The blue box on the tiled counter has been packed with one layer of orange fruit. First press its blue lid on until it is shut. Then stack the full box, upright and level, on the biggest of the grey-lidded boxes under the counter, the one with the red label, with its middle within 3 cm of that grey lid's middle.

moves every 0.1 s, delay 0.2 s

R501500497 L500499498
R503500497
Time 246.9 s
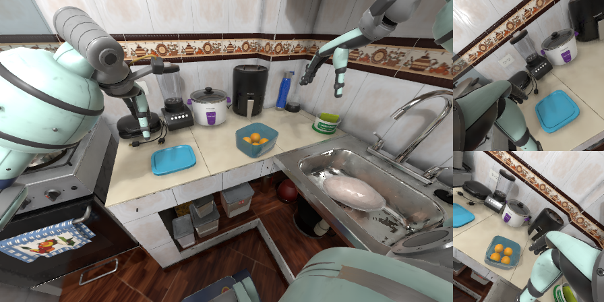C540 R561535359500600501461499592096t515488623i521606624m504606625r487607622e625519279 L441555341500600501537501407096t515512623i521394624m504394625r487393622e398556276

R506503498
R510509499
R514516500499500501500
R516523500
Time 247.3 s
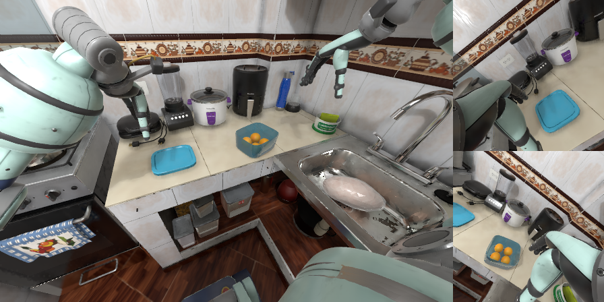C540 R563536359500600501461500592096t515488623i521606624m504606625r487607622e625520279 L441555341500600501537501407096t515512623i521394624m504394625r487393622e398556276

R515529501499499501500
R510533501498497501500
R504537502498496501500
R497539502499494500500e493533512
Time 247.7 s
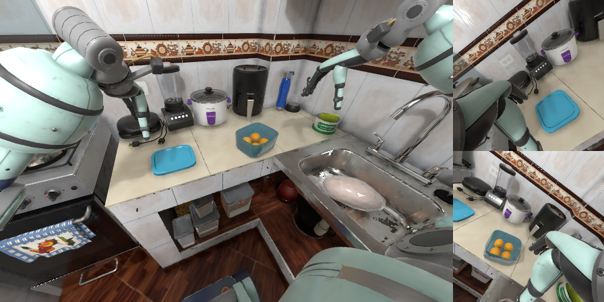C540 R567546361498600499460500592096t515488623i521606624m504606625r487607622e626536283 L441555341500600501537501407096t515512623i521394624m504394625r487393622e398556276

R489539501499493499500e491525512
R482534502500492499500e490515513
R477530502501492499500e489511515
R474523503502492500500e484517520
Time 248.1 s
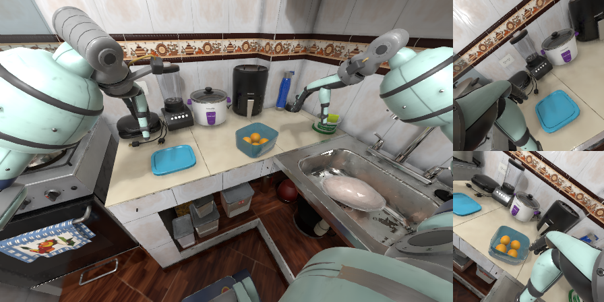C540 R563560365498600497452502588096t515488623i521606624m504606625r487607622e623554290 L441555341500600501537501407096t515512623i521394624m504394625r487393622e398556276

R474517503502492500500 L501500499
R476511502502493500500
R481507501502495499500
R490504499
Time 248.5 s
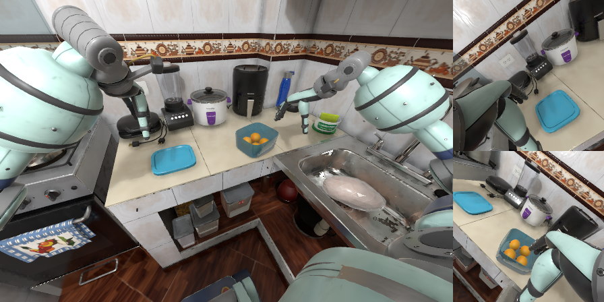C540 R552570367500600499442501582096t515488623i521606624m504606625r487607622e620558294 L441555341500600501537501407096t515512623i521394624m504394625r487393622e398556276

R497501498501499501500
hold
hold
hold
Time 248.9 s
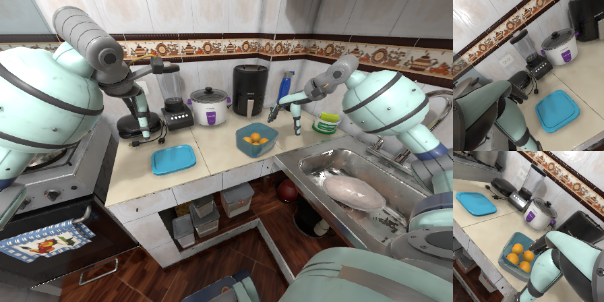C540 R548571368500600500439500579096t515488623i521606624m504606625r487607622e616562298 L441555341500600501537501407096t515512623i521394624m504394625r487393622e398556276

hold
hold
R503500497
R504500496
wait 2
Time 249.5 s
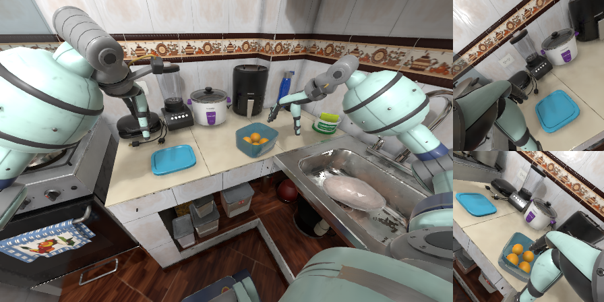C540 R548571368500600500439500579096t515488623i521606624m504606625r487607622e616562298 L441555341500600501537501407096t515512623i521394624m504394625r487393622e398556276

R502500498500500500500
hold
R501501499t500502501i500498501m500497500r500497500 L501496498
R500506503t500506501i500494501m500494500r500494500 L501489498e500492501
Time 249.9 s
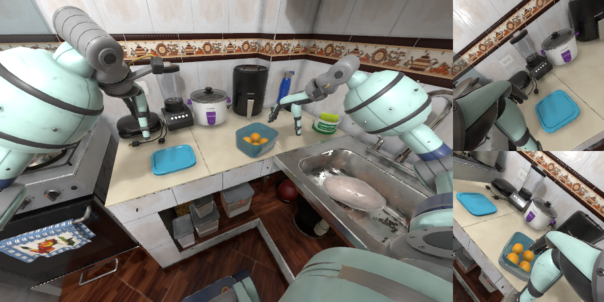C540 R548571368500600500439500579096t515488623i521606624m504606625r487607622e617561297 L441555341500600501537501407096t515512623i521394624m504394625r487393622e398556276

R498512508t500509501i500491501m500491500r500491500 L501479499e498480501
R495520514t500510501i500490500m500489500r500490500 L501467499e499468502
R493524517t500511500i500490500m500489500r500489500 L501460499e499461500
R493524517t500511500i500490500m500489500r500489500 L501460498e496458496
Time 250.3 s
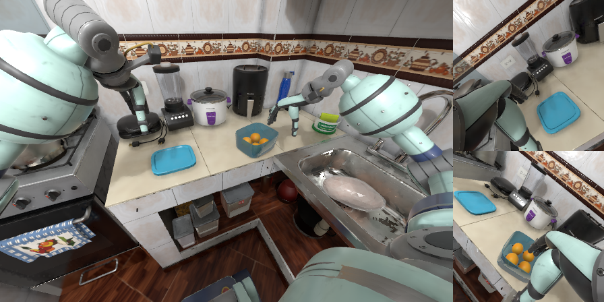C540 R547575371500600500439500580088t515495624i521598626m504599625r488599622e615563298 L441549341500600500537501407096t515512623i521394624m504394625r487393622e398551276

R494521515t500511500i500489500m500489500r500489500 L501468498e496463494
R495517512t500511500i500489500m500489500r500489500 L500477498e499476496
R496516509t500511500i500489500m500489500r500489500 L500489498e500491498
R498509507t500510500i500490500m500489500r500489500 Le501497500
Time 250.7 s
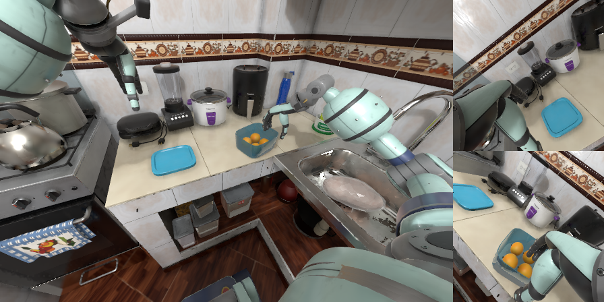C540 R544585378500600500439500579062t515508624i521584625m504585625r488585622e610569302 L441535341499600500537501407096t515512623i521394624m504394625r487393622e396533275

R499505504t500508500i500495500m500495500r500495500 L501498499
Rt500502500i500496500m500496500r500496500
R501500498i500499500m500499500
Rt500508498i500493499m500496499
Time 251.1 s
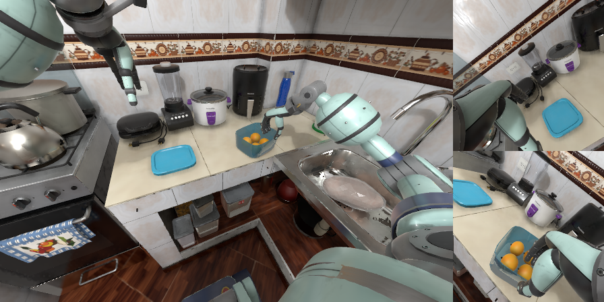C540 R542589381500600500439500579040t515520625i521574625m504574625r488574622e607572303 L441533341499600500537501407096t515512623i521394624m504394625r487393622e396530274

Rt500502500i500499500m500499500
Ri500501500
hold
Ri500501500 L502499497
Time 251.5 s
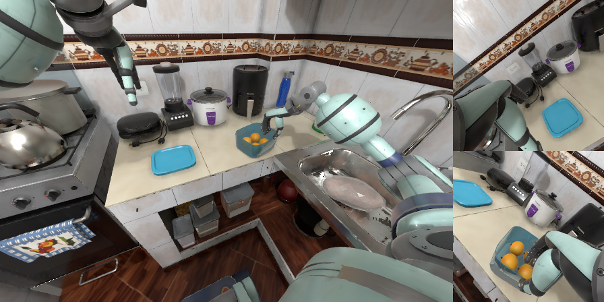C540 R542589381500600500439500579033t515523624i521570625m504572625r488573622e608572303 L441533341499600500537501407096t515512623i521394624m504394625r487393622e396530274

hold
hold
hold
R501503498t500503500i500498500m500497500r500497500
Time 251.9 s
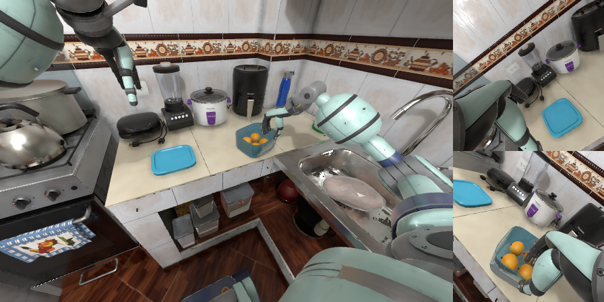C540 R542589381500600500439500580036t515521625i521572625m504572625r488573622e608572303 L441533341499600500537501407096t515512623i521394624m504394625r487393622e396530274

R501507498t500505500i500495500m500495500r500495500
R502513498500499500500t500505500m500495500r500495500
R502517497t500505500i500495500m500495500r500495500
R501519497t500505500i500495500m500495500r500495500
R501518498t500505500i500495500m500495500r500495500
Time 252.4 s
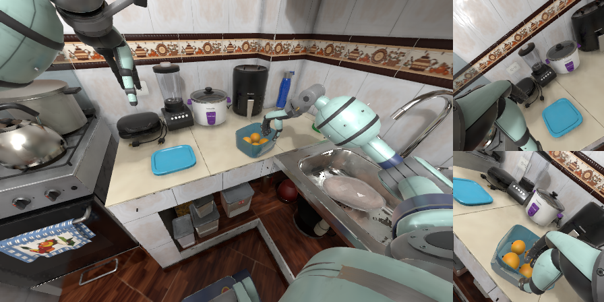C540 R542592381500600500439500579028t515525625i521568625m504568625r488569622e608573303 L441533341499600500537501407096t515512623i521394624m504394625r487393622e396530274

R501514499t500504500i500495500m500495500r500495500
R502510498t500504500i500495500m500495500r500495500
Rt500505500i500495500m500495500r500495500
R501501498t500505500i500495500m500495500r500495500
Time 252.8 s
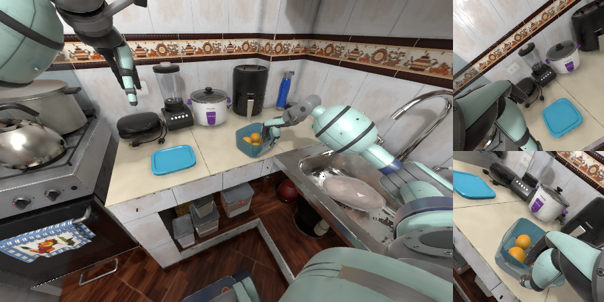C540 R542599381500600500439500579017t515531625i521563625m504562625r488563622e609575301 L441533341499600500537501407096t515512623i521394624m504394625r487393622e396530274

Rt500505500i500495500m500499500r500495500
Rt500505500i500499500r500494500
Rt500505500r500499500
Rt500505500
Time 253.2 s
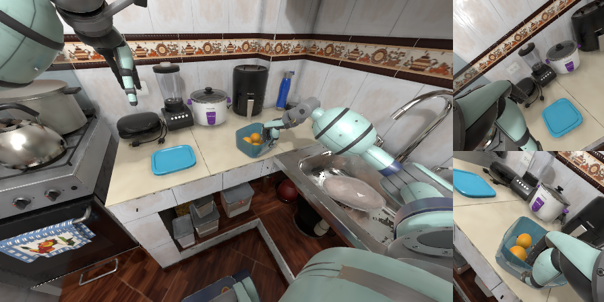C540 R542601381500600500439500579007t515536625i521558626m504558626r488557622e609576300 L441533341499600500537501407096t515512623i521394624m504394625r487393622e396530274

Rt500505498i500495499m500497499r500497499
Rt502518492i499486495m500493497r500496498
Rt504532482i499478490m500488494r501493497
Rt506539475i498475487m501487494r501492497
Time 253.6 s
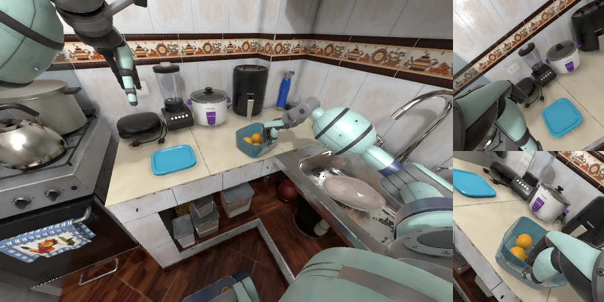C540 R542601381500600500438500579002t515541625i521557626m504558626r487557622e609576300 L441533341499600500537501407096t515512623i521394624m504394625r487393622e396530274

Rr501494497
Rm501489495
R502498499r501493497
Rr501494498
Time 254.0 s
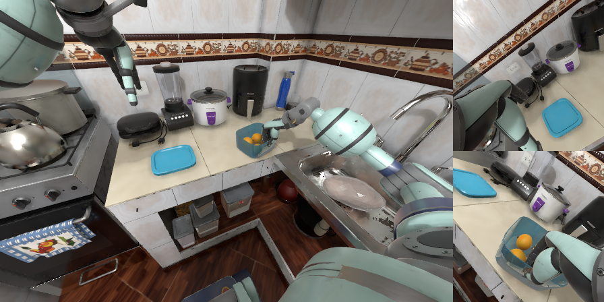C540 R542601381500600500438500579000t516543623i521555625m505555625r487555622e609576300 L441533341499600500537501407096t515512623i521394624m504394625r487393622e396530274

hold
R502498499
hold
hold
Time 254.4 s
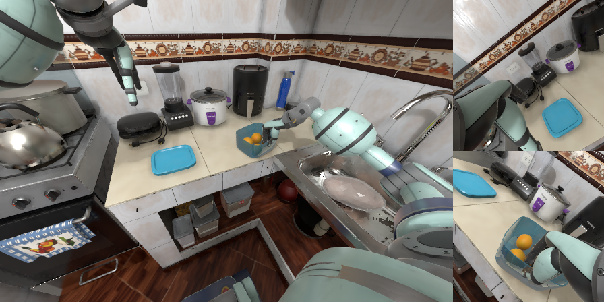C540 R542601381500600500438500579000t516543623i521555625m503555625r487555622e609575300 L441533341499600500537501407096t515512623i521394624m504394625r487393622e396530274

R499498497500501500500
R496498495500502500500
R491499491500502500500
R486499488500503500500
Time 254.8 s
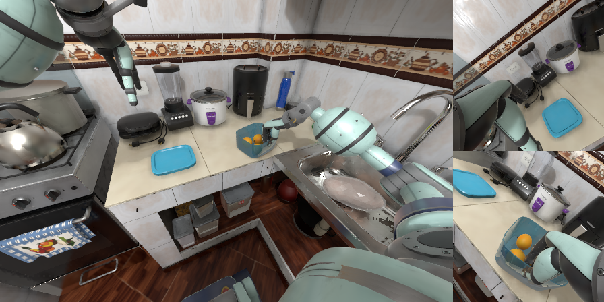C540 R542600381500600500438500579000t516543623i521555625m503555625r487555622e609575300 L441533341499600500537501407096t515512623i521394624m504394625r487393622e396530274

R480499484500504500500
R475498482500505500500t504537476i498475487
R471498479500506500500
R469498478500506500500
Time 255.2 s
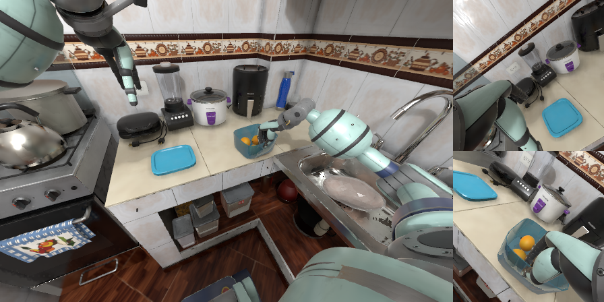C540 R536601377500600500442500581000t517543623i521555625m503554624r488552621e607577301 L441533341499600500537501407096t515512623i521394624m504394625r487393622e396530274

R468498477500506500500t503537477i499473486
R468498477500506500500
R468498477500506500500m501492496r500498499
R468499478500505500500
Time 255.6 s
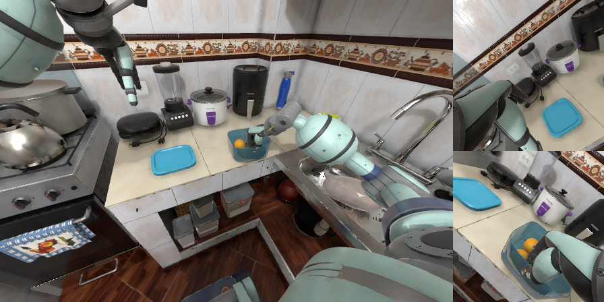C540 R523601368500600500450500586000t517544623i520556626m503553624r488549620e601582304 L441533341499600500537501407096t515512623i521394624m504394625r487393622e396530274

R469498479500505500500
R472498480500505500500
R478498484500504500500
R483499487500503500500
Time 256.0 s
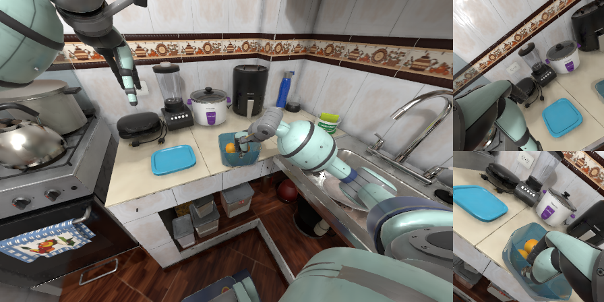C540 R509601360500600500457500591000t517544623i520556626m504552624r488548619e590587309 L441533341499600500537501407096t515512623i521394624m504394625r487393622e396530274

R489499491t501536477i499472485m501493496
R493499494
R497498497499500500500
hold
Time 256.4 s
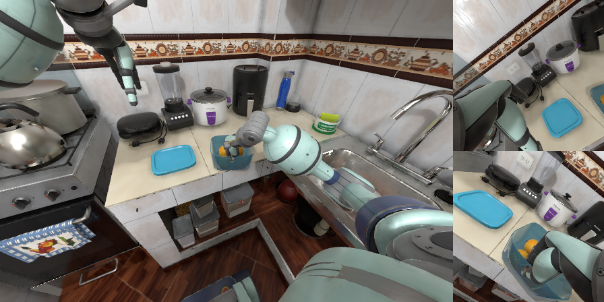C540 R502601354500600500462500593000t517544623i520556626m504552624r488548619e583590311 L441533341499600500537501407096t515512623i521394624m504394625r487393622e396530274

hold
hold
hold
hold
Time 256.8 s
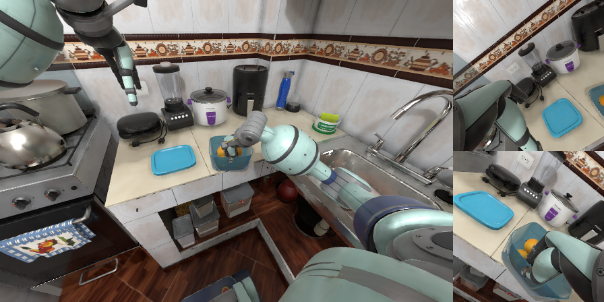C540 R501601354500600500463500593000t517543623i521556626m504552624r488548619e581591312 L441533341499600500537501407096t515512623i521394624m504394625r487393622e396530274

R499498498
Rt500536478r500499500
hold
hold
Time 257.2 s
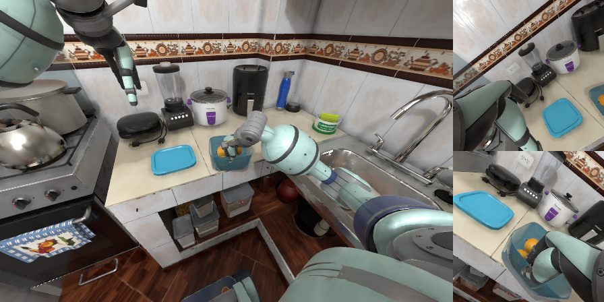C540 R501601354500600500463500593000t517543623i521556626m504552624r488548619e581591312 L441533341499600500537501407096t515512623i521394624m504394625r487393622e396530274

R502499499500498500500m500494497r501498499
R504499500500496500500
R508498502500493500500
R510498503500490500500
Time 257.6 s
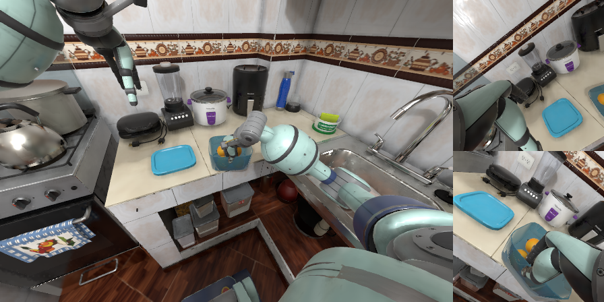C540 R501601354500600500462500592000t517543623i521556626m504552624r488548619e581591312 L441533341499600500537501407096t515512623i521394624m504394625r487393622e396530274

R512499504500488500500
R512499504500488500500
R512498504500489500500t499536478
R511498503500490500500
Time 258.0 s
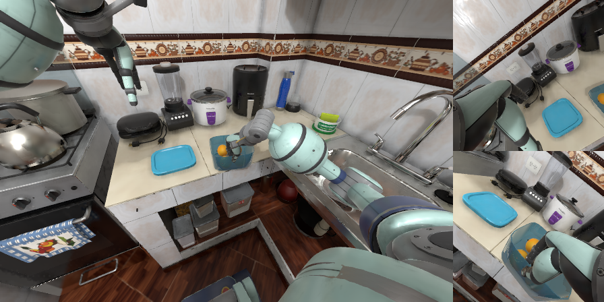C540 R504601356500600500450500587000t517543623i521556626m504552624r489548619e587589310 L441533341499600500537501407096t515512623i521394624m504394625r487393622e396530274

R508499502500492500500
R506499501499494500500
hold
R501498499500499500500
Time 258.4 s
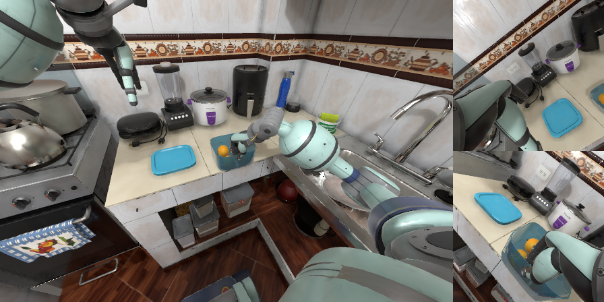C540 R508600358500600500438500579000t517543623i521556626m504552624r489548619e593586308 L441533341499600500537501407096t515512623i521394624m504394625r487393622e396530274

R500499499t498535479i498471485m501494497r500498499
hold
Rt499528486i499478490m501496498
Rt499510496i500492497m500499499r500499500
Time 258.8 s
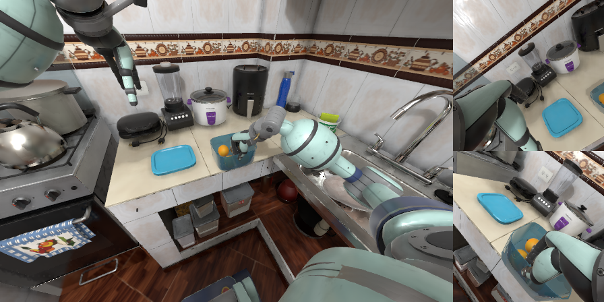C540 R509600358500600500437500577000t517543623i521556626m504552624r489548619e594585307 L441533341499600500537501407096t515512623i521394624m504394625r487393622e396530274

Rt500500499i501500500m499500500r500501500
Rt500500499i501501500m499501500
Rt500500499i500501500r500502500
Ri500501500m500502500r500502500
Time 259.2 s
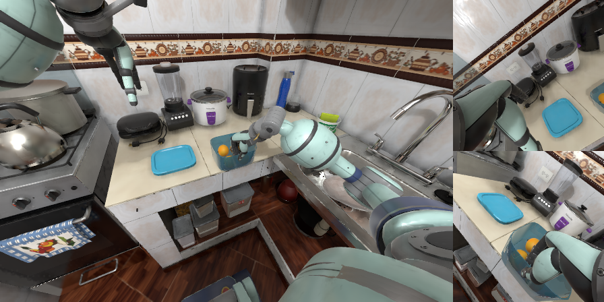C540 R509601358500600500436500577000t517541624i521557626m504553624r488548619e594586307 L441533341499600500537501407096t515512623i521394624m504394625r487393622e396530274

Rt500499500i500503500m500504500r500504500
Rt499493500i500507499m500507500r500509501
Rt498487500i500509499m500510501r500511501
Rt498486501i500510500m500512501r500511501
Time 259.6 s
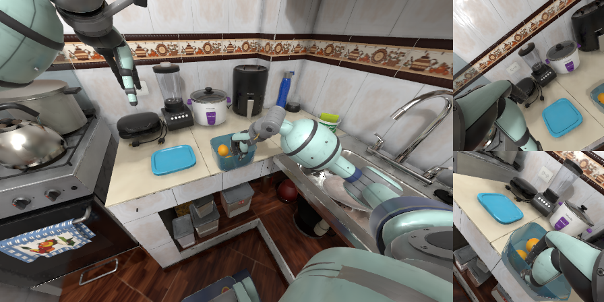C540 R509600358500600500436500577003t517540624i521559626m503555624r488550619e594585308 L441533341499600500537501407096t515512623i521394624m504394625r487393622e396530274

Rt499487501i500510500m501512501r499512501
Rt499489500i500510500m501512500r499513501
Rt500490500i500510500m500511500r499513501
Rm500507500r500511501
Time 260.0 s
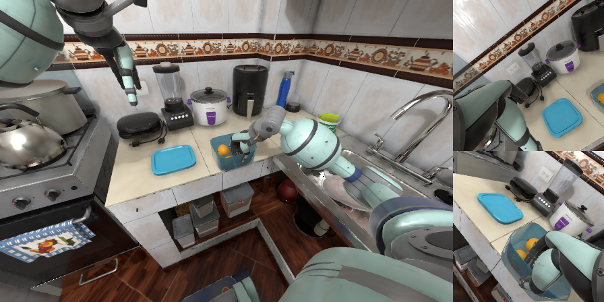C540 R509600358500600500436500577029t515525624i521570625m503568625r488563620e594585308 L441533341499600500537501407096t515512623i521394624m504394625r487393622e396530274

Ri500502500
hold
R501498498
R501494498
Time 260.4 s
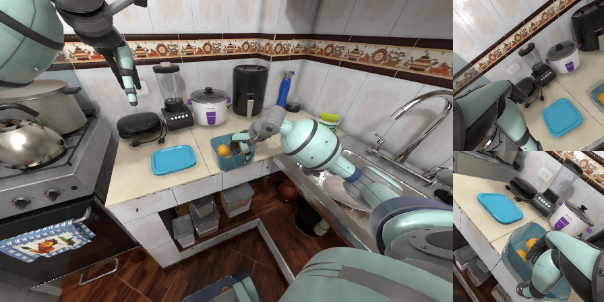C540 R509600358500600500436500577048t515516624i521579625m504578625r488578622e594585308 L441533341499600500537501407096t515512623i521394624m504394625r487393622e396530274

R501487499
R499478500
R496471501501498500500
R488466504503495499500
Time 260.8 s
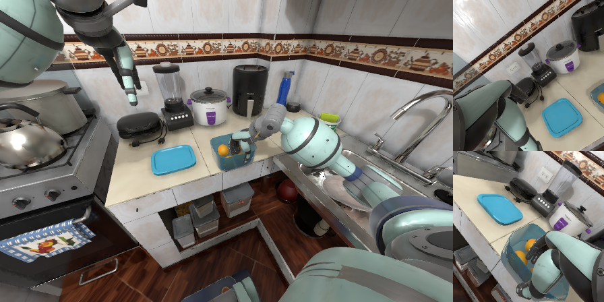C540 R509598358500600500436500577048t515515624i521579625m504578625r488579622e594585308 L441533341499600500537501407096t515512623i521394624m504394625r487393622e396530274

R479466508506492499500
R467470513508488499500
R459475517510484498500
R454484519512482498500
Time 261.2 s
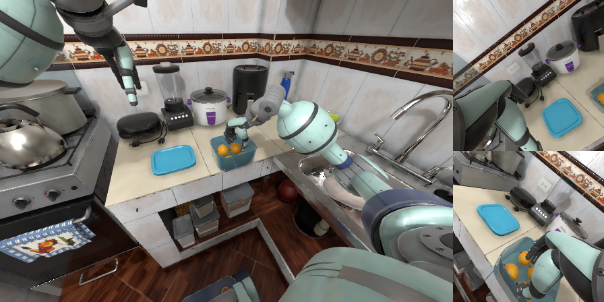C540 R504585360501600504431498573048t515515624i521579625m504578625r488579622e586580316 L441533341499600500537501407096t515512623i521394624m504394625r487393622e396530274

R452493520513481498500
R452504520513480498500
R453512520513481498500
R454519520513482498500
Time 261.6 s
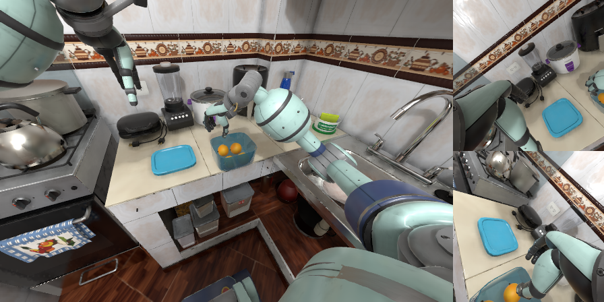C540 R485578370501598520415490552048t515515624i521579625m504578625r488579622e570577324 L441533341499600500537501407096t515512623i521394624m504394625r487393622e396530274

R455523519512482499500
R457526518512482499500
R458528518512482499500
R458529518512482498500
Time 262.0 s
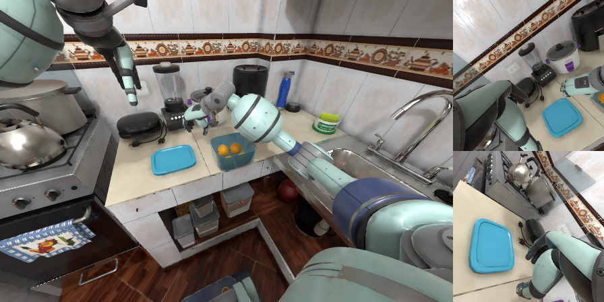C540 R465585380497593537404487525048t515515624i521579625m504578625r488579622e557578326 L441533341499600501537501407096t515512623i521394624m504394625r487393622e396530274

R458529518512483498500
R459527518511483499500
R461524517511483499500
R467519514510485499500
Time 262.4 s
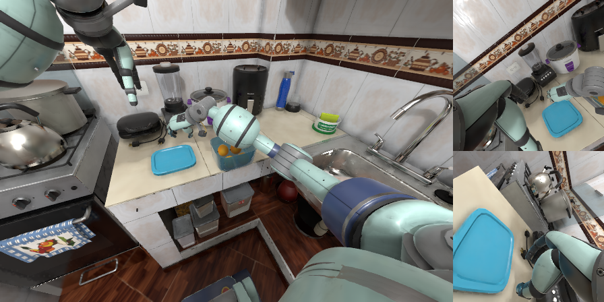C540 R446596389488586550401489497048t515515624i521579625m504578625r488579622e543578326 L441533341499600501537501407096t515512623i521394624m504394625r487393622e396530274

R473513511508488499500
R483507506506492500500
R491503502504495500500
R498501499
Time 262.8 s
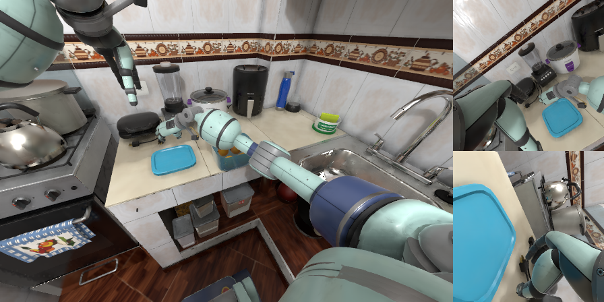C540 R430604397478579558404493474048t515515624i521579625m504578625r488579622e526574324 L441533341499600500537501407096t515512623i521394624m504394625r487393622e396530274

hold
hold
hold
hold
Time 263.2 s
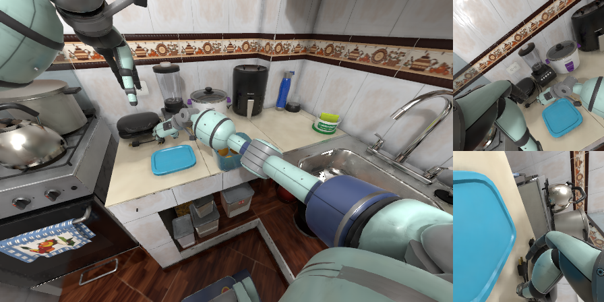C540 R427606398476577559405494469048t515515624i521579625m504578625r488579622e522573323 L441533341499600500537501407096t515512623i521394624m504394625r487393622e396530274

R503499497
hold
hold
R502498497
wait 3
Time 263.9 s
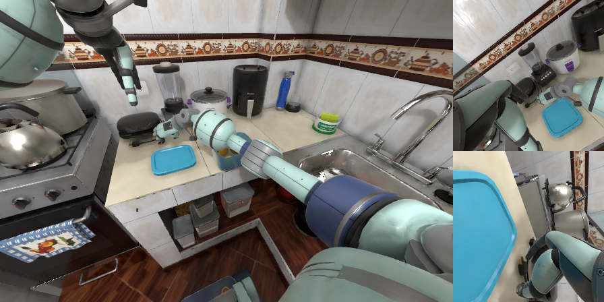C540 R427606398476577559405494469048t515515624i521579625m504578625r488579622e522573323 L441533341499600500537501407096t515512623i521394624m504394625r487393622e396530274

R502497496e491487501
Re494482504
Re493483503
Re491485502
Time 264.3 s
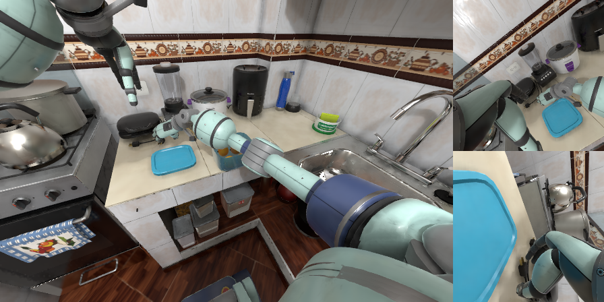C540 R427606398476577559405494469048t515515624i521579625m504578625r488579622e522572324 L441533341499600500537501407096t515512623i521394624m504394625r487393622e396530274

Re490485501
Re490486500
Re488488499
Re488489498
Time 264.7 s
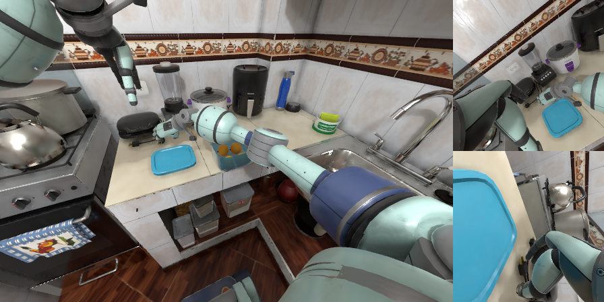C540 R427606398476577559405494469048t515515624i521579625m504578625r488579622e525565327 L441533341499600500537501407096t515512623i521394624m504394625r487393622e396530274

Re488490497
R503497496
hold
hold
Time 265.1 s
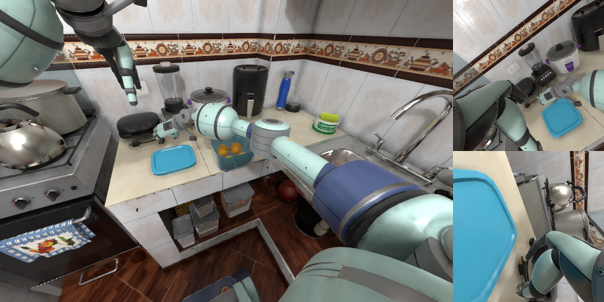C540 R427606398476577559405494469048t515515624i521579625m504578625r488579622e526559328 L441533341499600500537501407096t515512623i521394624m504394625r487393622e396530274

hold
R502501496e485503494
R503505496
R503509495
R504514494
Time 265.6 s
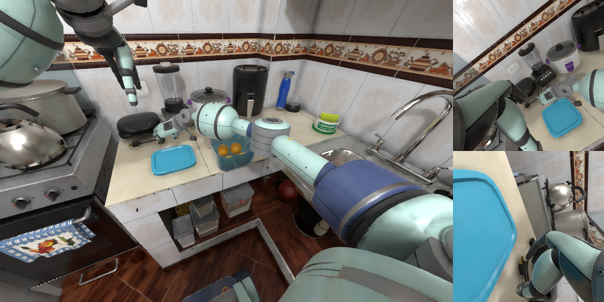C540 R427607398476577559405494469048t515515624i521579625m504578625r488579622e526558329 L441533341499600500537501407096t515512623i521394624m504394625r487393622e396530274

R505513491
R506509487
R508503482501500500500
R510499476
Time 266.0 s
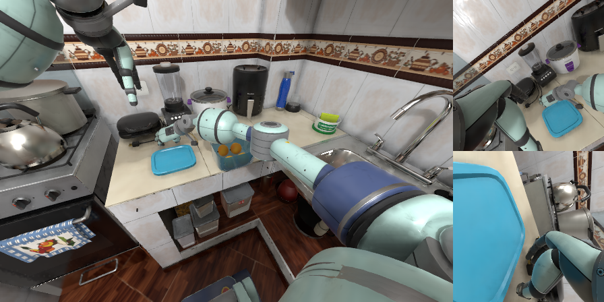C540 R428613397476577559405494469048t515515624i521579625m504578625r488579622e527561328 L441533341499600500537501407096t515512623i521394624m504394625r487393622e396530274

R512497473
R512498471e514493504
R512499469
R512499469
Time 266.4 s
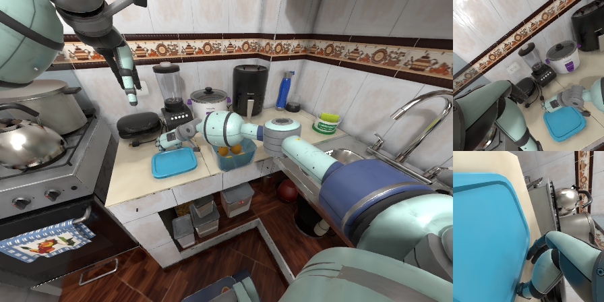C540 R431614390476577559405494469048t515515624i521579625m504578625r488579622e536559331 L441533341499600500537501407096t515512623i521394624m504394625r487393622e396530274

R512500470
R512500472
R510498476
R507496482e502500500
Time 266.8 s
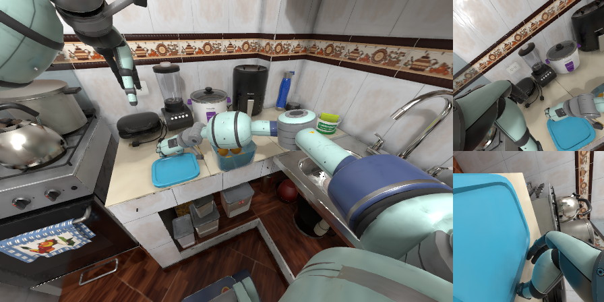C540 R436614378475577560405494469048t515515624i521579625m504578625r488579622e545555332 L441533341500600500537501407096t515512623i521394624m504394625r487393622e396530274

R503489489e496493501
R501484494e495489501
R501485496
R501488497
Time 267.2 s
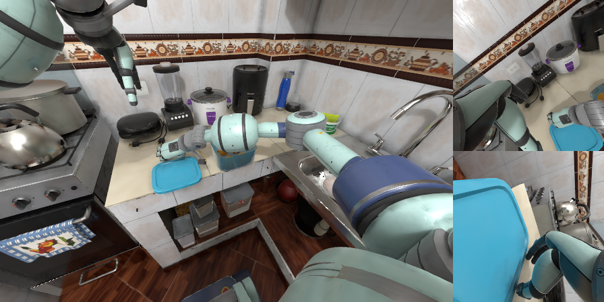C540 R438612372476577559405494469048t515515624i521579625m504578625r488579622e550555332 L441533341499600500537501407096t515512623i521394624m504394625r487393622e396530274

R501493497
hold
hold
hold
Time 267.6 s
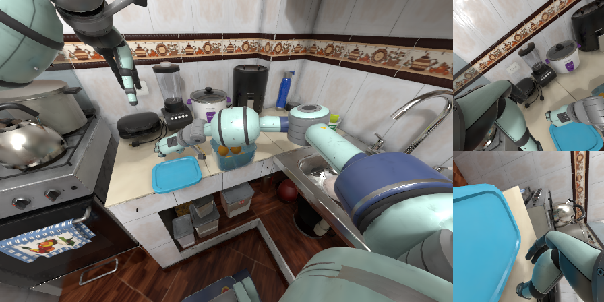C540 R438607372476577559405494469048t515515624i521579625m504578625r488579622e551551333 L441533341499600500537501407096t515512623i521394624m504394625r487393622e396530274

hold
hold
R500500496
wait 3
Rt500499500i500501500m500499500
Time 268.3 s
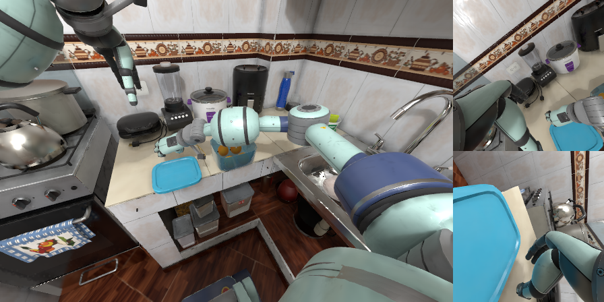C540 R438607372476577559405494469048t515515624i521579625m504578625r488579622e551551332 L441533341499600500537501407096t515512623i521394624m504394625r487393622e396530274

Rt500493501i499508501m500491497r500494498
Rt500484501i497518501m501474480r500477487
Rt500477499i495520499m502468461r501465468
Rt500479498i495519497m502477456r502468455
Rm501490470r502484459
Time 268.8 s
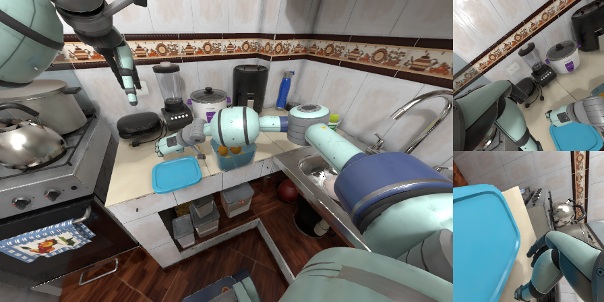C540 R438607372476577559405494469056t515505625i519591627m505560614r488563614e551551332 L441533341499600500537501407096t515512623i521394624m504394625r487393622e396530274

hold
Rm500499495
Rm500500498r500501497
R503497493501500499500t500507501i500496501
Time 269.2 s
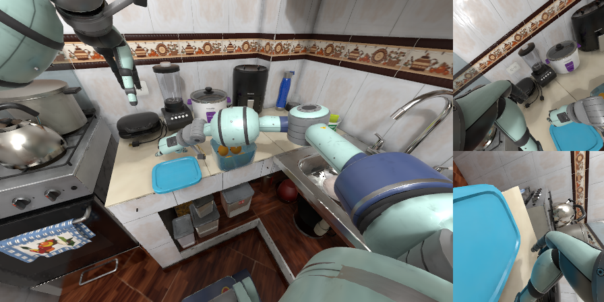C540 R438607372476577559405494469072t515488623i515606624m506543576r490540568e551551332 L441533341499600500537501407096t515512623i521394624m504394625r487393622e396530274

R505494487503499498500t500511501i500493502
R509488477505497496500t500513501i500491502
R513483466508495494500t500512500i500490501
R517480458511493492500t500511500i500489500
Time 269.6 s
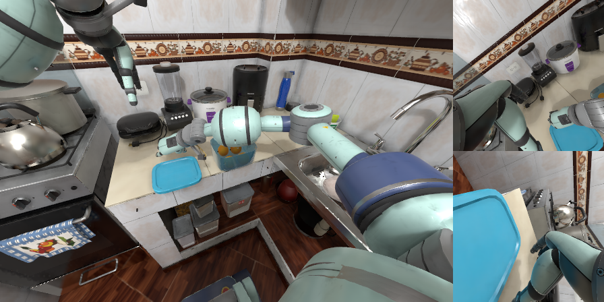C540 R439605369476576561405497468061t515496624i515601625m506543574r490540566e552551332 L441533341499600500537501407096t515512623i521394624m504394625r487393622e396530274

R519481453513491490500t500511500i500490500
R520483452514490488500i500490500e504481500
R520488453515490487500t500507500i500490500e499479500
R518492456516489487500t500505500i500497500r500500499
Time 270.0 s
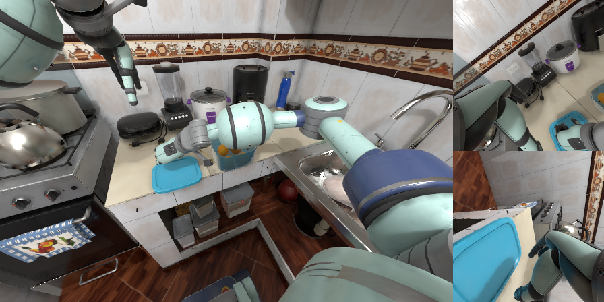C540 R446597352478567571410514458041t515510624i515588626m506543574r490540566e558546332 L441533341499600500537501407096t515512623i521394624m504394625r487393622e396530274

R516498460517489486500t501520497i501484498m500500498r500500497
R514501465517489487500t500499500i500499500m500501500r500499500
R513506469516489487500t500505499i500492499r500500501
R511510474516489487500t499491501i499505500m500500501
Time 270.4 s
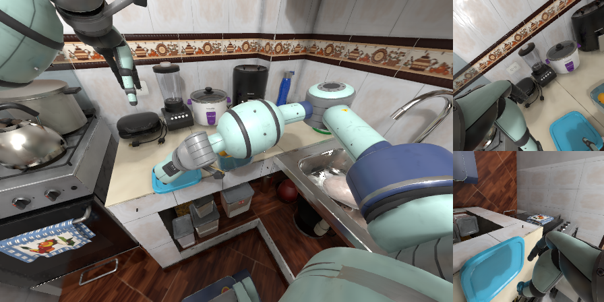C540 R454593335477552582423541452022t516523623i515575625m506543573r490540565e558538332 L441533341499600500537501407096t515512623i521394624m504394625r487393622e396530274

R510513479517489487500
R509516482517489487500
R507518486517489487500
R505519489516489487500e477501499
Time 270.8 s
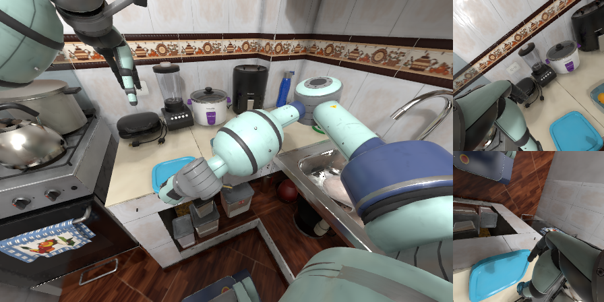C540 R458598325471536588441566453029t515516624i515577625m506544574r490540566e550536332 L441533341499600500537501407096t515512623i521394624m504394625r487393622e396530274

R505520492516489487500e477501498
R504520496517489487500e478503498
R503519498517489487500e478504497
R502518500516489487500e480502497
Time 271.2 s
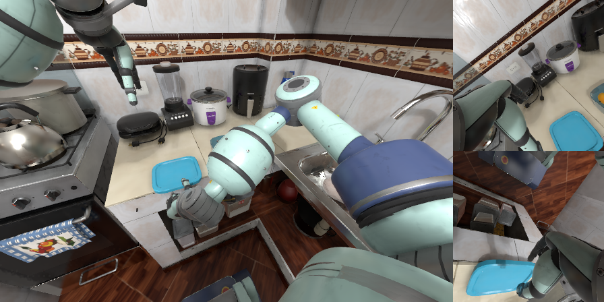C540 R460605322461521590463586464031t515515624i515578625m506543574r490540566e540536332 L441532341499600500537501407096t515512623i521394624m504394625r487393622e396530274

R501517503516489487500e482506496
R500515505516490488500e491514499
R500512505516490488500e496517500
R500509505513491490500e501513501
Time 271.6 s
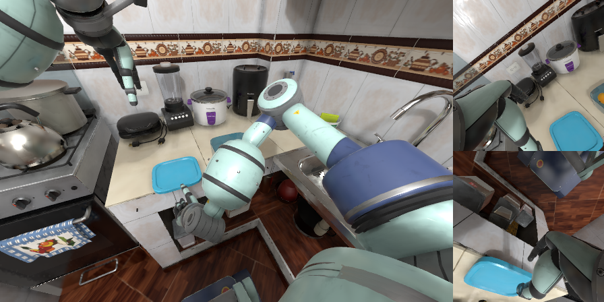C540 R460613323449507586485597483031t515515624i515578625m506543574r490540566e530537331 L441533341499600500537501407096t515512623i521394624m504394625r487393622e396530274

R500505504509494493500e503509501
R500502502505497496500e504506501
hold
R501499498501499500500
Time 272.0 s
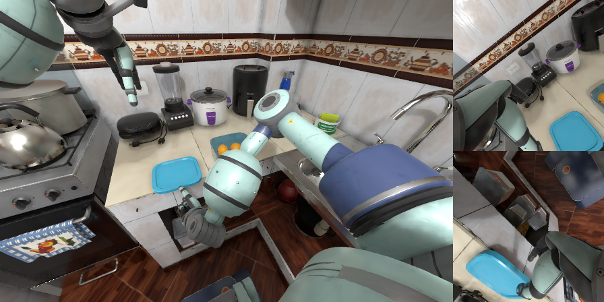C540 R459616325440501580499600499031t515515624i515578625m506543574r490540566e529543330 L441533341499600500537501407096t515512623i521394624m504394625r487393622e396530274

hold
R501500499500500500500
R499500500t500504500i500497500
R497500502t500506500i500495500e506504502
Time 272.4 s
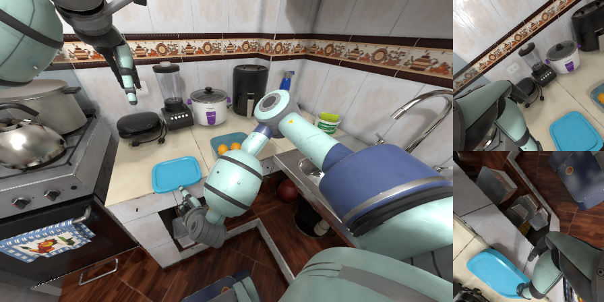C540 R459616325439500580500600500031t515515624i515578625m506543574r490540566e529543331 L441532341499600500537501407096t515512623i521394624m504394625r487393622e396529274

R494499505500501500500e509509502
R492499510t500504500i500496500e510509502
R490499513t500504500i500496500
R488500514500501500500i500496500
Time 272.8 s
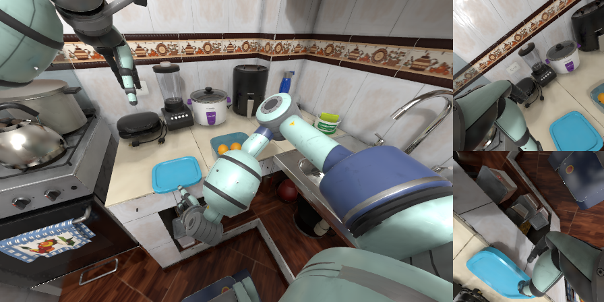C540 R457616327440500580500600500023t515521624i515574625m506543574r490540566e530546331 L441533341499600500537501407096t515512623i521394624m504394625r487393622e396530274

R488499513t500504500i500496500
R488498512t500504500i500496500
R491498510t500504500i500496500
R495498507500501500500t500504500i500496500
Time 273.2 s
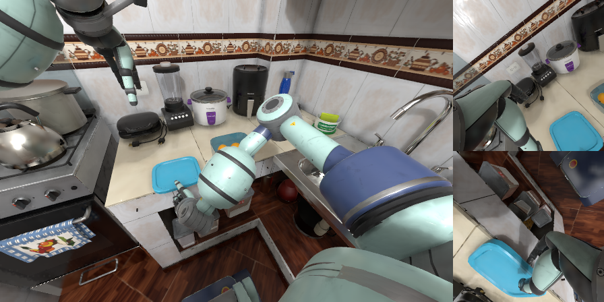C540 R452616334441500581500600500017t515525624i515570625m506543574r490540566e531546331 L441533341499600500537501407096t515512623i521394624m504394625r487393622e396530274

R497498503t500504500i500496500
Rt500504500i500496500
Rt500504500
Rt500504500i500495500
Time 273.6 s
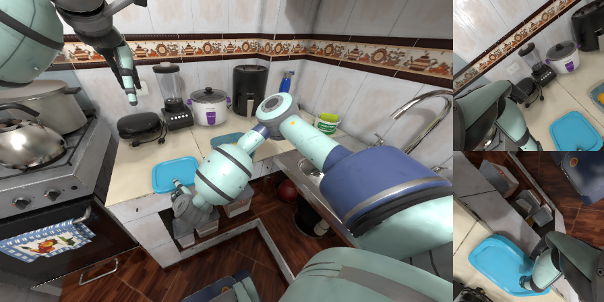C540 R450616336442501581500600499011t515529624i515567625m506543574r490540566e530545331 L441532341499600501537501407096t515512623i521394624m504394625r487393622e396530275

Rt500504500
Rt500504500i501495500
Rt500504500i501493500
R498497503t500504500
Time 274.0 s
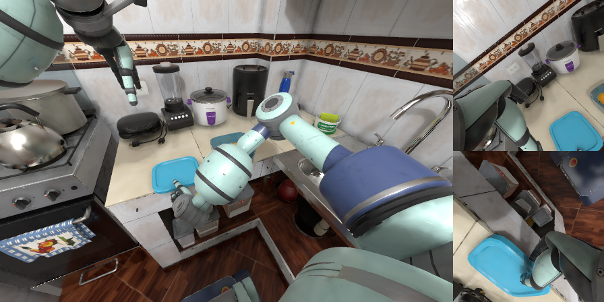C540 R450616336442502581501600499006t515534624i515566626m506543574r490540566e530545331 L441533341499600501537501407096t515512623i521394624m504394625r487393622e396530274

Rt500504500i501492499
Rt500501499i501493498
Rt500505498i501489497m500500499r500500499
Rt501509496i502485495m500500497r500500497
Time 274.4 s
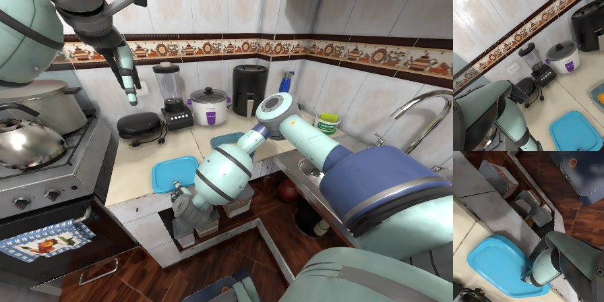C540 R451616336442502581501600498002t515537625i515565627m506543574r490540566e530545331 L441533341499600501537501407096t515512623i521394624m504394625r487393622e396530274

Rt501512496i503482494
Rt501509497m500500497r500500497
Ri503483495m500500497r500500497
R498494503502500501500m500500497
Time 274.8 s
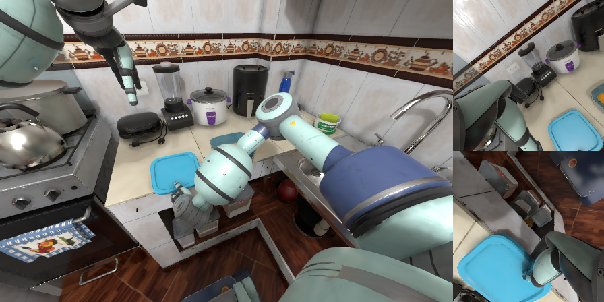C540 R451616336442502581501600498000t515542622i515564626m506544572r490540564e530545331 L441533341499600500537501407096t515512623i521394624m504394625r487393622e396530274

R498491503m500500497r500500497
R500484504m500500497r500501497
R502475505m500500497
R505465507501500501500m500500497r500501497
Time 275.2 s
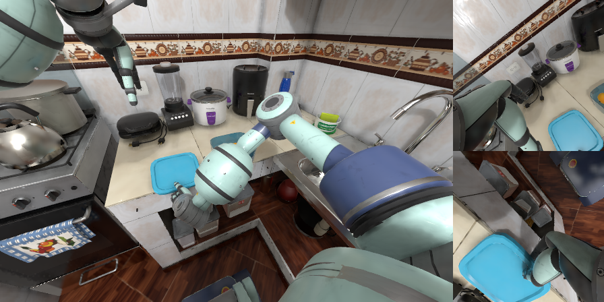C540 R451616335441502581501600498000t515544622i515566627m506544568r490541560e530545331 L441533341499600500537501407096t515512623i521394624m504394625r487393622e396530274

R510457509500501500500m500500497
R516452511499501500500r500501498
R513472505498500499500t500505498i502485495m500501498
Rt500509496i501488496r500501499
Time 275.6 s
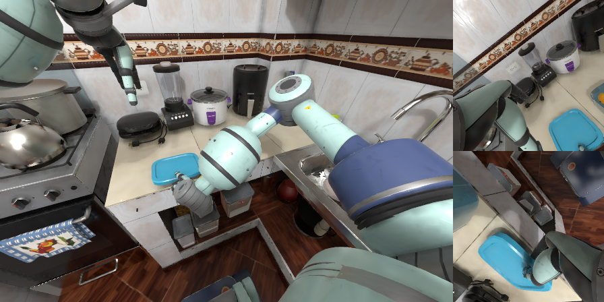C540 R454602338441504581502600496000t516544622i516561626m506544564r490542557e536535331 L441533341500600500537501407096t515512623i521394624m504394625r487393622e396530274

hold
hold
hold
hold
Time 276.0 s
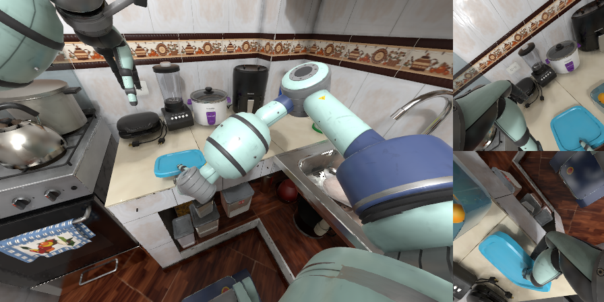C540 R456598339441506581502600494000t516543622i515561626m506545563r490543556e542529331 L441533341500600500537501407096t515512623i521394624m504394625r487393622e397530274

R502495499 L501499498
R502490500
R504483501
R507477501499499500500t501509497i502489497
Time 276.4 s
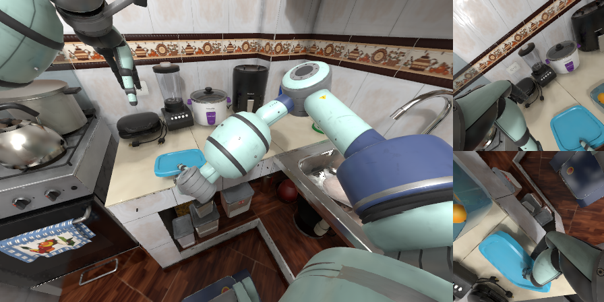C540 R456596340441506581502600495000t516543622i515561626m506545563r490543556e542529331 L441533341499600501537501407096t515512623i521394624m504394625r487393622e396530274

R513472504
R518470507499499500500
R524473510 L501499498
R530478513499499499500
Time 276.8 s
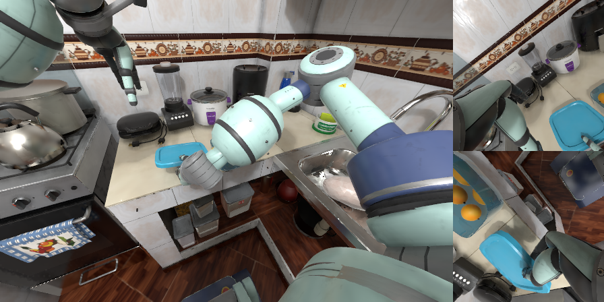C540 R460587341440506580502600494000t517544622i516562626m506545563r490543556e549522330 L441533341499600500537501407096t515512623i521394624m504394625r487393622e396530274

R536485516
R540490517
R543495518500500500500
R543497519
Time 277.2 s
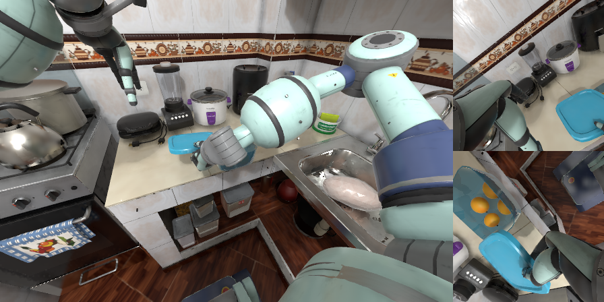C540 R473579348439508579503600492000t517544622i516562626m506545563r490543556e567516326 L441533341500600500537501407096t515512623i521394624m504394625r487393622e396530274

R543499518499500500500t500509496e549521483
R542500517e547525481
R538501516e539527482
R534502514e530519483
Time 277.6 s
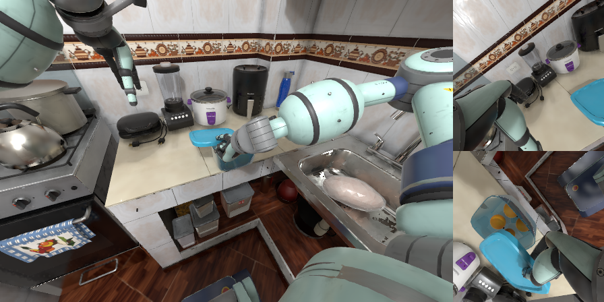C540 R491578356439509579503600491000t517545622i516562626m506545563r490543556e591521318 L441533341500600500537501407096t515512623i521394624m504394625r487393622e396530274

R527502511500500499500e518512488
R520502507e513510492
R514502504e506509497
R509501503e501507501
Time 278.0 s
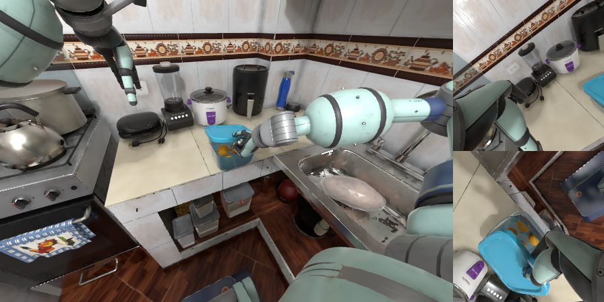C540 R504579362439509579503600491000t517545622i516562626m506545563r490543556e607530308 L441533341499600500537501407096t515512623i521394624m504394625r487393622e396530274

R504500501
hold
hold
R499502499499500500500
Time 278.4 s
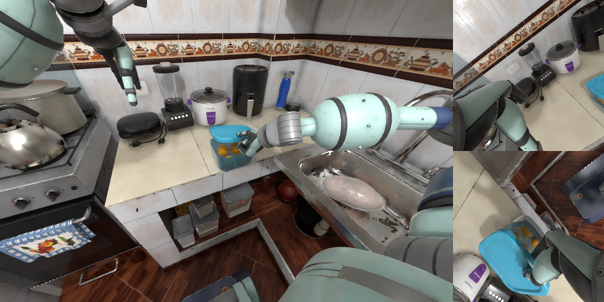C540 R508580363439509579504600491000t517545622i516562626m506545563r490543556e611534305 L441533341499600500537501407096t515512623i521394624m504394625r487393622e396530274

R498505500498499499500
R496509502496499498500
R495511502494499498500
R497511500493499497500
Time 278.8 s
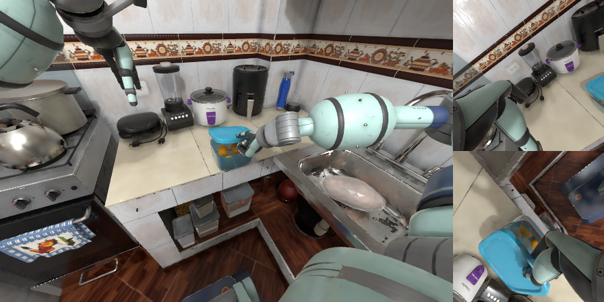C540 R507581363438511578505599489000t517545622i516562626m506545563r490543556e610534306 L441533341499600500537501407096t515512623i521394624m504394625r487393622e396530274

R499509498492499496500
R502507495493500497500
R503505491494500498500
R504504490495500498500
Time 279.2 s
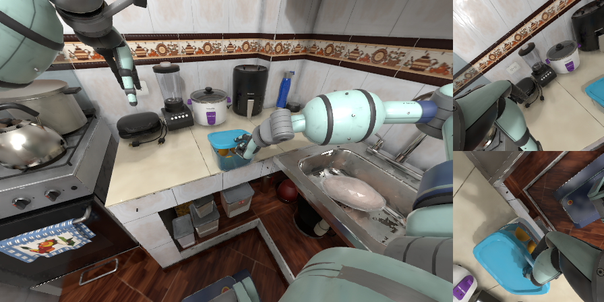C540 R506586364438522575509597479000t517546621i516562626m506545563r490543556e607532309 L441533341499600500537501407096t515512623i521394624m504394625r487393622e396530274

R504503491
R503502492498500499500t500506498i501490497
R503502493t500501500i501493498
R503501494499500500500t500498501m500500501r500500501
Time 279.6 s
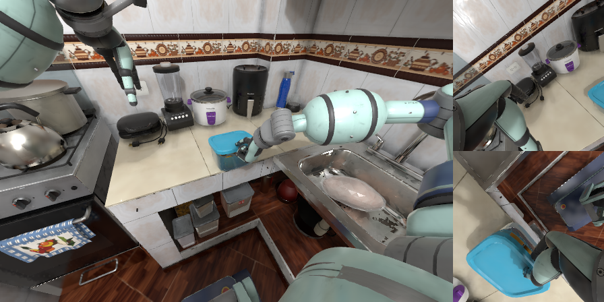C540 R507589360439528574511596473000t516546621i516562626m506545563r490543556e607532309 L441533341499600500537501407096t515512623i521394624m504394625r487393622e396530274

R502501495m500500502r500499502
R501500496i500494498m500500503
Rt500502499
hold
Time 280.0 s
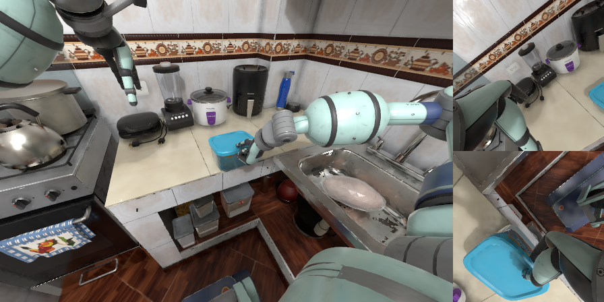C540 R508589359439529574511595472000t516542623i516560626m506545564r490542557e608532308 L441533341499600500537501407096t515512623i521394624m504394625r487393622e396530274

hold
R501499499498500499500t500501500i500497500
R501498499496501498500t500500501i500500501
R501497500492501497500t500499500i500501500
R502496499490501496500t500499500
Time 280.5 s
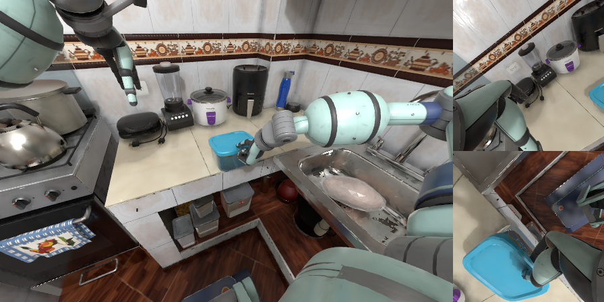C540 R508590359439530573512595471000t516542622i515560626m506545565r490542558e608532308 L441533341499600500537501407096t515512623i521394624m504394625r487393622e396530274

R505497493491500496500t500499500i500501499
R508498486493500497500t500498500
R509494482493501497500t500495500i499505500e497492501
R508489482492501497500t500489501i499509500m500499503r500499504
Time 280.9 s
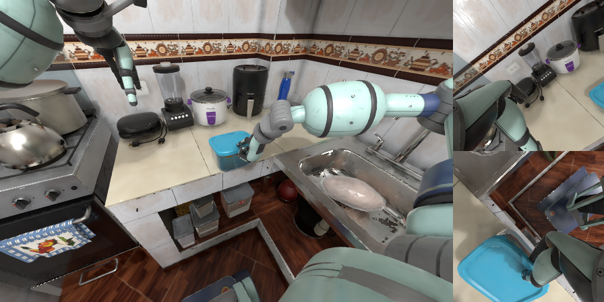C540 R509589358442542569516590459000t516540623i516561626m506545566r490542558e606529309 L441533341499600500537501407096t515512623i521394624m504394625r487393622e396530274

R505486489488505496500t499489501i499507500m500499504r500499505
R501487496484509495500t499491501i500502500m500500503r500499506
R498489501482513495500m500500502r500499505
R496491505481515495500m500500502
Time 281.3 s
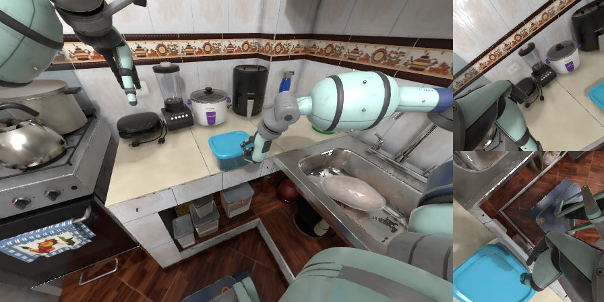C540 R512586352446553565518583447010t516532624i515569626m506544568r490541561e607526308 L441532341499600501537501407096t515512623i521394624m504394625r487393622e396530275

R495491509481516495500
R494490512481516495500t500499500m500500502
R493491516481516495500m500500502e458489522
R491492519482516495500m500500502
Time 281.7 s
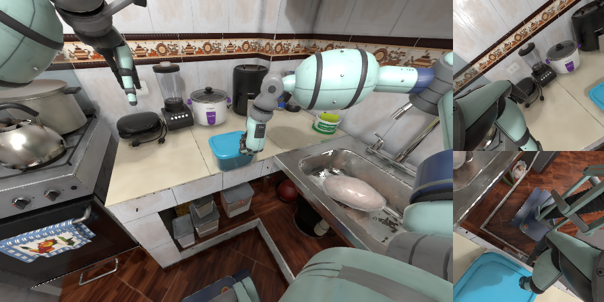C540 R511582354463574556510563423014t515527624i515568626m507544571r490540566e598520313 L441533341499600500537501407096t515512623i521394624m504394625r487393622e396530274

R491494522482516495500m500500502
R491496522482516495500m500500502
R491500523482516495500
R490504523482516495500
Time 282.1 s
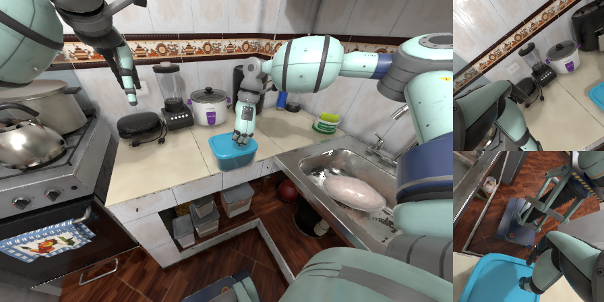C540 R508580362481590539494539408015t515526624i515568626m507543573r490540566e583517321 L441533341499600501537501407096t515512623i521394624m504394625r487393622e396530274

R491509521482515495500e440521520
R492513518483515495500
R495513513487512496500
R497512508491509497500e457534510
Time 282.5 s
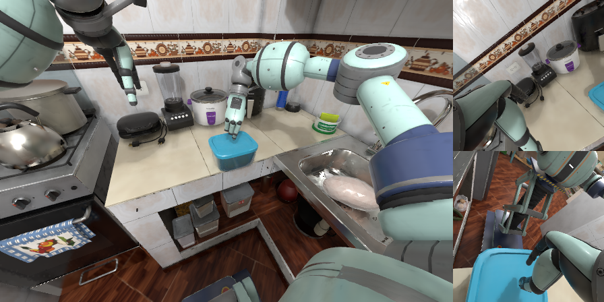C540 R504582371495599515474513404015t515526624i515568626m507543574r490540566e565521328 L441533341499600501537501407096t515512623i521394624m504394625r487393622e396530274

R500507503495505499500
hold
hold
R501499496
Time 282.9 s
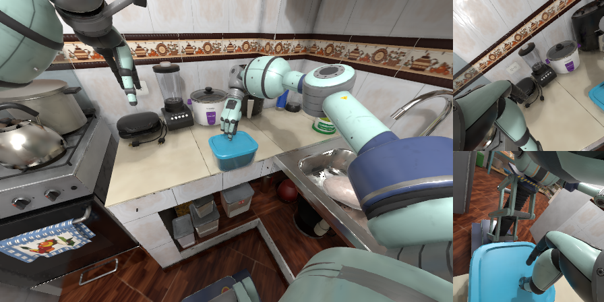C540 R503587376500600499461499408015t515526624i515568626m507543574r490540566e554530331 L441533341499600500537501407096t515512623i521394624m504394625r487393622e396530274

hold
R501500499
R500501500
R499503500
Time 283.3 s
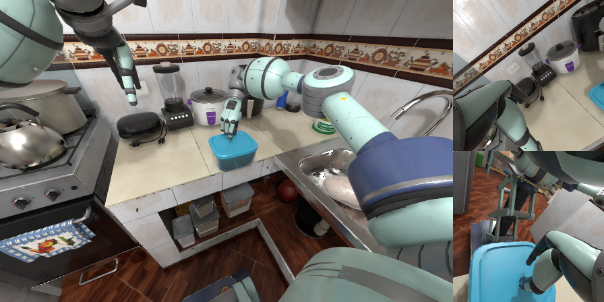C540 R503587376499600500461499408015t515526624i515568626m507543574r490540566e554530332 L441533341499600501537501407096t515512623i521394624m504394625r487393622e396530274

R500503499
R501503497
R502503497
R502504496
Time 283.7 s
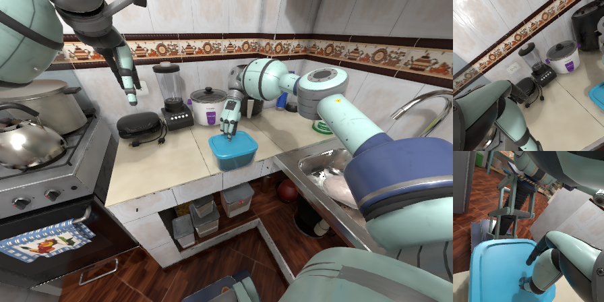C540 R502588377499600500461499408015t515526624i515568626m507543574r490540566e551532332 L441533341499600500537501407096t515512623i521394624m504394625r487393622e396530274

R501504496
R501504496
R501504496
R502504496
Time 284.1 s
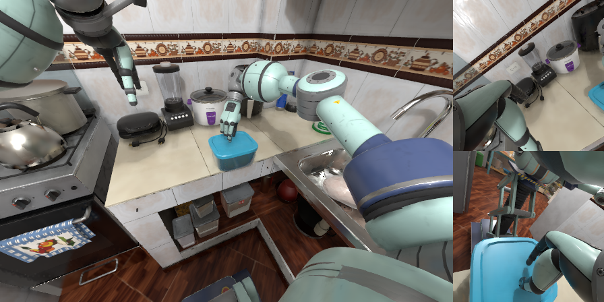C540 R502590377499600500461499408015t515526624i515568626m507543574r490540566e551533332 L441533341499600500537501407096t515512623i521394624m504394625r487393622e396530274

R502499496 L500500498
L500500499
hold
hold
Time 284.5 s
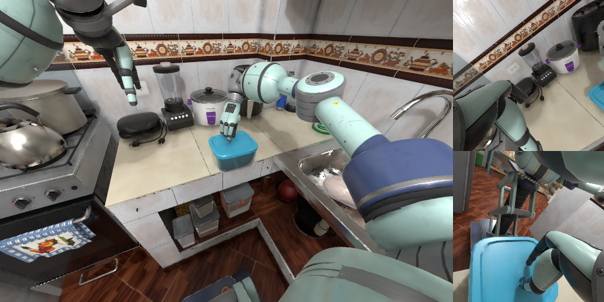C540 R502591377499600500461499408014t515526624i515568626m507543574r490540566e551533332 L441533341499600501537501407096t515512623i521394624m504394625r487393622e396530274

hold
hold
R502501496
R502502496
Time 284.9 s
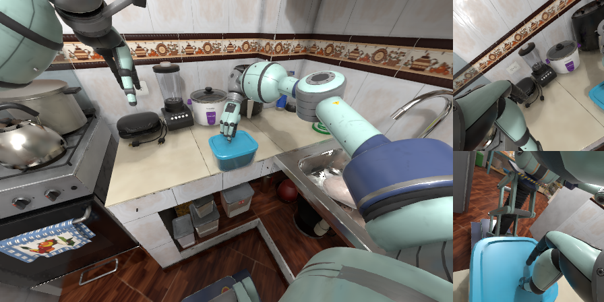C540 R502591377499600500461499408014t515526624i515568626m507543574r490540566e551533332 L441533341499600500537501407096t515512623i521394624m504394625r487393622e396530274

R503502494
R504502492i500499500
R504502491
R504500490
R504501490i500501500
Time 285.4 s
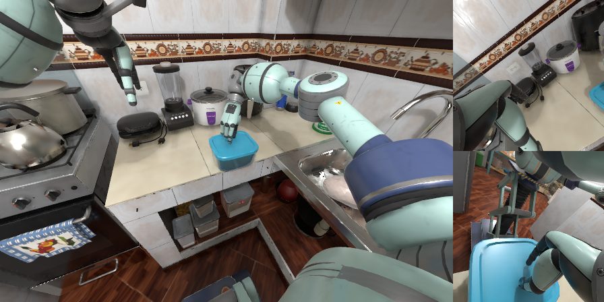C540 R502592376500600500461499408014t515526624i515568626m507543574r490540566e553533332 L441533341499600500537501407096t515512623i521394624m504394625r487393622e396530274

R503501491
R503501493
R503501494
Ri499503500
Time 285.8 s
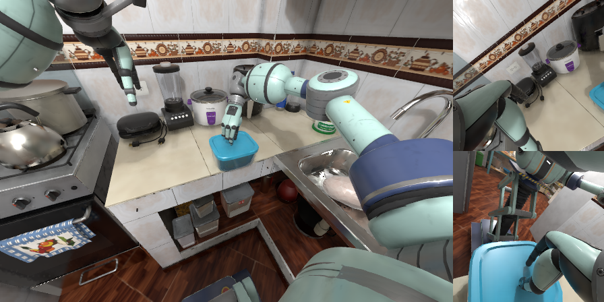C540 R503592374499600500461500408013t515526624i515565625m507543574r490540566e557532332 L441533341499600500537501407096t515512623i521394624m504394625r487393622e396530274

Ri499504500
R501501497
hold
Rt501502500i500501500
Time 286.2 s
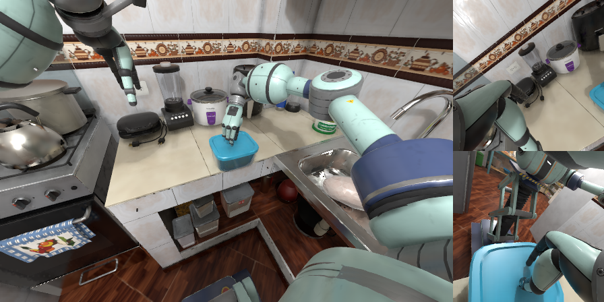C540 R504592373500600500461500408014t514526624i515566625m507544574r490540566e559532331 L441533341499600500537501407096t515512623i521394624m504394625r487393622e396530274

Rt501508499i501494499m500500499r500500499
R501502498t502514497i502488497m500500497r500500497
Rt502517495i502485496
R500503498t500496501i499505502m499500501r500500501
R500502499t499488502r500500503
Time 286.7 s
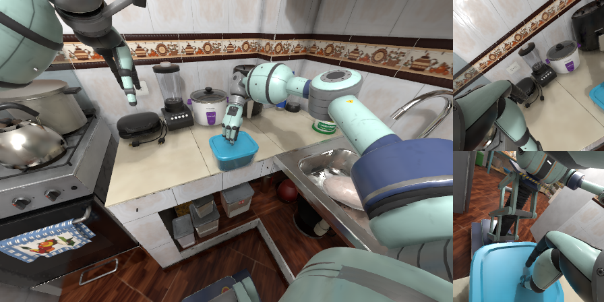C540 R504592373500600500461500408004t515533623i516560623m507544572r490540564e558532331 L441533341499600500537501407096t515512623i521394624m504394625r487393622e396530274

Rt498482504i498513504
R501503498t499486502i499511502m500500501
Rt499490502i498511502
Rt499491501i498511501
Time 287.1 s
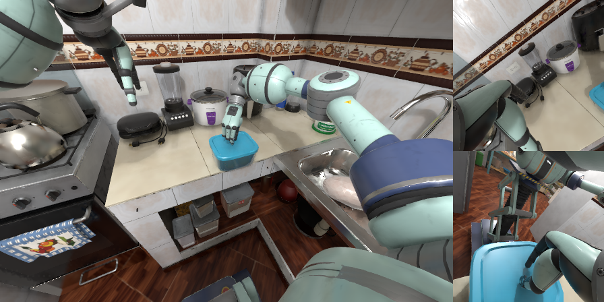C540 R504592374499600500461500408010t515528624i516562625m506544574r490540566e557533332 L441533341499600501537501407096t515512623i521394624m504394625r487393622e396530274

Ri498510501
Ri499509501
Rt500495501
Rt500496501
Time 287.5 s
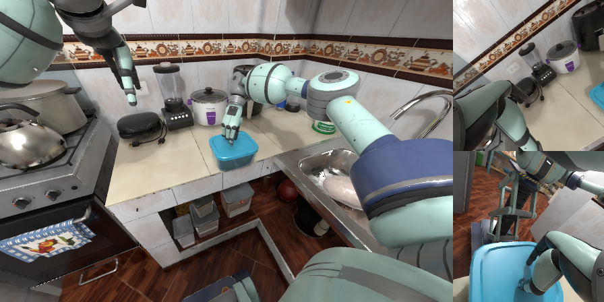C540 R504592374499600500461500408018t515523624i515568625m506543574r490540566e557532332 L441533341499600501537501407096t515512623i521394624m504394625r487393622e396530274

R501505497t500497501
R501506497
R501507498t500498501
R501509498t500499500i499505501
hold
R501510497t499500500 L501500500
Rt500501500i499504501
hold
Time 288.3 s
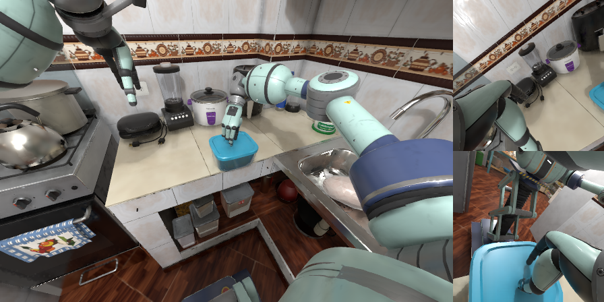C540 R503592374499600500461500408018t515523625i515569625m506543574r490540566e557533332 L441533341499600501537501407096t515512623i521394624m504394625r487393622e396530275

Rt500502500
Rt500503500
Rt500504500i499504501
hold
Rt500502500i499506501
R501505497t500498500i499510501
R501499497t500493499i499515500
R501489497t500488499i499521500
R501478495501500500500t501486499i500522498e485494501
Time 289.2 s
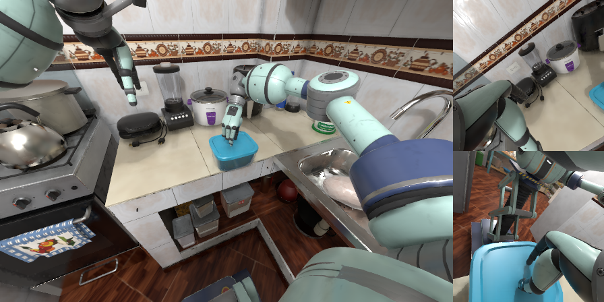C540 R504592374500600500461500408019t515523625i515570626m506543574r490540566e557533332 L441533341499600501537501407096t515512623i521394624m504394625r487393622e396530274

R505474488504499500500t501488500i501509499
R508476480508498500500t500489500i501503500
R512485473511496500500t500490500i501502500
R514492469512495500500t500489500i500506500e529487490
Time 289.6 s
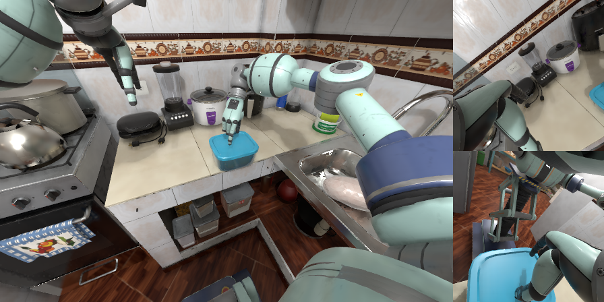C540 R505584371500600504462503407045t515508624i515592625m506543574r490540566e561528330 L441533341500600500537501407096t515512623i521394624m504394625r487393622e396530274

R515496467514495499500t500489500i500509500e530489488
R515498465517494499500t500490499i500509499e531491486
R515501465520492500500e530494485
R513505469521492500500e525497487
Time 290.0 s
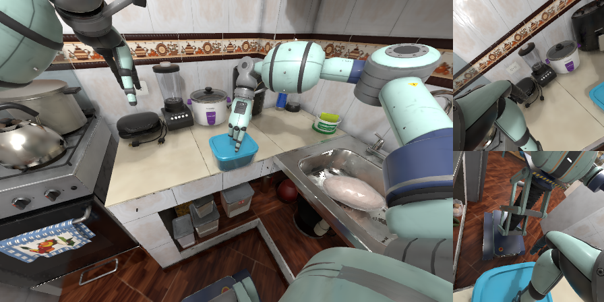C540 R510581359500597524469523408063t515494624i515600625m506543574r490540566e578520324 L441533341499600500537501407096t515512623i521394624m504394625r487393622e396530274

R510508476522492500500t500499500e518500490
R508511484522491500500i500504499e512501493
R505514489522491500500
R503515494522491499500
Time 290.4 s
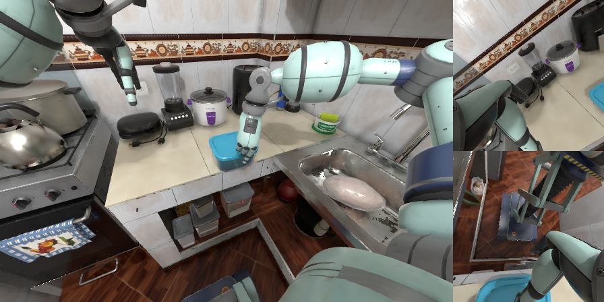C540 R514583349495584554480552417067t515489623i515599626m506543574r490540566e593518316 L441533341499600500537501407096t515512623i521394624m504394625r487393622e396530274

R502516498522491499500
R502518501522492500500
R501520502522492500500e500519507
R500519504523491500500e496525509
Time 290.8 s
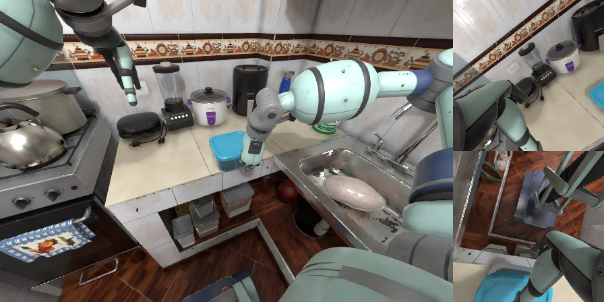C540 R515589348488562577490577436069t515490624i515603624m506543574r490540566e598520313 L441533341499600500537501407096t515512623i521394624m504394625r487393622e396530274

R499519505523491500500e497528509
R500519503523491500500e497530508
R502519501523491500500e497531506
R503517499522492500500e499532504
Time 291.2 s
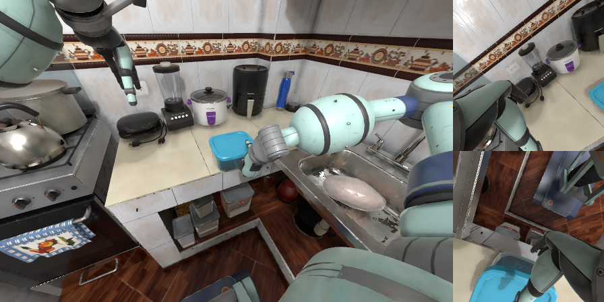C540 R514597351477534591497593464069t515490624i515603624m506543574r490540566e599529315 L441533341499600500537501407096t515512623i521394624m504394625r487393622e396530274

R503515497520493499500e501533503
R503511497516494499500
R503506497511496500500
hold
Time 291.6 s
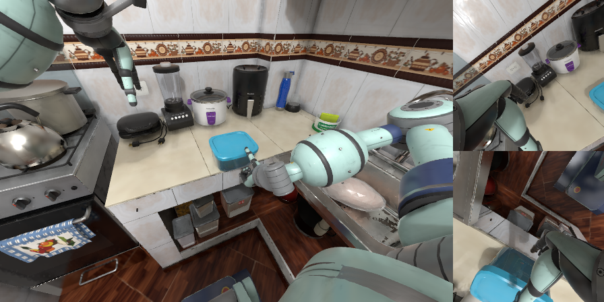C540 R515603351467506594500600493069t515490624i515603624m506543574r490540566e601543315 L441533341499600500537501407096t515512623i521394624m504394625r487393622e396530274

hold
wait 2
Rt500499499i500502499m500500501
Rt500492497i502510496m499502513r500500507
Rt498483492i504518491m498529536r498512532
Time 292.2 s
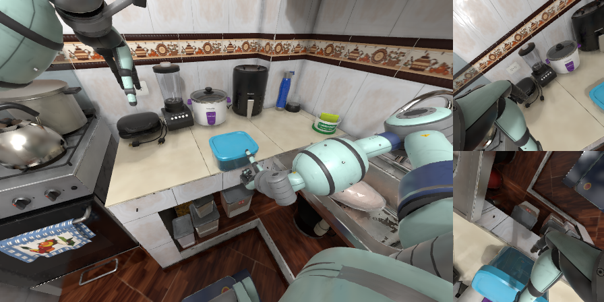C540 R515603351465500594500600500069t515490624i515603624m506543574r490540566e602546314 L441533341499600500537501407096t515512623i521394624m504394625r487393622e396530274

Rt499478487i505523486m498561538r497552548
Rt500481486i504520485m499575522r497580533
Rt500490490m500563499r498578507
Rt500495495r501546490
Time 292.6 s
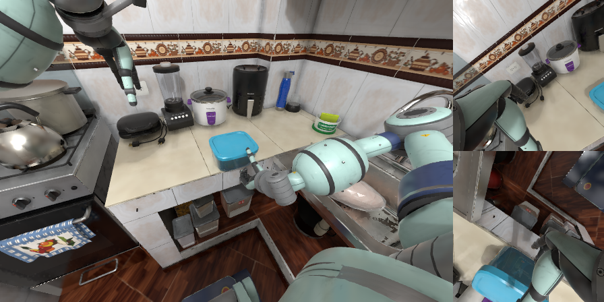C540 R515603351465500594500600500096t514474617i518618618m504568609r488551599e602546314 L441533341499600500537501407096t515512623i521394624m504394625r487393622e396530274

Rt500499498r501518492
Ri500499501m500501500r501503498
R500500500t501503503i500495504m500495504r500495504
R499500502t500507506i500492507m500491507r500491507
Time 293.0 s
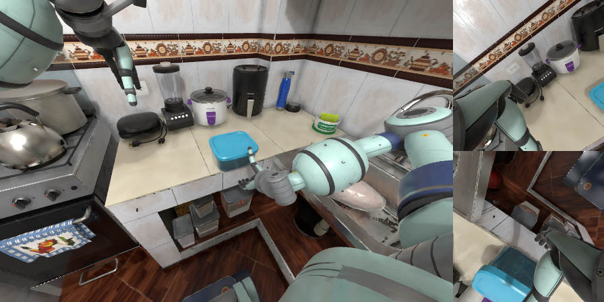C540 R515603351465500594500600500096t514464607i521630607m504630609r487629606e602546314 L441533341499600500537501407096t515512623i521394624m504394625r487393622e396530274

R497500505t500510508i500490508m500490508r500489509
R496500508t500511508i500489508m500489508r500489508
R495501510t500509506i500488508m500489508r500489508
R494501511i500488507m500488507r500489507
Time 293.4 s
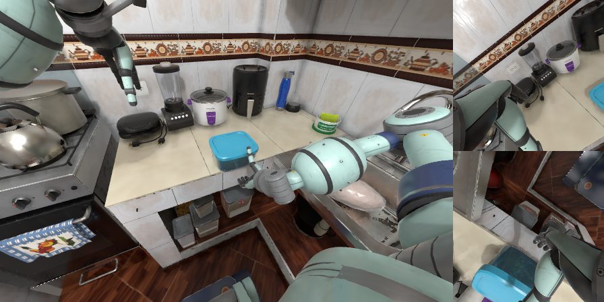C540 R515604352465500594500600500096t515470612i521622614m504622615r487621612e601546315 L441533341499600500537501407096t515512623i521394624m504394625r487393622e396530274

R494501511t500504502i500489506m500488505r500488504
R494500511t500504502i500489504m500488502r500488502
R496500509t500507504i501500500m500501500r500489500
R497499506t500508504r500495500
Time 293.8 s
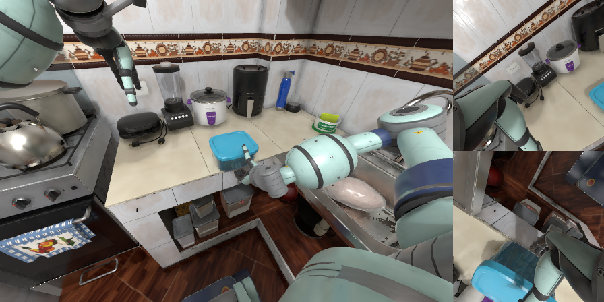C540 R512604357465500594500600500096t515479618i521608623m504609624r488607621e599546317 L441533341499600500537501407096t515512623i521394624m504394625r487393622e396530274

R498500503t500509504r500495500
Rt500510503
Rt500510502
R501499499t500507501
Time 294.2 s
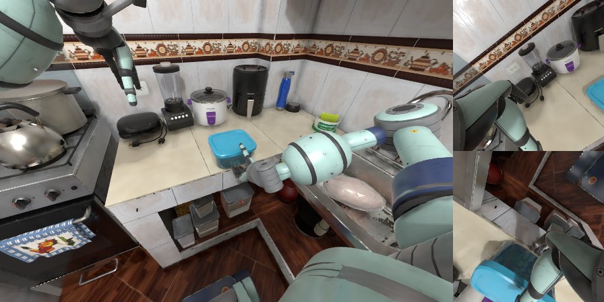C540 R511604360465500594500600500096t515488623i521608623m504609624r488597621e597546318 L441533341499600500537501407096t515512623i521394624m504394625r487393622e396530274

Rt500504500
Rt500499500i500499500m500499500r500507500
Rt500511501i499492502m500495501
Rt501528501i499483505m500490502r500506500
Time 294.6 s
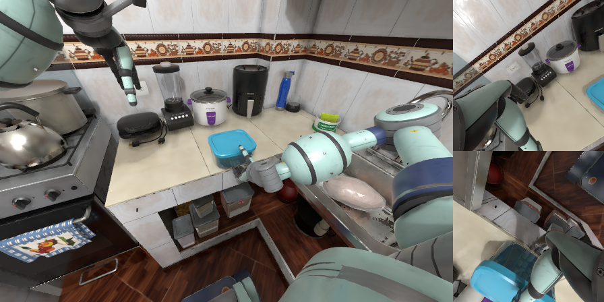C540 R511604360465500594500600500096t515498625i521608623m504610624r487596621e598546318 L441533341499600500537501407096t515512623i521394624m504394625r487393622e396530274

Rt502536499i499480505m500488502
Rt501524498i500486503m500491501
Rt501526496i500484503m500490501r500497500
Rt501526496m500488501r500496500
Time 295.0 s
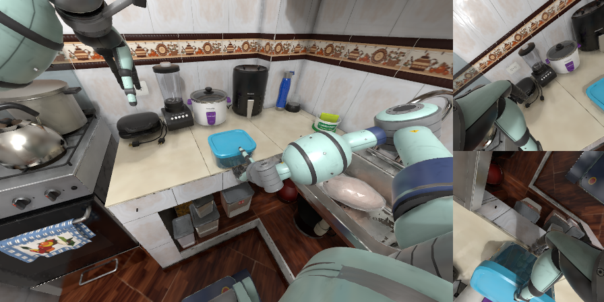C540 R511604360465500594500600500079t515508626i521600626m504604625r487603621e598545318 L441533341499600500537501407096t515512623i521394624m504394625r487393622e396530274

Rt499499498i501500500m500484500r500490500
Rt499495498i501492498m500481499r500489500
Rt499492498i501495497m500483499r500495500
Rt500491498i500496497r500502500
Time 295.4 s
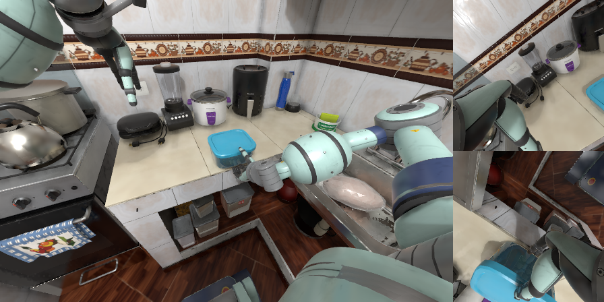C540 R511604360465501594500600499077t515508626i521597627m504603625r487598621e598545318 L441533341499600501537501407096t515512623i521394624m504394625r487393622e396530274

Rt500494500r500504500
Rt500496500i500502501m499488500
Rt500500501i500503502
Rt500502500
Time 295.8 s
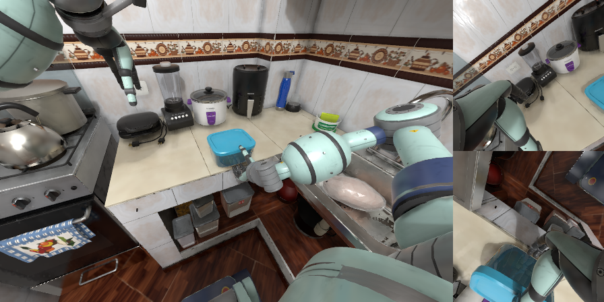C540 R511605360465501594500600499082t515496623i521591624m504595625r487595621e597545318 L441533341499600500537501407096t515512623i521394624m504394625r487393622e396530274

Rt500503501m500494500
Rt500502501i500502500m500497500r500502500
R500500498t500498501i500506500m500502501r500506500
R501501497m500504501
R502502496t501497500m500505500
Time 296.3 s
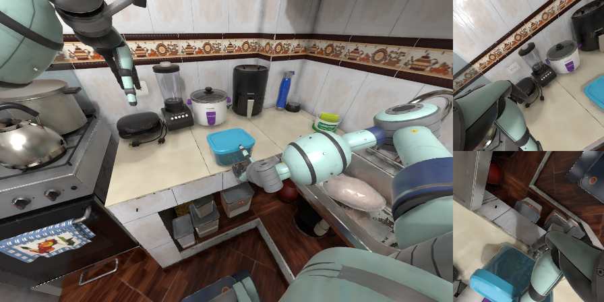C540 R511605360465500594500600500084t515495624i521595626m504592625r487595621e597546318 L441533341499600500537501407096t515512623i521394624m504394625r487393622e396530274

R502502494t501500500m500501500
R502503493m500500499
R503502492t500501500m500502500
R504497490498501502500m500502500
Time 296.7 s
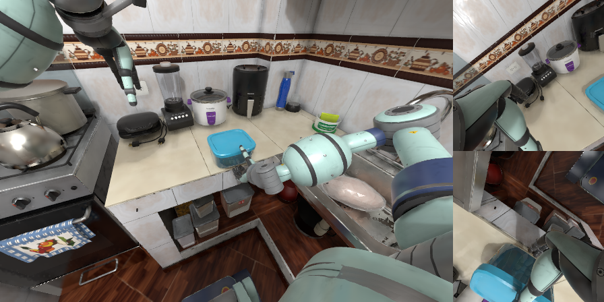C540 R511605359465500594500600500092t515492624i521601626m504598626r487601621e598546318 L441533341499600500537501407096t515512623i521394624m504394625r487393622e396530274

R505490488494504505500m500502500
R504479488489507509500
R502470489485510512500
R501465491482512515500
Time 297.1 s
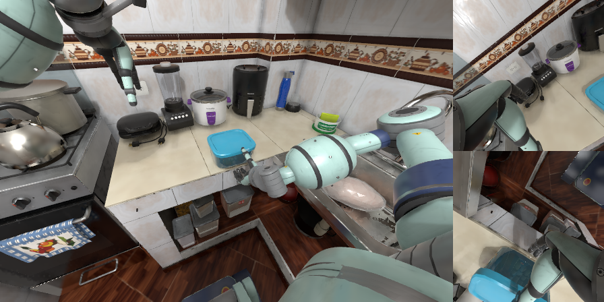C540 R512604356467503594496600496092t515493624i521601626m504600626r487601621e600546316 L441533341499600500537501407096t515512623i521394624m504394625r487393622e396530274

R500464494481513516500
R499464498480513517500
R497466502480513517500
R495469507480513517500
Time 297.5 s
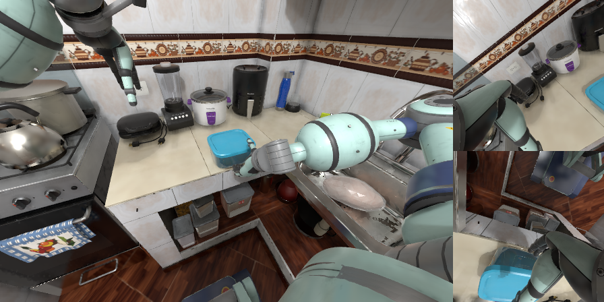C540 R513592352481521596474593474093t515493624i521601626m504601625r487601621e605539312 L441533341499600500537501407096t515512623i521394624m504394625r487393622e396530274

R493473513479513517500
R491477519479513517500
R489483524480513517500e485491511
R487489531480513517500
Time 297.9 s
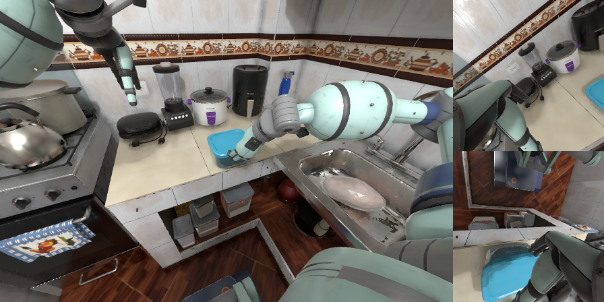C540 R512580355490546588446572457093t515493624i521601626m504601625r487601621e607534309 L441533341499600501537501407096t515512623i521394624m504394625r487393622e396530274

R485495537480513517500
R482503543481513516500
R481510546483512515500
R480514547484510514500
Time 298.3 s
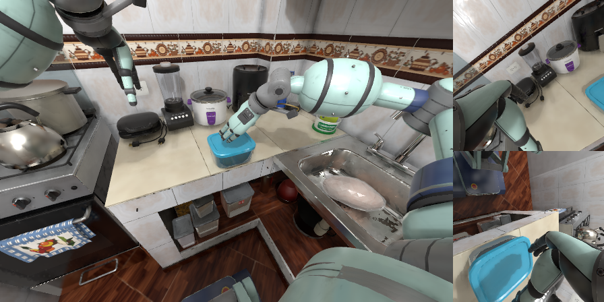C540 R506575368491568573422541453093t515493624i521601626m504601625r487601621e603532313 L441533341499600501537501407096t515512623i521394624m504394625r487393622e396530274

R481516545486509512500e457514526
R484517539490507510500e457515524
R487516532493506508500
R489514525494504506500
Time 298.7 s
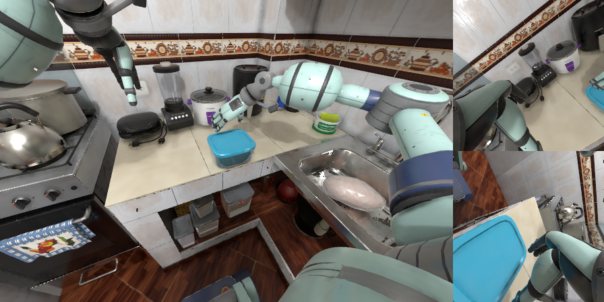C540 R498581388486582555409512460093t515493624i521601626m504601625r487601621e590536322 L441533341499600501537501407096t515512623i521394624m504394625r487393622e396530274

R491511519495503504500
R494508513497502503500
R497505507499502502500
R499501502500501501500
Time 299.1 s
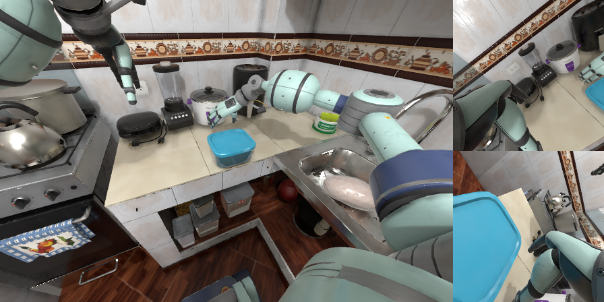C540 R492587400482586547406499466093t515493624i521601626m504601625r487601621e579541327 L441532341499600501537501407096t515512623i521394624m504394625r487393622e396529274

hold
hold
hold
R501503498
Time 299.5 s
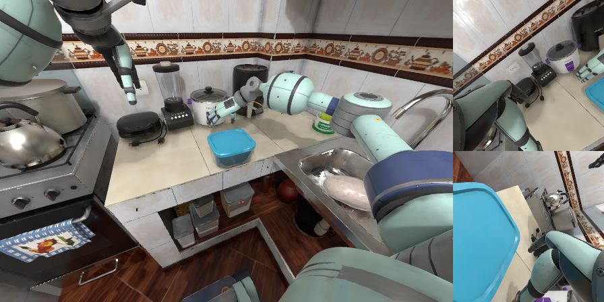C540 R491588403481586546406497467093t515493624i521601626m504601625r487601621e577543328 L441532341499600501537501407096t515512623i521394624m504394625r487393622e396529274

R501508497
R501513496
R502515496
R503513493
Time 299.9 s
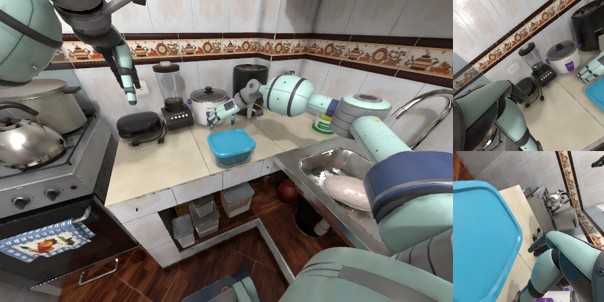C540 R491591403481586546406497467093t515493624i521601626m504601625r487601621e577544328 L441532341499600500537501407096t515512623i521394624m504394625r487393622e396529274

R504507489e495504502
R504502488
R505500488
R505500488
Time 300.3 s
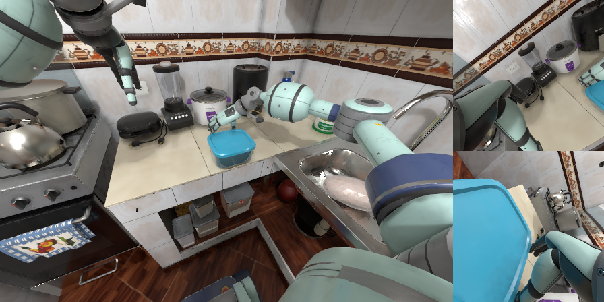C540 R492596400481586547406497467093t515493624i521601626m504601625r487601621e579546327 L441533341499600500537501407096t515512623i521394624m504394625r487393622e396530274

R505500488
R504500490
R504499491
R503499493
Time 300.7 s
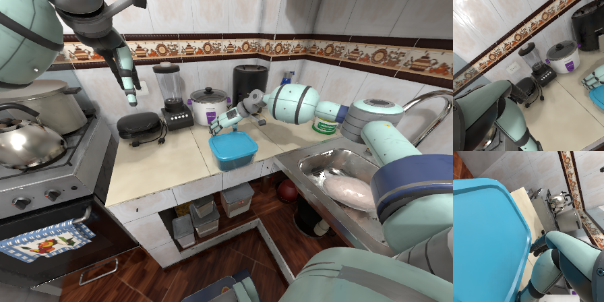C540 R494597396481586547406497467093t514493624i520601626m504601625r487601621e583546326 L441533341499600500537501407096t515512623i521394624m504394625r487393622e396530274

hold
Rt502500500
hold
Ri501500500
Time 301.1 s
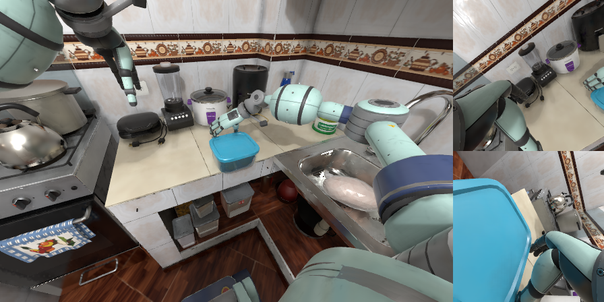C540 R495597394481586546406497467093t514493624i520601626m504601625r487601621e585546325 L441533341499600500537501407096t515512623i521394624m504394625r487393622e396530274

hold
Ri502500499
Rt502499500
hold
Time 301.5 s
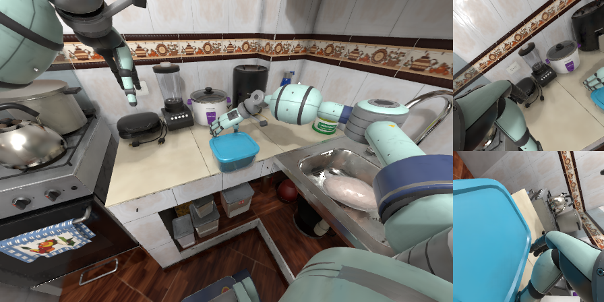C540 R495597394481586546406497467092t514493624i521600626m504601625r487601621e585546325 L441533341499600500537501407096t515512623i521394624m504394625r487393622e396530274

Rt502499500i501501500
Rt502498500i501502501m500502500r500502500
R500496499t502494499i501506500m500505500r500505500
R500492499t502490497i501510497m500508499r500508499
R501485498t502485494i501513494m500510497r500510497
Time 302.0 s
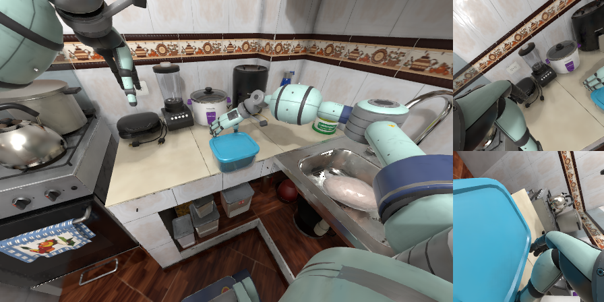C540 R495596394481587546406497467095t515492624i521602625m504601625r487602621e585546325 L441533341499600500537501407096t515512623i521394624m504394625r487393622e396530274

R503478494501500499500t499487493i499513493m500511494r500511495
R508473482502499498500t498491494i499514492m500511493r500509494e502487499
R513471470504497497500t499493495i499511492m500511492r500508494e513484493
R518473459507496495500t499492494i500512490m500511491r500508494
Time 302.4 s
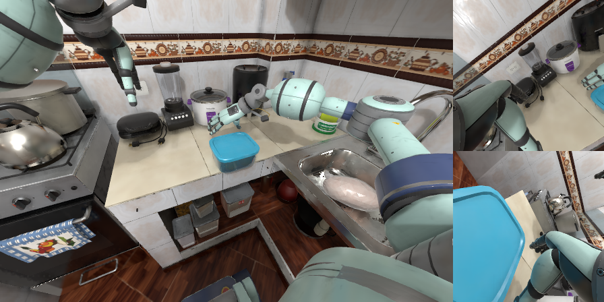C540 R495590393482586547406498467096t516476618i522612621m504613621r487614618e586543324 L441533341499600500537501407096t515512623i521394624m504394625r487393622e396530274

R520475452509495493500t498490491i500511489m500512490r500512490
R522480448511493491500t499492491i500509491r500511491
R521484449513491489500
R520491453516489486500t501498498e514493487
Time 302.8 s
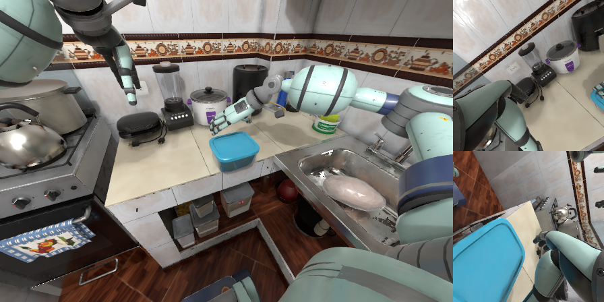C540 R503579376485582555408510461096t514466610i521626610m503628610r487626609e598536317 L441532341499600500537501407096t515512623i521394624m504394625r487393622e396530274

R518498458518487484500
R515505465519487483500
R512511472520487483500
R508517480520487483500
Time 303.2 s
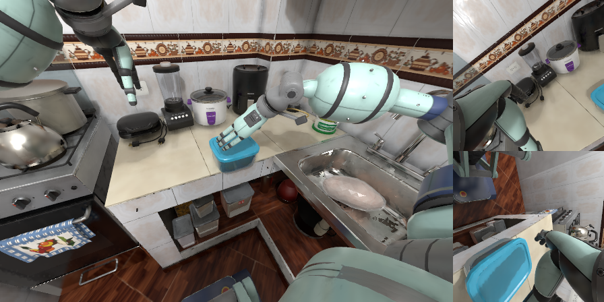C540 R511576357490568573421539453096t515463606i521630607m503631608r487631604e609534308 L441533341499600500537501407096t515512623i521394624m504394625r487393622e396530274

R506522485520487484500
R505524490520486484500
R505526493520487483500
R504528496520487483500
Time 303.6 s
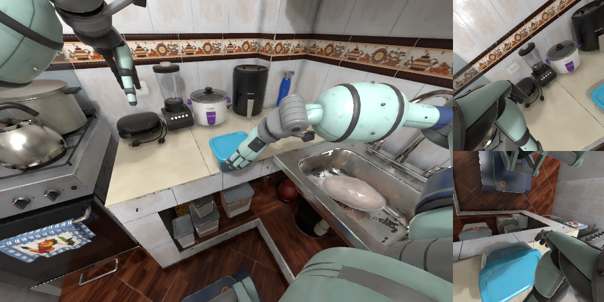C540 R514583350489546588444570456096t515463606i521630607m503631608r487631604e611536306 L441533341499600500537501407096t515512623i521394624m504394625r487393622e396530274

R502530498520487484500
R502530500520487484500e484512515
R502530500520487484500
R502528501519487484500
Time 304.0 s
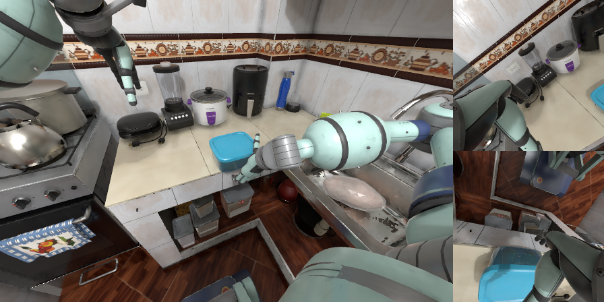C540 R515595350480522595471592472096t515463606i521630607m503631608r487631604e608541309 L441533341499600500537501407096t515512623i521394624m504394625r487393622e396530274

R502525501517488486500
R502518500513491490500
R501511500509495493500
hold
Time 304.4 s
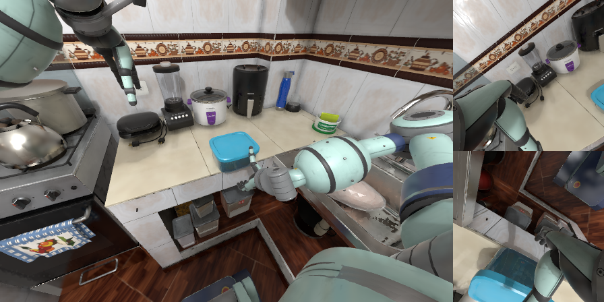C540 R515605351465503594495600495096t515463606i521630607m503631608r487631604e604547313 L441533341499600500537501407096t515512623i521394624m504394625r487393622e396530274

R500500499501499499500
hold
hold
R500500501t500503502i500498502m501497502r500498502
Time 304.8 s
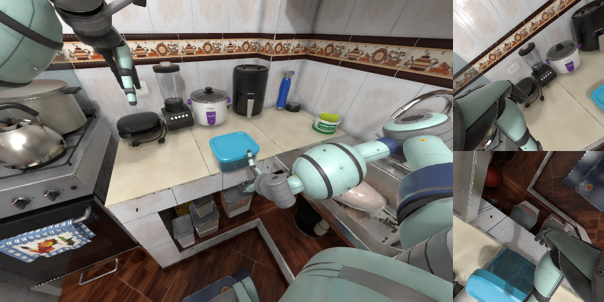C540 R515607351462500593500600500096t515463606i521630607m503631608r487631604e603549314 L441533341499600500537501407096t515512623i521394624m504394625r487393622e396530274

R498500504t500506506i500494506m501494506r500494505
R496499508t500509508i500491508m500491508r500491508
R495499511t500511508i500489509m500489509r500489509
R495499513t500510506i500489508m500489508r500489508
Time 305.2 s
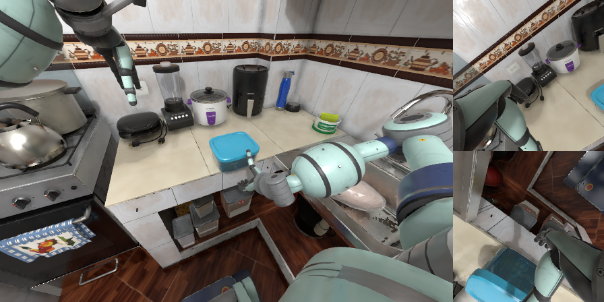C540 R514607352462500593500600500096t515467610i521627610m504627611r487627607e603549314 L441533341499600500537501407096t515512623i521394624m504394625r487393622e396530274

R495499513t500507504i500488507m500489507r500489508
R496499509500499500500i500488507m500489507r500489507
R498500505t500503502i500489506m500488505r500488505
R499500502t500504503i500489504m500488503r500488502
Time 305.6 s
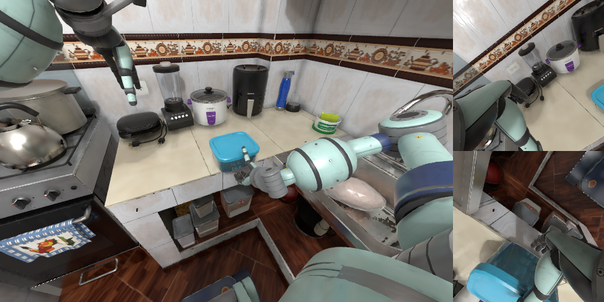C540 R512607358462500593500600500096t515479618i521612620m504613622r487614618e601549315 L441533341499600500537501407096t515512623i521394624m504394625r487393622e396530274

Rt500507504i500489502m500488501r500489501
Rt500508504i500495501m500495500r500495500
Rt500509504i500506499m500496500r500495500
Rt500505502i500497501m500499500r500495500
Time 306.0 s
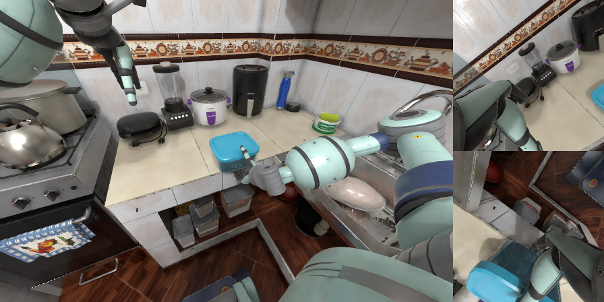C540 R511607360461500592500600500096t515484621i521600625m504599625r487599622e600548316 L441533341499600500537501407096t515512623i521394624m504394625r487393622e396530274

Rt500519504i500485502m500494500r500497500
Rt501536505i499475503m500488500r500494501
Rt502552502i499473501m500484499r500492501
Rt502552503
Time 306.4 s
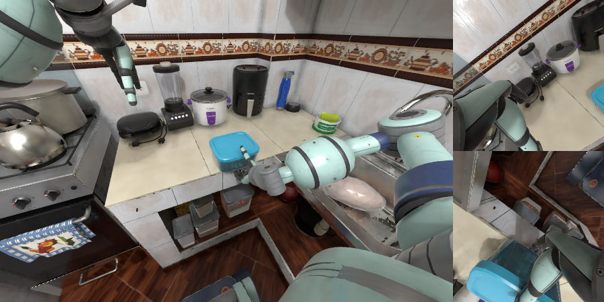C540 R511607360461500592500600500096t514483621i521599625m504599625r487598621e600548316 L441533341499600500537501407096t515512623i521394624m504394625r487393622e396530274

Ri499472501m500482499r501490501
Rt501540500i500471501m500481499r501489501
Rt500539500i500472501m500482499
Rt500537500i500473501
Rt499536501i499474502
Rt499532502i499477502m500484500
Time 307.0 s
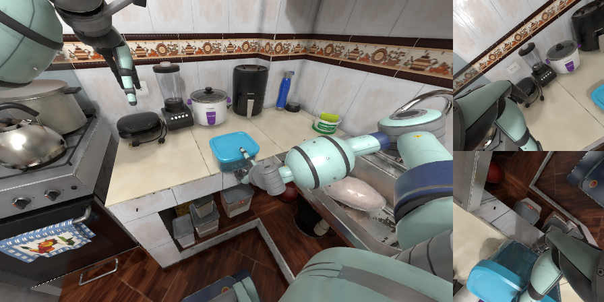C540 R511607359461500592501600500088t516495624i521598625m504598625r487598622e600548316 L441533341499600500537501407096t515512623i521394624m504394625r487393622e396530274

R501498498t499529502i500478502m500485500r501491501
R500496498t499528502i500479502m501486500
R500492497501501501500t499530502i500478502
R498488495501502501500m500485500e491494507
R494487489501504501500r500491501
R489488483501507500500
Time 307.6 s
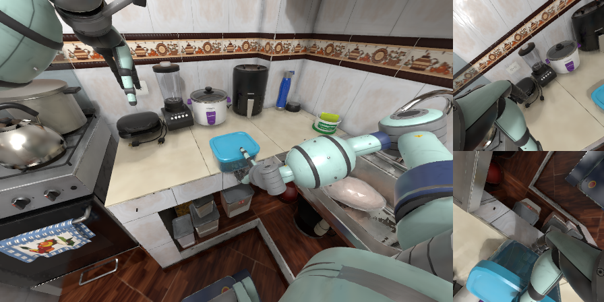C540 R512606359462501593500600499089t515495624i521598625m504598626r488598622e600548315 L441533341499600500537501407096t515512623i521394624m504394625r487393622e396530274

R483492477501512500500m500485499
R478495472501515501500t499530502i500477502
R475498468501517501500
R473498466502518501500
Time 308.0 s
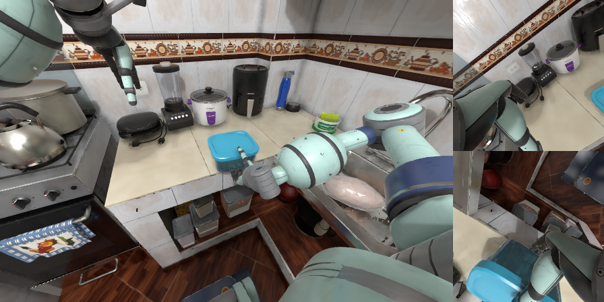C540 R508602353472501596501600499089t515495624i521598625m504598626r487598622e590547322 L441532341499600500537501407096t515512623i521394624m504394625r487393622e396530274

R473498466502519501500t498529502e421518514
R473499466501519501500e420504508
R474499466501519500500e413475502
R476498467501519500500e415461494
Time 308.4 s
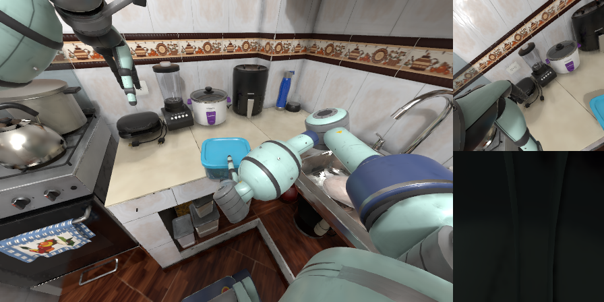C540 R498602340497501600500600499089t515495624i521598625m504598626r487598622e560555331 L441533341499600500537501407096t515512623i521394624m504394625r487393622e396530274

R477497468502520500500t499529502e425466486 Le502504502
R478499467501520500500m501484500e436478480
R480498467501520501500e448486479
R482498467500520501500e456491478
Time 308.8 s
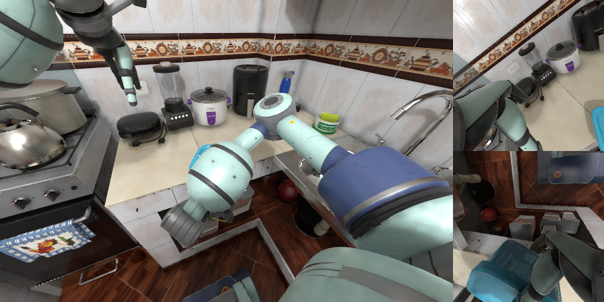C540 R488602326525500597500600500089t514495624i521598625m504598626r487598622e524544329 L441533341500600500537501407096t515512623i521394624m504394625r487393622e396530274

R485498470500518500500e466493481
R489498474501516500500t499530502e473496483
R494500480501512500500i499476502r501490501e482500488
R496499486501507500500e490501493
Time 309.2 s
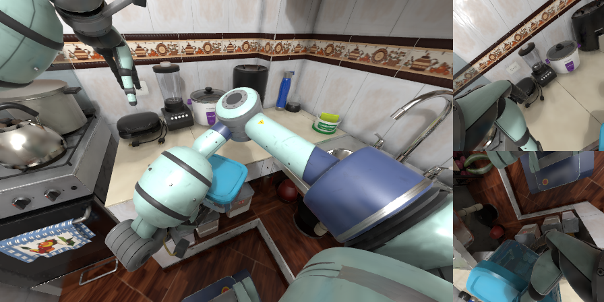C540 R481602313551501586500600499089t514495624i521598625m504598626r487598622e504539320 L441533341499600500537501407096t515512623i521394624m504394625r487393622e396530274

R499499493501503500500
hold
R501497499t500531502
hold
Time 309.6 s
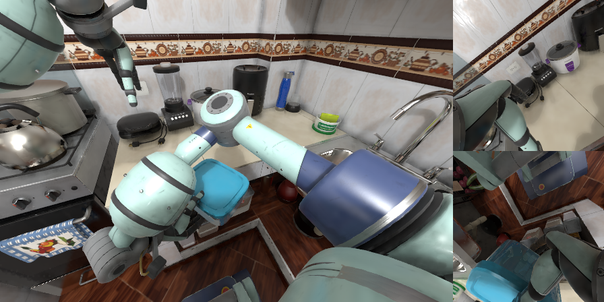C540 R479603307561500579500600500089t514495624i521598625m504598626r488598622e498539316 L441533341499600500537501407096t515512623i521394624m504394625r487393622e396530274

hold
Rr500490501
hold
hold
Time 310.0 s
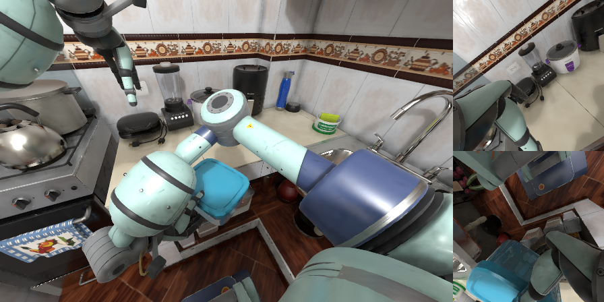C540 R479602307561500579500600500089t515495624i521598625m504598626r488598622e498539316 L441533341499600500537501407096t515512623i521394624m504394625r487393622e396530274

hold
Rm500483500
hold
hold
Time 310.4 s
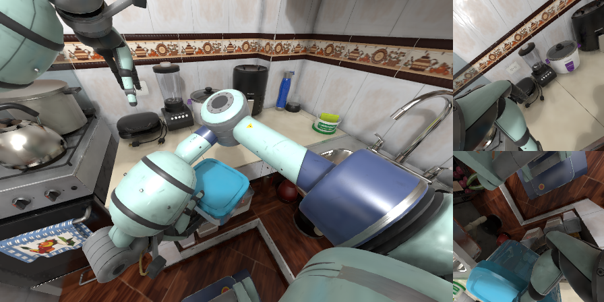C540 R479602307561500579500600500088t515495624i521598625m504598626r487598622e498539316 L441533341499600500537501407096t515512623i521394624m504394625r487393622e396530274

Ri500475501m500483499
hold
hold
Rr501490501
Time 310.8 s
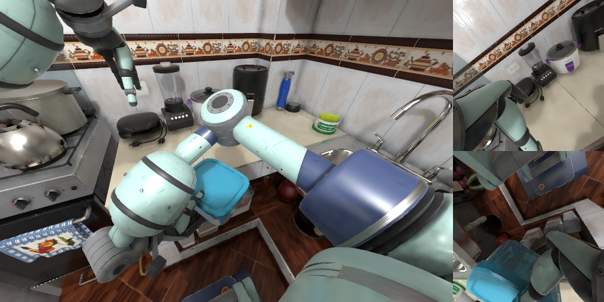C540 R479602307561500579500600500088t515495624i521598625m504598626r487598622e498539316 L441533341499600500537501407096t515512623i521394624m504394625r487393622e396530274

Rt500530502i500476502
Rt500529502i500477502m500484499
Rt500528502
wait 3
Rt499527502
hold
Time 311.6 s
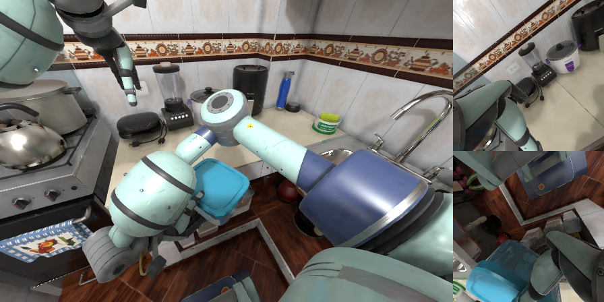C540 R479602307561500579500600500088t515495624i521598625m504598626r487598622e498539316 L441533341499600500537501407096t515512623i521394624m504394625r487393622e396530274

hold
Rm500484500
hold
Ri500478502
hold
Ri500477501
Rt499528502
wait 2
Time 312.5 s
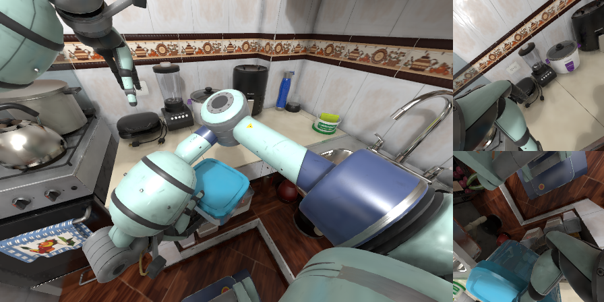C540 R479602307561500579500600500088t515494624i521598625m504598626r487598622e498539316 L441533341499600500537501407096t515512623i521394624m504394625r487393622e396530274

Rt499527502i499478502
Rt499526503
R500502498t499525503e501504501 L501503498e501506501
R500510498t499526503e501512501 L501510498e501514501
R501518498t499533501i500475501m501483499r500490501e501520501 L501519498e502522502
R501523499t500537501i500474501e502524501 L500524498e501527502
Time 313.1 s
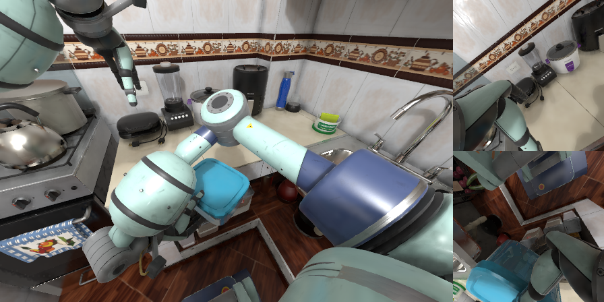C540 R479602307561500579500600500090t515493624i521598625m504597626r487597622e498539316 L441533341499600500537501407096t515512623i521394624m504394625r487393622e396530274

R501524499t500537501i500473501m501482499r501489501e501524501 L501524498e501527501
R500521498t499533501i500474501e501523501 L501521498e501525501
R500515498t499530502i500475502m500483500r501490501e503519502 L501516498e503521502
R501507498t499528502i500476501m500484499r500490501e503512502 L501507498e502513501
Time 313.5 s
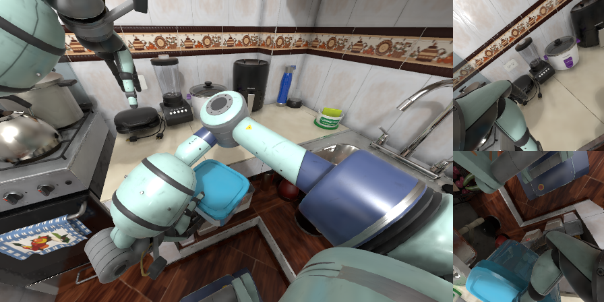C540 R479604307561500579500600500088t515495624i521598625m504598626r487598622e498540316 L441535341500600500537501407096t515512623i521394624m504394625r487393622e396531274

R501500499t499527502i499477501 Le503506502
Rt499528502
Rt499527502
Rt499526503i500478502m500485500r501491501
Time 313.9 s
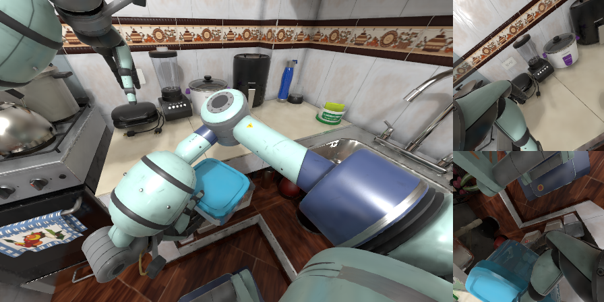C540 R479602307561500579500600500088t515494624i521597625m504597626r487598622e498538316 L441532341499600501537501407096t515512623i521394624m504394625r487393622e396529274

Rt499525503i500479502
R503503499t499525503
R507508501501501500500t499530502i500476501m500484499
R513516504t500536501i500473501m500482499r500490501e510516508
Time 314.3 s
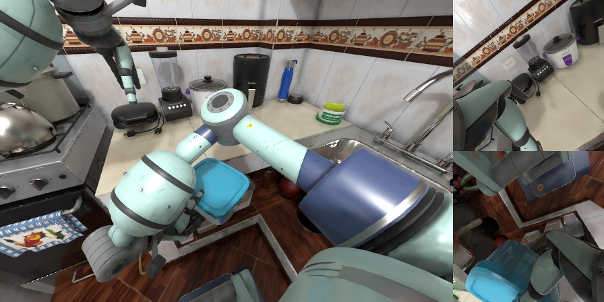C540 R479602307561500579500600500090t515493624i521598625m504598626r487598622e498538316 L441533341499600500537501407096t515512623i521394624m504394625r487393622e396530274

R517524506500501500500t500537501e516525511
R523532509t500534501e521531513
R526537510501502500500t499531501i500475501m500483499e523534512
R528539511t499529502i500476502e518525508
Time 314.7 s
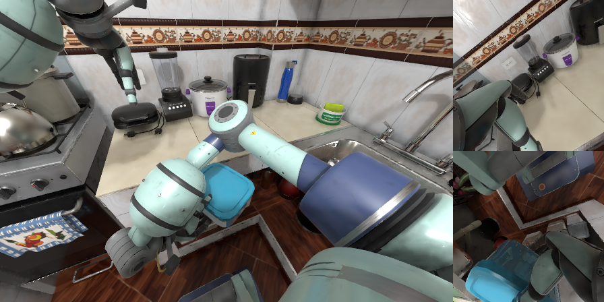C540 R485611309562501578499600499088t515495624i521598625m504598626r487598622e502545319 L441533341499600500537501407096t515512623i521394624m504394625r487393622e396530274

R528539511501501499500t499528502i500477501m500484499e513516505
R528539511500501499500t499526503i500478502r501491501e515518505
R527540511500502500500m500485500e521528505
R527540512t499526503
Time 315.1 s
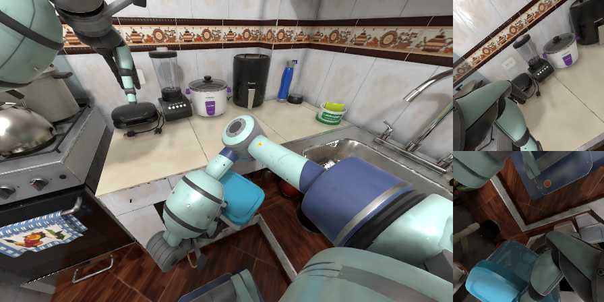C540 R496628314564500577500600500088t515494624i521598625m504597626r487597622e509556322 L441533341499600500537501407096t515512623i521394624m504394625r487393622e396530274

R527539513501501500500t499531502i500476502m500484500
R523537516501499500500t500536501i499473501m500482499r500490501e524526502
R519536520500497500500t500537501i499472501e533533501
R515534526500494500500e536533499
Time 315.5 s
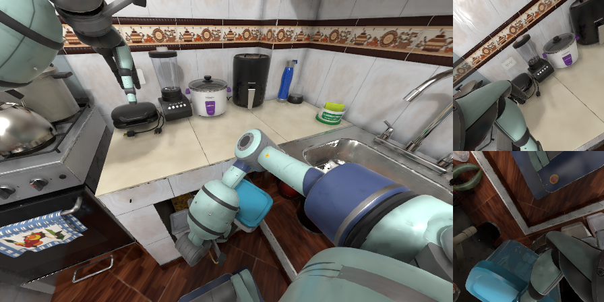C540 R508646320566500575500600500089t515494624i521598625m504598626r487598622e517566324 L441533341499600500537501407096t515512623i521394624m504394625r487393622e396530274

R512532531501491500500t499534501i500473501m501482499r501490501e533530496
R507529534501488500500t499533501i500474501e523520496
R505527535501486500500t499532501e519516496
R502524534501484500500t499531501m500483499e521516495
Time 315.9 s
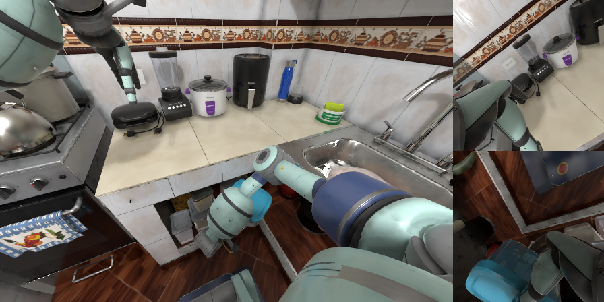C540 R513661332558501581500600500088t515495624i521598625m504598626r487598622e532580323 L441533341499600500537501407096t515512623i521394624m504394625r487393622e396530274

R502523532500483500500i500475501e523517494
R501520530501482500500t499529502i500476502r500491501e522515494
R501519529501481500500t499528502i500477502m500484500e521513494
R500518528501480500500t499527502i500478502e521513493
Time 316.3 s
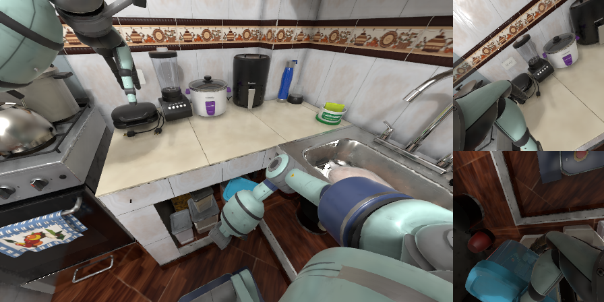C540 R514673347539501592500600499088t515495624i521598625m504598626r487598622e542586322 L441533341499600500537501407096t515512623i521394624m504394625r487393622e396530274

R500518529501480500500e521513491
R500517526500482500500t499528502i500477501e516512492
R500513523500485500500e512510493
R499509517501488500500e508509494
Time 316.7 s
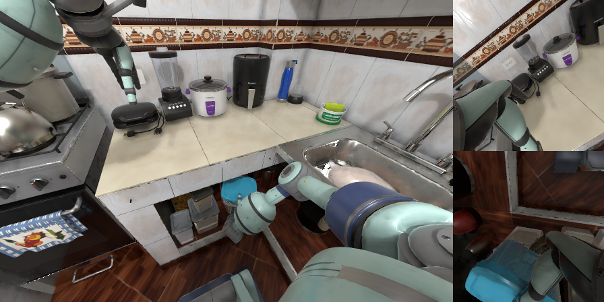C540 R514682360512500599500600500088t515495624i521598625m504598626r487598622e552592319 L441533341499600500537501407096t515512623i521394624m504394625r487393622e396530274

R499505511501492500500i500478502e504507494
R498501505501495501500t499527502
Rm500485499
hold
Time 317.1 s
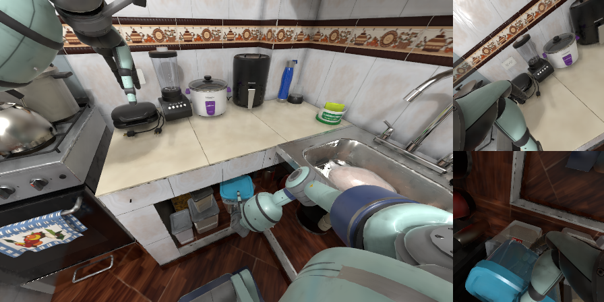C540 R513686367497501600500600499088t515495624i521598625m504598626r487598622e557595316 L441533341499600500537501407096t515512623i521394624m504394625r487393622e396530274

hold
R500497500
hold
Rr501492501
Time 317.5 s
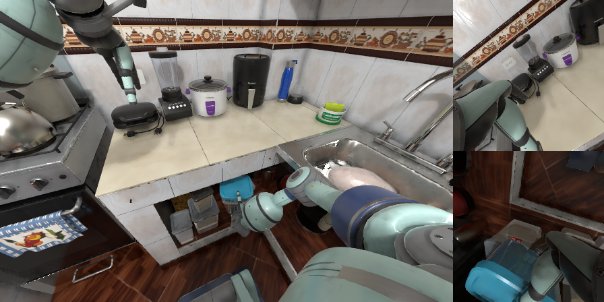C540 R513687367496501600500600499088t515495624i521598625m504598626r487598622e558595316 L441533341499600500537501407096t515512623i521394624m504394625r487393622e396530274

R501499501
R502501504
R504503509
R506505514i499478502m500485500
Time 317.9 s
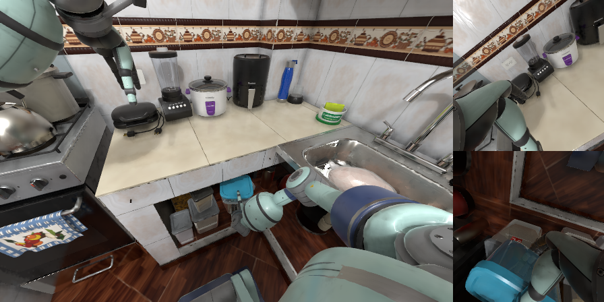C540 R513687368496500600500600500088t514495624i521598625m504598626r487598622e558595316 L441533341499600500537501407096t515512623i521394624m504394625r487393622e396530274

R508507517
R508508517t500527503
R507507515t500528502
R505507511t500530502i500476502m500484500
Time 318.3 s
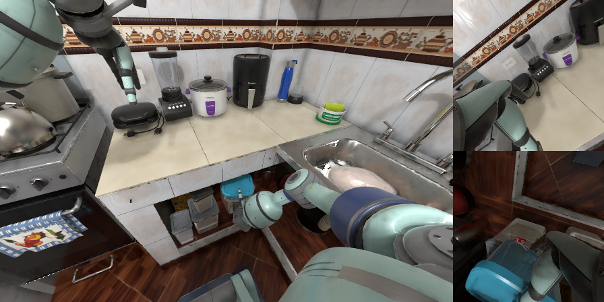C540 R516690374496500600500600500088t514495624i521598625m504598626r487598623e557596315 L441533341499600500537501407096t515512623i521394624m504394625r487393622e396530274

R503506506t500535501i500473501m500482499r500491501
R502505502t501536501
R500503500
R500501499t501535501
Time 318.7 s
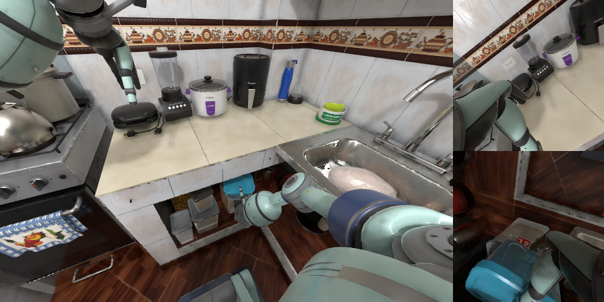C540 R518694379496500600500600500088t514495624i521598625m504598626r487598623e555598314 L441533341499600500537501407096t515512623i521394624m504394625r487393622e396530274

Rt500534501i499474501
R501498499t500533501
Rm501483499
hold
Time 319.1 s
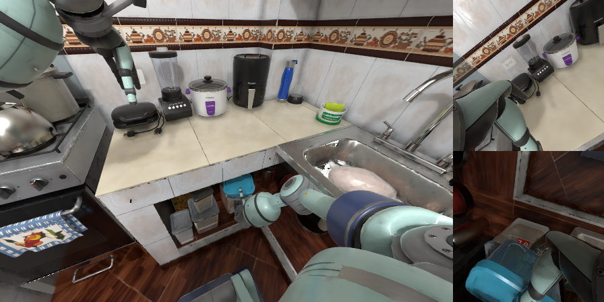C540 R518696379496501600500600499088t515495624i521598625m504598626r487598623e553600313 L441533341499600500537501407096t515512623i521394624m504394625r487393622e396530274

Rt500532501i500475501
hold
Rt500531502i500475502
Rt500530502i500476502
Rm500484500r501492501
Rt500532501i500475501m500483499r501491501
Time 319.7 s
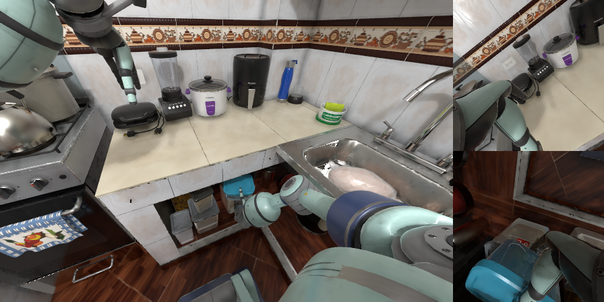C540 R518696379496501600500600499088t515495624i521598625m504598626r487598623e553600313 L441533341499600500537501407096t515512623i521394624m504394625r487393622e396530274

Rt500535501i500473501m500482499
hold
Rt500533501i499474501r500491501
Rt500532501i499475501m500483499
hold
Ri500475502
Rt499530502i500476502
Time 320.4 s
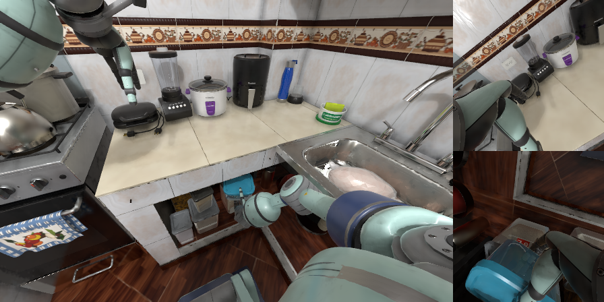C540 R518696379496501600500600499088t515496624i521598625m504598626r487598623e553600313 L441533341499600500537501407096t515512623i521394624m504394625r487393622e396530274

Rm500484500r501492501
hold
Rt500533501i500474501m500483499r501491501
Rt500536500i500472501m500482499
Rt500536500m501481499
Rr500491501
Rt499533501i499474502m500482500
Rt499531501i499475501m500483499
Rt499530502i499476502
Ri500475502
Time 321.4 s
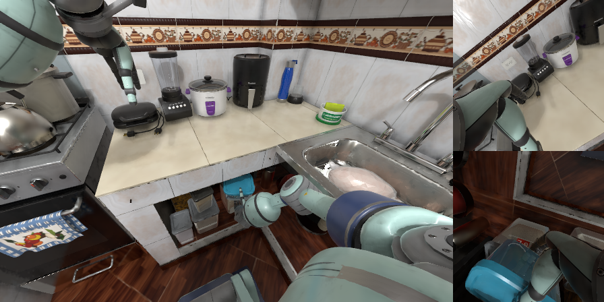C540 R518696379496501600500600499087t515496624i521598625m504598626r487598623e553600313 L441533341499600500537501407096t515512623i521394624m504394625r487393622e396530274

Rr501492501
Rt499533501i500474501
Rt500536500i500472501m500482499r501491501
Rt500536500r500491501
Ri499473501
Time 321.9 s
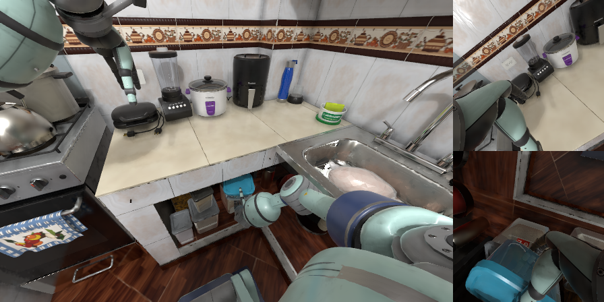C540 R518696379496501600500600499088t515496624i521598625m504598626r487598623e553600313 L441533341499600500537501407096t515512623i521394624m504394625r487393622e396530274

Rt500533501i499474501
Rt500531502i499475502m500483500
Rt500530502i500476502m500484500r501492501
Rt499530502
Rt500534501i500473502m501482500r501491501
Rt500536500i500472501m501481499
Rt500537500m500481499r500491501
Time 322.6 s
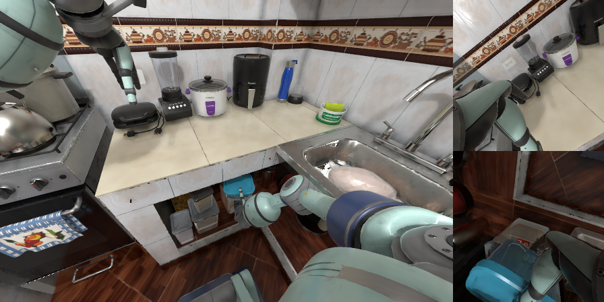C540 R518696379496501600500600499088t515496624i521599625m504598626r487599623e553600313 L441533341499600500537501407096t515512623i521394624m504394625r487393622e396530274

hold
Rt500535500
Rt500534500i499473501m500482499
Rt500533501i499473502
Rt500532501i500474502
Rt500531501i500475501m500483499r501492501
Rt500532501
R501497500
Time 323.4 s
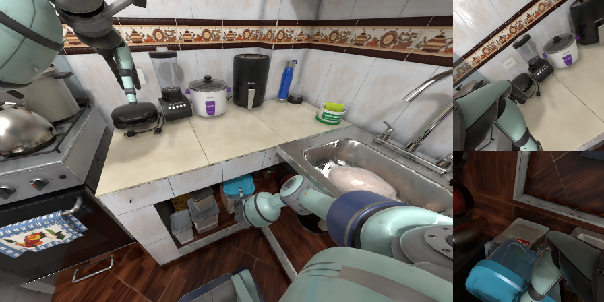C540 R518696379496501600500600499088t515496624i521599625m504598626r487599623e553600313 L441533341499600500537501407096t515512623i521394624m504394625r487393622e396530274

R501497502t500531502i500475502r500492501
R500497504t499529502i500476502
R500497504t499529502m500484500
R500497503t500532501i500474502m500483500
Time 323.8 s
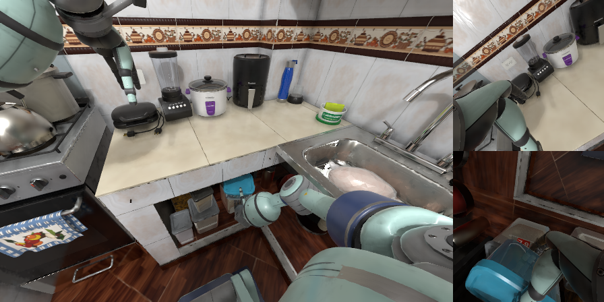C540 R518696380496501600500600499088t515496624i521599625m504598626r487599623e553600313 L441533341499600500537501407096t515512623i521394624m504394625r487393622e396530274

R500499501t500535501i500473502m500482500r501491501
R500500500t500535500m500482499
R500501499i499472501
R500502498t500536500
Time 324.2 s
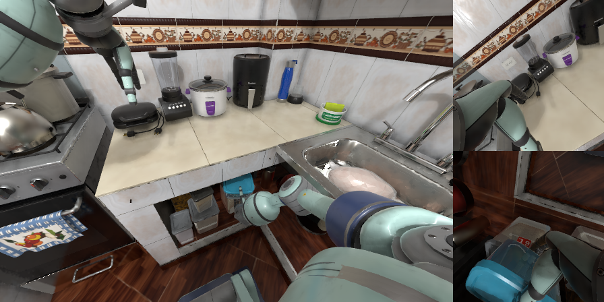C540 R518696382496500600500600500088t515496624i521598625m504598627r487598623e552600312 L441533341499600500537501407096t515512623i521394624m504394625r487393622e396530274

R501498499500500500500t500535501i499474501r500492501
R501497498t499534501m501484499 L500500499
hold
hold
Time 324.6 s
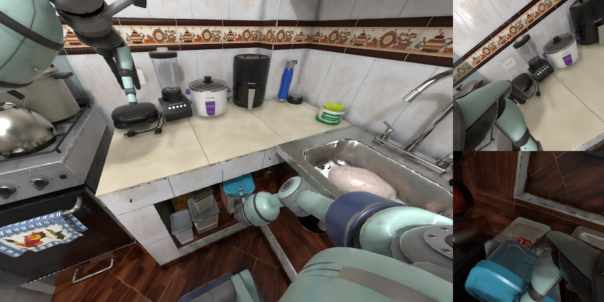C540 R518697382496501600500600499088t515495624i521597625m504597626r487597623e552601312 L441533341499600500537501407096t515512623i521394624m504394625r487393622e396530274

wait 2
Rt500527502i500480502m500487500r500494501
Rt500510501i500493501m500495500r500498500
R500497499501500500500t500499500i500501500m500501500r500501500
hold
Rt500499500
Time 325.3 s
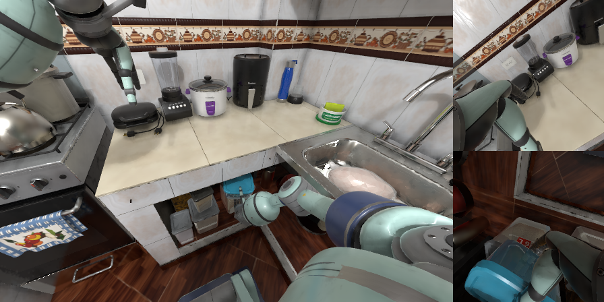C540 R518697382496501600500600499088t515495624i521598625m504598626r487598623e552601312 L441533341499600500537501407096t515512623i521394624m504394625r487393622e396530274

Ri500499500m500500501r500501500
Rt500499500i500501500m500502500r500502500
Rt500494499i500502500m500506499r500507499
Rt500491498i500508498m500512496r500511496
R501499498t501488496i500512496m500513495r500512495
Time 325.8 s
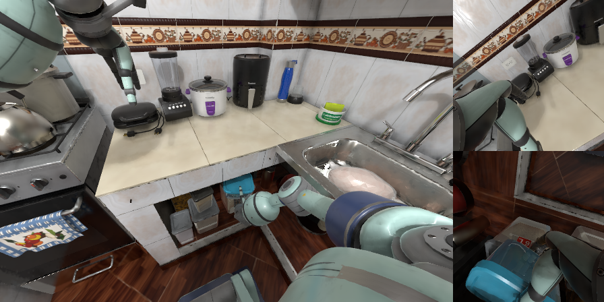C540 R518696382496500600500600500094t515492623i521601625m504601627r487601623e552601312 L441533341499600500537501407096t515512623i521394624m504394625r487393622e396530274

Rt500493496i500511495m500509495r500510494
Rt500497498i500505497m500503498r500505497
Rt500501499i500500499m500499500
Ri500500499m500499501r501499501
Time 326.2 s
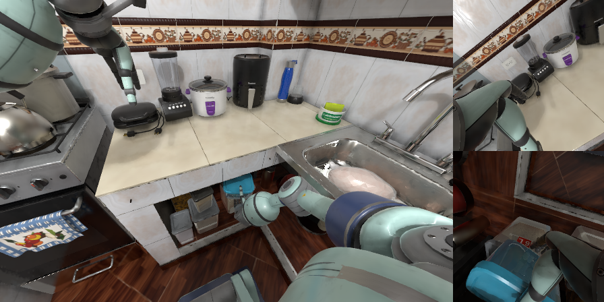C540 R518696382496500600500600500096t515480620i521614621m504614622r487613618e552601312 L441533341499600500537501407096t515512623i521394624m504394625r487393622e396530274

Ri500502498
Ri500503498
hold
R500498496
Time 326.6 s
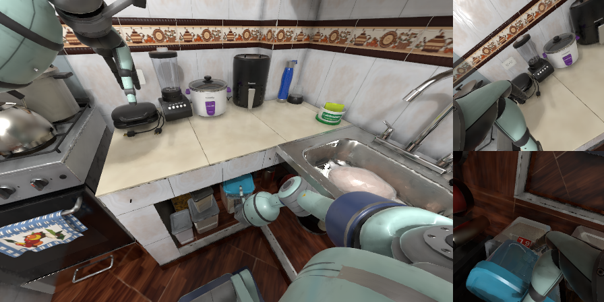C540 R518696382496500600500600500096t515481619i521609623m504613622r488614617e552601312 L441533341499600500537501407096t515512623i521394624m504394625r487393622e396530274

R501498493
R501499488
R501498484
R501494483
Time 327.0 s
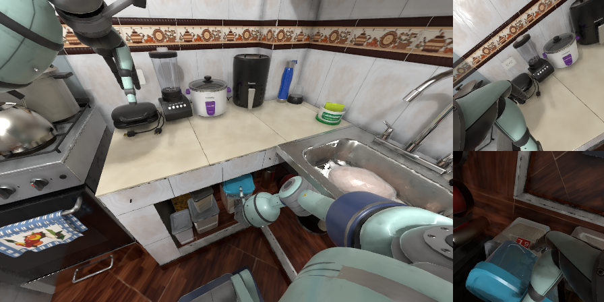C540 R518696380496500600500600500096t515481619i521609623m504613622r488614617e553601312 L441533341499600500537501407096t515512623i521394624m504394625r487393622e396530274

R502488486
R501481491501500500500
R501475497
R500477503
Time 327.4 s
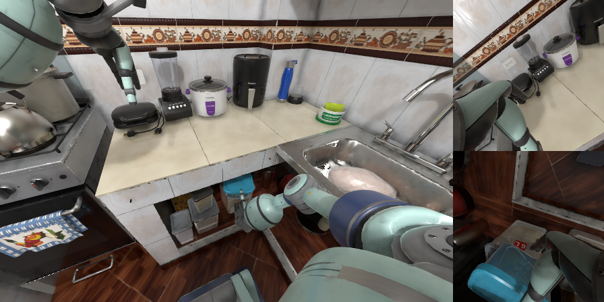C540 R518693374496500600500600500096t515481619i521609623m504613622r488614617e556599313 L441533341499600500537501407096t515512623i521394624m504394625r487393622e396530274

R500483509501501500500
R500490513
R500495516
R500498517i501504497
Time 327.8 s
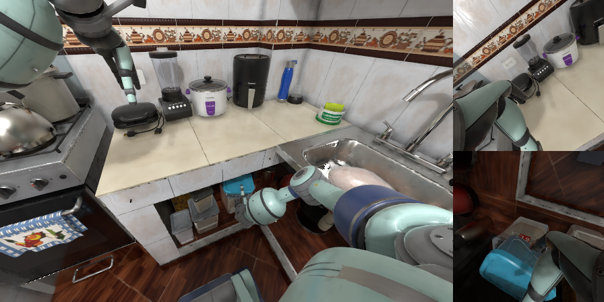C540 R518685376497499600500600501096t515481619i520609623m504613622r488614617e561594317 L441533341499600500537501407096t515512623i521394624m504394625r487393622e396530274

R500498516i501505496
R500498515i501506495
R500499515i500503497m500499500e484502500
R500499515i500501500
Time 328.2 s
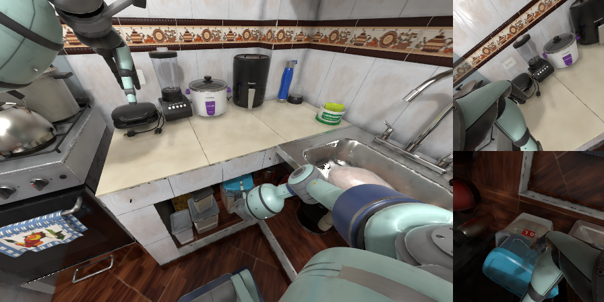C540 R518685383497499600500600501096t515481619i521612621m504614622r488614617e559593317 L441533341499600500537501407096t515512623i521394624m504394625r487393622e396530274

R499498513i500499501
R500498510i500498501
R500498507
Rm500499500
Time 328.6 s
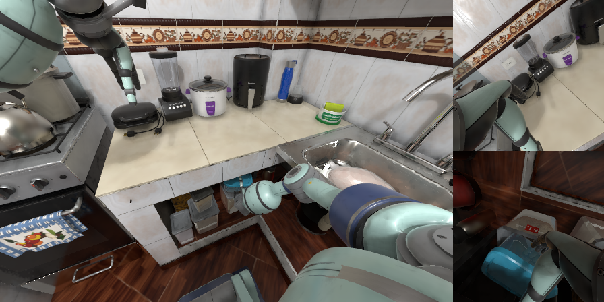C540 R517685390497499600500600501096t515481619i521613620m504613621r488614617e556593318 L441533341499600500537501407096t515512623i521394624m504394625r487393622e396530274

hold
hold
R501499499
hold
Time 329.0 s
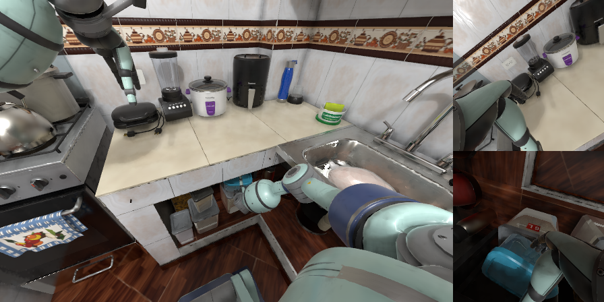C540 R517685391497499600500600501096t515481619i521612620m504613621r488614617e555593318 L441533341499600500537501407096t515512623i521394624m504394625r487393622e396530274

R501498497
R501498493
R501498487500501500500
R501499477500503500500
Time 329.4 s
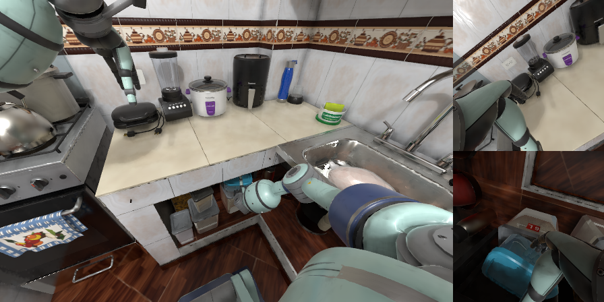C540 R517685391497499600500600501096t515481619i521612620m504613621r488614617e555593318 L441533341499600500537501407096t515512623i521394624m504394625r487393622e396530274

R501499469500504500500
R501499463500506500500
R501499460501508500500
R501500458501509500500e492510494
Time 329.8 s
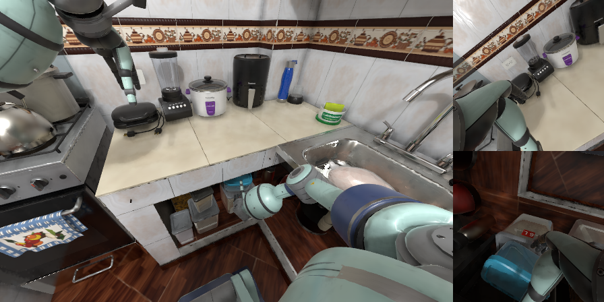C540 R518685380501499600500600501096t515481619i521612620m504613621r488614617e558593318 L441533341499600500537501407096t515512623i521394624m504394625r487393622e396530274

R500500462500508500500
R500500472500506500500
R501500482500505500500
R501499491
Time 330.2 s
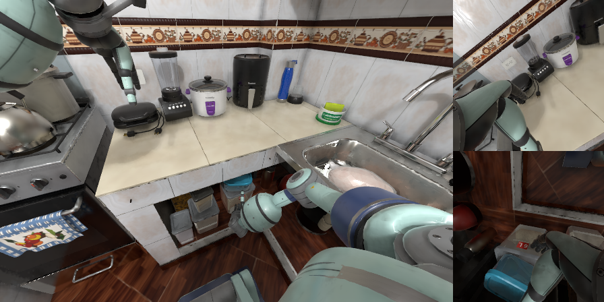C540 R518685364513499599500600501096t515481619i521612620m504613621r488614617e558596316 L441533341499600500537501407096t515512623i521394624m504394625r487393622e396530274

R500499497
hold
hold
hold
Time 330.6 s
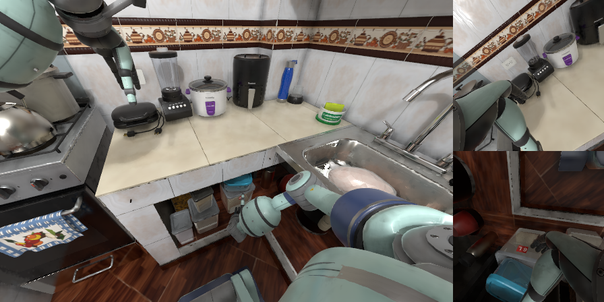C540 R518685361516499599500600501096t515481619i521612620m504613621r488614617e558597315 L441533341499600500537501407096t515512623i521394624m504394625r487393622e396530274

hold
hold
R501498500
hold
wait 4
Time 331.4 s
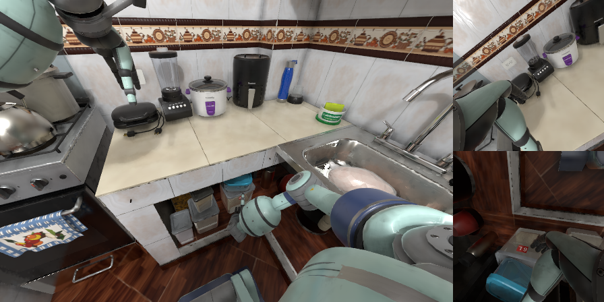C540 R518685361516499599500600501096t515481619i521612620m504613621r488614617e558597315 L441533341499600500537501407096t515512623i521394624m504394625r487393622e396530274

hold
hold
hold
hold
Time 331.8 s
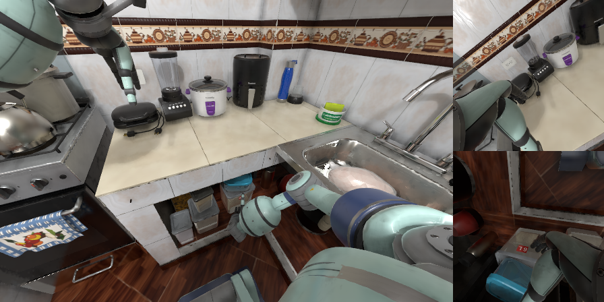C540 R518685361516499599500600501096t515481619i521612620m504613621r488614617e558597315 L441533341499600500537501407096t515512623i521394624m504394625r487393622e396530274

hold
hold
hold
hold
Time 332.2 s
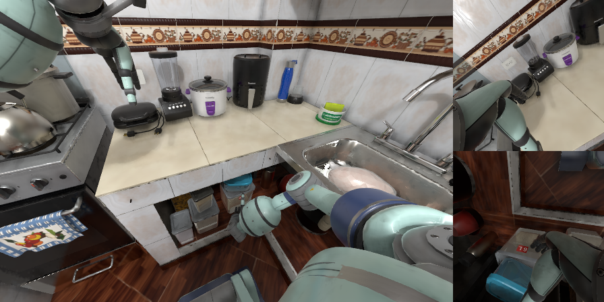C540 R518685361516499599500600501096t515481619i521612620m504613621r488614617e558597315 L441533341499600500537501407096t515512623i521394624m504394625r487393622e396530274

done
